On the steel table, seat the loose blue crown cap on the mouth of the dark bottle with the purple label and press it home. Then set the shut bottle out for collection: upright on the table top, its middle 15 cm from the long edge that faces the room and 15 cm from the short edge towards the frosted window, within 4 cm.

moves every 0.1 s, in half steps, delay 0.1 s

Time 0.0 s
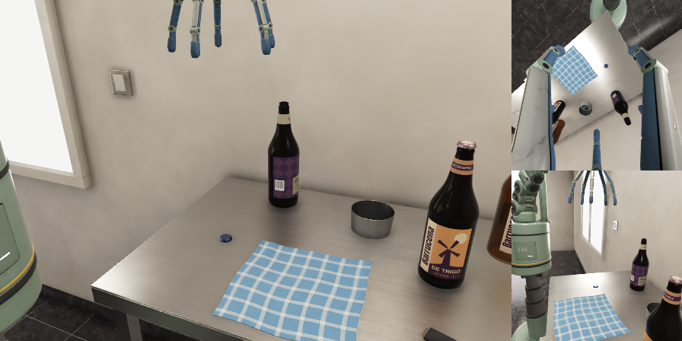C523 R484516436500600500541500591182t500400692i595469692m559581692r441581692l405469692e436443420

hold
R504504509502500499500t500506500i494502500m497495500r503495500l506502500
R510510522503500497500t500512500i489504500m493491500r507491500l511504500
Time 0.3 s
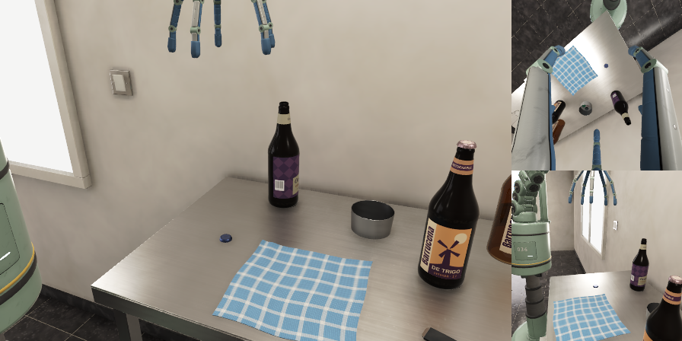C523 R485516436501600500541499591182t500402692i593470692m558580692r442580692l407470692e436443420

R517520543503498492500t500511500i489504500m493491500r507491500l511504500
R527528563506498489500t500508500i490503500m494491500r506491500l510503500
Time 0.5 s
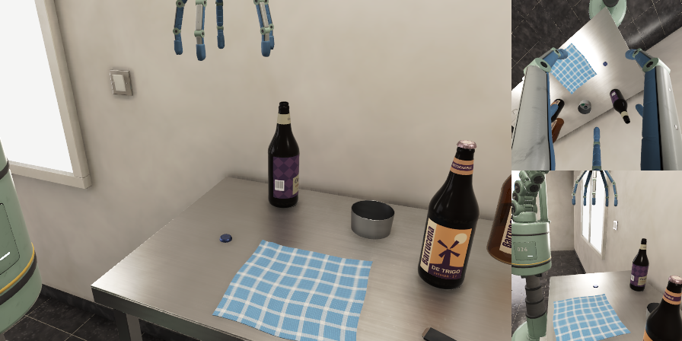C523 R487518440503600501541497591165t500411692i584473692m552572692r448572692l416473692e437444422

R536536578509498487500t500506500i490503500m494491500r506491500l510503500
R540542587510498484500t500505500i490503500m494491500r506491500l510503500
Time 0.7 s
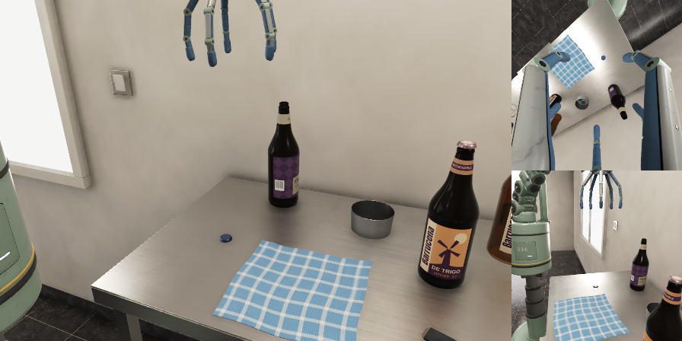C523 R491522449507600504540493591154t500415692i578475692m548567692r452567692l422475692e438447426

R543544593511498482500t500506500i490503500m494491500r506491500l510503500
R541544593511498482500t500507500i490503500m494491500r506491500l510503500
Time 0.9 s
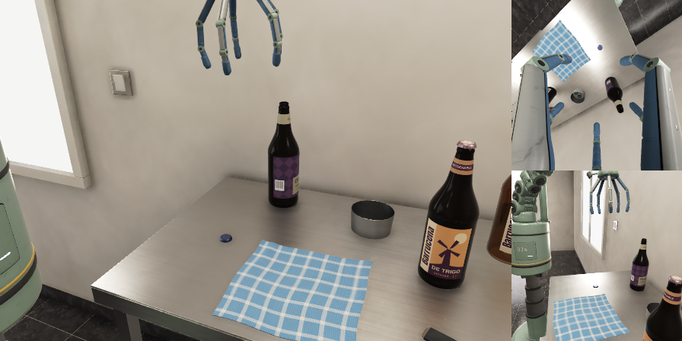C523 R496527459513599508538488591142t500419692i572477692m544561692r456561692l428477692e439451431

R543544593511498482500t500508500i490503500m494491500r506491500l510503500
R544542594511498482500t500508500i489503500m493491500r507491500l511503500
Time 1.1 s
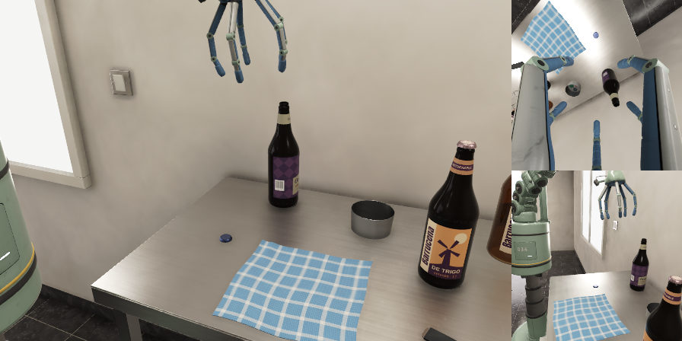C523 R501531469519598511537482591129t500424692i565479692m540555692r460555692l435479692e440455435

R540542592511498482500t500509500i489503500m493491500r507491500l511503500
R542542586512498483500t500509500i489504500m493491500r507491500l511504500
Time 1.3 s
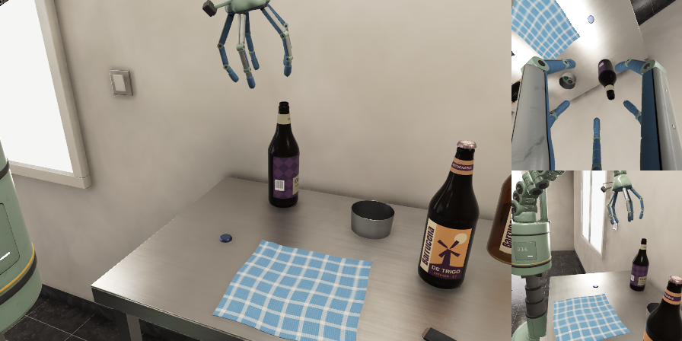C523 R505536479524596515535477591116t500430692i559481692m536550692r464550692l441481692e442461440

R538534577510498484500t500509500i489504500m493491500r507491500l511504500
R531530567509498485500t500509500i489504500m493490500r507490500l511504500
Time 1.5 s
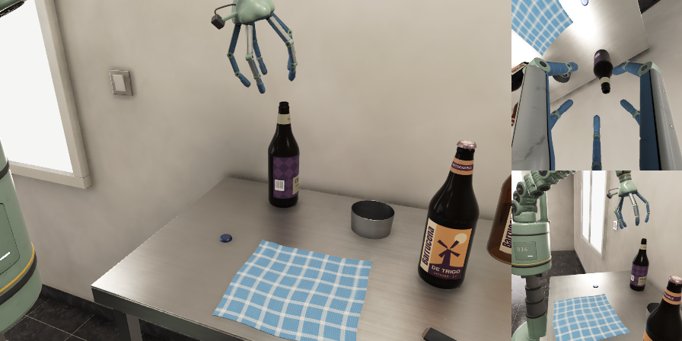C523 R510540487529594518533473590102t500436692i552483692m532544692r468544692l448483692e444468444

R522522552508498488500t500510500i489504500m493490500r507490500l511504500
R516516535506498493500t500510500i488504500m493490500r507490500l512504500
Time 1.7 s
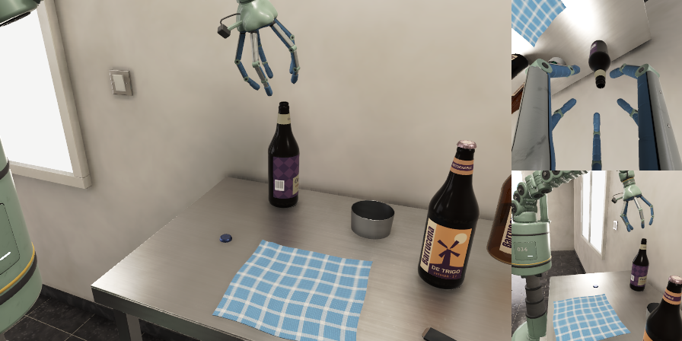C523 R512542493532592520532469590088t500442692i545485692m527537692r473538692l455485692e445472447

R511508519t500511500i489504500m493491500r507491500l511504500
R504504509503500497500t500512500i495502500m497495500r503495500l505502500
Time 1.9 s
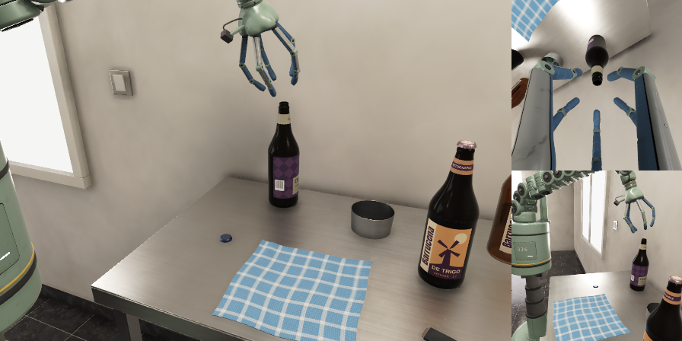C523 R514543496533592522531468590074t500449692i537488692m523532692r477532692l463488692e446475448

R501500502501500497500t500512500i496501500m498497500r502497500l504501500
Rt500507500
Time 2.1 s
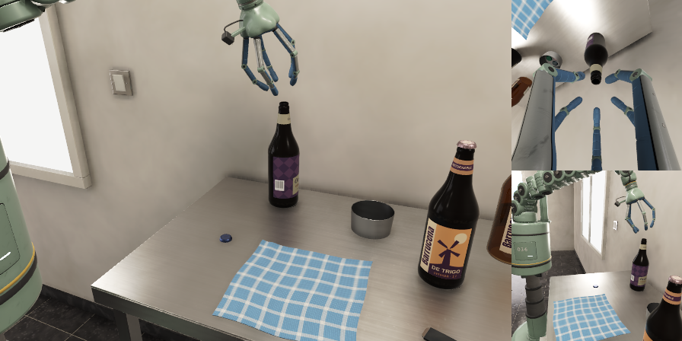C523 R513543496534591522531467589065t500457692i535489692m521530692r479530692l465489692e445474448

Rt500509498i484505496m490487496r510487496l516505496
Rt500503500i499500500m500499500r500499500l501500500
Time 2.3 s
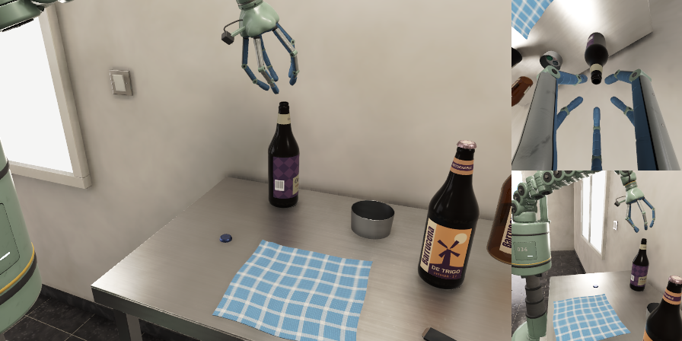C523 R514543496534591522531467589056t500462691i530490691m519526691r481526691l469490691e445474448

Rt500508498i493502498m496494498r504494498l507502498
Rt500501501i508497502m505507502r495507502l492497502
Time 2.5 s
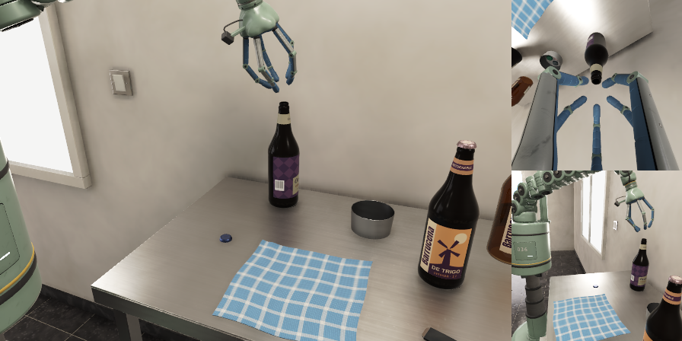C523 R514543496534591522530467589051t500465691i528491691m518524691r482524691l472491691e445474448

R500504500
R503512501i506498501
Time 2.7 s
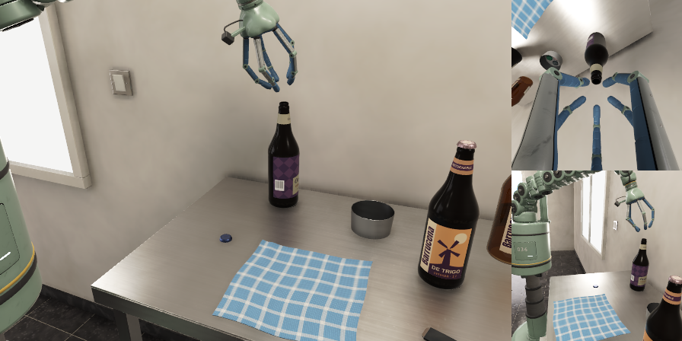C523 R514544496534591522530467589055t500466691i531490691m520527691r480527691l469490691e445474448

R506524504t500499500
R511540506
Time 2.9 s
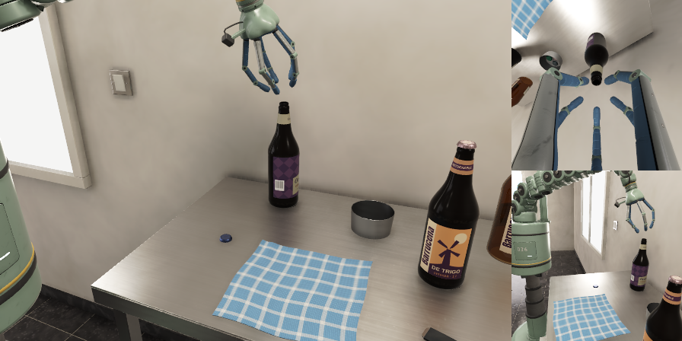C523 R514546497534591522530467589058t500465692i533489691m521528692r479528692l467489692e446475449

R511554506
R509558505e506526508
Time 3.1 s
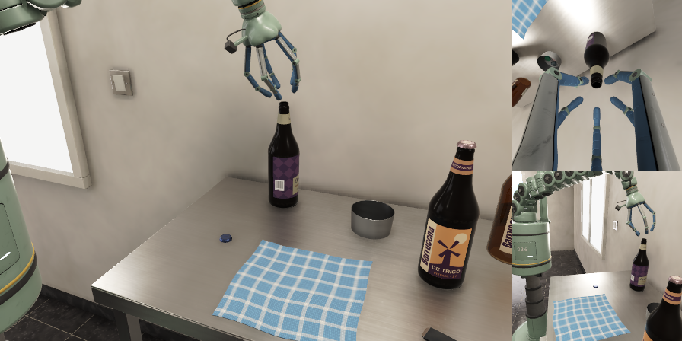C523 R516551497534591522530467589058t500465691i533489691m521529692r479529692l467489692e447480449

R505556502
R503544503
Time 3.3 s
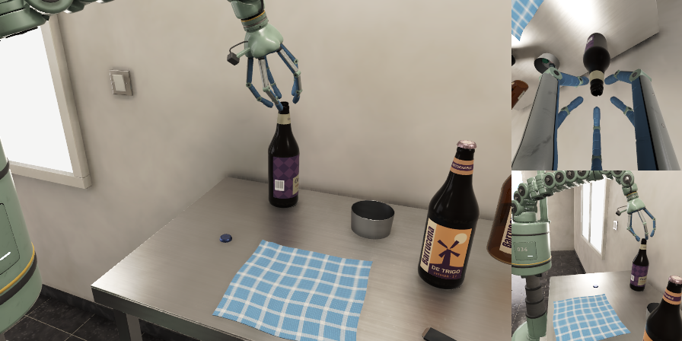C523 R516558498534592522530467590058t500465691i533489691m521529692r479529692l467489692e448482450

R500536500
R500526500
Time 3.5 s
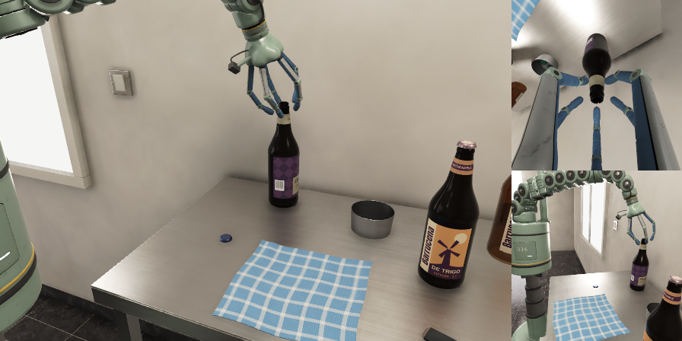C523 R517562498534592522531467589058t500465691i533489691m521529692r479529692l467489692e448484450

R500516500
R500508500
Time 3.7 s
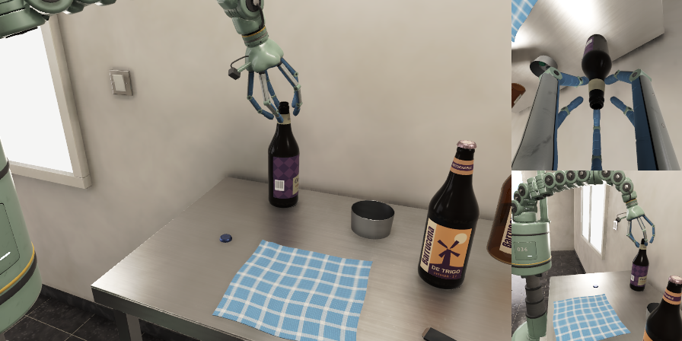C523 R517564498534591522530467589058t500465691i533489691m521529692r479529692l467489692e448484450

hold
hold
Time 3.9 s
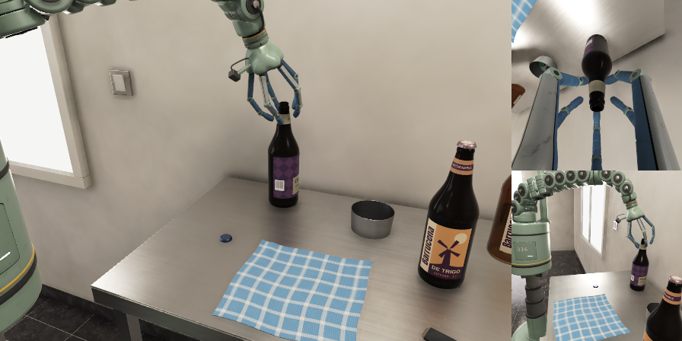C523 R517564498534591522530467589058t500465691i533489691m521529692r479529692l467489692e448484450

hold
Rt500503500i497501500m498497500r502497500l504501500
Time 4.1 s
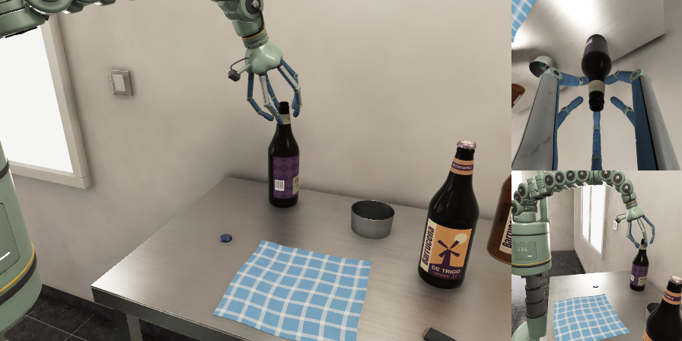C523 R517564498534591522530467589058t500465691i533489691m521529692r479529692l467489692e448484450

Rt500505500i496501500m497495500r503495500l505502500
Rt500505500i496501500l505502500
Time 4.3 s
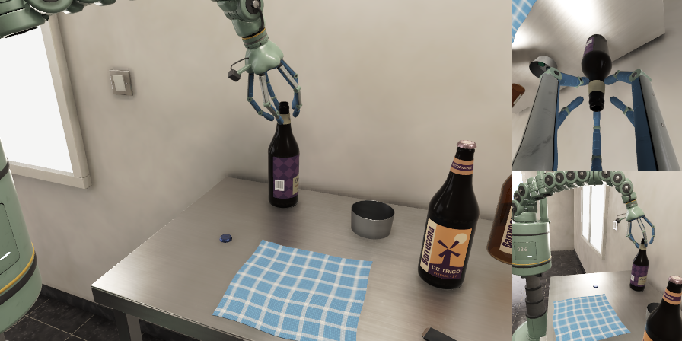C523 R516564498534591522530467589052t500468691i531490691m519526692r481526692l470490692e448484450

Rt500505500i496501500m497495500r503495500l505502500
Rt500505500i496501500m497495500r503495500l505502500
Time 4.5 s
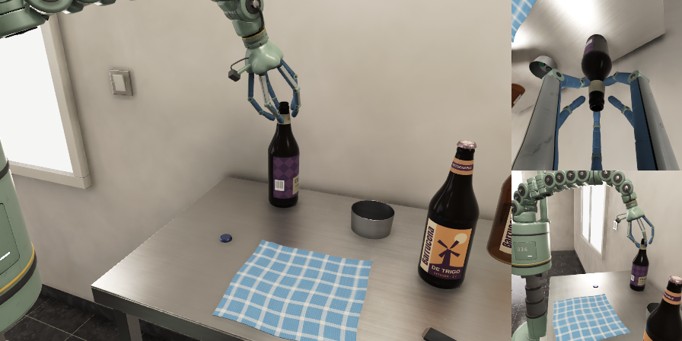C523 R517564498534591522530467589046t500471691i529491691m517524692r483524692l472491692e448484450

Rt500505500i496501500m497495500r503495500l505502500
Rt500505500i496501500m497495500r503495500l505502500
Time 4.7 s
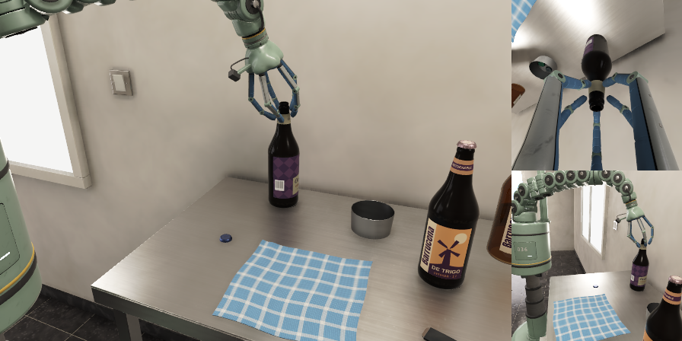C523 R517564498534591522530467589038t500474691i526491691m515520692r485520692l476492692e448484450

Rt500505500i496501500m497495500r503495500l505502500
Rt500505500i496501500m497495500r503495500l505502500
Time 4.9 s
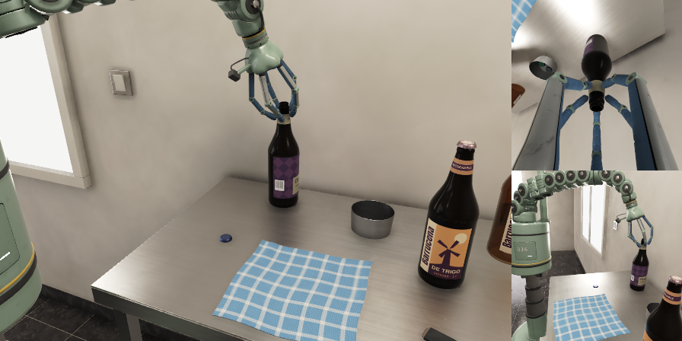C523 R516564498534591522530467589032t500476692i524492691m513518692r487518692l479493692e448484450

R500500500t500499500i496501500m497495500r503495500l505502500
Rt500499499i495501500m499499499r501499499l506502499
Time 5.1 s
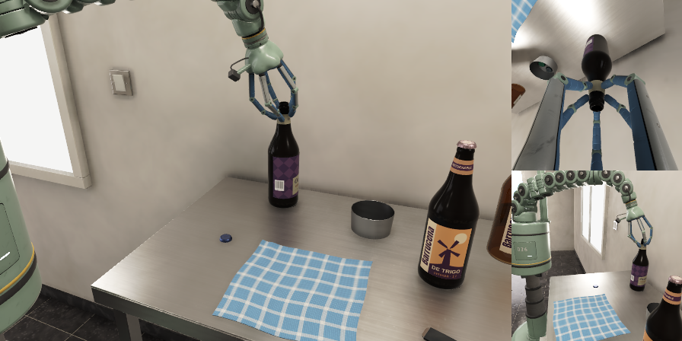C523 R516564498534591522530467589030t500476692i523493692m512516692r488516692l481494692e448484450

Rt500511496i489504496m493490495r507490495l512504495
Rt500527490i470510487m482475486r518475486l530510486
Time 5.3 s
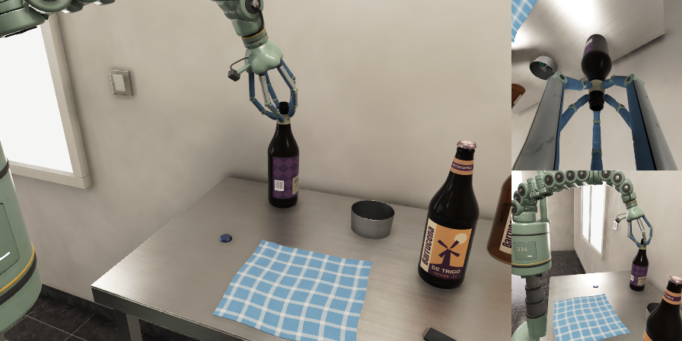C523 R516564497534591522530467589028t500476691i522493692m511515691r489515691l482494692e448484450

Rt500538483i454515474m472461474r528461474l546515473
R501498502t500539481i451516472m470458471r530459471l549516470
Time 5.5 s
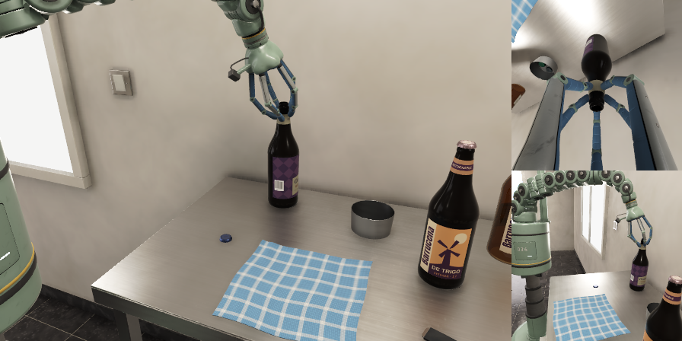C523 R516564497534592522531468590025t500479691i521493691m510514691r490514691l483494691e448484450

R501488502
R499476503
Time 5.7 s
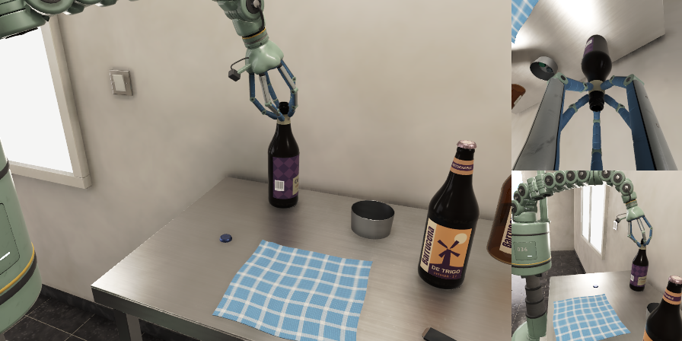C523 R516564497533592521531468590024t500479691i521493691m510514691r490514691l483495691e448485450

R492458502
R479442497
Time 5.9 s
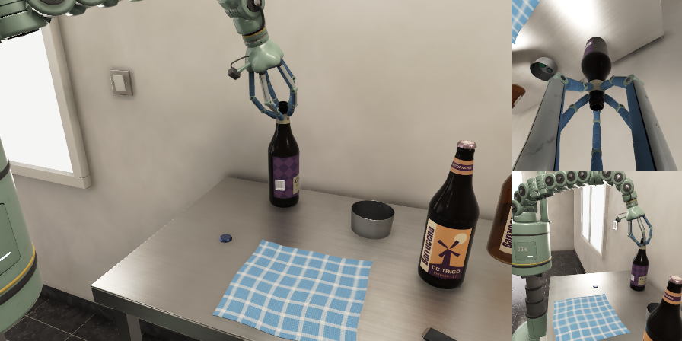C523 R516562498533592521531468590024t500479691i520493691m510514691r490513691l483495691e447483450

R452450491500500500500
R427462485498500505500
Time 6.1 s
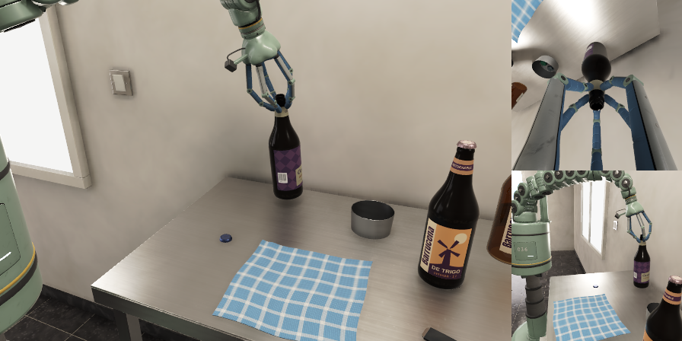C523 R511557497533592521531468590023t500480690i519494691m510514691r490513691l483495691e443475450

R417476483496500506500
R417482483494500507500
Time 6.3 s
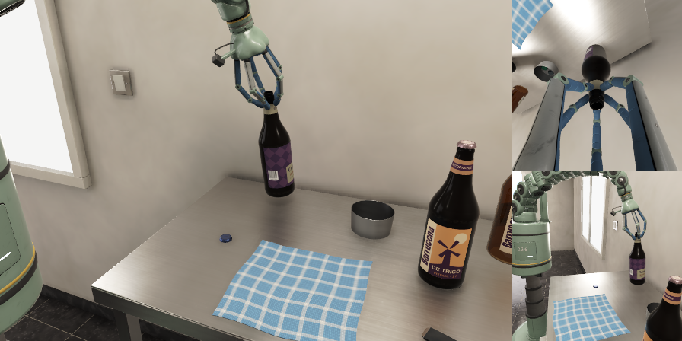C523 R502555495531593520531470590023t500480690i519494690m510514691r490514691l483495691e437468449

R423488485496500506500
R429490489498500505500
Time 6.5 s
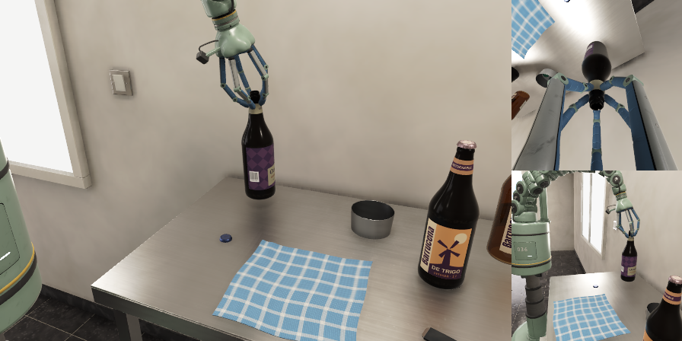C523 R494555494529594519532472590024t500480690i519494690m510514691r490514691l483495691e431463450

R432488487496500506500
R436490490
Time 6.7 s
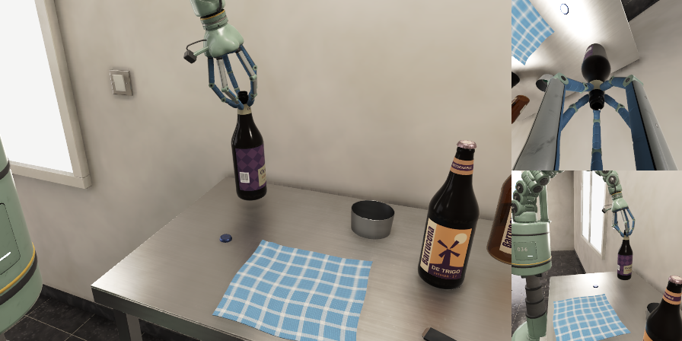C523 R486555492527595518533474591023t500480690i519494690m510514691r490513691l483495691e426459450

R446492492497500503500
R451500489496500506500
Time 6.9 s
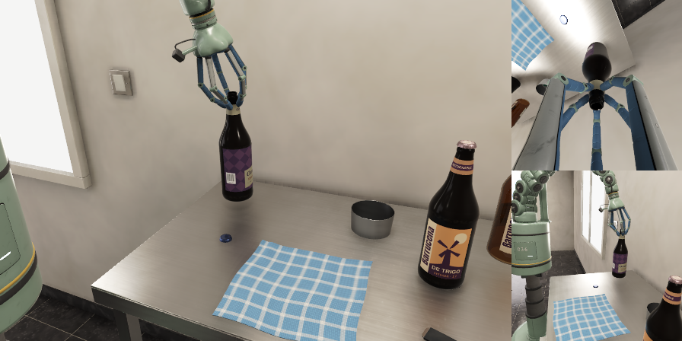C523 R480556491526595517533475591023t500480690i519494690m510514691r490513691l483495691e422457451

R466508494
R476518496
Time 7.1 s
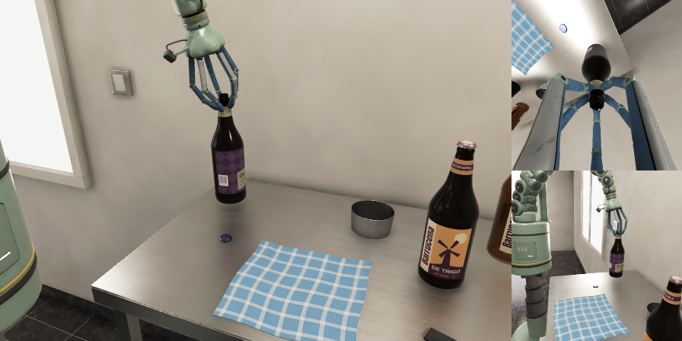C523 R477557491524596516534476591023t500480690i519494690m510514691r490513691l483495691e420456451

R485520496
R495516498
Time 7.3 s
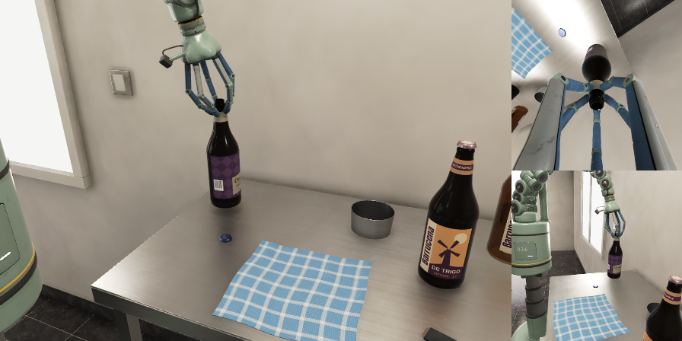C523 R475561490524596516534477591023t500480690i519494690m510514691r490513691l483495691e420458452

R499510498
R499504498
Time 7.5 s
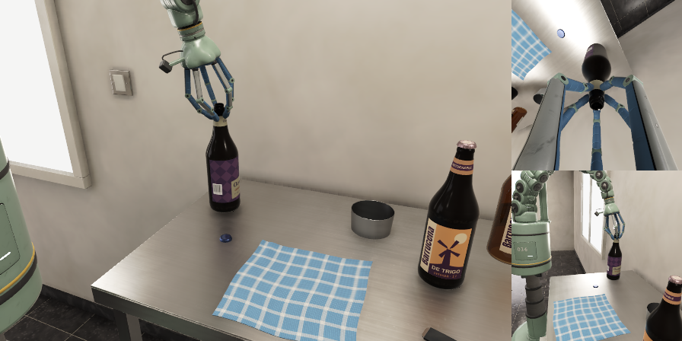C523 R475563490524596516534477591023t500480690i519494690m510514691r490513691l483495691e420459452

R497498499
hold
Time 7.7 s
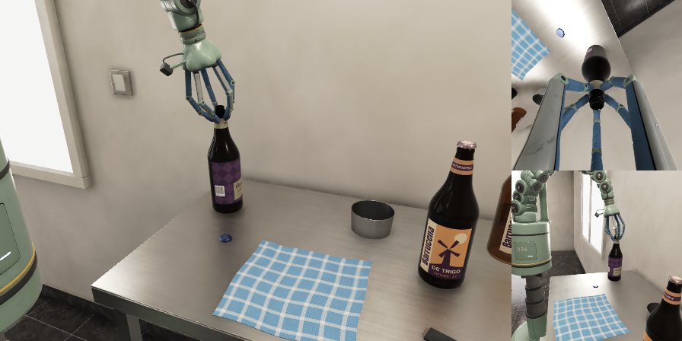C523 R475563490524596516534476591023t500480690i519494690m510514691r490513691l483495691e420459453

hold
R499502498t500532487i461513482m474464479r525465480l541513480
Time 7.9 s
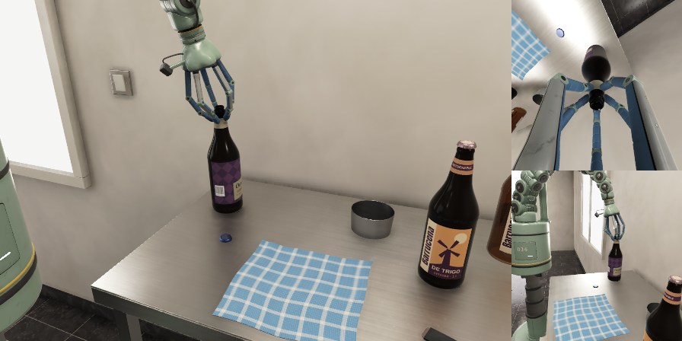C523 R475563490524596516534476591023t500480690i519494690m510514691r490513691l483495691e420459453

Rt500518495i482506495m483477489r516478490l520506493
Rt500482507i535489509m506509505r494508505l466489508
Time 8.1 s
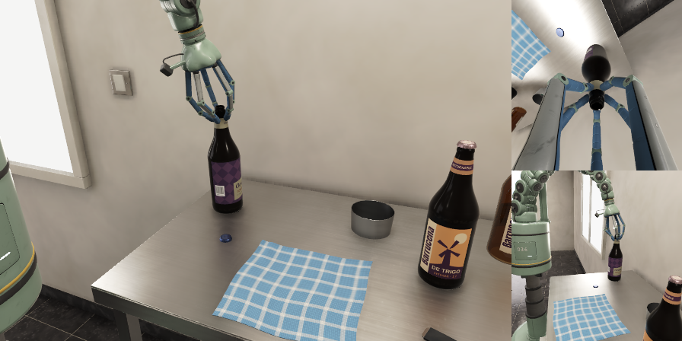C523 R475563491525596516533476591024t500480691i519494691m510514692r490514692l483494692e420459453

Rt500442506i593470493m529540506r466547506l411471496
Rt500426500i605466481m539554503r456561501l392465481
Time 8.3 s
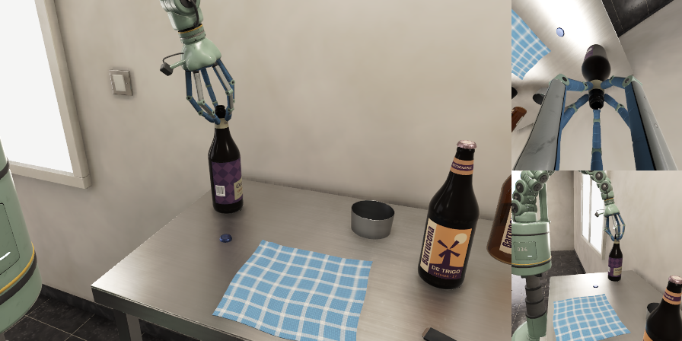C523 R475563490524596516534476591059t500457698i557482700m518525697r481526697l447483700e420459453

Rt500451497i571477475m532544499r468543499l414472465
Rt500476495m523531493r480527493
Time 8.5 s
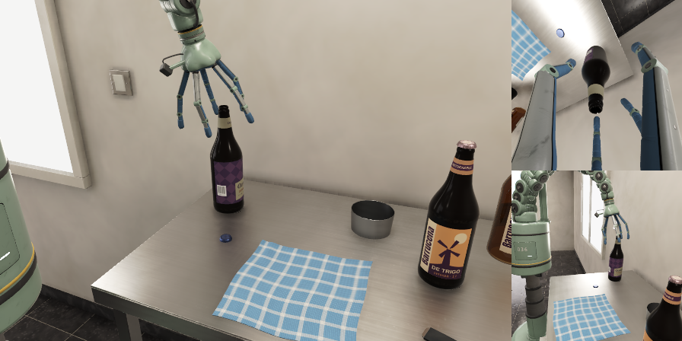C523 R475564490524596516534476591157t500409695i621461679m546564697r450569696l377460678e420459453

Rt500491497i516495488m513517494
Rt500492497i512496490
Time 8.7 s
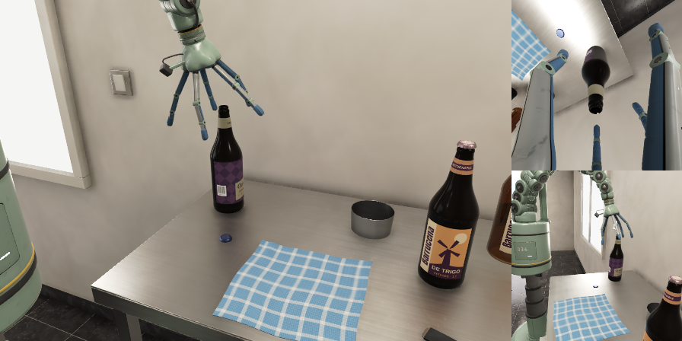C523 R475564490524596516534476591181t500402693i630458673m556578693r443579693l362455666e420459453

Rt500495498
hold
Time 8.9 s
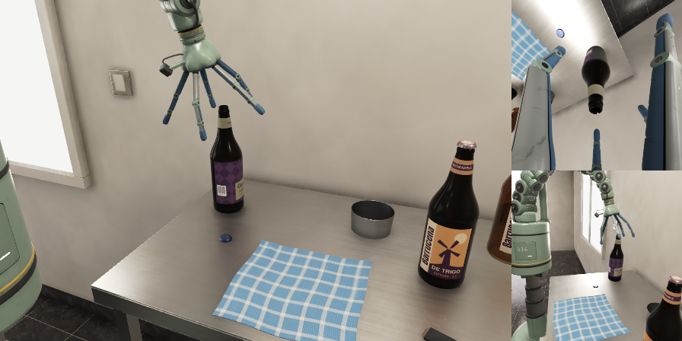C523 R475564490524596516534476591182t500398691i638455666m559581691r441581692l362455665e420459453

Rt500501500
R500494500t500510500m497495500r503496499
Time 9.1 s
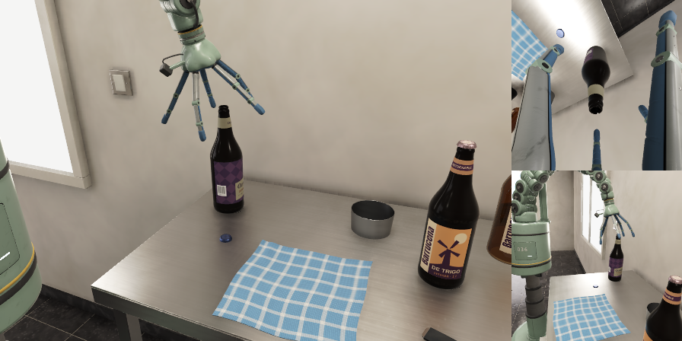C523 R475564490524596516534476591182t500398691i638455666m559581691r441581692l362455665e420459453

R500480500t500514500m493491500r506491499
R500460500t500512500m493490500r506491500
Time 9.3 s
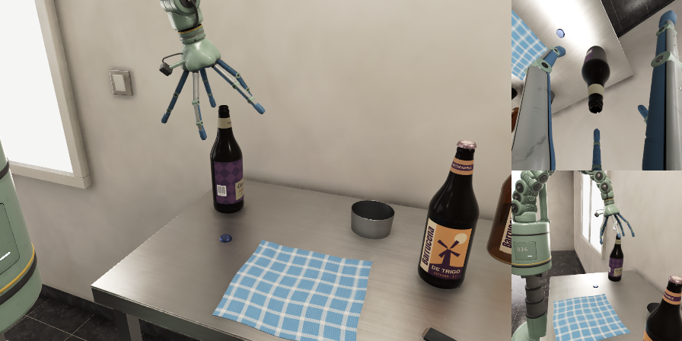C523 R475562490524596516534476591174t500407691i638455666m555576692r445576692l362455665e420458452

R500436500t500508500m493490500r507491500
R501428493498496501500t500506500m493490500r507490500
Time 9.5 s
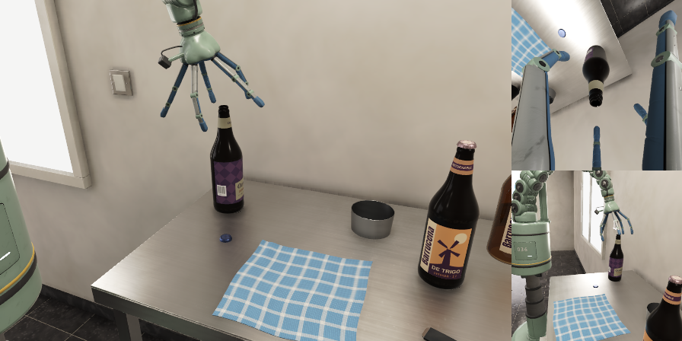C523 R475555490524596516534476591160t500414691i638455666m550569691r449571692l362455665e418455451

R502440475495490503500t500505500m493490500r507491500
R508464459494482505500t500506500m493490500r507490500
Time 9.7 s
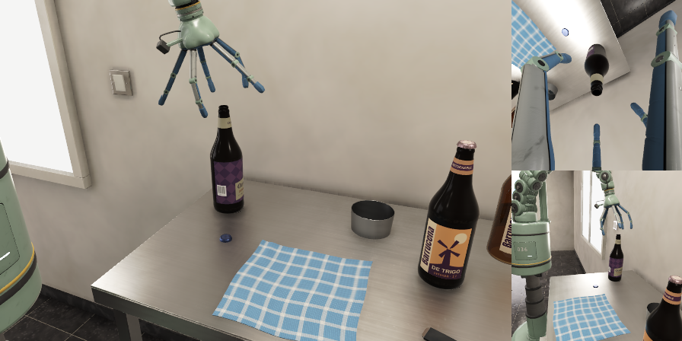C523 R475548488523596515531478593146t500418691i638455666m545563691r454564691l362455665e418451448

R508492446491474509500t500507500m493490500r507490500
R511510438489468509500t500508500m493490500r507490500
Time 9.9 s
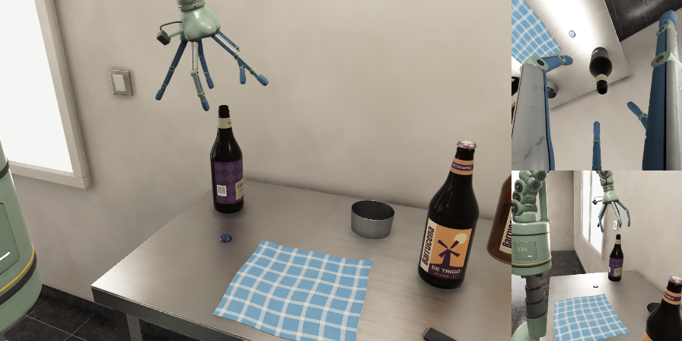C523 R476547482519597514522481596133t500422692i638455666m541556691r458557691l362455665e421449444

R509518434487466510500t500508500m493490500r507490500
R508522432487468510500t500509500m493490500r507490500
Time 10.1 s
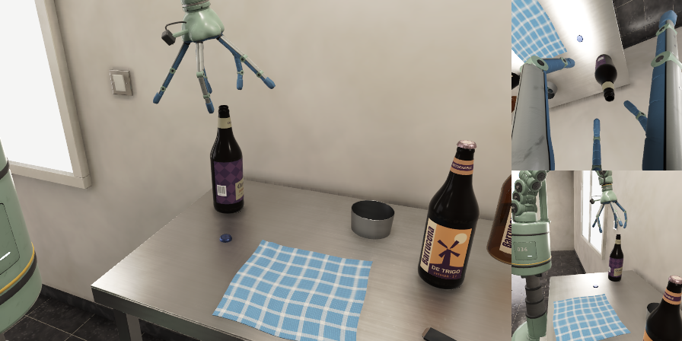C523 R476549475514598512510486599119t500427691i638455666m536550691r463551691l362455665e425450440

R509528439487468510500t500509500m493490500r507490500
R509536443487468510500t500510500m493490500r507490500
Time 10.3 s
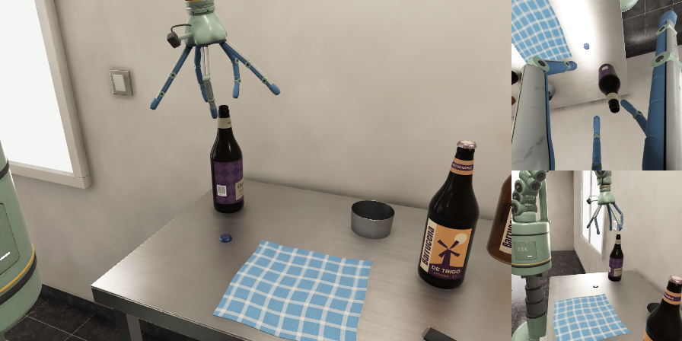C523 R477552467509599509499491600105t500433691i638455666m532544691r467545691l362455665e429452437

R508546450486468509500t500510500m493490500r507490500
R507556457488470508500t500510500m493490492r507490495
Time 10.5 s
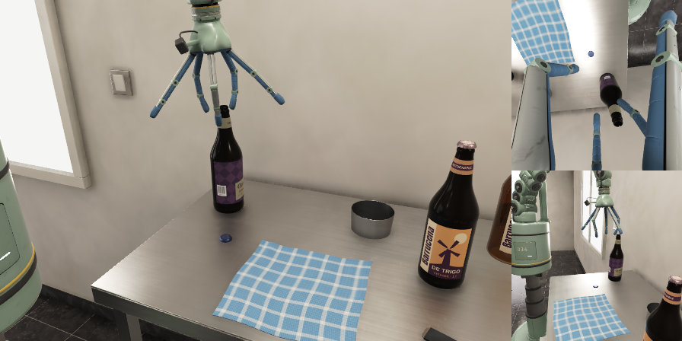C523 R477557462504600505486495599090t500440691i638455666m527538691r472539691l362455665e432455436

R506570464490474507500t500509500m493490483r507490486
R505584467492482506500t500511500m493491476r507491479
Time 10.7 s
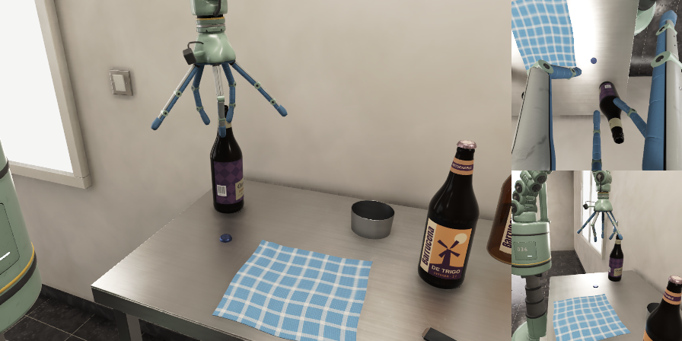C523 R478564457501600502476499597073t500446691i638455666m521530683r477531685l362455665e436460436

R503594472496492502500t500512499m495493483r506492480
R502600475t500512491m498498491r502497489
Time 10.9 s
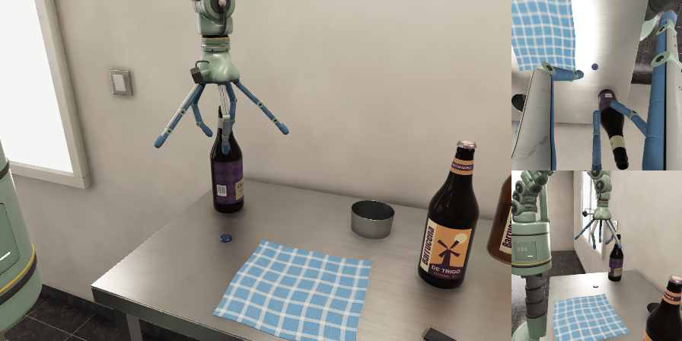C523 R478574454499600500473500596058t500454691i638455666m517524668r482525670l362455665e440466436

R502606481t500511484m499499498r502498496
R500608487t500511479
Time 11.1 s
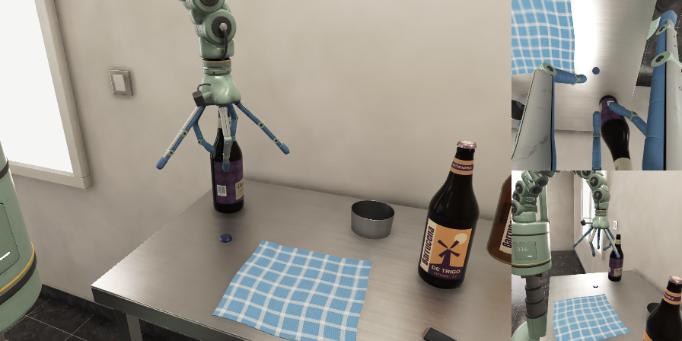C523 R478586452499600500473500596051t500463682i638455666m517523665r483524666l362455665e443473436

R499606494t500511490m498498499r501498498l501500501
R498604496t500511501i497501503m495493496r505493495l506502505
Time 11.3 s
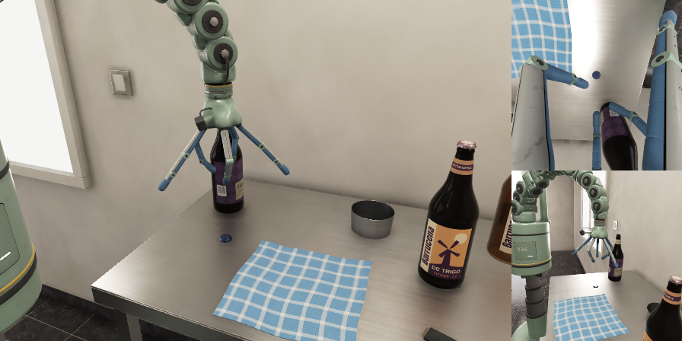C523 R478598451499600500473500596045t500470670i638455666m516523665r483523666l362455665e446481437

R499596498t500497505i500500499m500501500r500500499l501500500
R500586500t500498494r499502502l498499499
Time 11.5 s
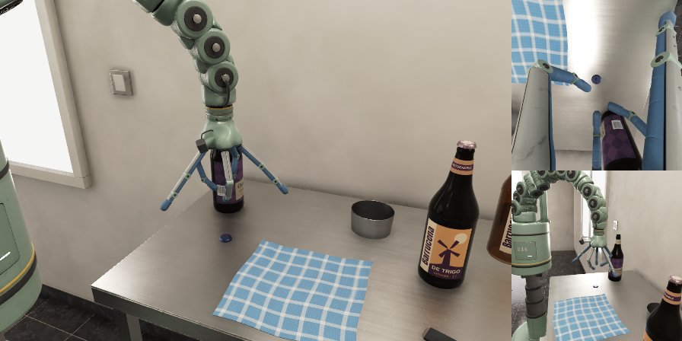C523 R478608451499600500473500596036t500474675i636456668m514519663r486519663l366456669e448489437

R501570502t500501493i501500499m500499500r500499500l499500499
R501556502t500498496i505498495m501501501r499501501l499500499
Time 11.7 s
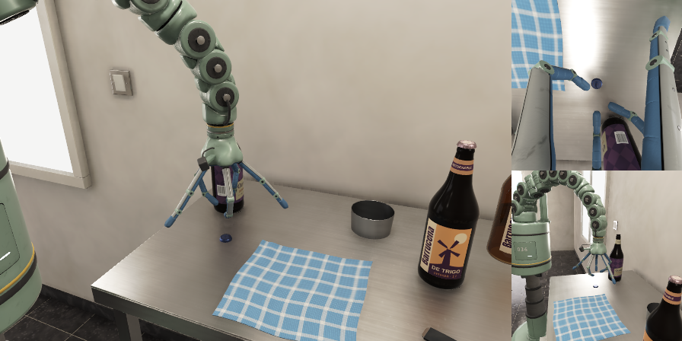C523 R478616451499600500473500596042t500472669i633457671m516522665r484522665l362455666e450496438

R500540500t500500498i505498495m499499500r501499500l500500501
R499522498t500499497i505498495m502502501r498502501l498499498
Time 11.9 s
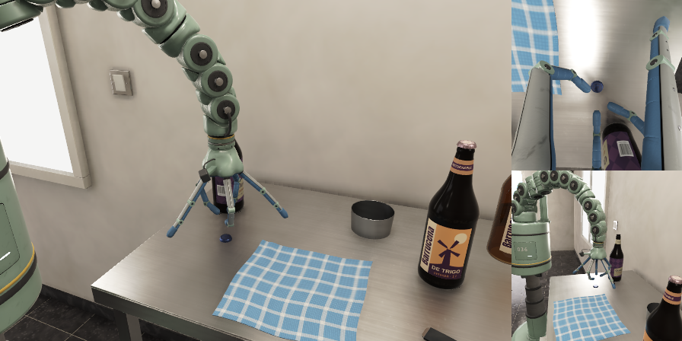C523 R478621451500600500473500596042t500470668i634457670m516521665r485521665l363455666e451500438

R497510499
hold
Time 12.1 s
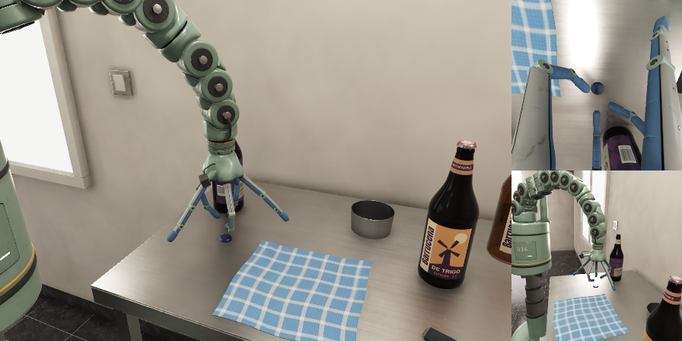C523 R478622451500600500473500596043t500472666i634456670m516522665r484522665l362455666e451501438

Ri505498495
hold
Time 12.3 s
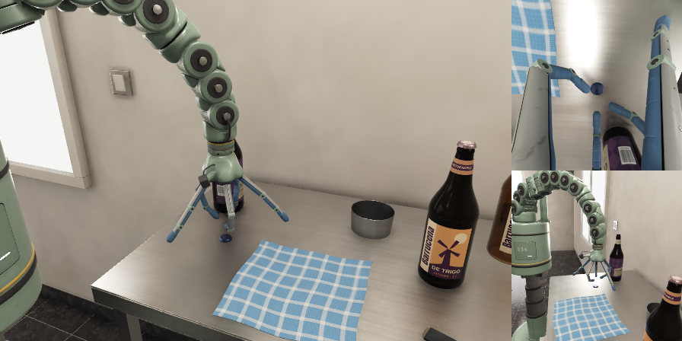C523 R478622451500600500473500596043t500472666i635456669m516523665r484522665l362455665e451501438

Ri505498495
hold
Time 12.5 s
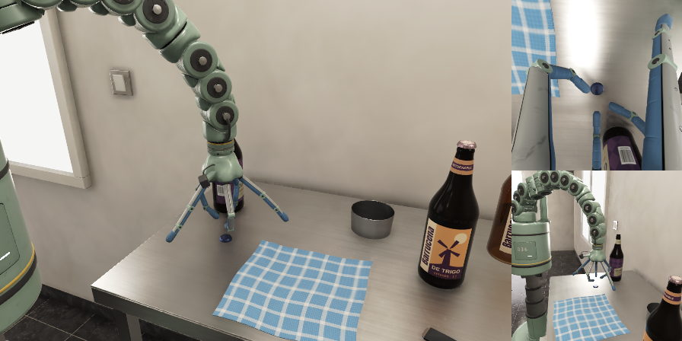C523 R478622451500600500473500596044t500472665i636456668m516523665r484522665l362455665e451501438

R500506500
R500518500
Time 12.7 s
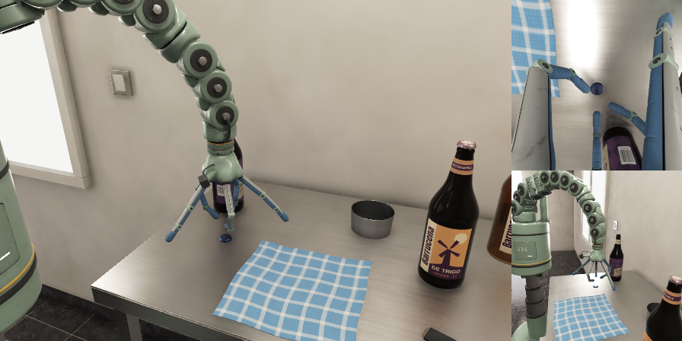C523 R478623451500600500473500596044t500472665i637456667m516523665r484522665l362455665e451501438

R500532500
R500542500
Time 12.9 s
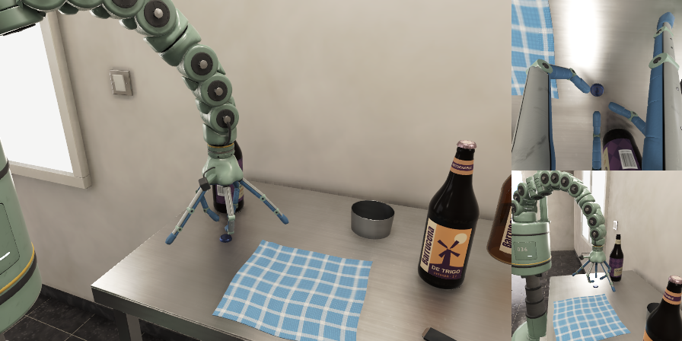C523 R478626451500600500473500596044t500472665i637456667m516523665r484522665l362455665e452504438

R500544500
R500538500
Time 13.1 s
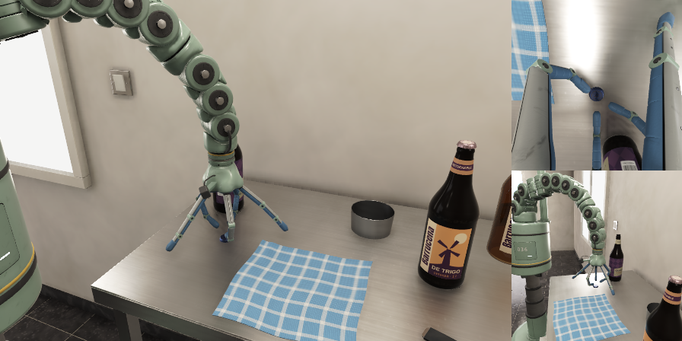C523 R478631451500600500473500596044t500472665i637456667m516523665r484522665l362455665e452508439

R500530500
R502522499
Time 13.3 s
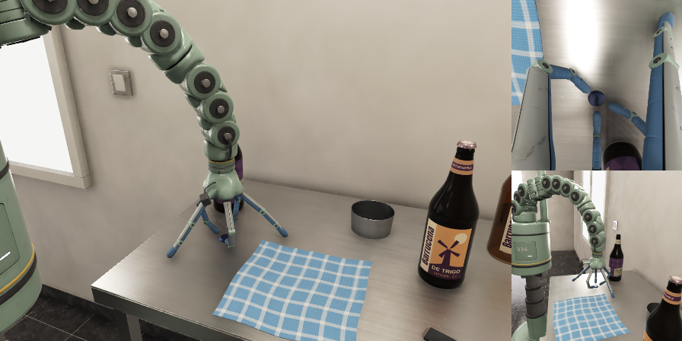C523 R478635451500600500473500596044t500472665i637456667m516523665r484522665l362455665e453512439

R503514501i502499498l501500501
Rl502501502
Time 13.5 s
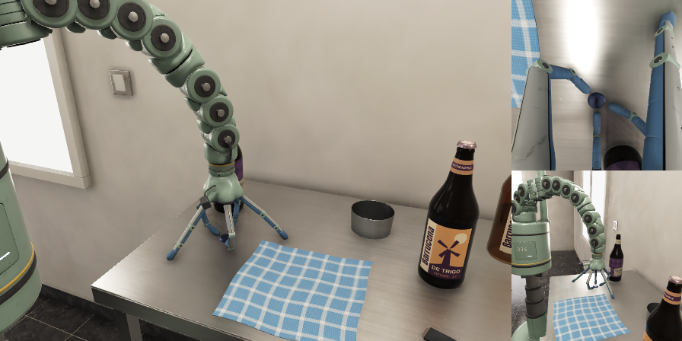C523 R478635451500600500473500596043t500472664i638455666m516522664r484522664l361455665e453512439

Ri501500499m500501502r499501502
Rt500499502i498501501
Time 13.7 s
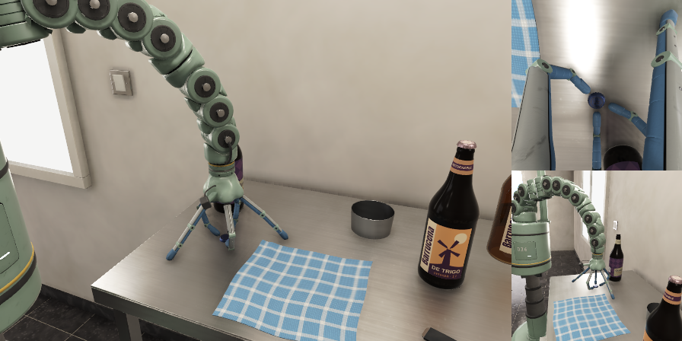C523 R478635451500600500473500596042t500472664i639455665m516522664r484522664l362455665e453512439

Rm501501503r499502503
Rt500505502i500500499m498497502r502498502l500500501
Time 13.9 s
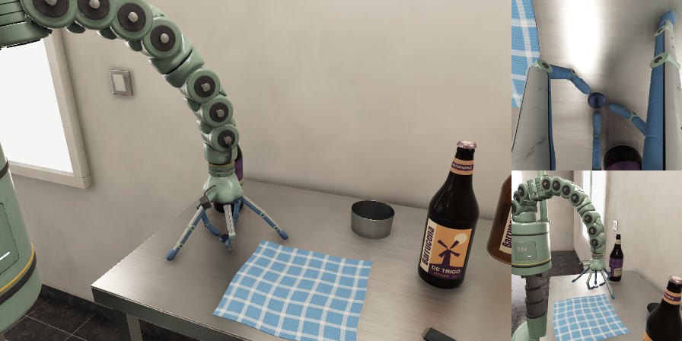C523 R478635451500600500473500596042t500472664i637455666m516522664r484522664l362455665e453512439

Rt500511502i501500499m495493502r505493502
Rt500502500m500499500r500499500
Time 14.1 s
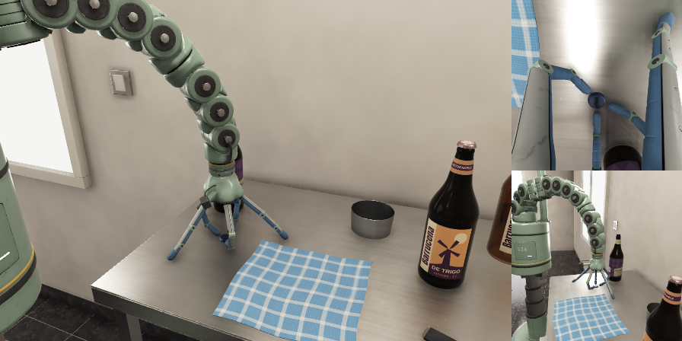C523 R478635451500600500473500596034t500478665i637455667m514519664r486519664l361455665e453512439

Rt500503498i498501502m498497499r502497499l505502505
Rt500505497i493502506m497495498r504495498l509503508
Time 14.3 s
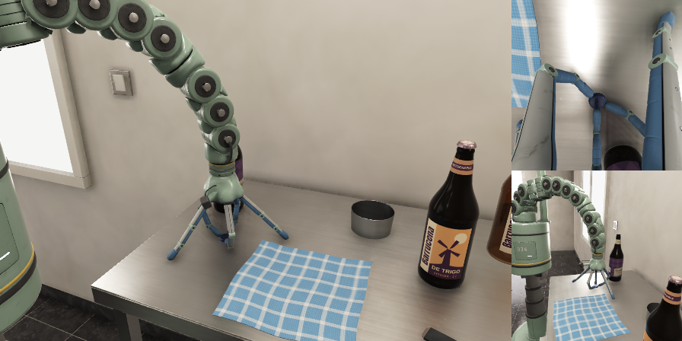C523 R478635451500600500473500596030t500479663i638455666m513518663r487518663l360455664e453512439

Rt500508497i488504510m496494498r504494498
R500502500i486505512m496495498r504495498l511503509
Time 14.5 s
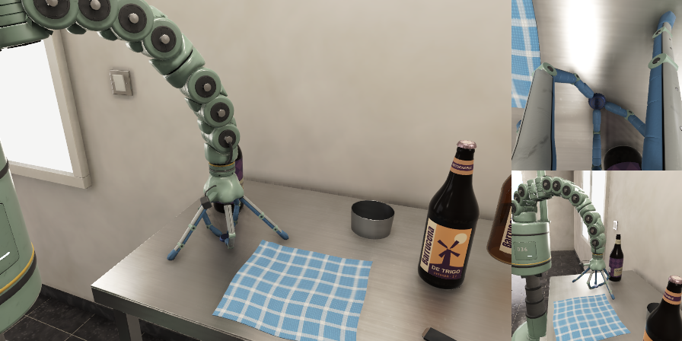C523 R478635451500600499473501596027t500481663i636456667m512516663r488516663l361455665e453512439

R500490500t500508497i485505513m496494497r504494497l509503508
R500468500i486504511l509503508
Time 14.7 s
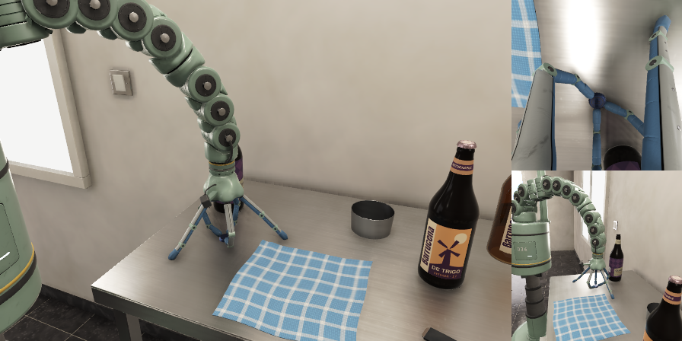C523 R478634451499600499473501596023t500483663i630458673m511515663r489515663l366456669e453511439

R501440502i490503508m496495498r504494498l509503507
R501414502t500507497m496494498l509503507
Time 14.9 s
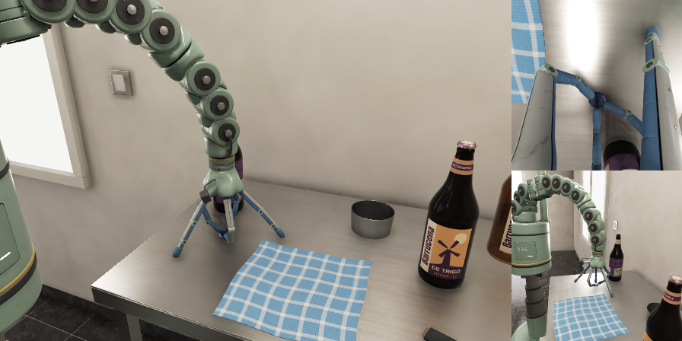C523 R478628451500600500473500596023t500483663i621461680m511515663r489515663l372458674e452505439

R502396504i496501503l509503507
R499390503i498501501r505494497l510503506
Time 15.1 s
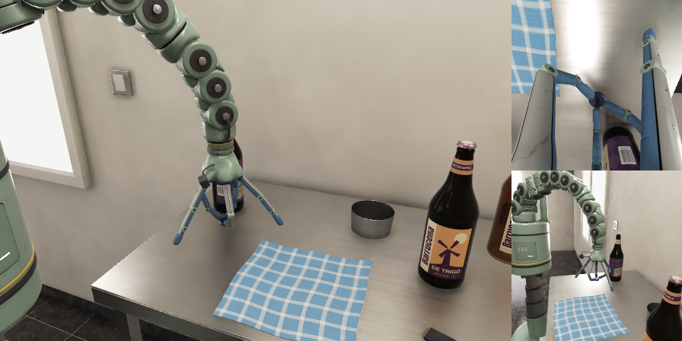C523 R478617451501600500473500596023t500483664i620461681m511515664r489515664l378460679e449496438

R500386504l510503506
R501388506
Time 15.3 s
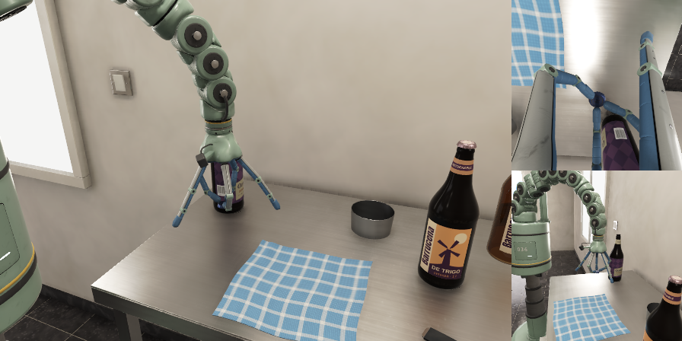C523 R478605452501600501473500596023t500483664i614463685m511515664r489515664l385463683e447486438

R501390506m495494497l509503505
R501388506
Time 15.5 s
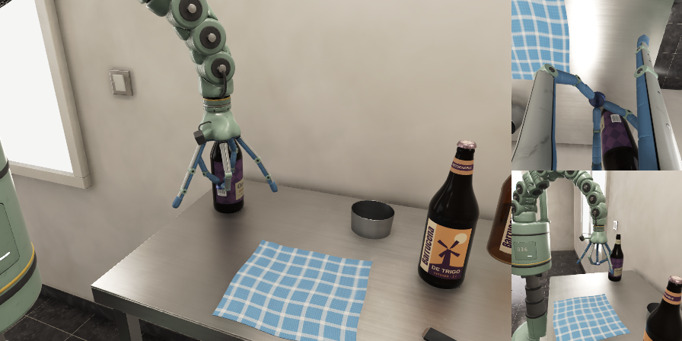C523 R478593452501600501473500596023t500483664i613463686m511515664r489515664l389464685e443477437

R499388507
R501388513l504501502
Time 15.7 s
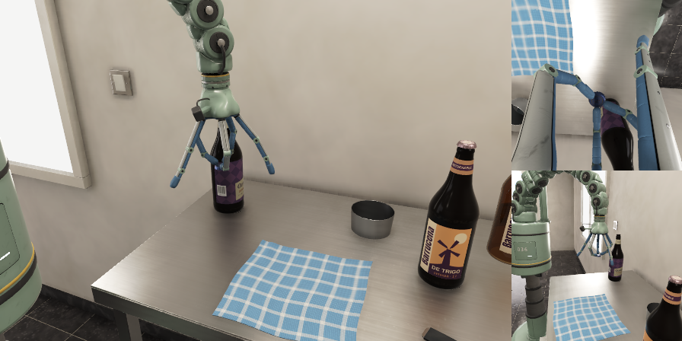C523 R478581453501600501473500596023t500483664i612463686m511515664r489515664l393465688e440469436

R501390517
R499398527
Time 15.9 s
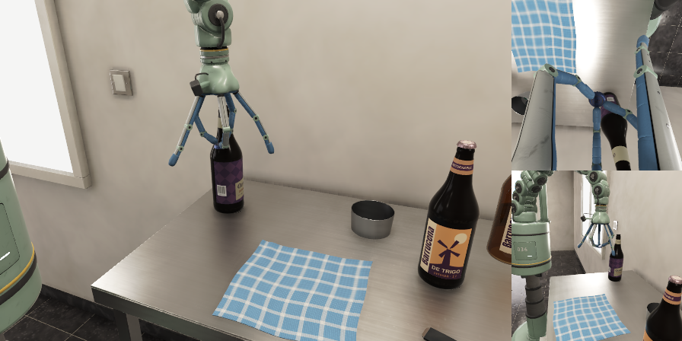C523 R478569455501600500473500596023t500483664i612463686m511515664r489515664l395466689e437462436

R501406541
R500428553m496495497l502501500
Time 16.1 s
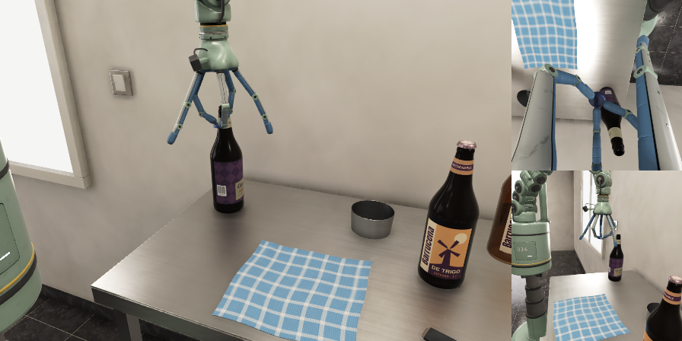C523 R478559459501600500473500596023t500483664i612463686m511515664r489515664l396466689e435458437

R501460559
R498488554
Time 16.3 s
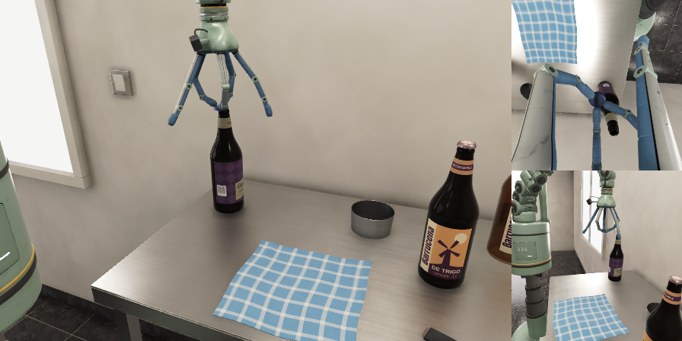C523 R478554465501600500473500596023t500483664i612463686m511515664r489515664l398467689e435457440

R499500540
R500504524
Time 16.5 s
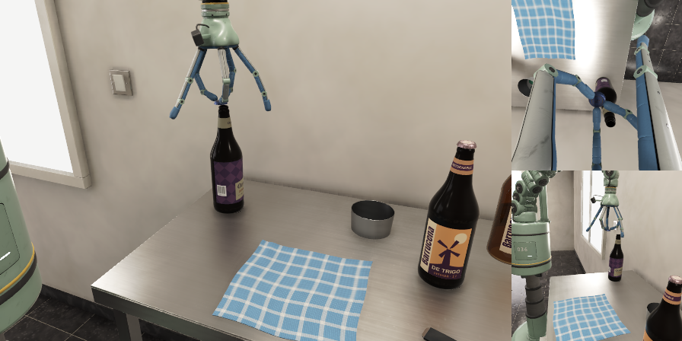C523 R478553469500600500473500596023t500483664i612463686m511515664r489515664l398467689e436459443

R501502511
hold
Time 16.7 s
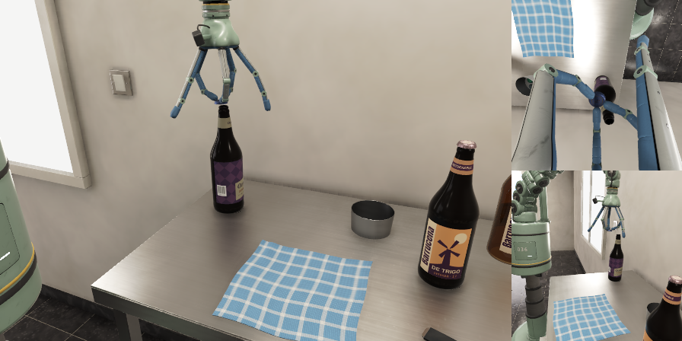C523 R478554471500600500473500596023t500483664i612463686m511515664r489515664l398467689e436460444

R500500500
hold
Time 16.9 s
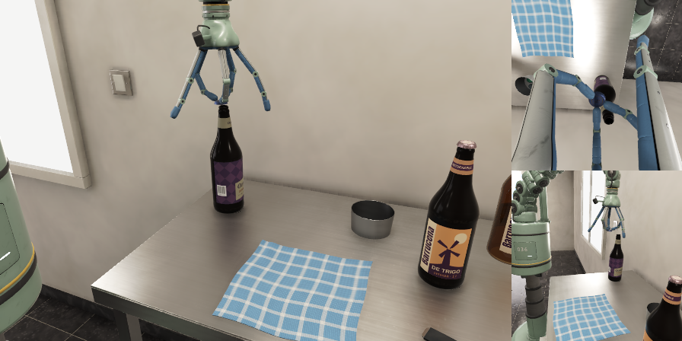C523 R478554471500600500473500596023t500483664i612463686m511515664r489515664l398467689e436460444

hold
hold
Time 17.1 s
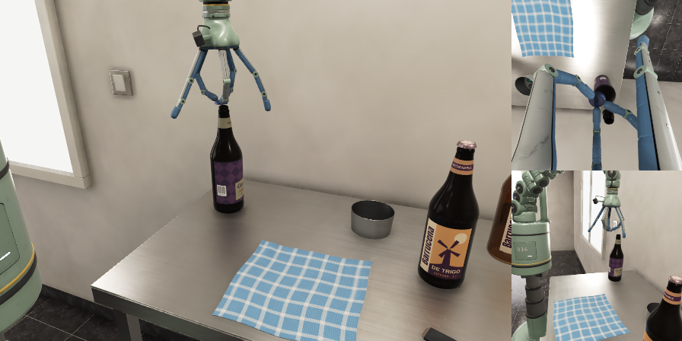C523 R478554471500600500473500596023t500483664i612463686m511515664r489515664l398467689e436460444

R499500512
R499502527
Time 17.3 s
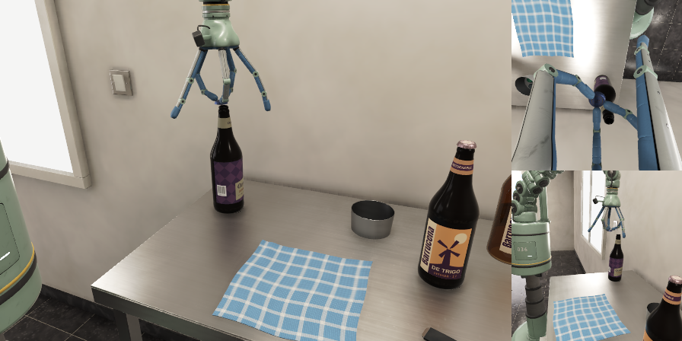C523 R478554472500600500473500596023t500483664i612463686m511515664r489515664l398467689e436461444

R501504539
R500504544e503520531
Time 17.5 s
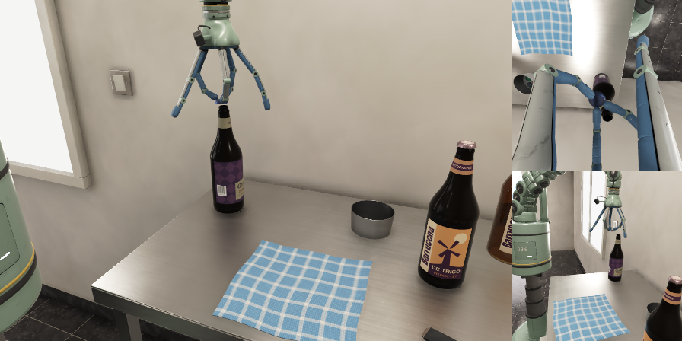C523 R478554476500600500473500596023t500483664i612463686m511515664r489515664l398467689e437463447

R498506543
R497506541
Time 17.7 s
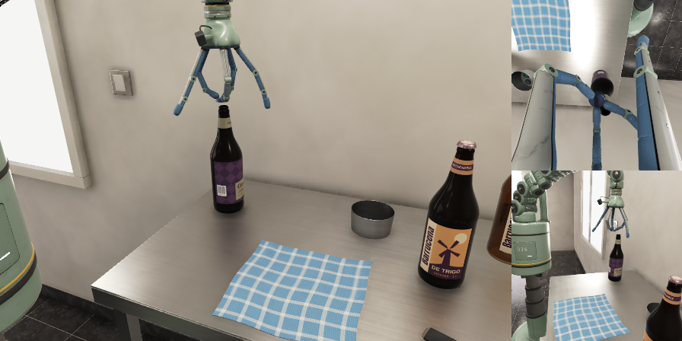C523 R478555481500600500473500596023t500483664i612463686m511515664r489515664l398467689e437465451

R502502537
R498506534
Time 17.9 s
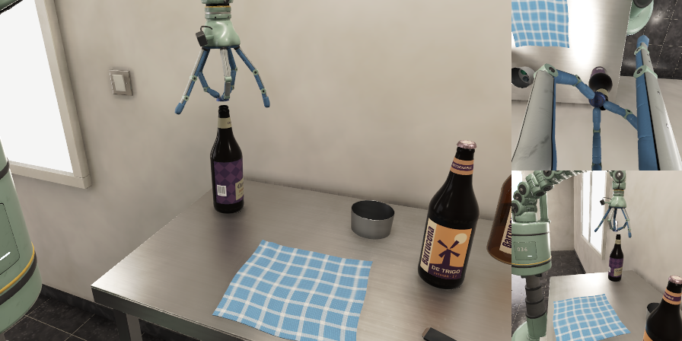C523 R478555485500600500473500596023t500483664i612463686m511515664r489515664l398467689e438468453

R500506533
R500508529
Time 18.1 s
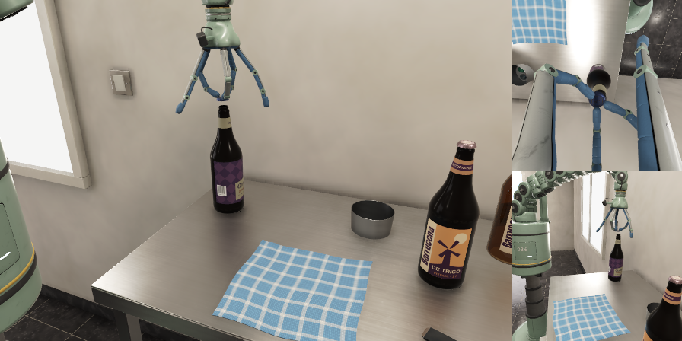C523 R478555488500600500473500596023t500483664i612463686m511515664r489515664l398467689e439471456

R500512520
R499518512t500506497m495495497r505494496
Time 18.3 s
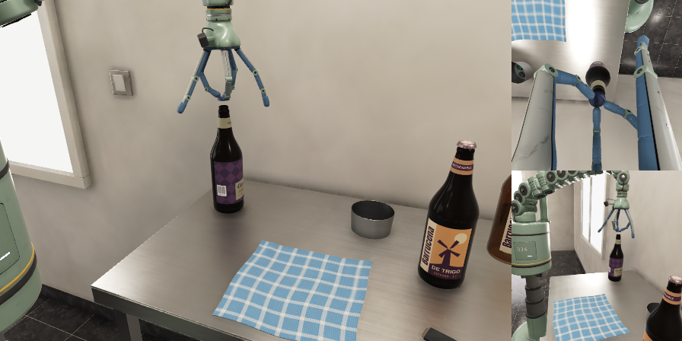C523 R478557491500600500473500596023t500483664i612463686m511515664r489515664l398467689e439474457

R500516504
R500516500m495495497r505494496
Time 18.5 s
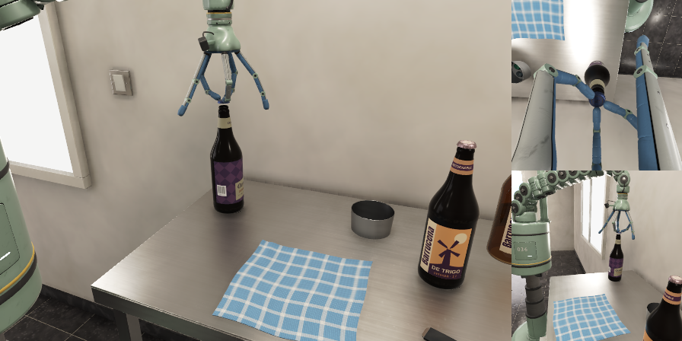C523 R478559491500600500473500596023t500483664i612463686m511515664r489515664l398467689e439475458

R500514500m495495497r505494496
R500512500m495495497r505494496
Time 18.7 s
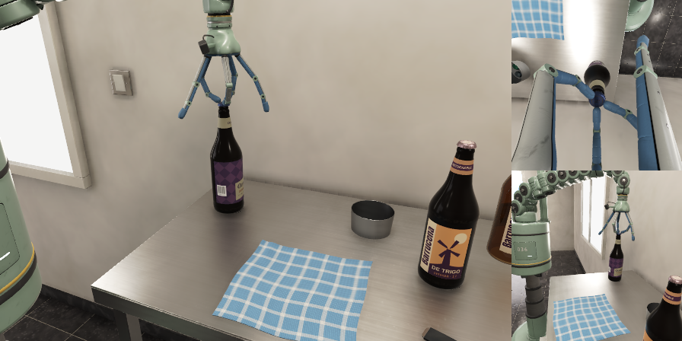C523 R478560491500600500473500596023t500483664i612463686m511515664r489515664l398467689e439475458

Rm495495497r505494496
hold
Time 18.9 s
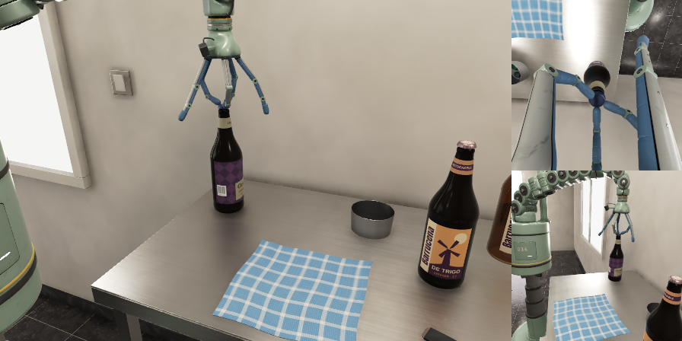C523 R478561491500600500473500596023t500483664i612463686m511515664r490514664l398467689e439475458

R501500502
hold
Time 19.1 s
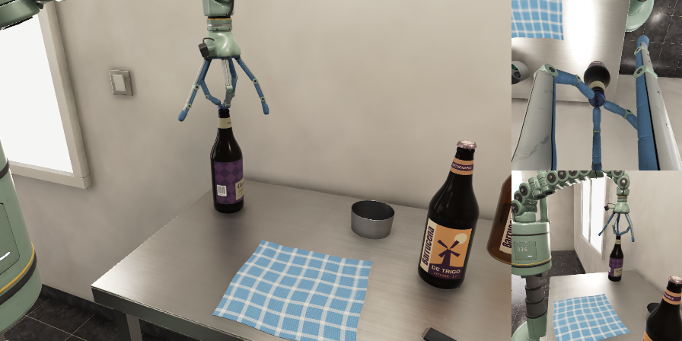C523 R478561491500600500473500596023t500483664i612463686m511515664r490514664l398467689e439475458

Rt500506497m496496497r504495497
R500504500
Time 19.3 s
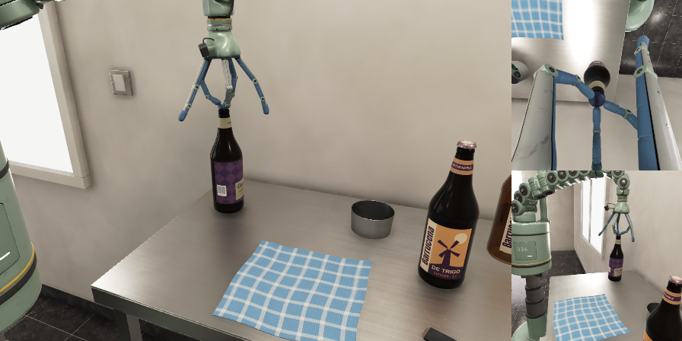C523 R478561491500600500473500596023t500483664i612463686m511515664r490514664l398467689e439475458

R500510500
R500512500
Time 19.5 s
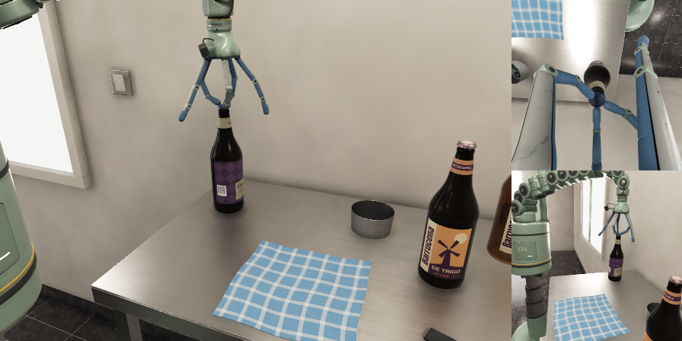C523 R478561491500600500473500596023t500483664i612463686m511515664r489515664l398467689e439475458

R500516500t500507497m495494497r505494497
R500520500t500509495m494493496r506492495
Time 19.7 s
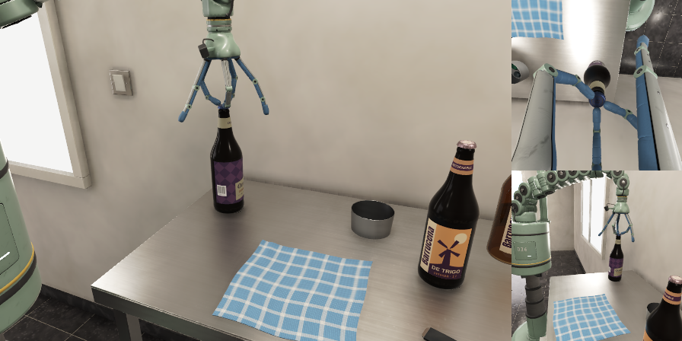C523 R478562491501600501473500596023t500483663i612463686m511515663r489514663l398467689e439475458

R500522500t500511495m493491496r507491495
R500522500t500513494m492489495r508489495
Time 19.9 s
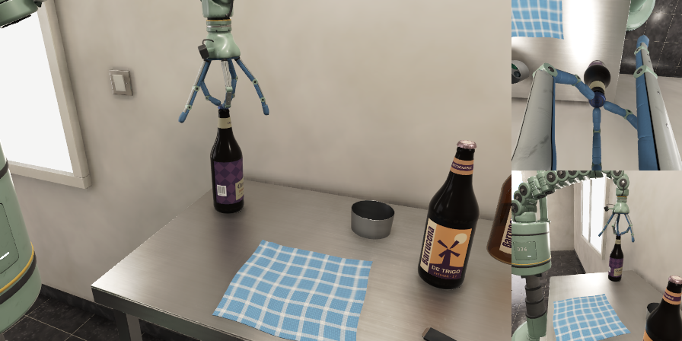C523 R478562491501600501473499596023t500483662i612464686m511515662r490514662l398467689e439475458

Rt500516493m491488494r509488494
Rt500517492m490487493r510487493
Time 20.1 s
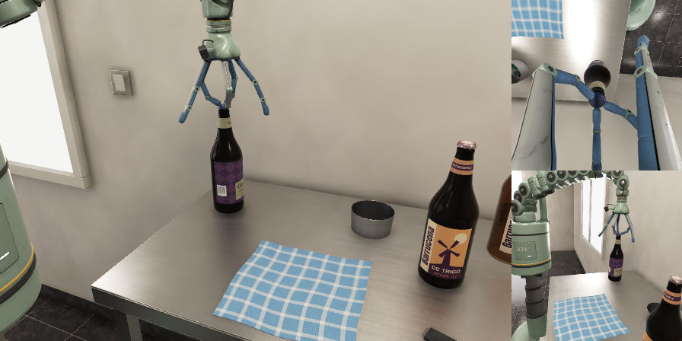C523 R478562491501600501473499596023t500483662i612464686m511515662r490514662l398467689e439475458

hold
R500522500
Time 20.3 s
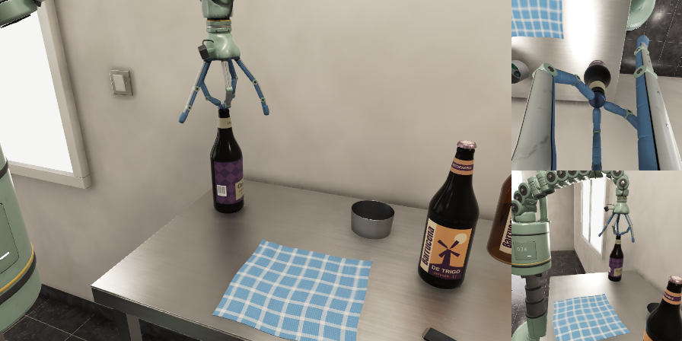C523 R478562491501600501473499596023t500483662i612464686m511515662r489514662l398467689e439475458

R500524500
R500526500
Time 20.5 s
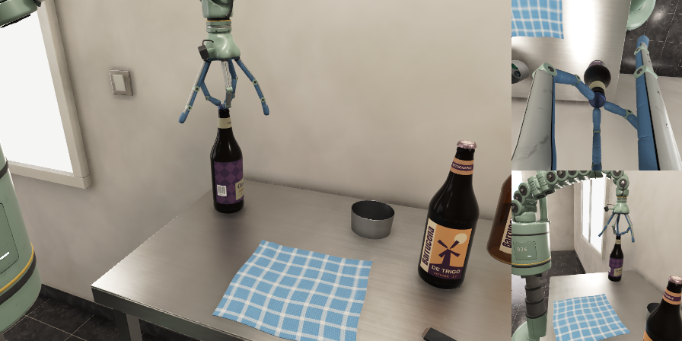C523 R478562491501600501473499596023t500483662i612464686m511515662r490514662l398467689e439475458

R500530500
R500530500t500518492m490486493r510486493
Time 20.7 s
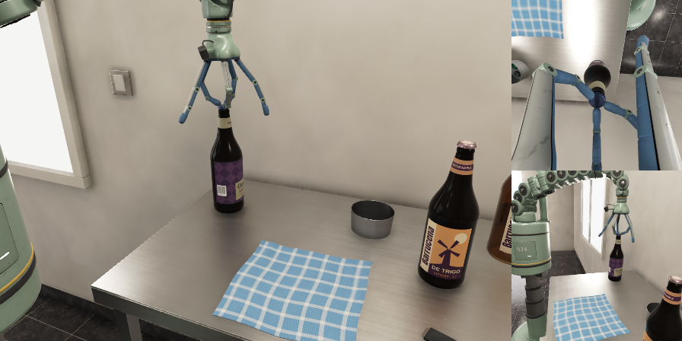C523 R478562491501600501473499596023t500483662i612464686m511515662r490514662l398467689e439475458

R500530500t500518492
Rm489485493
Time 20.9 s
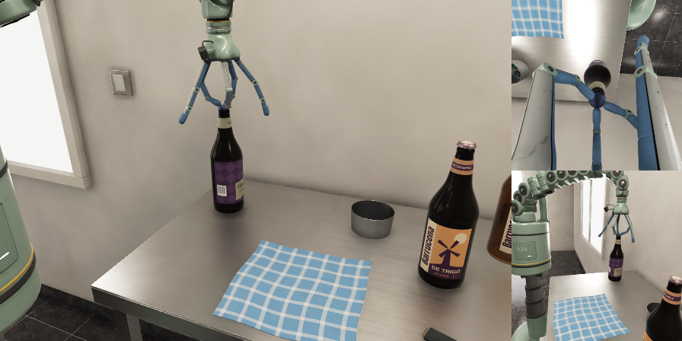C523 R478562491501600501473499596023t500483662i612464686m511515662r490514662l398467689e439475458

hold
hold
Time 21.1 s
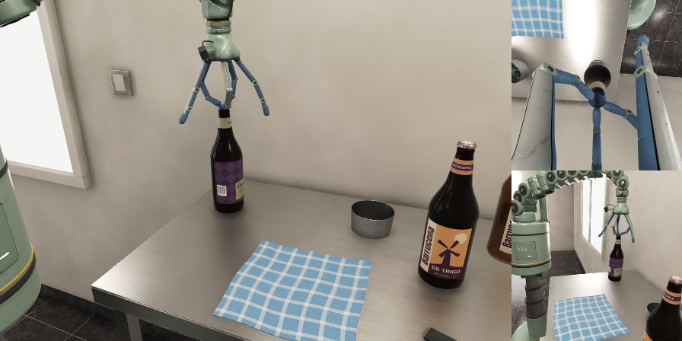C523 R478562491501600501473499596023t500483662i612464686m511515662r490514662l398467689e439475458

R500524500
R500516500
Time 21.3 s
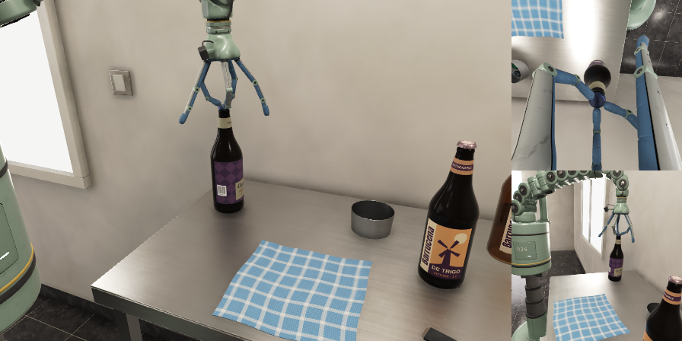C523 R478562491501600501473499596023t500483662i612464686m511515662r490514662l398467689e439475458

R500510500
R500504500
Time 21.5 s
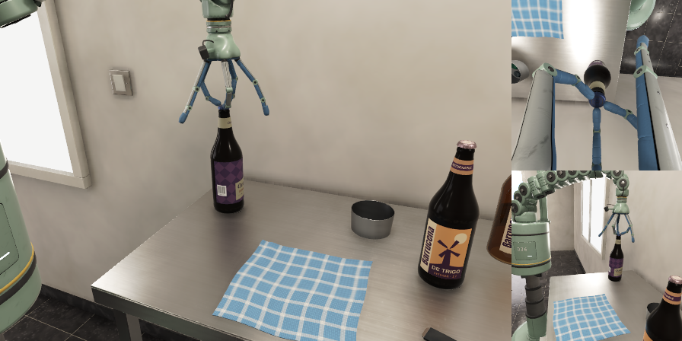C523 R478562491501600501473500596023t500483663i612464686m511515663r490514663l398467689e439475458

R500498500m490486492
R500494500t500516491m491487492r509488492
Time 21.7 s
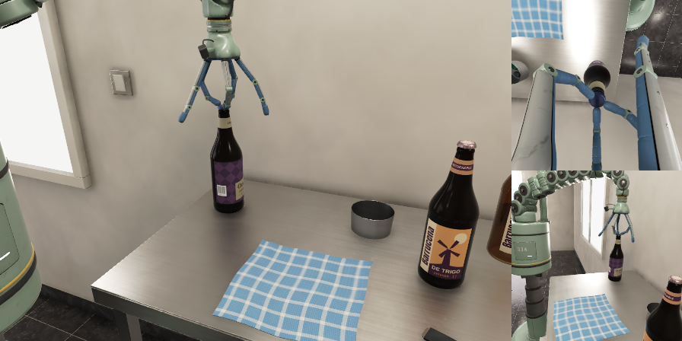C523 R478562491500600500473500596022t500483664i612464686m511515664r490514664l398467689e439475458

Rt500514492m492489493r508489493
Rt500511493m493491494r506491494
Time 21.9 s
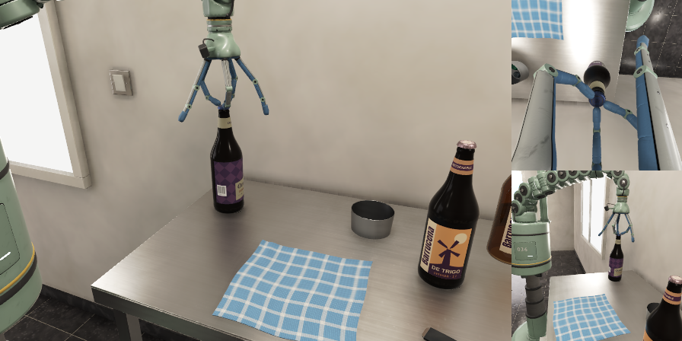C523 R478561491500600500473500596022t500483664i612464686m511515664r490514664l398467689e439475458

Rt500509494m495493495r505493495
Rt500507495m496494496r504494496
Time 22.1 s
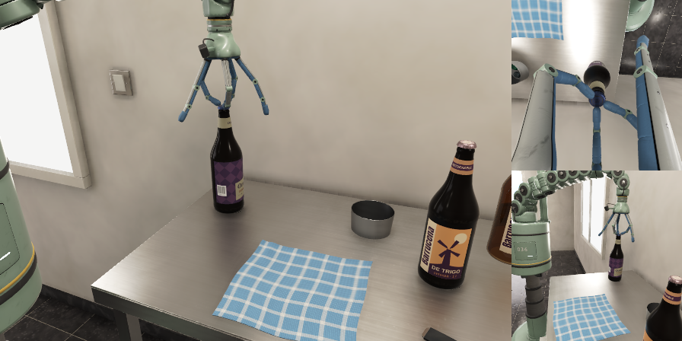C523 R478561491500600500473500596022t500483664i612464686m511515664r490514664l398467689e439475458

Rt500506496m496495497r504495497
R500496500t500499506i503499498m501501506r499501506l501500501
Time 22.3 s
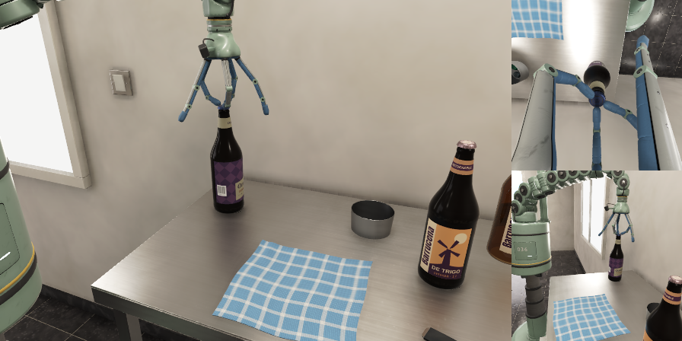C523 R478561491500600500473500596023t500483664i612464686m511515665r490514664l398467689e439475458

Rt500474523i502499499m517523524r483524524l503501502
Rt500438528i488504504m537551528r463551528l506502502
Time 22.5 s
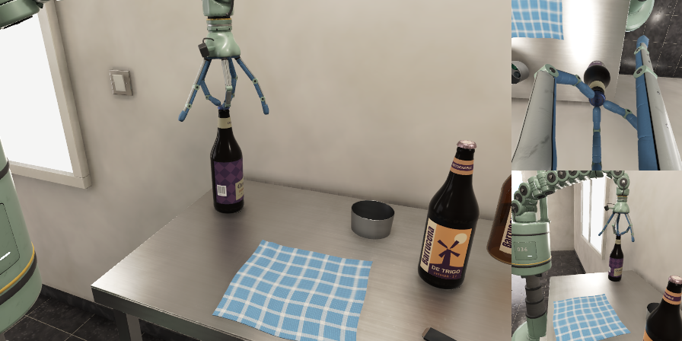C523 R478560491501600501473500596032t500482670i611464687m514520675r486520675l399467690e439475458

R500506500t500424523i491503503m544560517r456560517l506502502
Rt500448504
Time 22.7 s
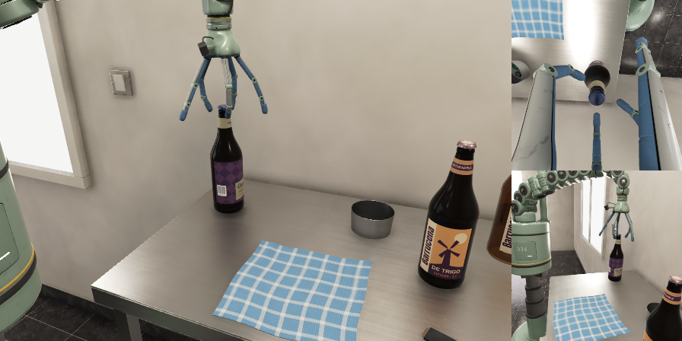C523 R478561491500600500473500596141t500424694i602467690m546563694r455563694l404469691e439475458

Rt500476497i493502501m513518497r486519497
Rt500491498r496505499
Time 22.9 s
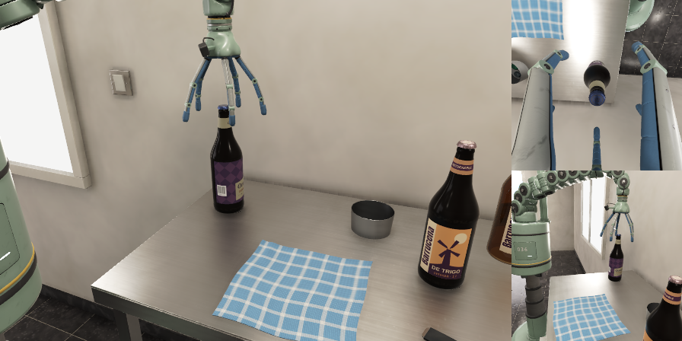C523 R478561491500600500473500596182t500403692i600467690m558579692r442579692l404469692e439475458

hold
Rt500507500i497501500m498498500r502497500l503501500
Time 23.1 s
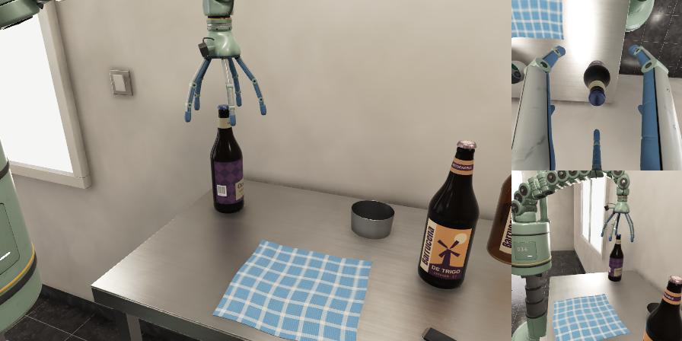C523 R478561491500600500473500596182t500400691i595469691m558581691r441581691l404469692e439475458

Rt500514500i492502500m495493500r506492500l508503500
Ri488504500m493490500r507491500l511503500
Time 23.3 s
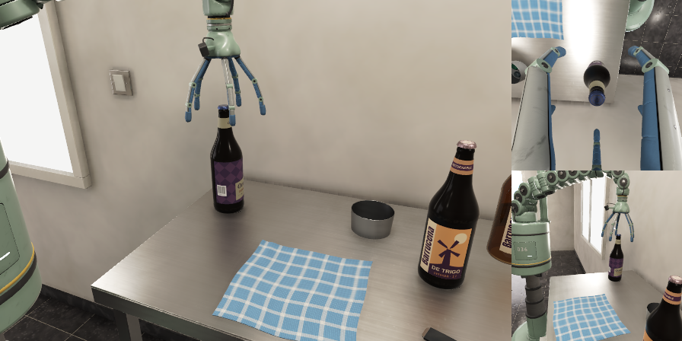C523 R478561491500600500473500596176t500408692i592470692m556577692r444577692l409470692e439475458

Rt500508500i489504500m493491500r507491500l510503500
Rt500505500i489504500m493491500r507491500l510503500
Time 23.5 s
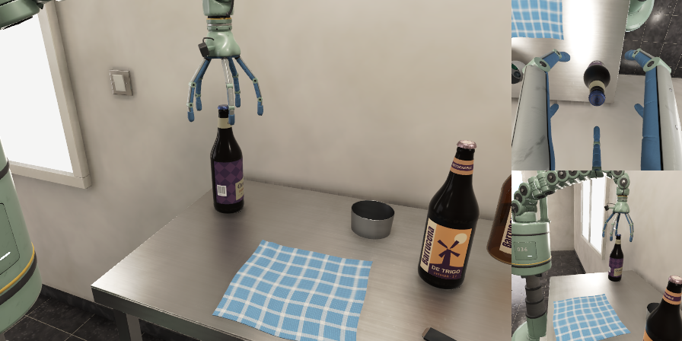C523 R478561491500600500473500596161t500414692i583473692m551570692r449571692l416473692e439475458

Ri489504500m493491500r506491500l510503500
Rt500504500i489504500m493491500r506491500l510503500
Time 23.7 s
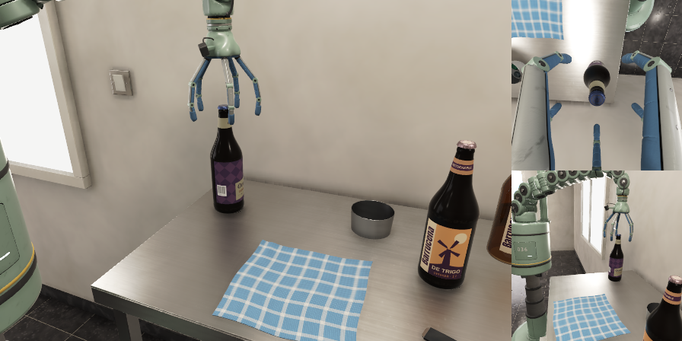C523 R478561491500600500473500596149t500418692i576475692m547564692r453565692l423475692e439475458

Rt500506500i489504500m493491500r506491500l510503500
Rt500508500i489504500m493490500r506491500l510503500
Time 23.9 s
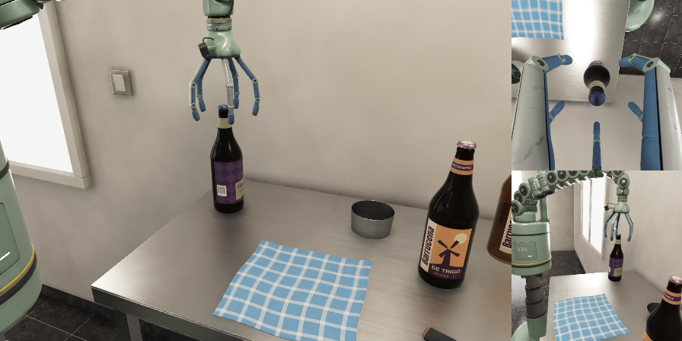C523 R478561491500600500473500596137t500421692i569478692m542558692r457559692l429477692e439475458

Rt500508500i489504500m493490500r507491500l510503500
Rt500509500i489504500m493490500r507491500l510503500
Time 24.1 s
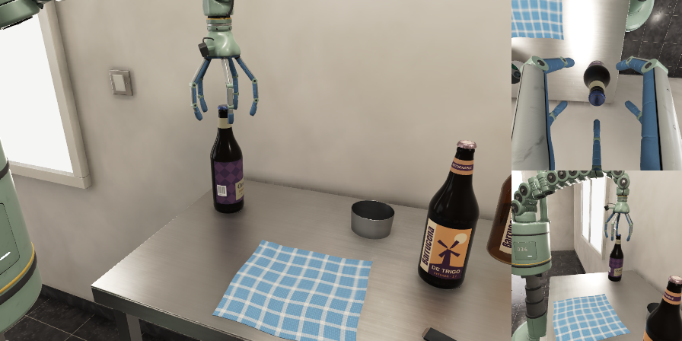C523 R478561491500600500473500596123t500426692i561480691m538552691r461553692l435479692e439475458

Rt500509500i489504500m493490500r507491500l510503500
Rt500509500i489504500m493490500r507491500l510503500
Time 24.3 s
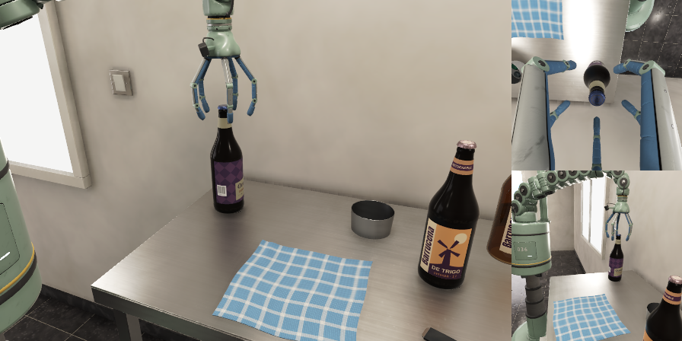C523 R478561491500600500473500596109t500432692i555482691m533546691r465547692l442481692e439475458

Rt500509500i489504500m493490500r507490500l511503500
Rt500510500i489504500m493490500r507490500l511504500
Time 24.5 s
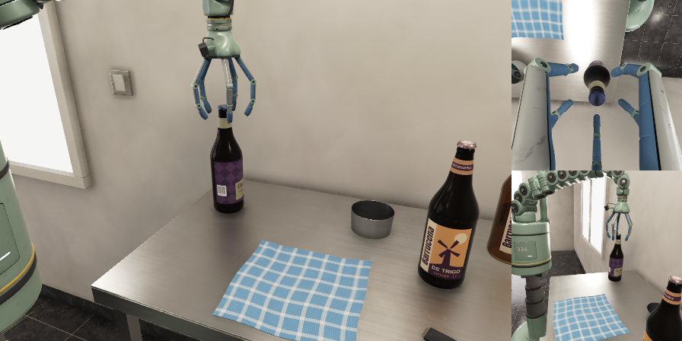C523 R478561491500600500473500596096t500438692i548485692m529540692r470542692l448483692e439475458

Rt500510500i489504500m493490500r507490500l511504500
Rt500511500i488504500m493490500r507490500l512504500
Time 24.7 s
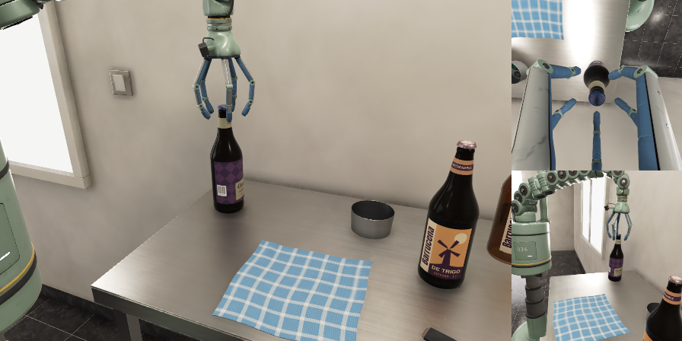C523 R478561491500600500473500596081t500445692i541487692m524533692r474535692l455485692e439475458

Rt500512500i488504500m493490500r507490500l512504500
Rt500512500i488504500m493491500r507490500l512504500
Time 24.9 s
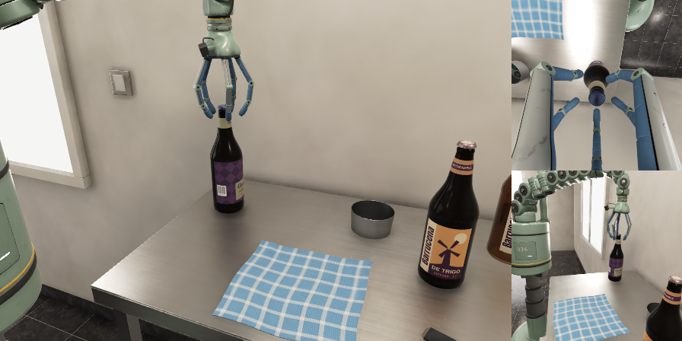C523 R478561491500600500473500596065t500453692i533489692m520527692r479529692l463488692e439475458

Rt500512500i495502500m497496500r503495500l512504500
Rt500513500i496501500m498497500r503495500l506502500
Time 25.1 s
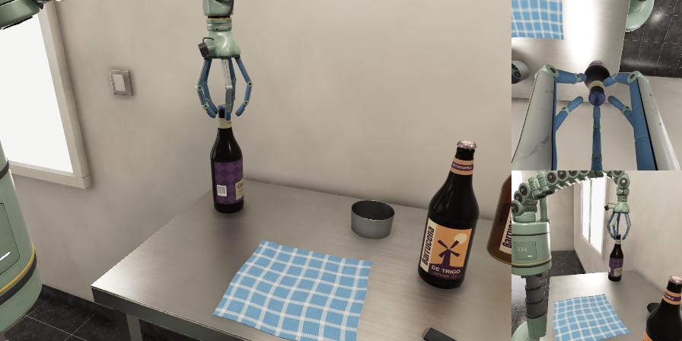C523 R478561491500600500473500596052t500461692i527491692m516522692r483524692l470490692e439475458

Rt500513500l505502500
Rt500505499i491503498m495493498r506492498l509503498
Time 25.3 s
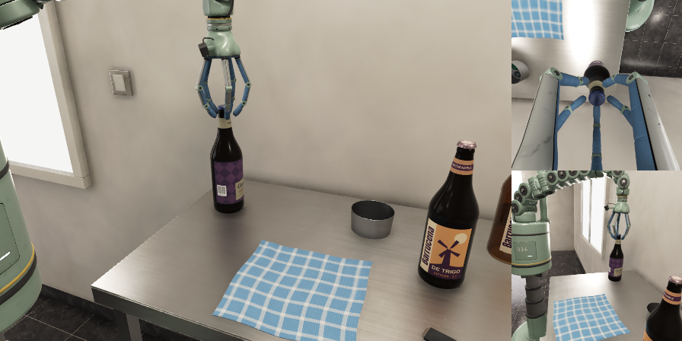C523 R478561491500600500473500596044t500470692i526492692m516522692r484522692l473491692e439475458

Rt500514495i477507492m486481492r514480492l524508492
Rt500504499i496501499m498497499r502497499l504501499
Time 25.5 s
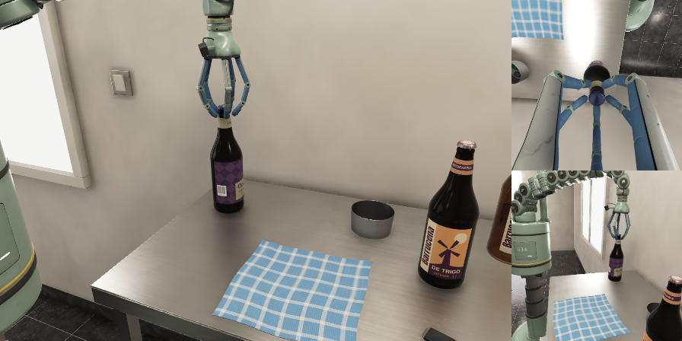C523 R478561491500600500473500596029t500474690i518494689m511515689r489515689l483494690e439475458

R500506500t500500501i508498502m505507502r495507502l492497502
R499512498i509497503m506509503r493509503l490497502
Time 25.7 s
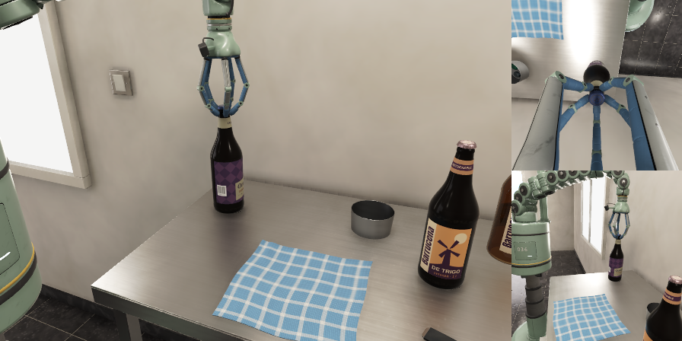C523 R478561491500600500473500596031t500476690i520494690m512517690r488517690l480494690e439475458

R500516500i507498502m504506502r496506502l493498501
R500512500i501500500m501501500r499501500l498499500
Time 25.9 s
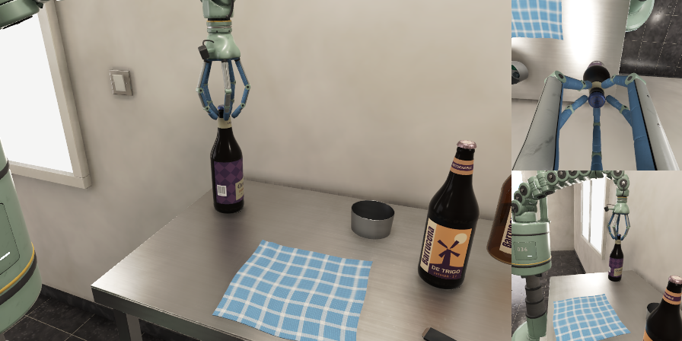C523 R478563491500600500473500596041t500474691i526492692m516522692r484522692l474492692e439476458

Rl501500500
hold
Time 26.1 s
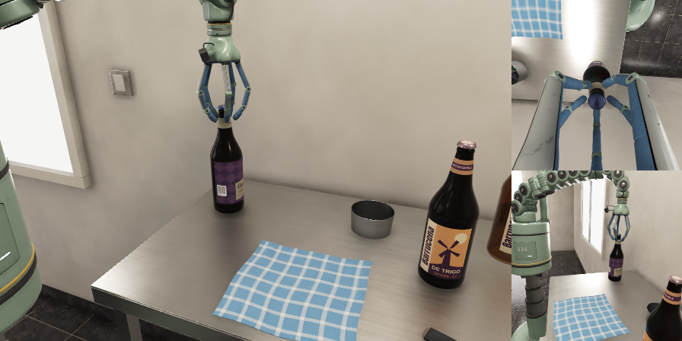C523 R478564491500600500473500596040t500474691i525492692m516522691r484522691l474492691e439476458

hold
Rt500504500i495501500m497497500r503496500l505502500
hold
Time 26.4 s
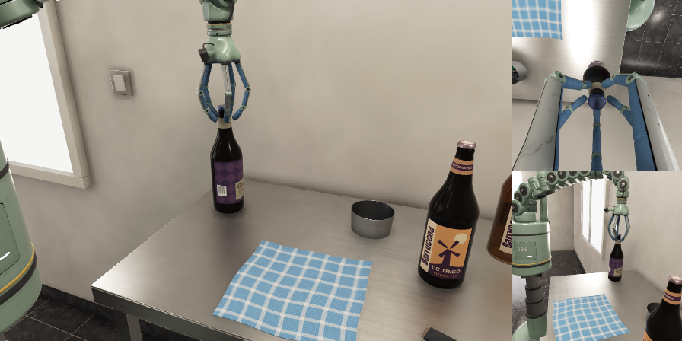C523 R478564491500600500473500596040t500474691i525492691m516522691r484521691l475492691e439476458

Rt500504500i495501500l505502500
Rt500504500i495502500m497497500r503496500l505502500
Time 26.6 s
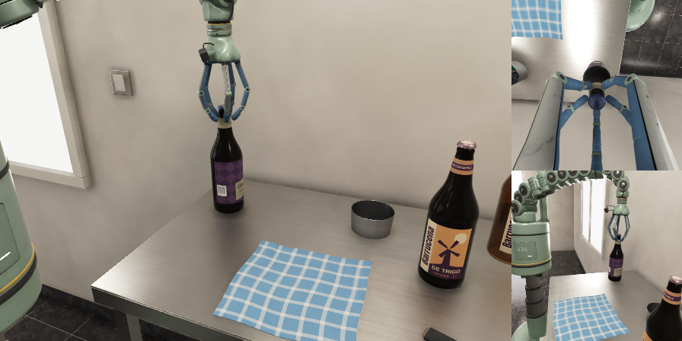C523 R478564491500600500473500596033t500478691i521493691m514519691r487518691l479493691e439476458

Rt500504500m498497500r503496500l505502500
R498502501t500504500i499500500m497497500r503496500l501500500
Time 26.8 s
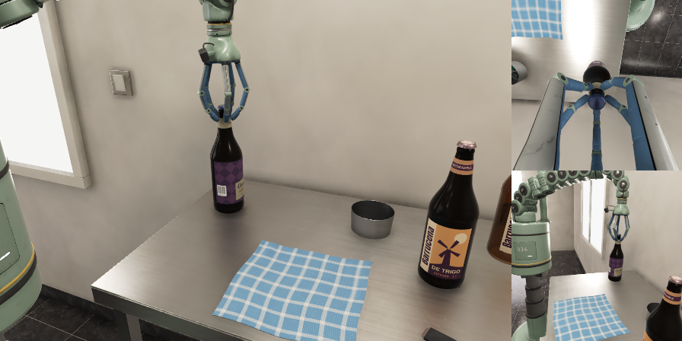C523 R478564491500600500473500596029t500480691i519494692m513517691r488517692l481494692e439476458

Rt500501500i498501499m499499500r501498499l503501499
Rt500514494i479507491m488484492r512483491l521507491
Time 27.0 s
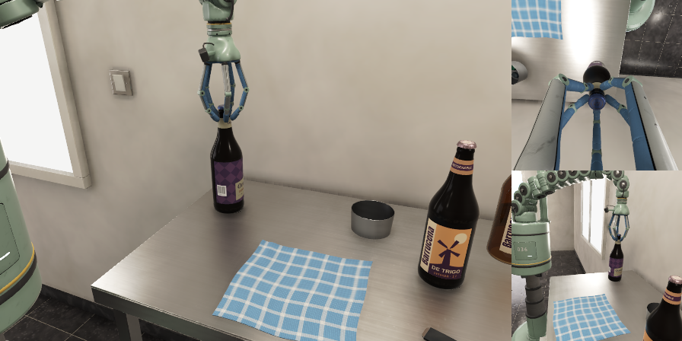C523 R478564491500600500473500596028t500480692i519494692m512516692r488516692l481494692e439476458

Rt500528487i461513480m478469481r523468480l540513479
Rt500537480i450516470m471460471r530458470l551516469
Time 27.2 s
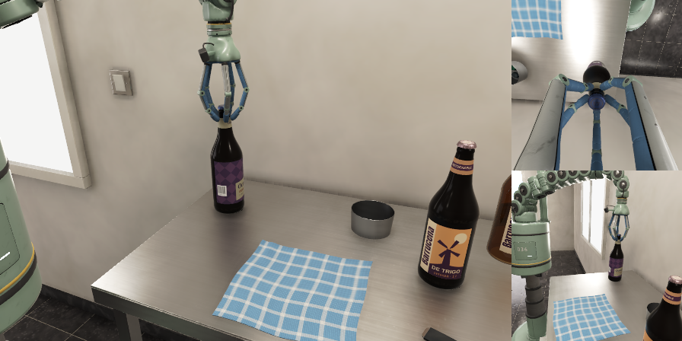C523 R478564491500600500473500596025t500481691i518494691m511515691r489515691l482494691e439476458

R498494501t500536481m471461472r530459471
R500486500i452515471m472461473l549516470
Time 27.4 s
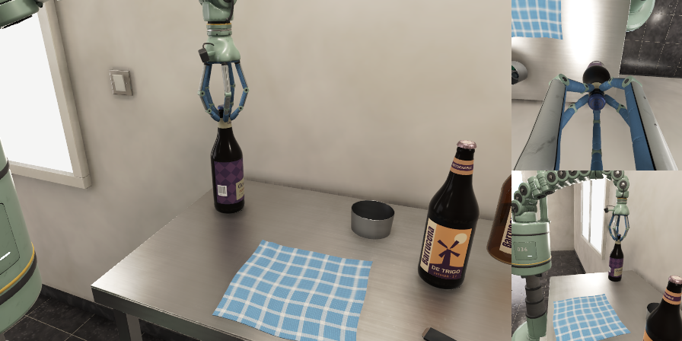C523 R478564491500600500473500596023t500482690i517494691m511515690r489515690l483494691e439476458

R498472492t500535482
R495456476
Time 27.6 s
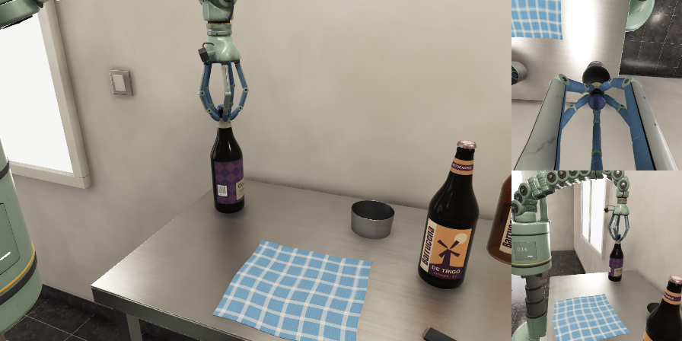C523 R477563491500600500473500596023t500482690i517494691m511515690r489515691l483494691e439475457

R490456454
R485464434
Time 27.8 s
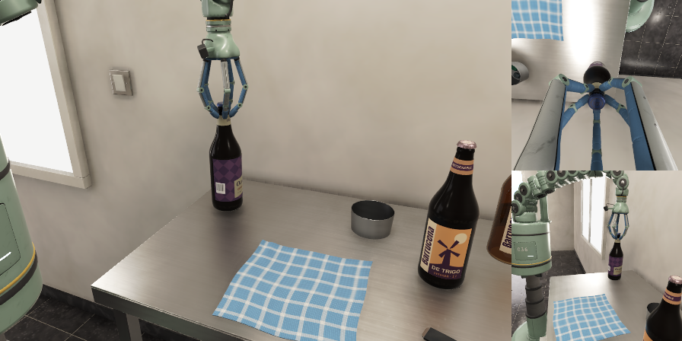C523 R476560488500600500473500596023t500482690i517494691m511515690r489515690l483494691e437469454

R484474422
R479482415
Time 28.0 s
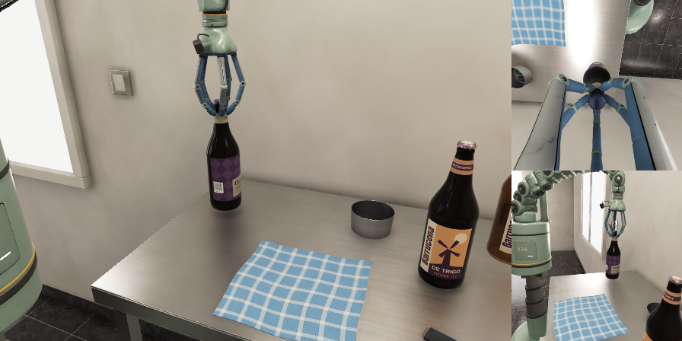C523 R475557480500600501473500596023t500482690i517494691m511515690r489515691l483494691e434462449

R477490416
R480490419
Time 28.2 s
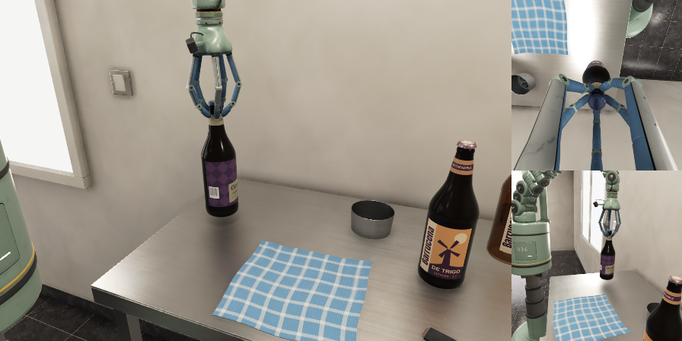C523 R473557471501600501473500596023t500482690i517494691m511515690r489515691l483494691e431457443

R479488417
R479490415
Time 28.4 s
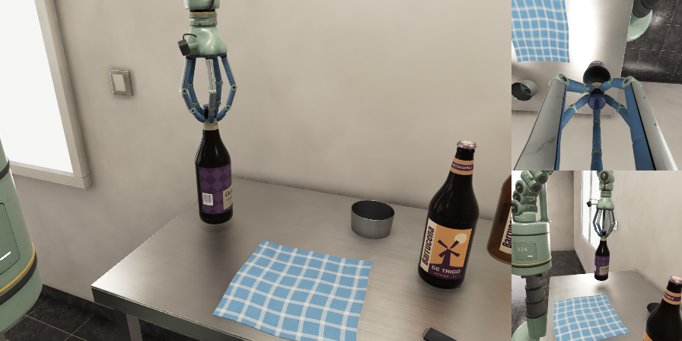C523 R471557462500600501473499596023t500482690i517494691m511515690r489515691l483494691e429453438

R482488418
R482490422
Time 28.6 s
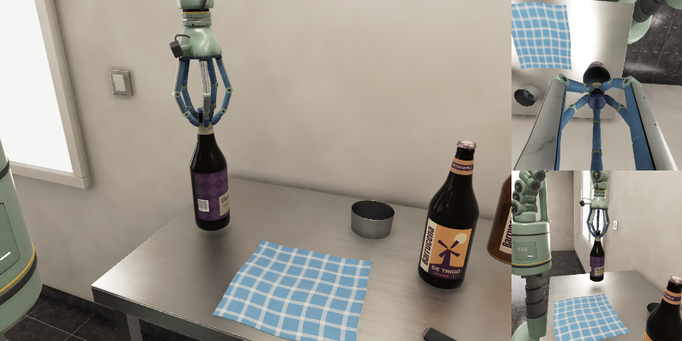C523 R468557453501600501473499596023t500482690i517494691m511515690r489515691l483494691e427450432

R483488429
R484488437
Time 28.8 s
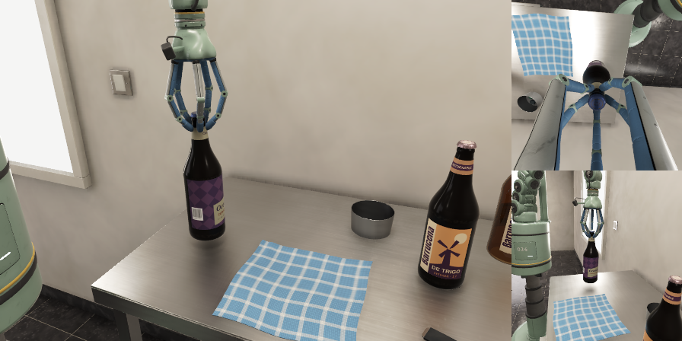C523 R466557445500600501473499596023t500482690i517494691m511515690r489515691l483494691e426448427

R484492441
R486492447
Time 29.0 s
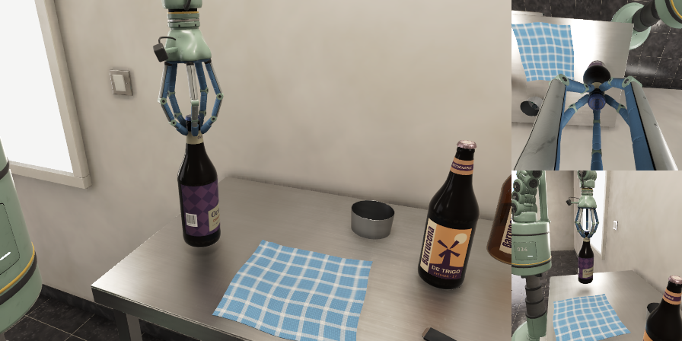C523 R465557438500600501473499596023t500482690i517494691m511515690r489515691l483494691e425447422

R487496453
R490506463
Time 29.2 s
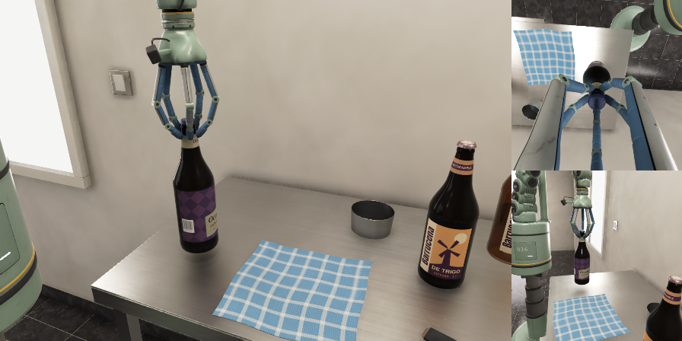C523 R463557433500600501473500596023t500482690i517494691m511515690r489515691l483494691e424446418

R495512476
R498516486
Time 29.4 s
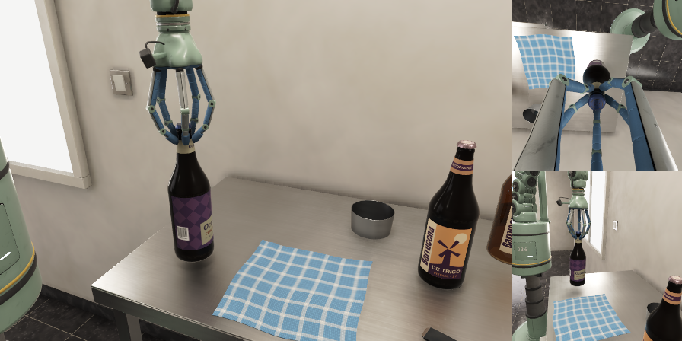C523 R462559429500600500473500596023t500482690i517494691m511515690r489515691l483494691e425447417

R497514495
R497510499
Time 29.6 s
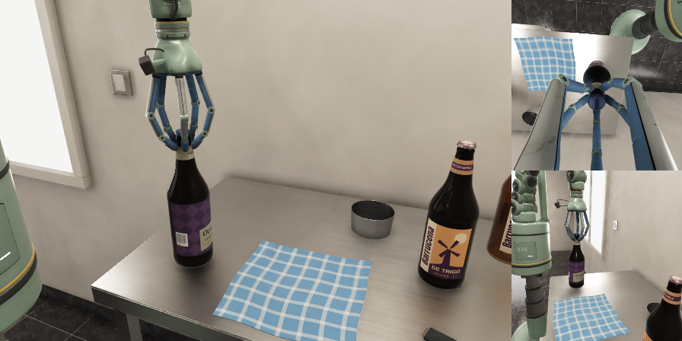C523 R462562428500600500473500596023t500482690i517494691m511515690r489515691l483494691e426448416

R497502499
R497496499
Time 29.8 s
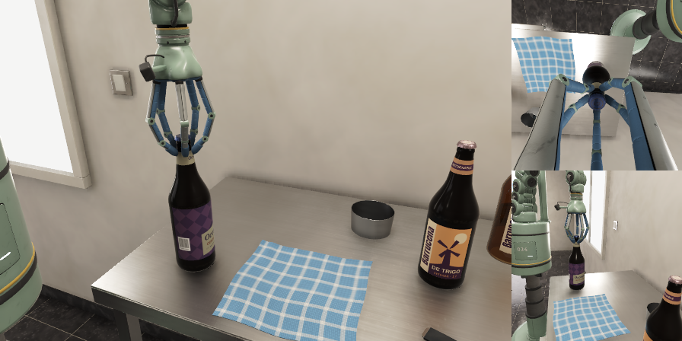C523 R462564428500600500473500596023t500482690i517494691m511515690r489515691l483494691e426449417

hold
hold
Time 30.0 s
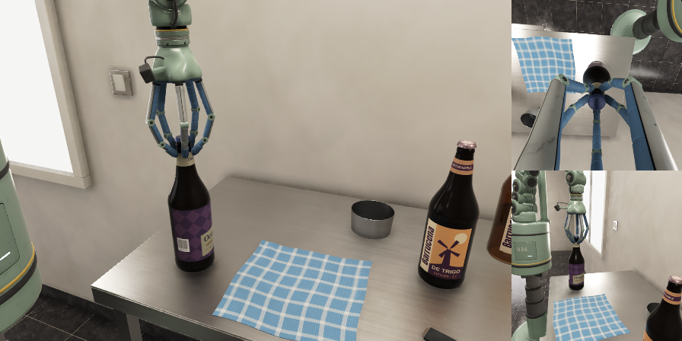C523 R462564428500600500473500596023t500482690i517494691m511515690r489515691l483494691e426449417

R498502501t500518492i474508488m484479488r516478488l526509488
Rt500500501i500500501m500500501r500500501l500500501
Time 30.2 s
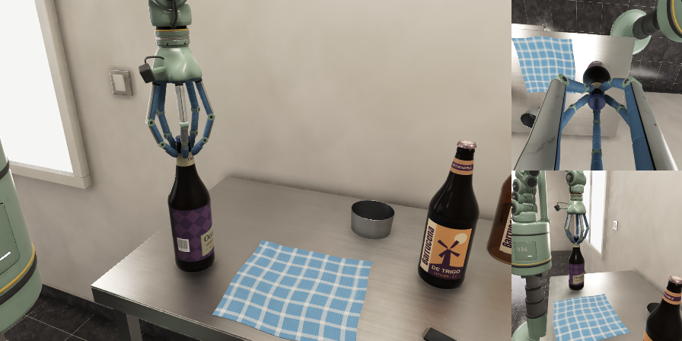C523 R462564428500600500473500596023t500482690i517494691m511515690r489515691l483494691e426449417

Rt500499500i501500500m500501500r500501500l499500500
Rt500499500i501500500m501501500r499501500l499500500
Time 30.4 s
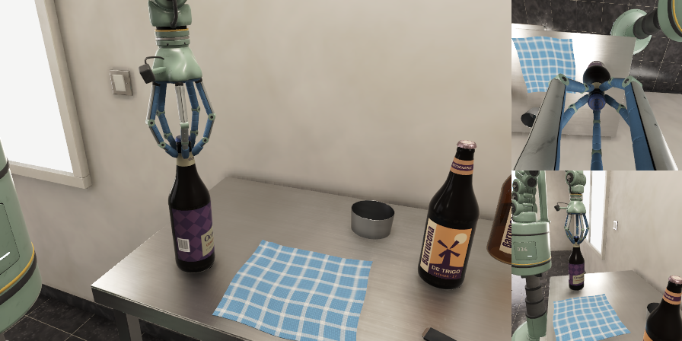C523 R462564428501600500473500596026t500480691i518494692m511516691r489516691l481494692e426449417

Rt500499499i501500499m501501499r499501499l499500499
Rt500498499i502499499m501502499r499501499l499500499
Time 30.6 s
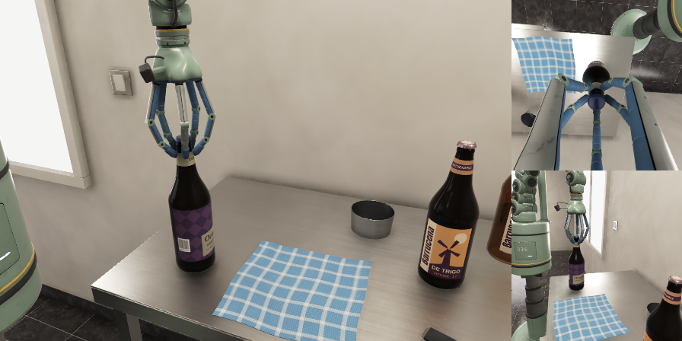C523 R462564428500600500473500596029t500479691i519494691m512516691r488517691l480493692e426449417

Rt500491500i509497500m505507500r495507500l491497499
Rt500484500i514495500m509512501r492511500l485495499
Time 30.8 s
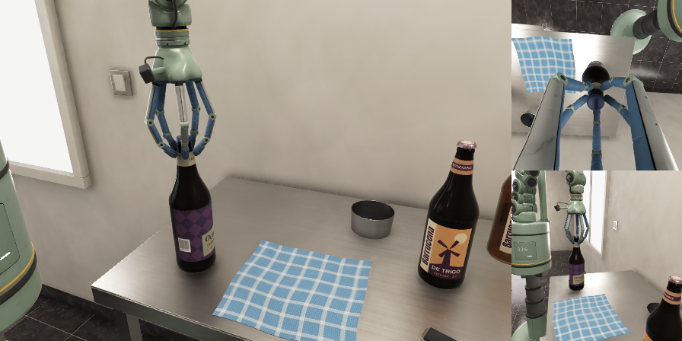C523 R462564428500600500473500596032t500477691i520493691m513517690r487518691l477493691e426449417

Rt500480500i517494501m511515501r489515501l480493499
Rt500483500i517494500m511515501r489515500l482494500
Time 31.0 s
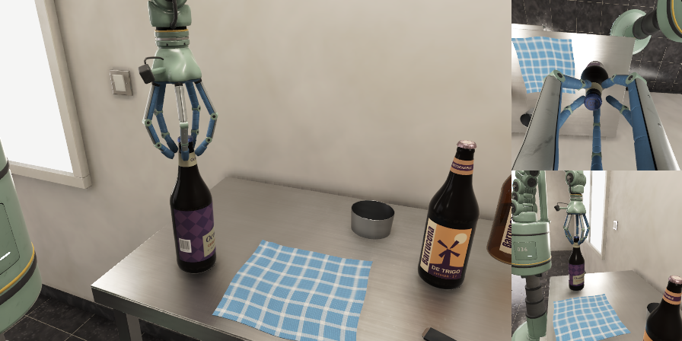C523 R462564428500600500473500596052t500466691i530490691m518525691r482525691l467489691e426449417

Rt500485501i517494501m511515501r489515501l486495501
R500490500t500485501i517494500m511515500r490514500l487496501
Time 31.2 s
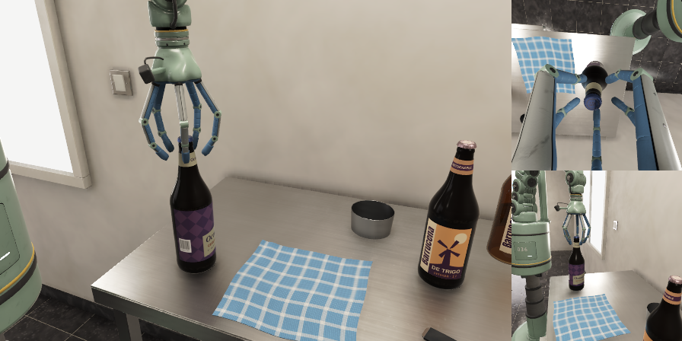C523 R462564428500600500473500596076t500454691i541487691m525535691r474535691l455485691e426449417

R500480500t500484500i517495500m511515500r490514500l486495500
R500466500t500483500i517495500m510514500r490514500l484495500
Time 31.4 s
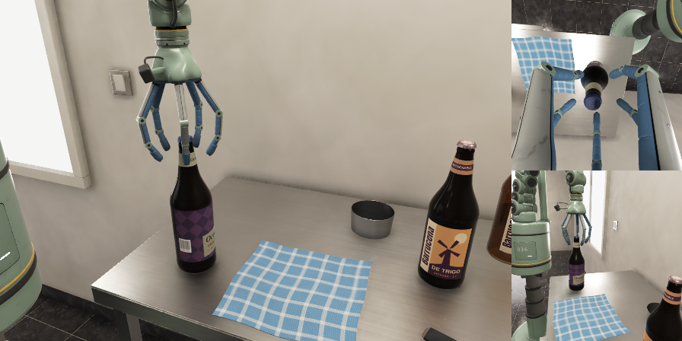C523 R462563428500600500473500596098t500444692i552483692m532545692r468544692l447483692e425448416

R502454499t500483500i517495500m510514500r490514500l484495500
R500442500t500482500i517495500m510514500r490514500l483495500
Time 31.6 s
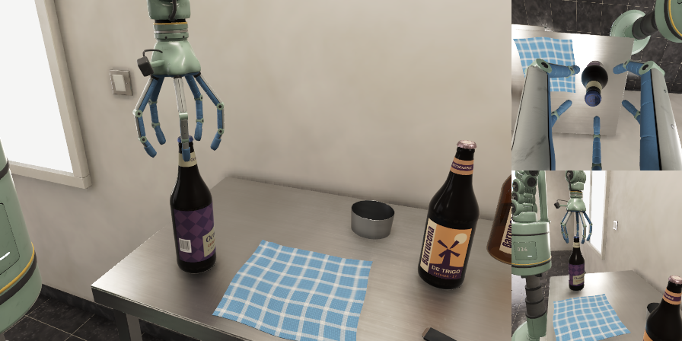C523 R462559428500600500473500596121t500433692i563480692m539554692r461553692l437480692e423445416

R500436500t500486500i516495500m510514500r490514500l484495500
R503440501t500483500i516495500m510514500r490514500l483495500
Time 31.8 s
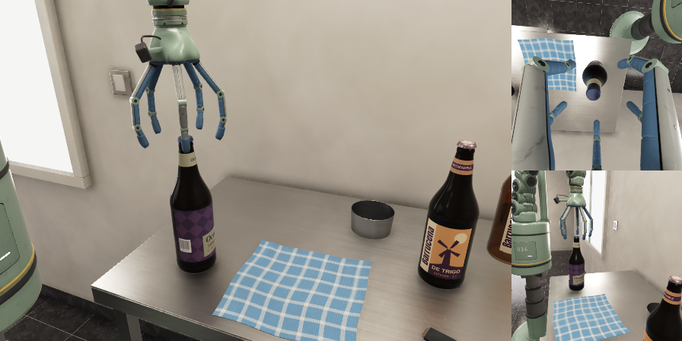C523 R462552428500600500473500596144t500421692i574476692m546563692r455562692l426476692e421441415

R500452500t500485500i516495500m510513500r490513500l485495500
R500466500t500487500i514496500m508511500r492512500l487496500
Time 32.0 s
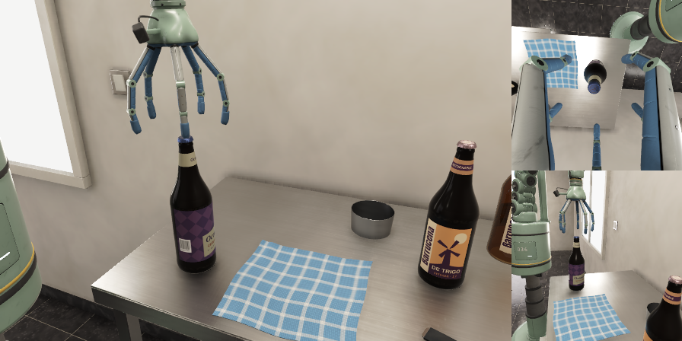C523 R462546428501600500473500596166t500410692i585473692m553572692r448572692l415472692e419439414

R500478500t500493500
R503488501i503499500m502502500r498503500
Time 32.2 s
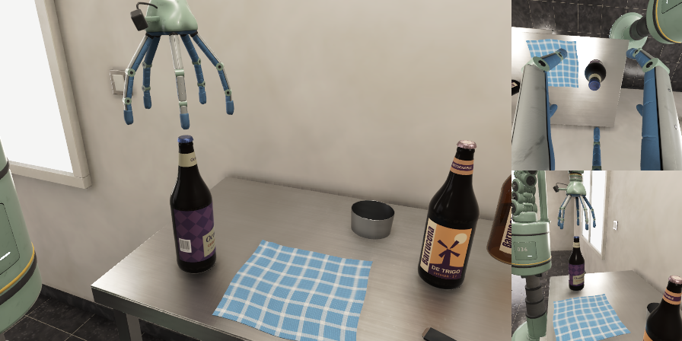C523 R462542428500600500473500596182t500402692i594469692m558580692r442580692l406470692e418438414

Rt500499500l499500500
R500500500
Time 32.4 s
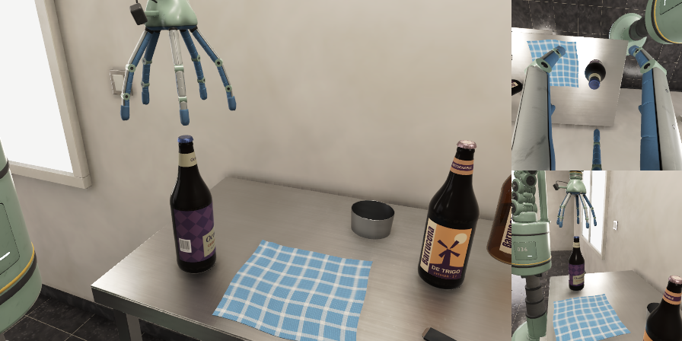C523 R462541428500600500473500596182t500400692i596469692m559581692r441581692l405469692e418437414

hold
hold
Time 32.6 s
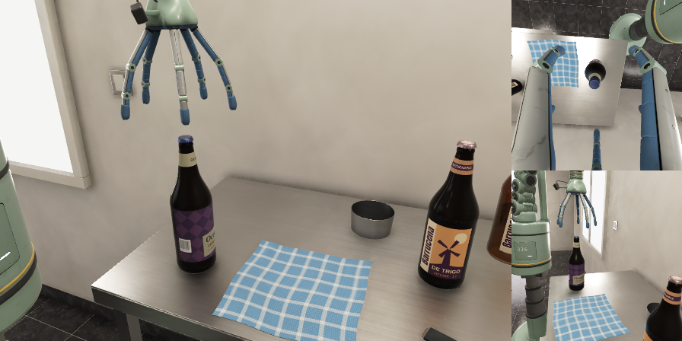C523 R462542428500600500473500596182t500400692i596469692m559581692r441581692l405469692e418437414

hold
hold
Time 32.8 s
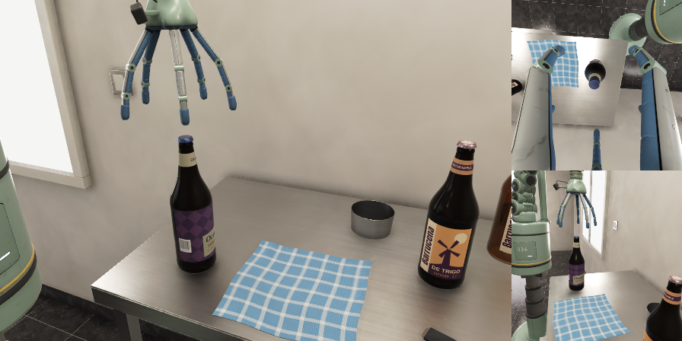C523 R462542428500600500473500596182t500400692i596469692m559581692r441581692l405469692e418437414

hold
hold
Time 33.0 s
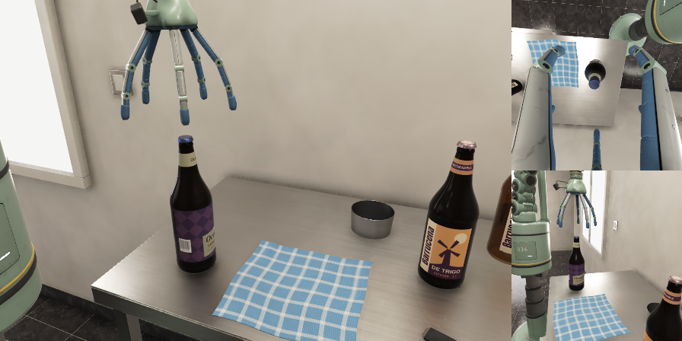C523 R462542428500600500473500596182t500400692i596469692m559581692r441581692l405469692e418437414

hold
hold
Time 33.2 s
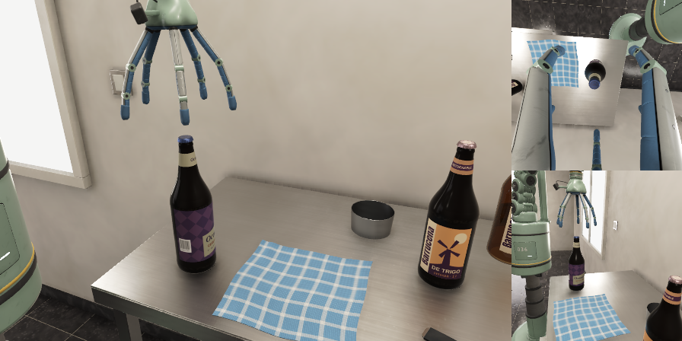C523 R462542428500600500473500596182t500400692i596469692m559581692r441581692l405469692e418437414

done
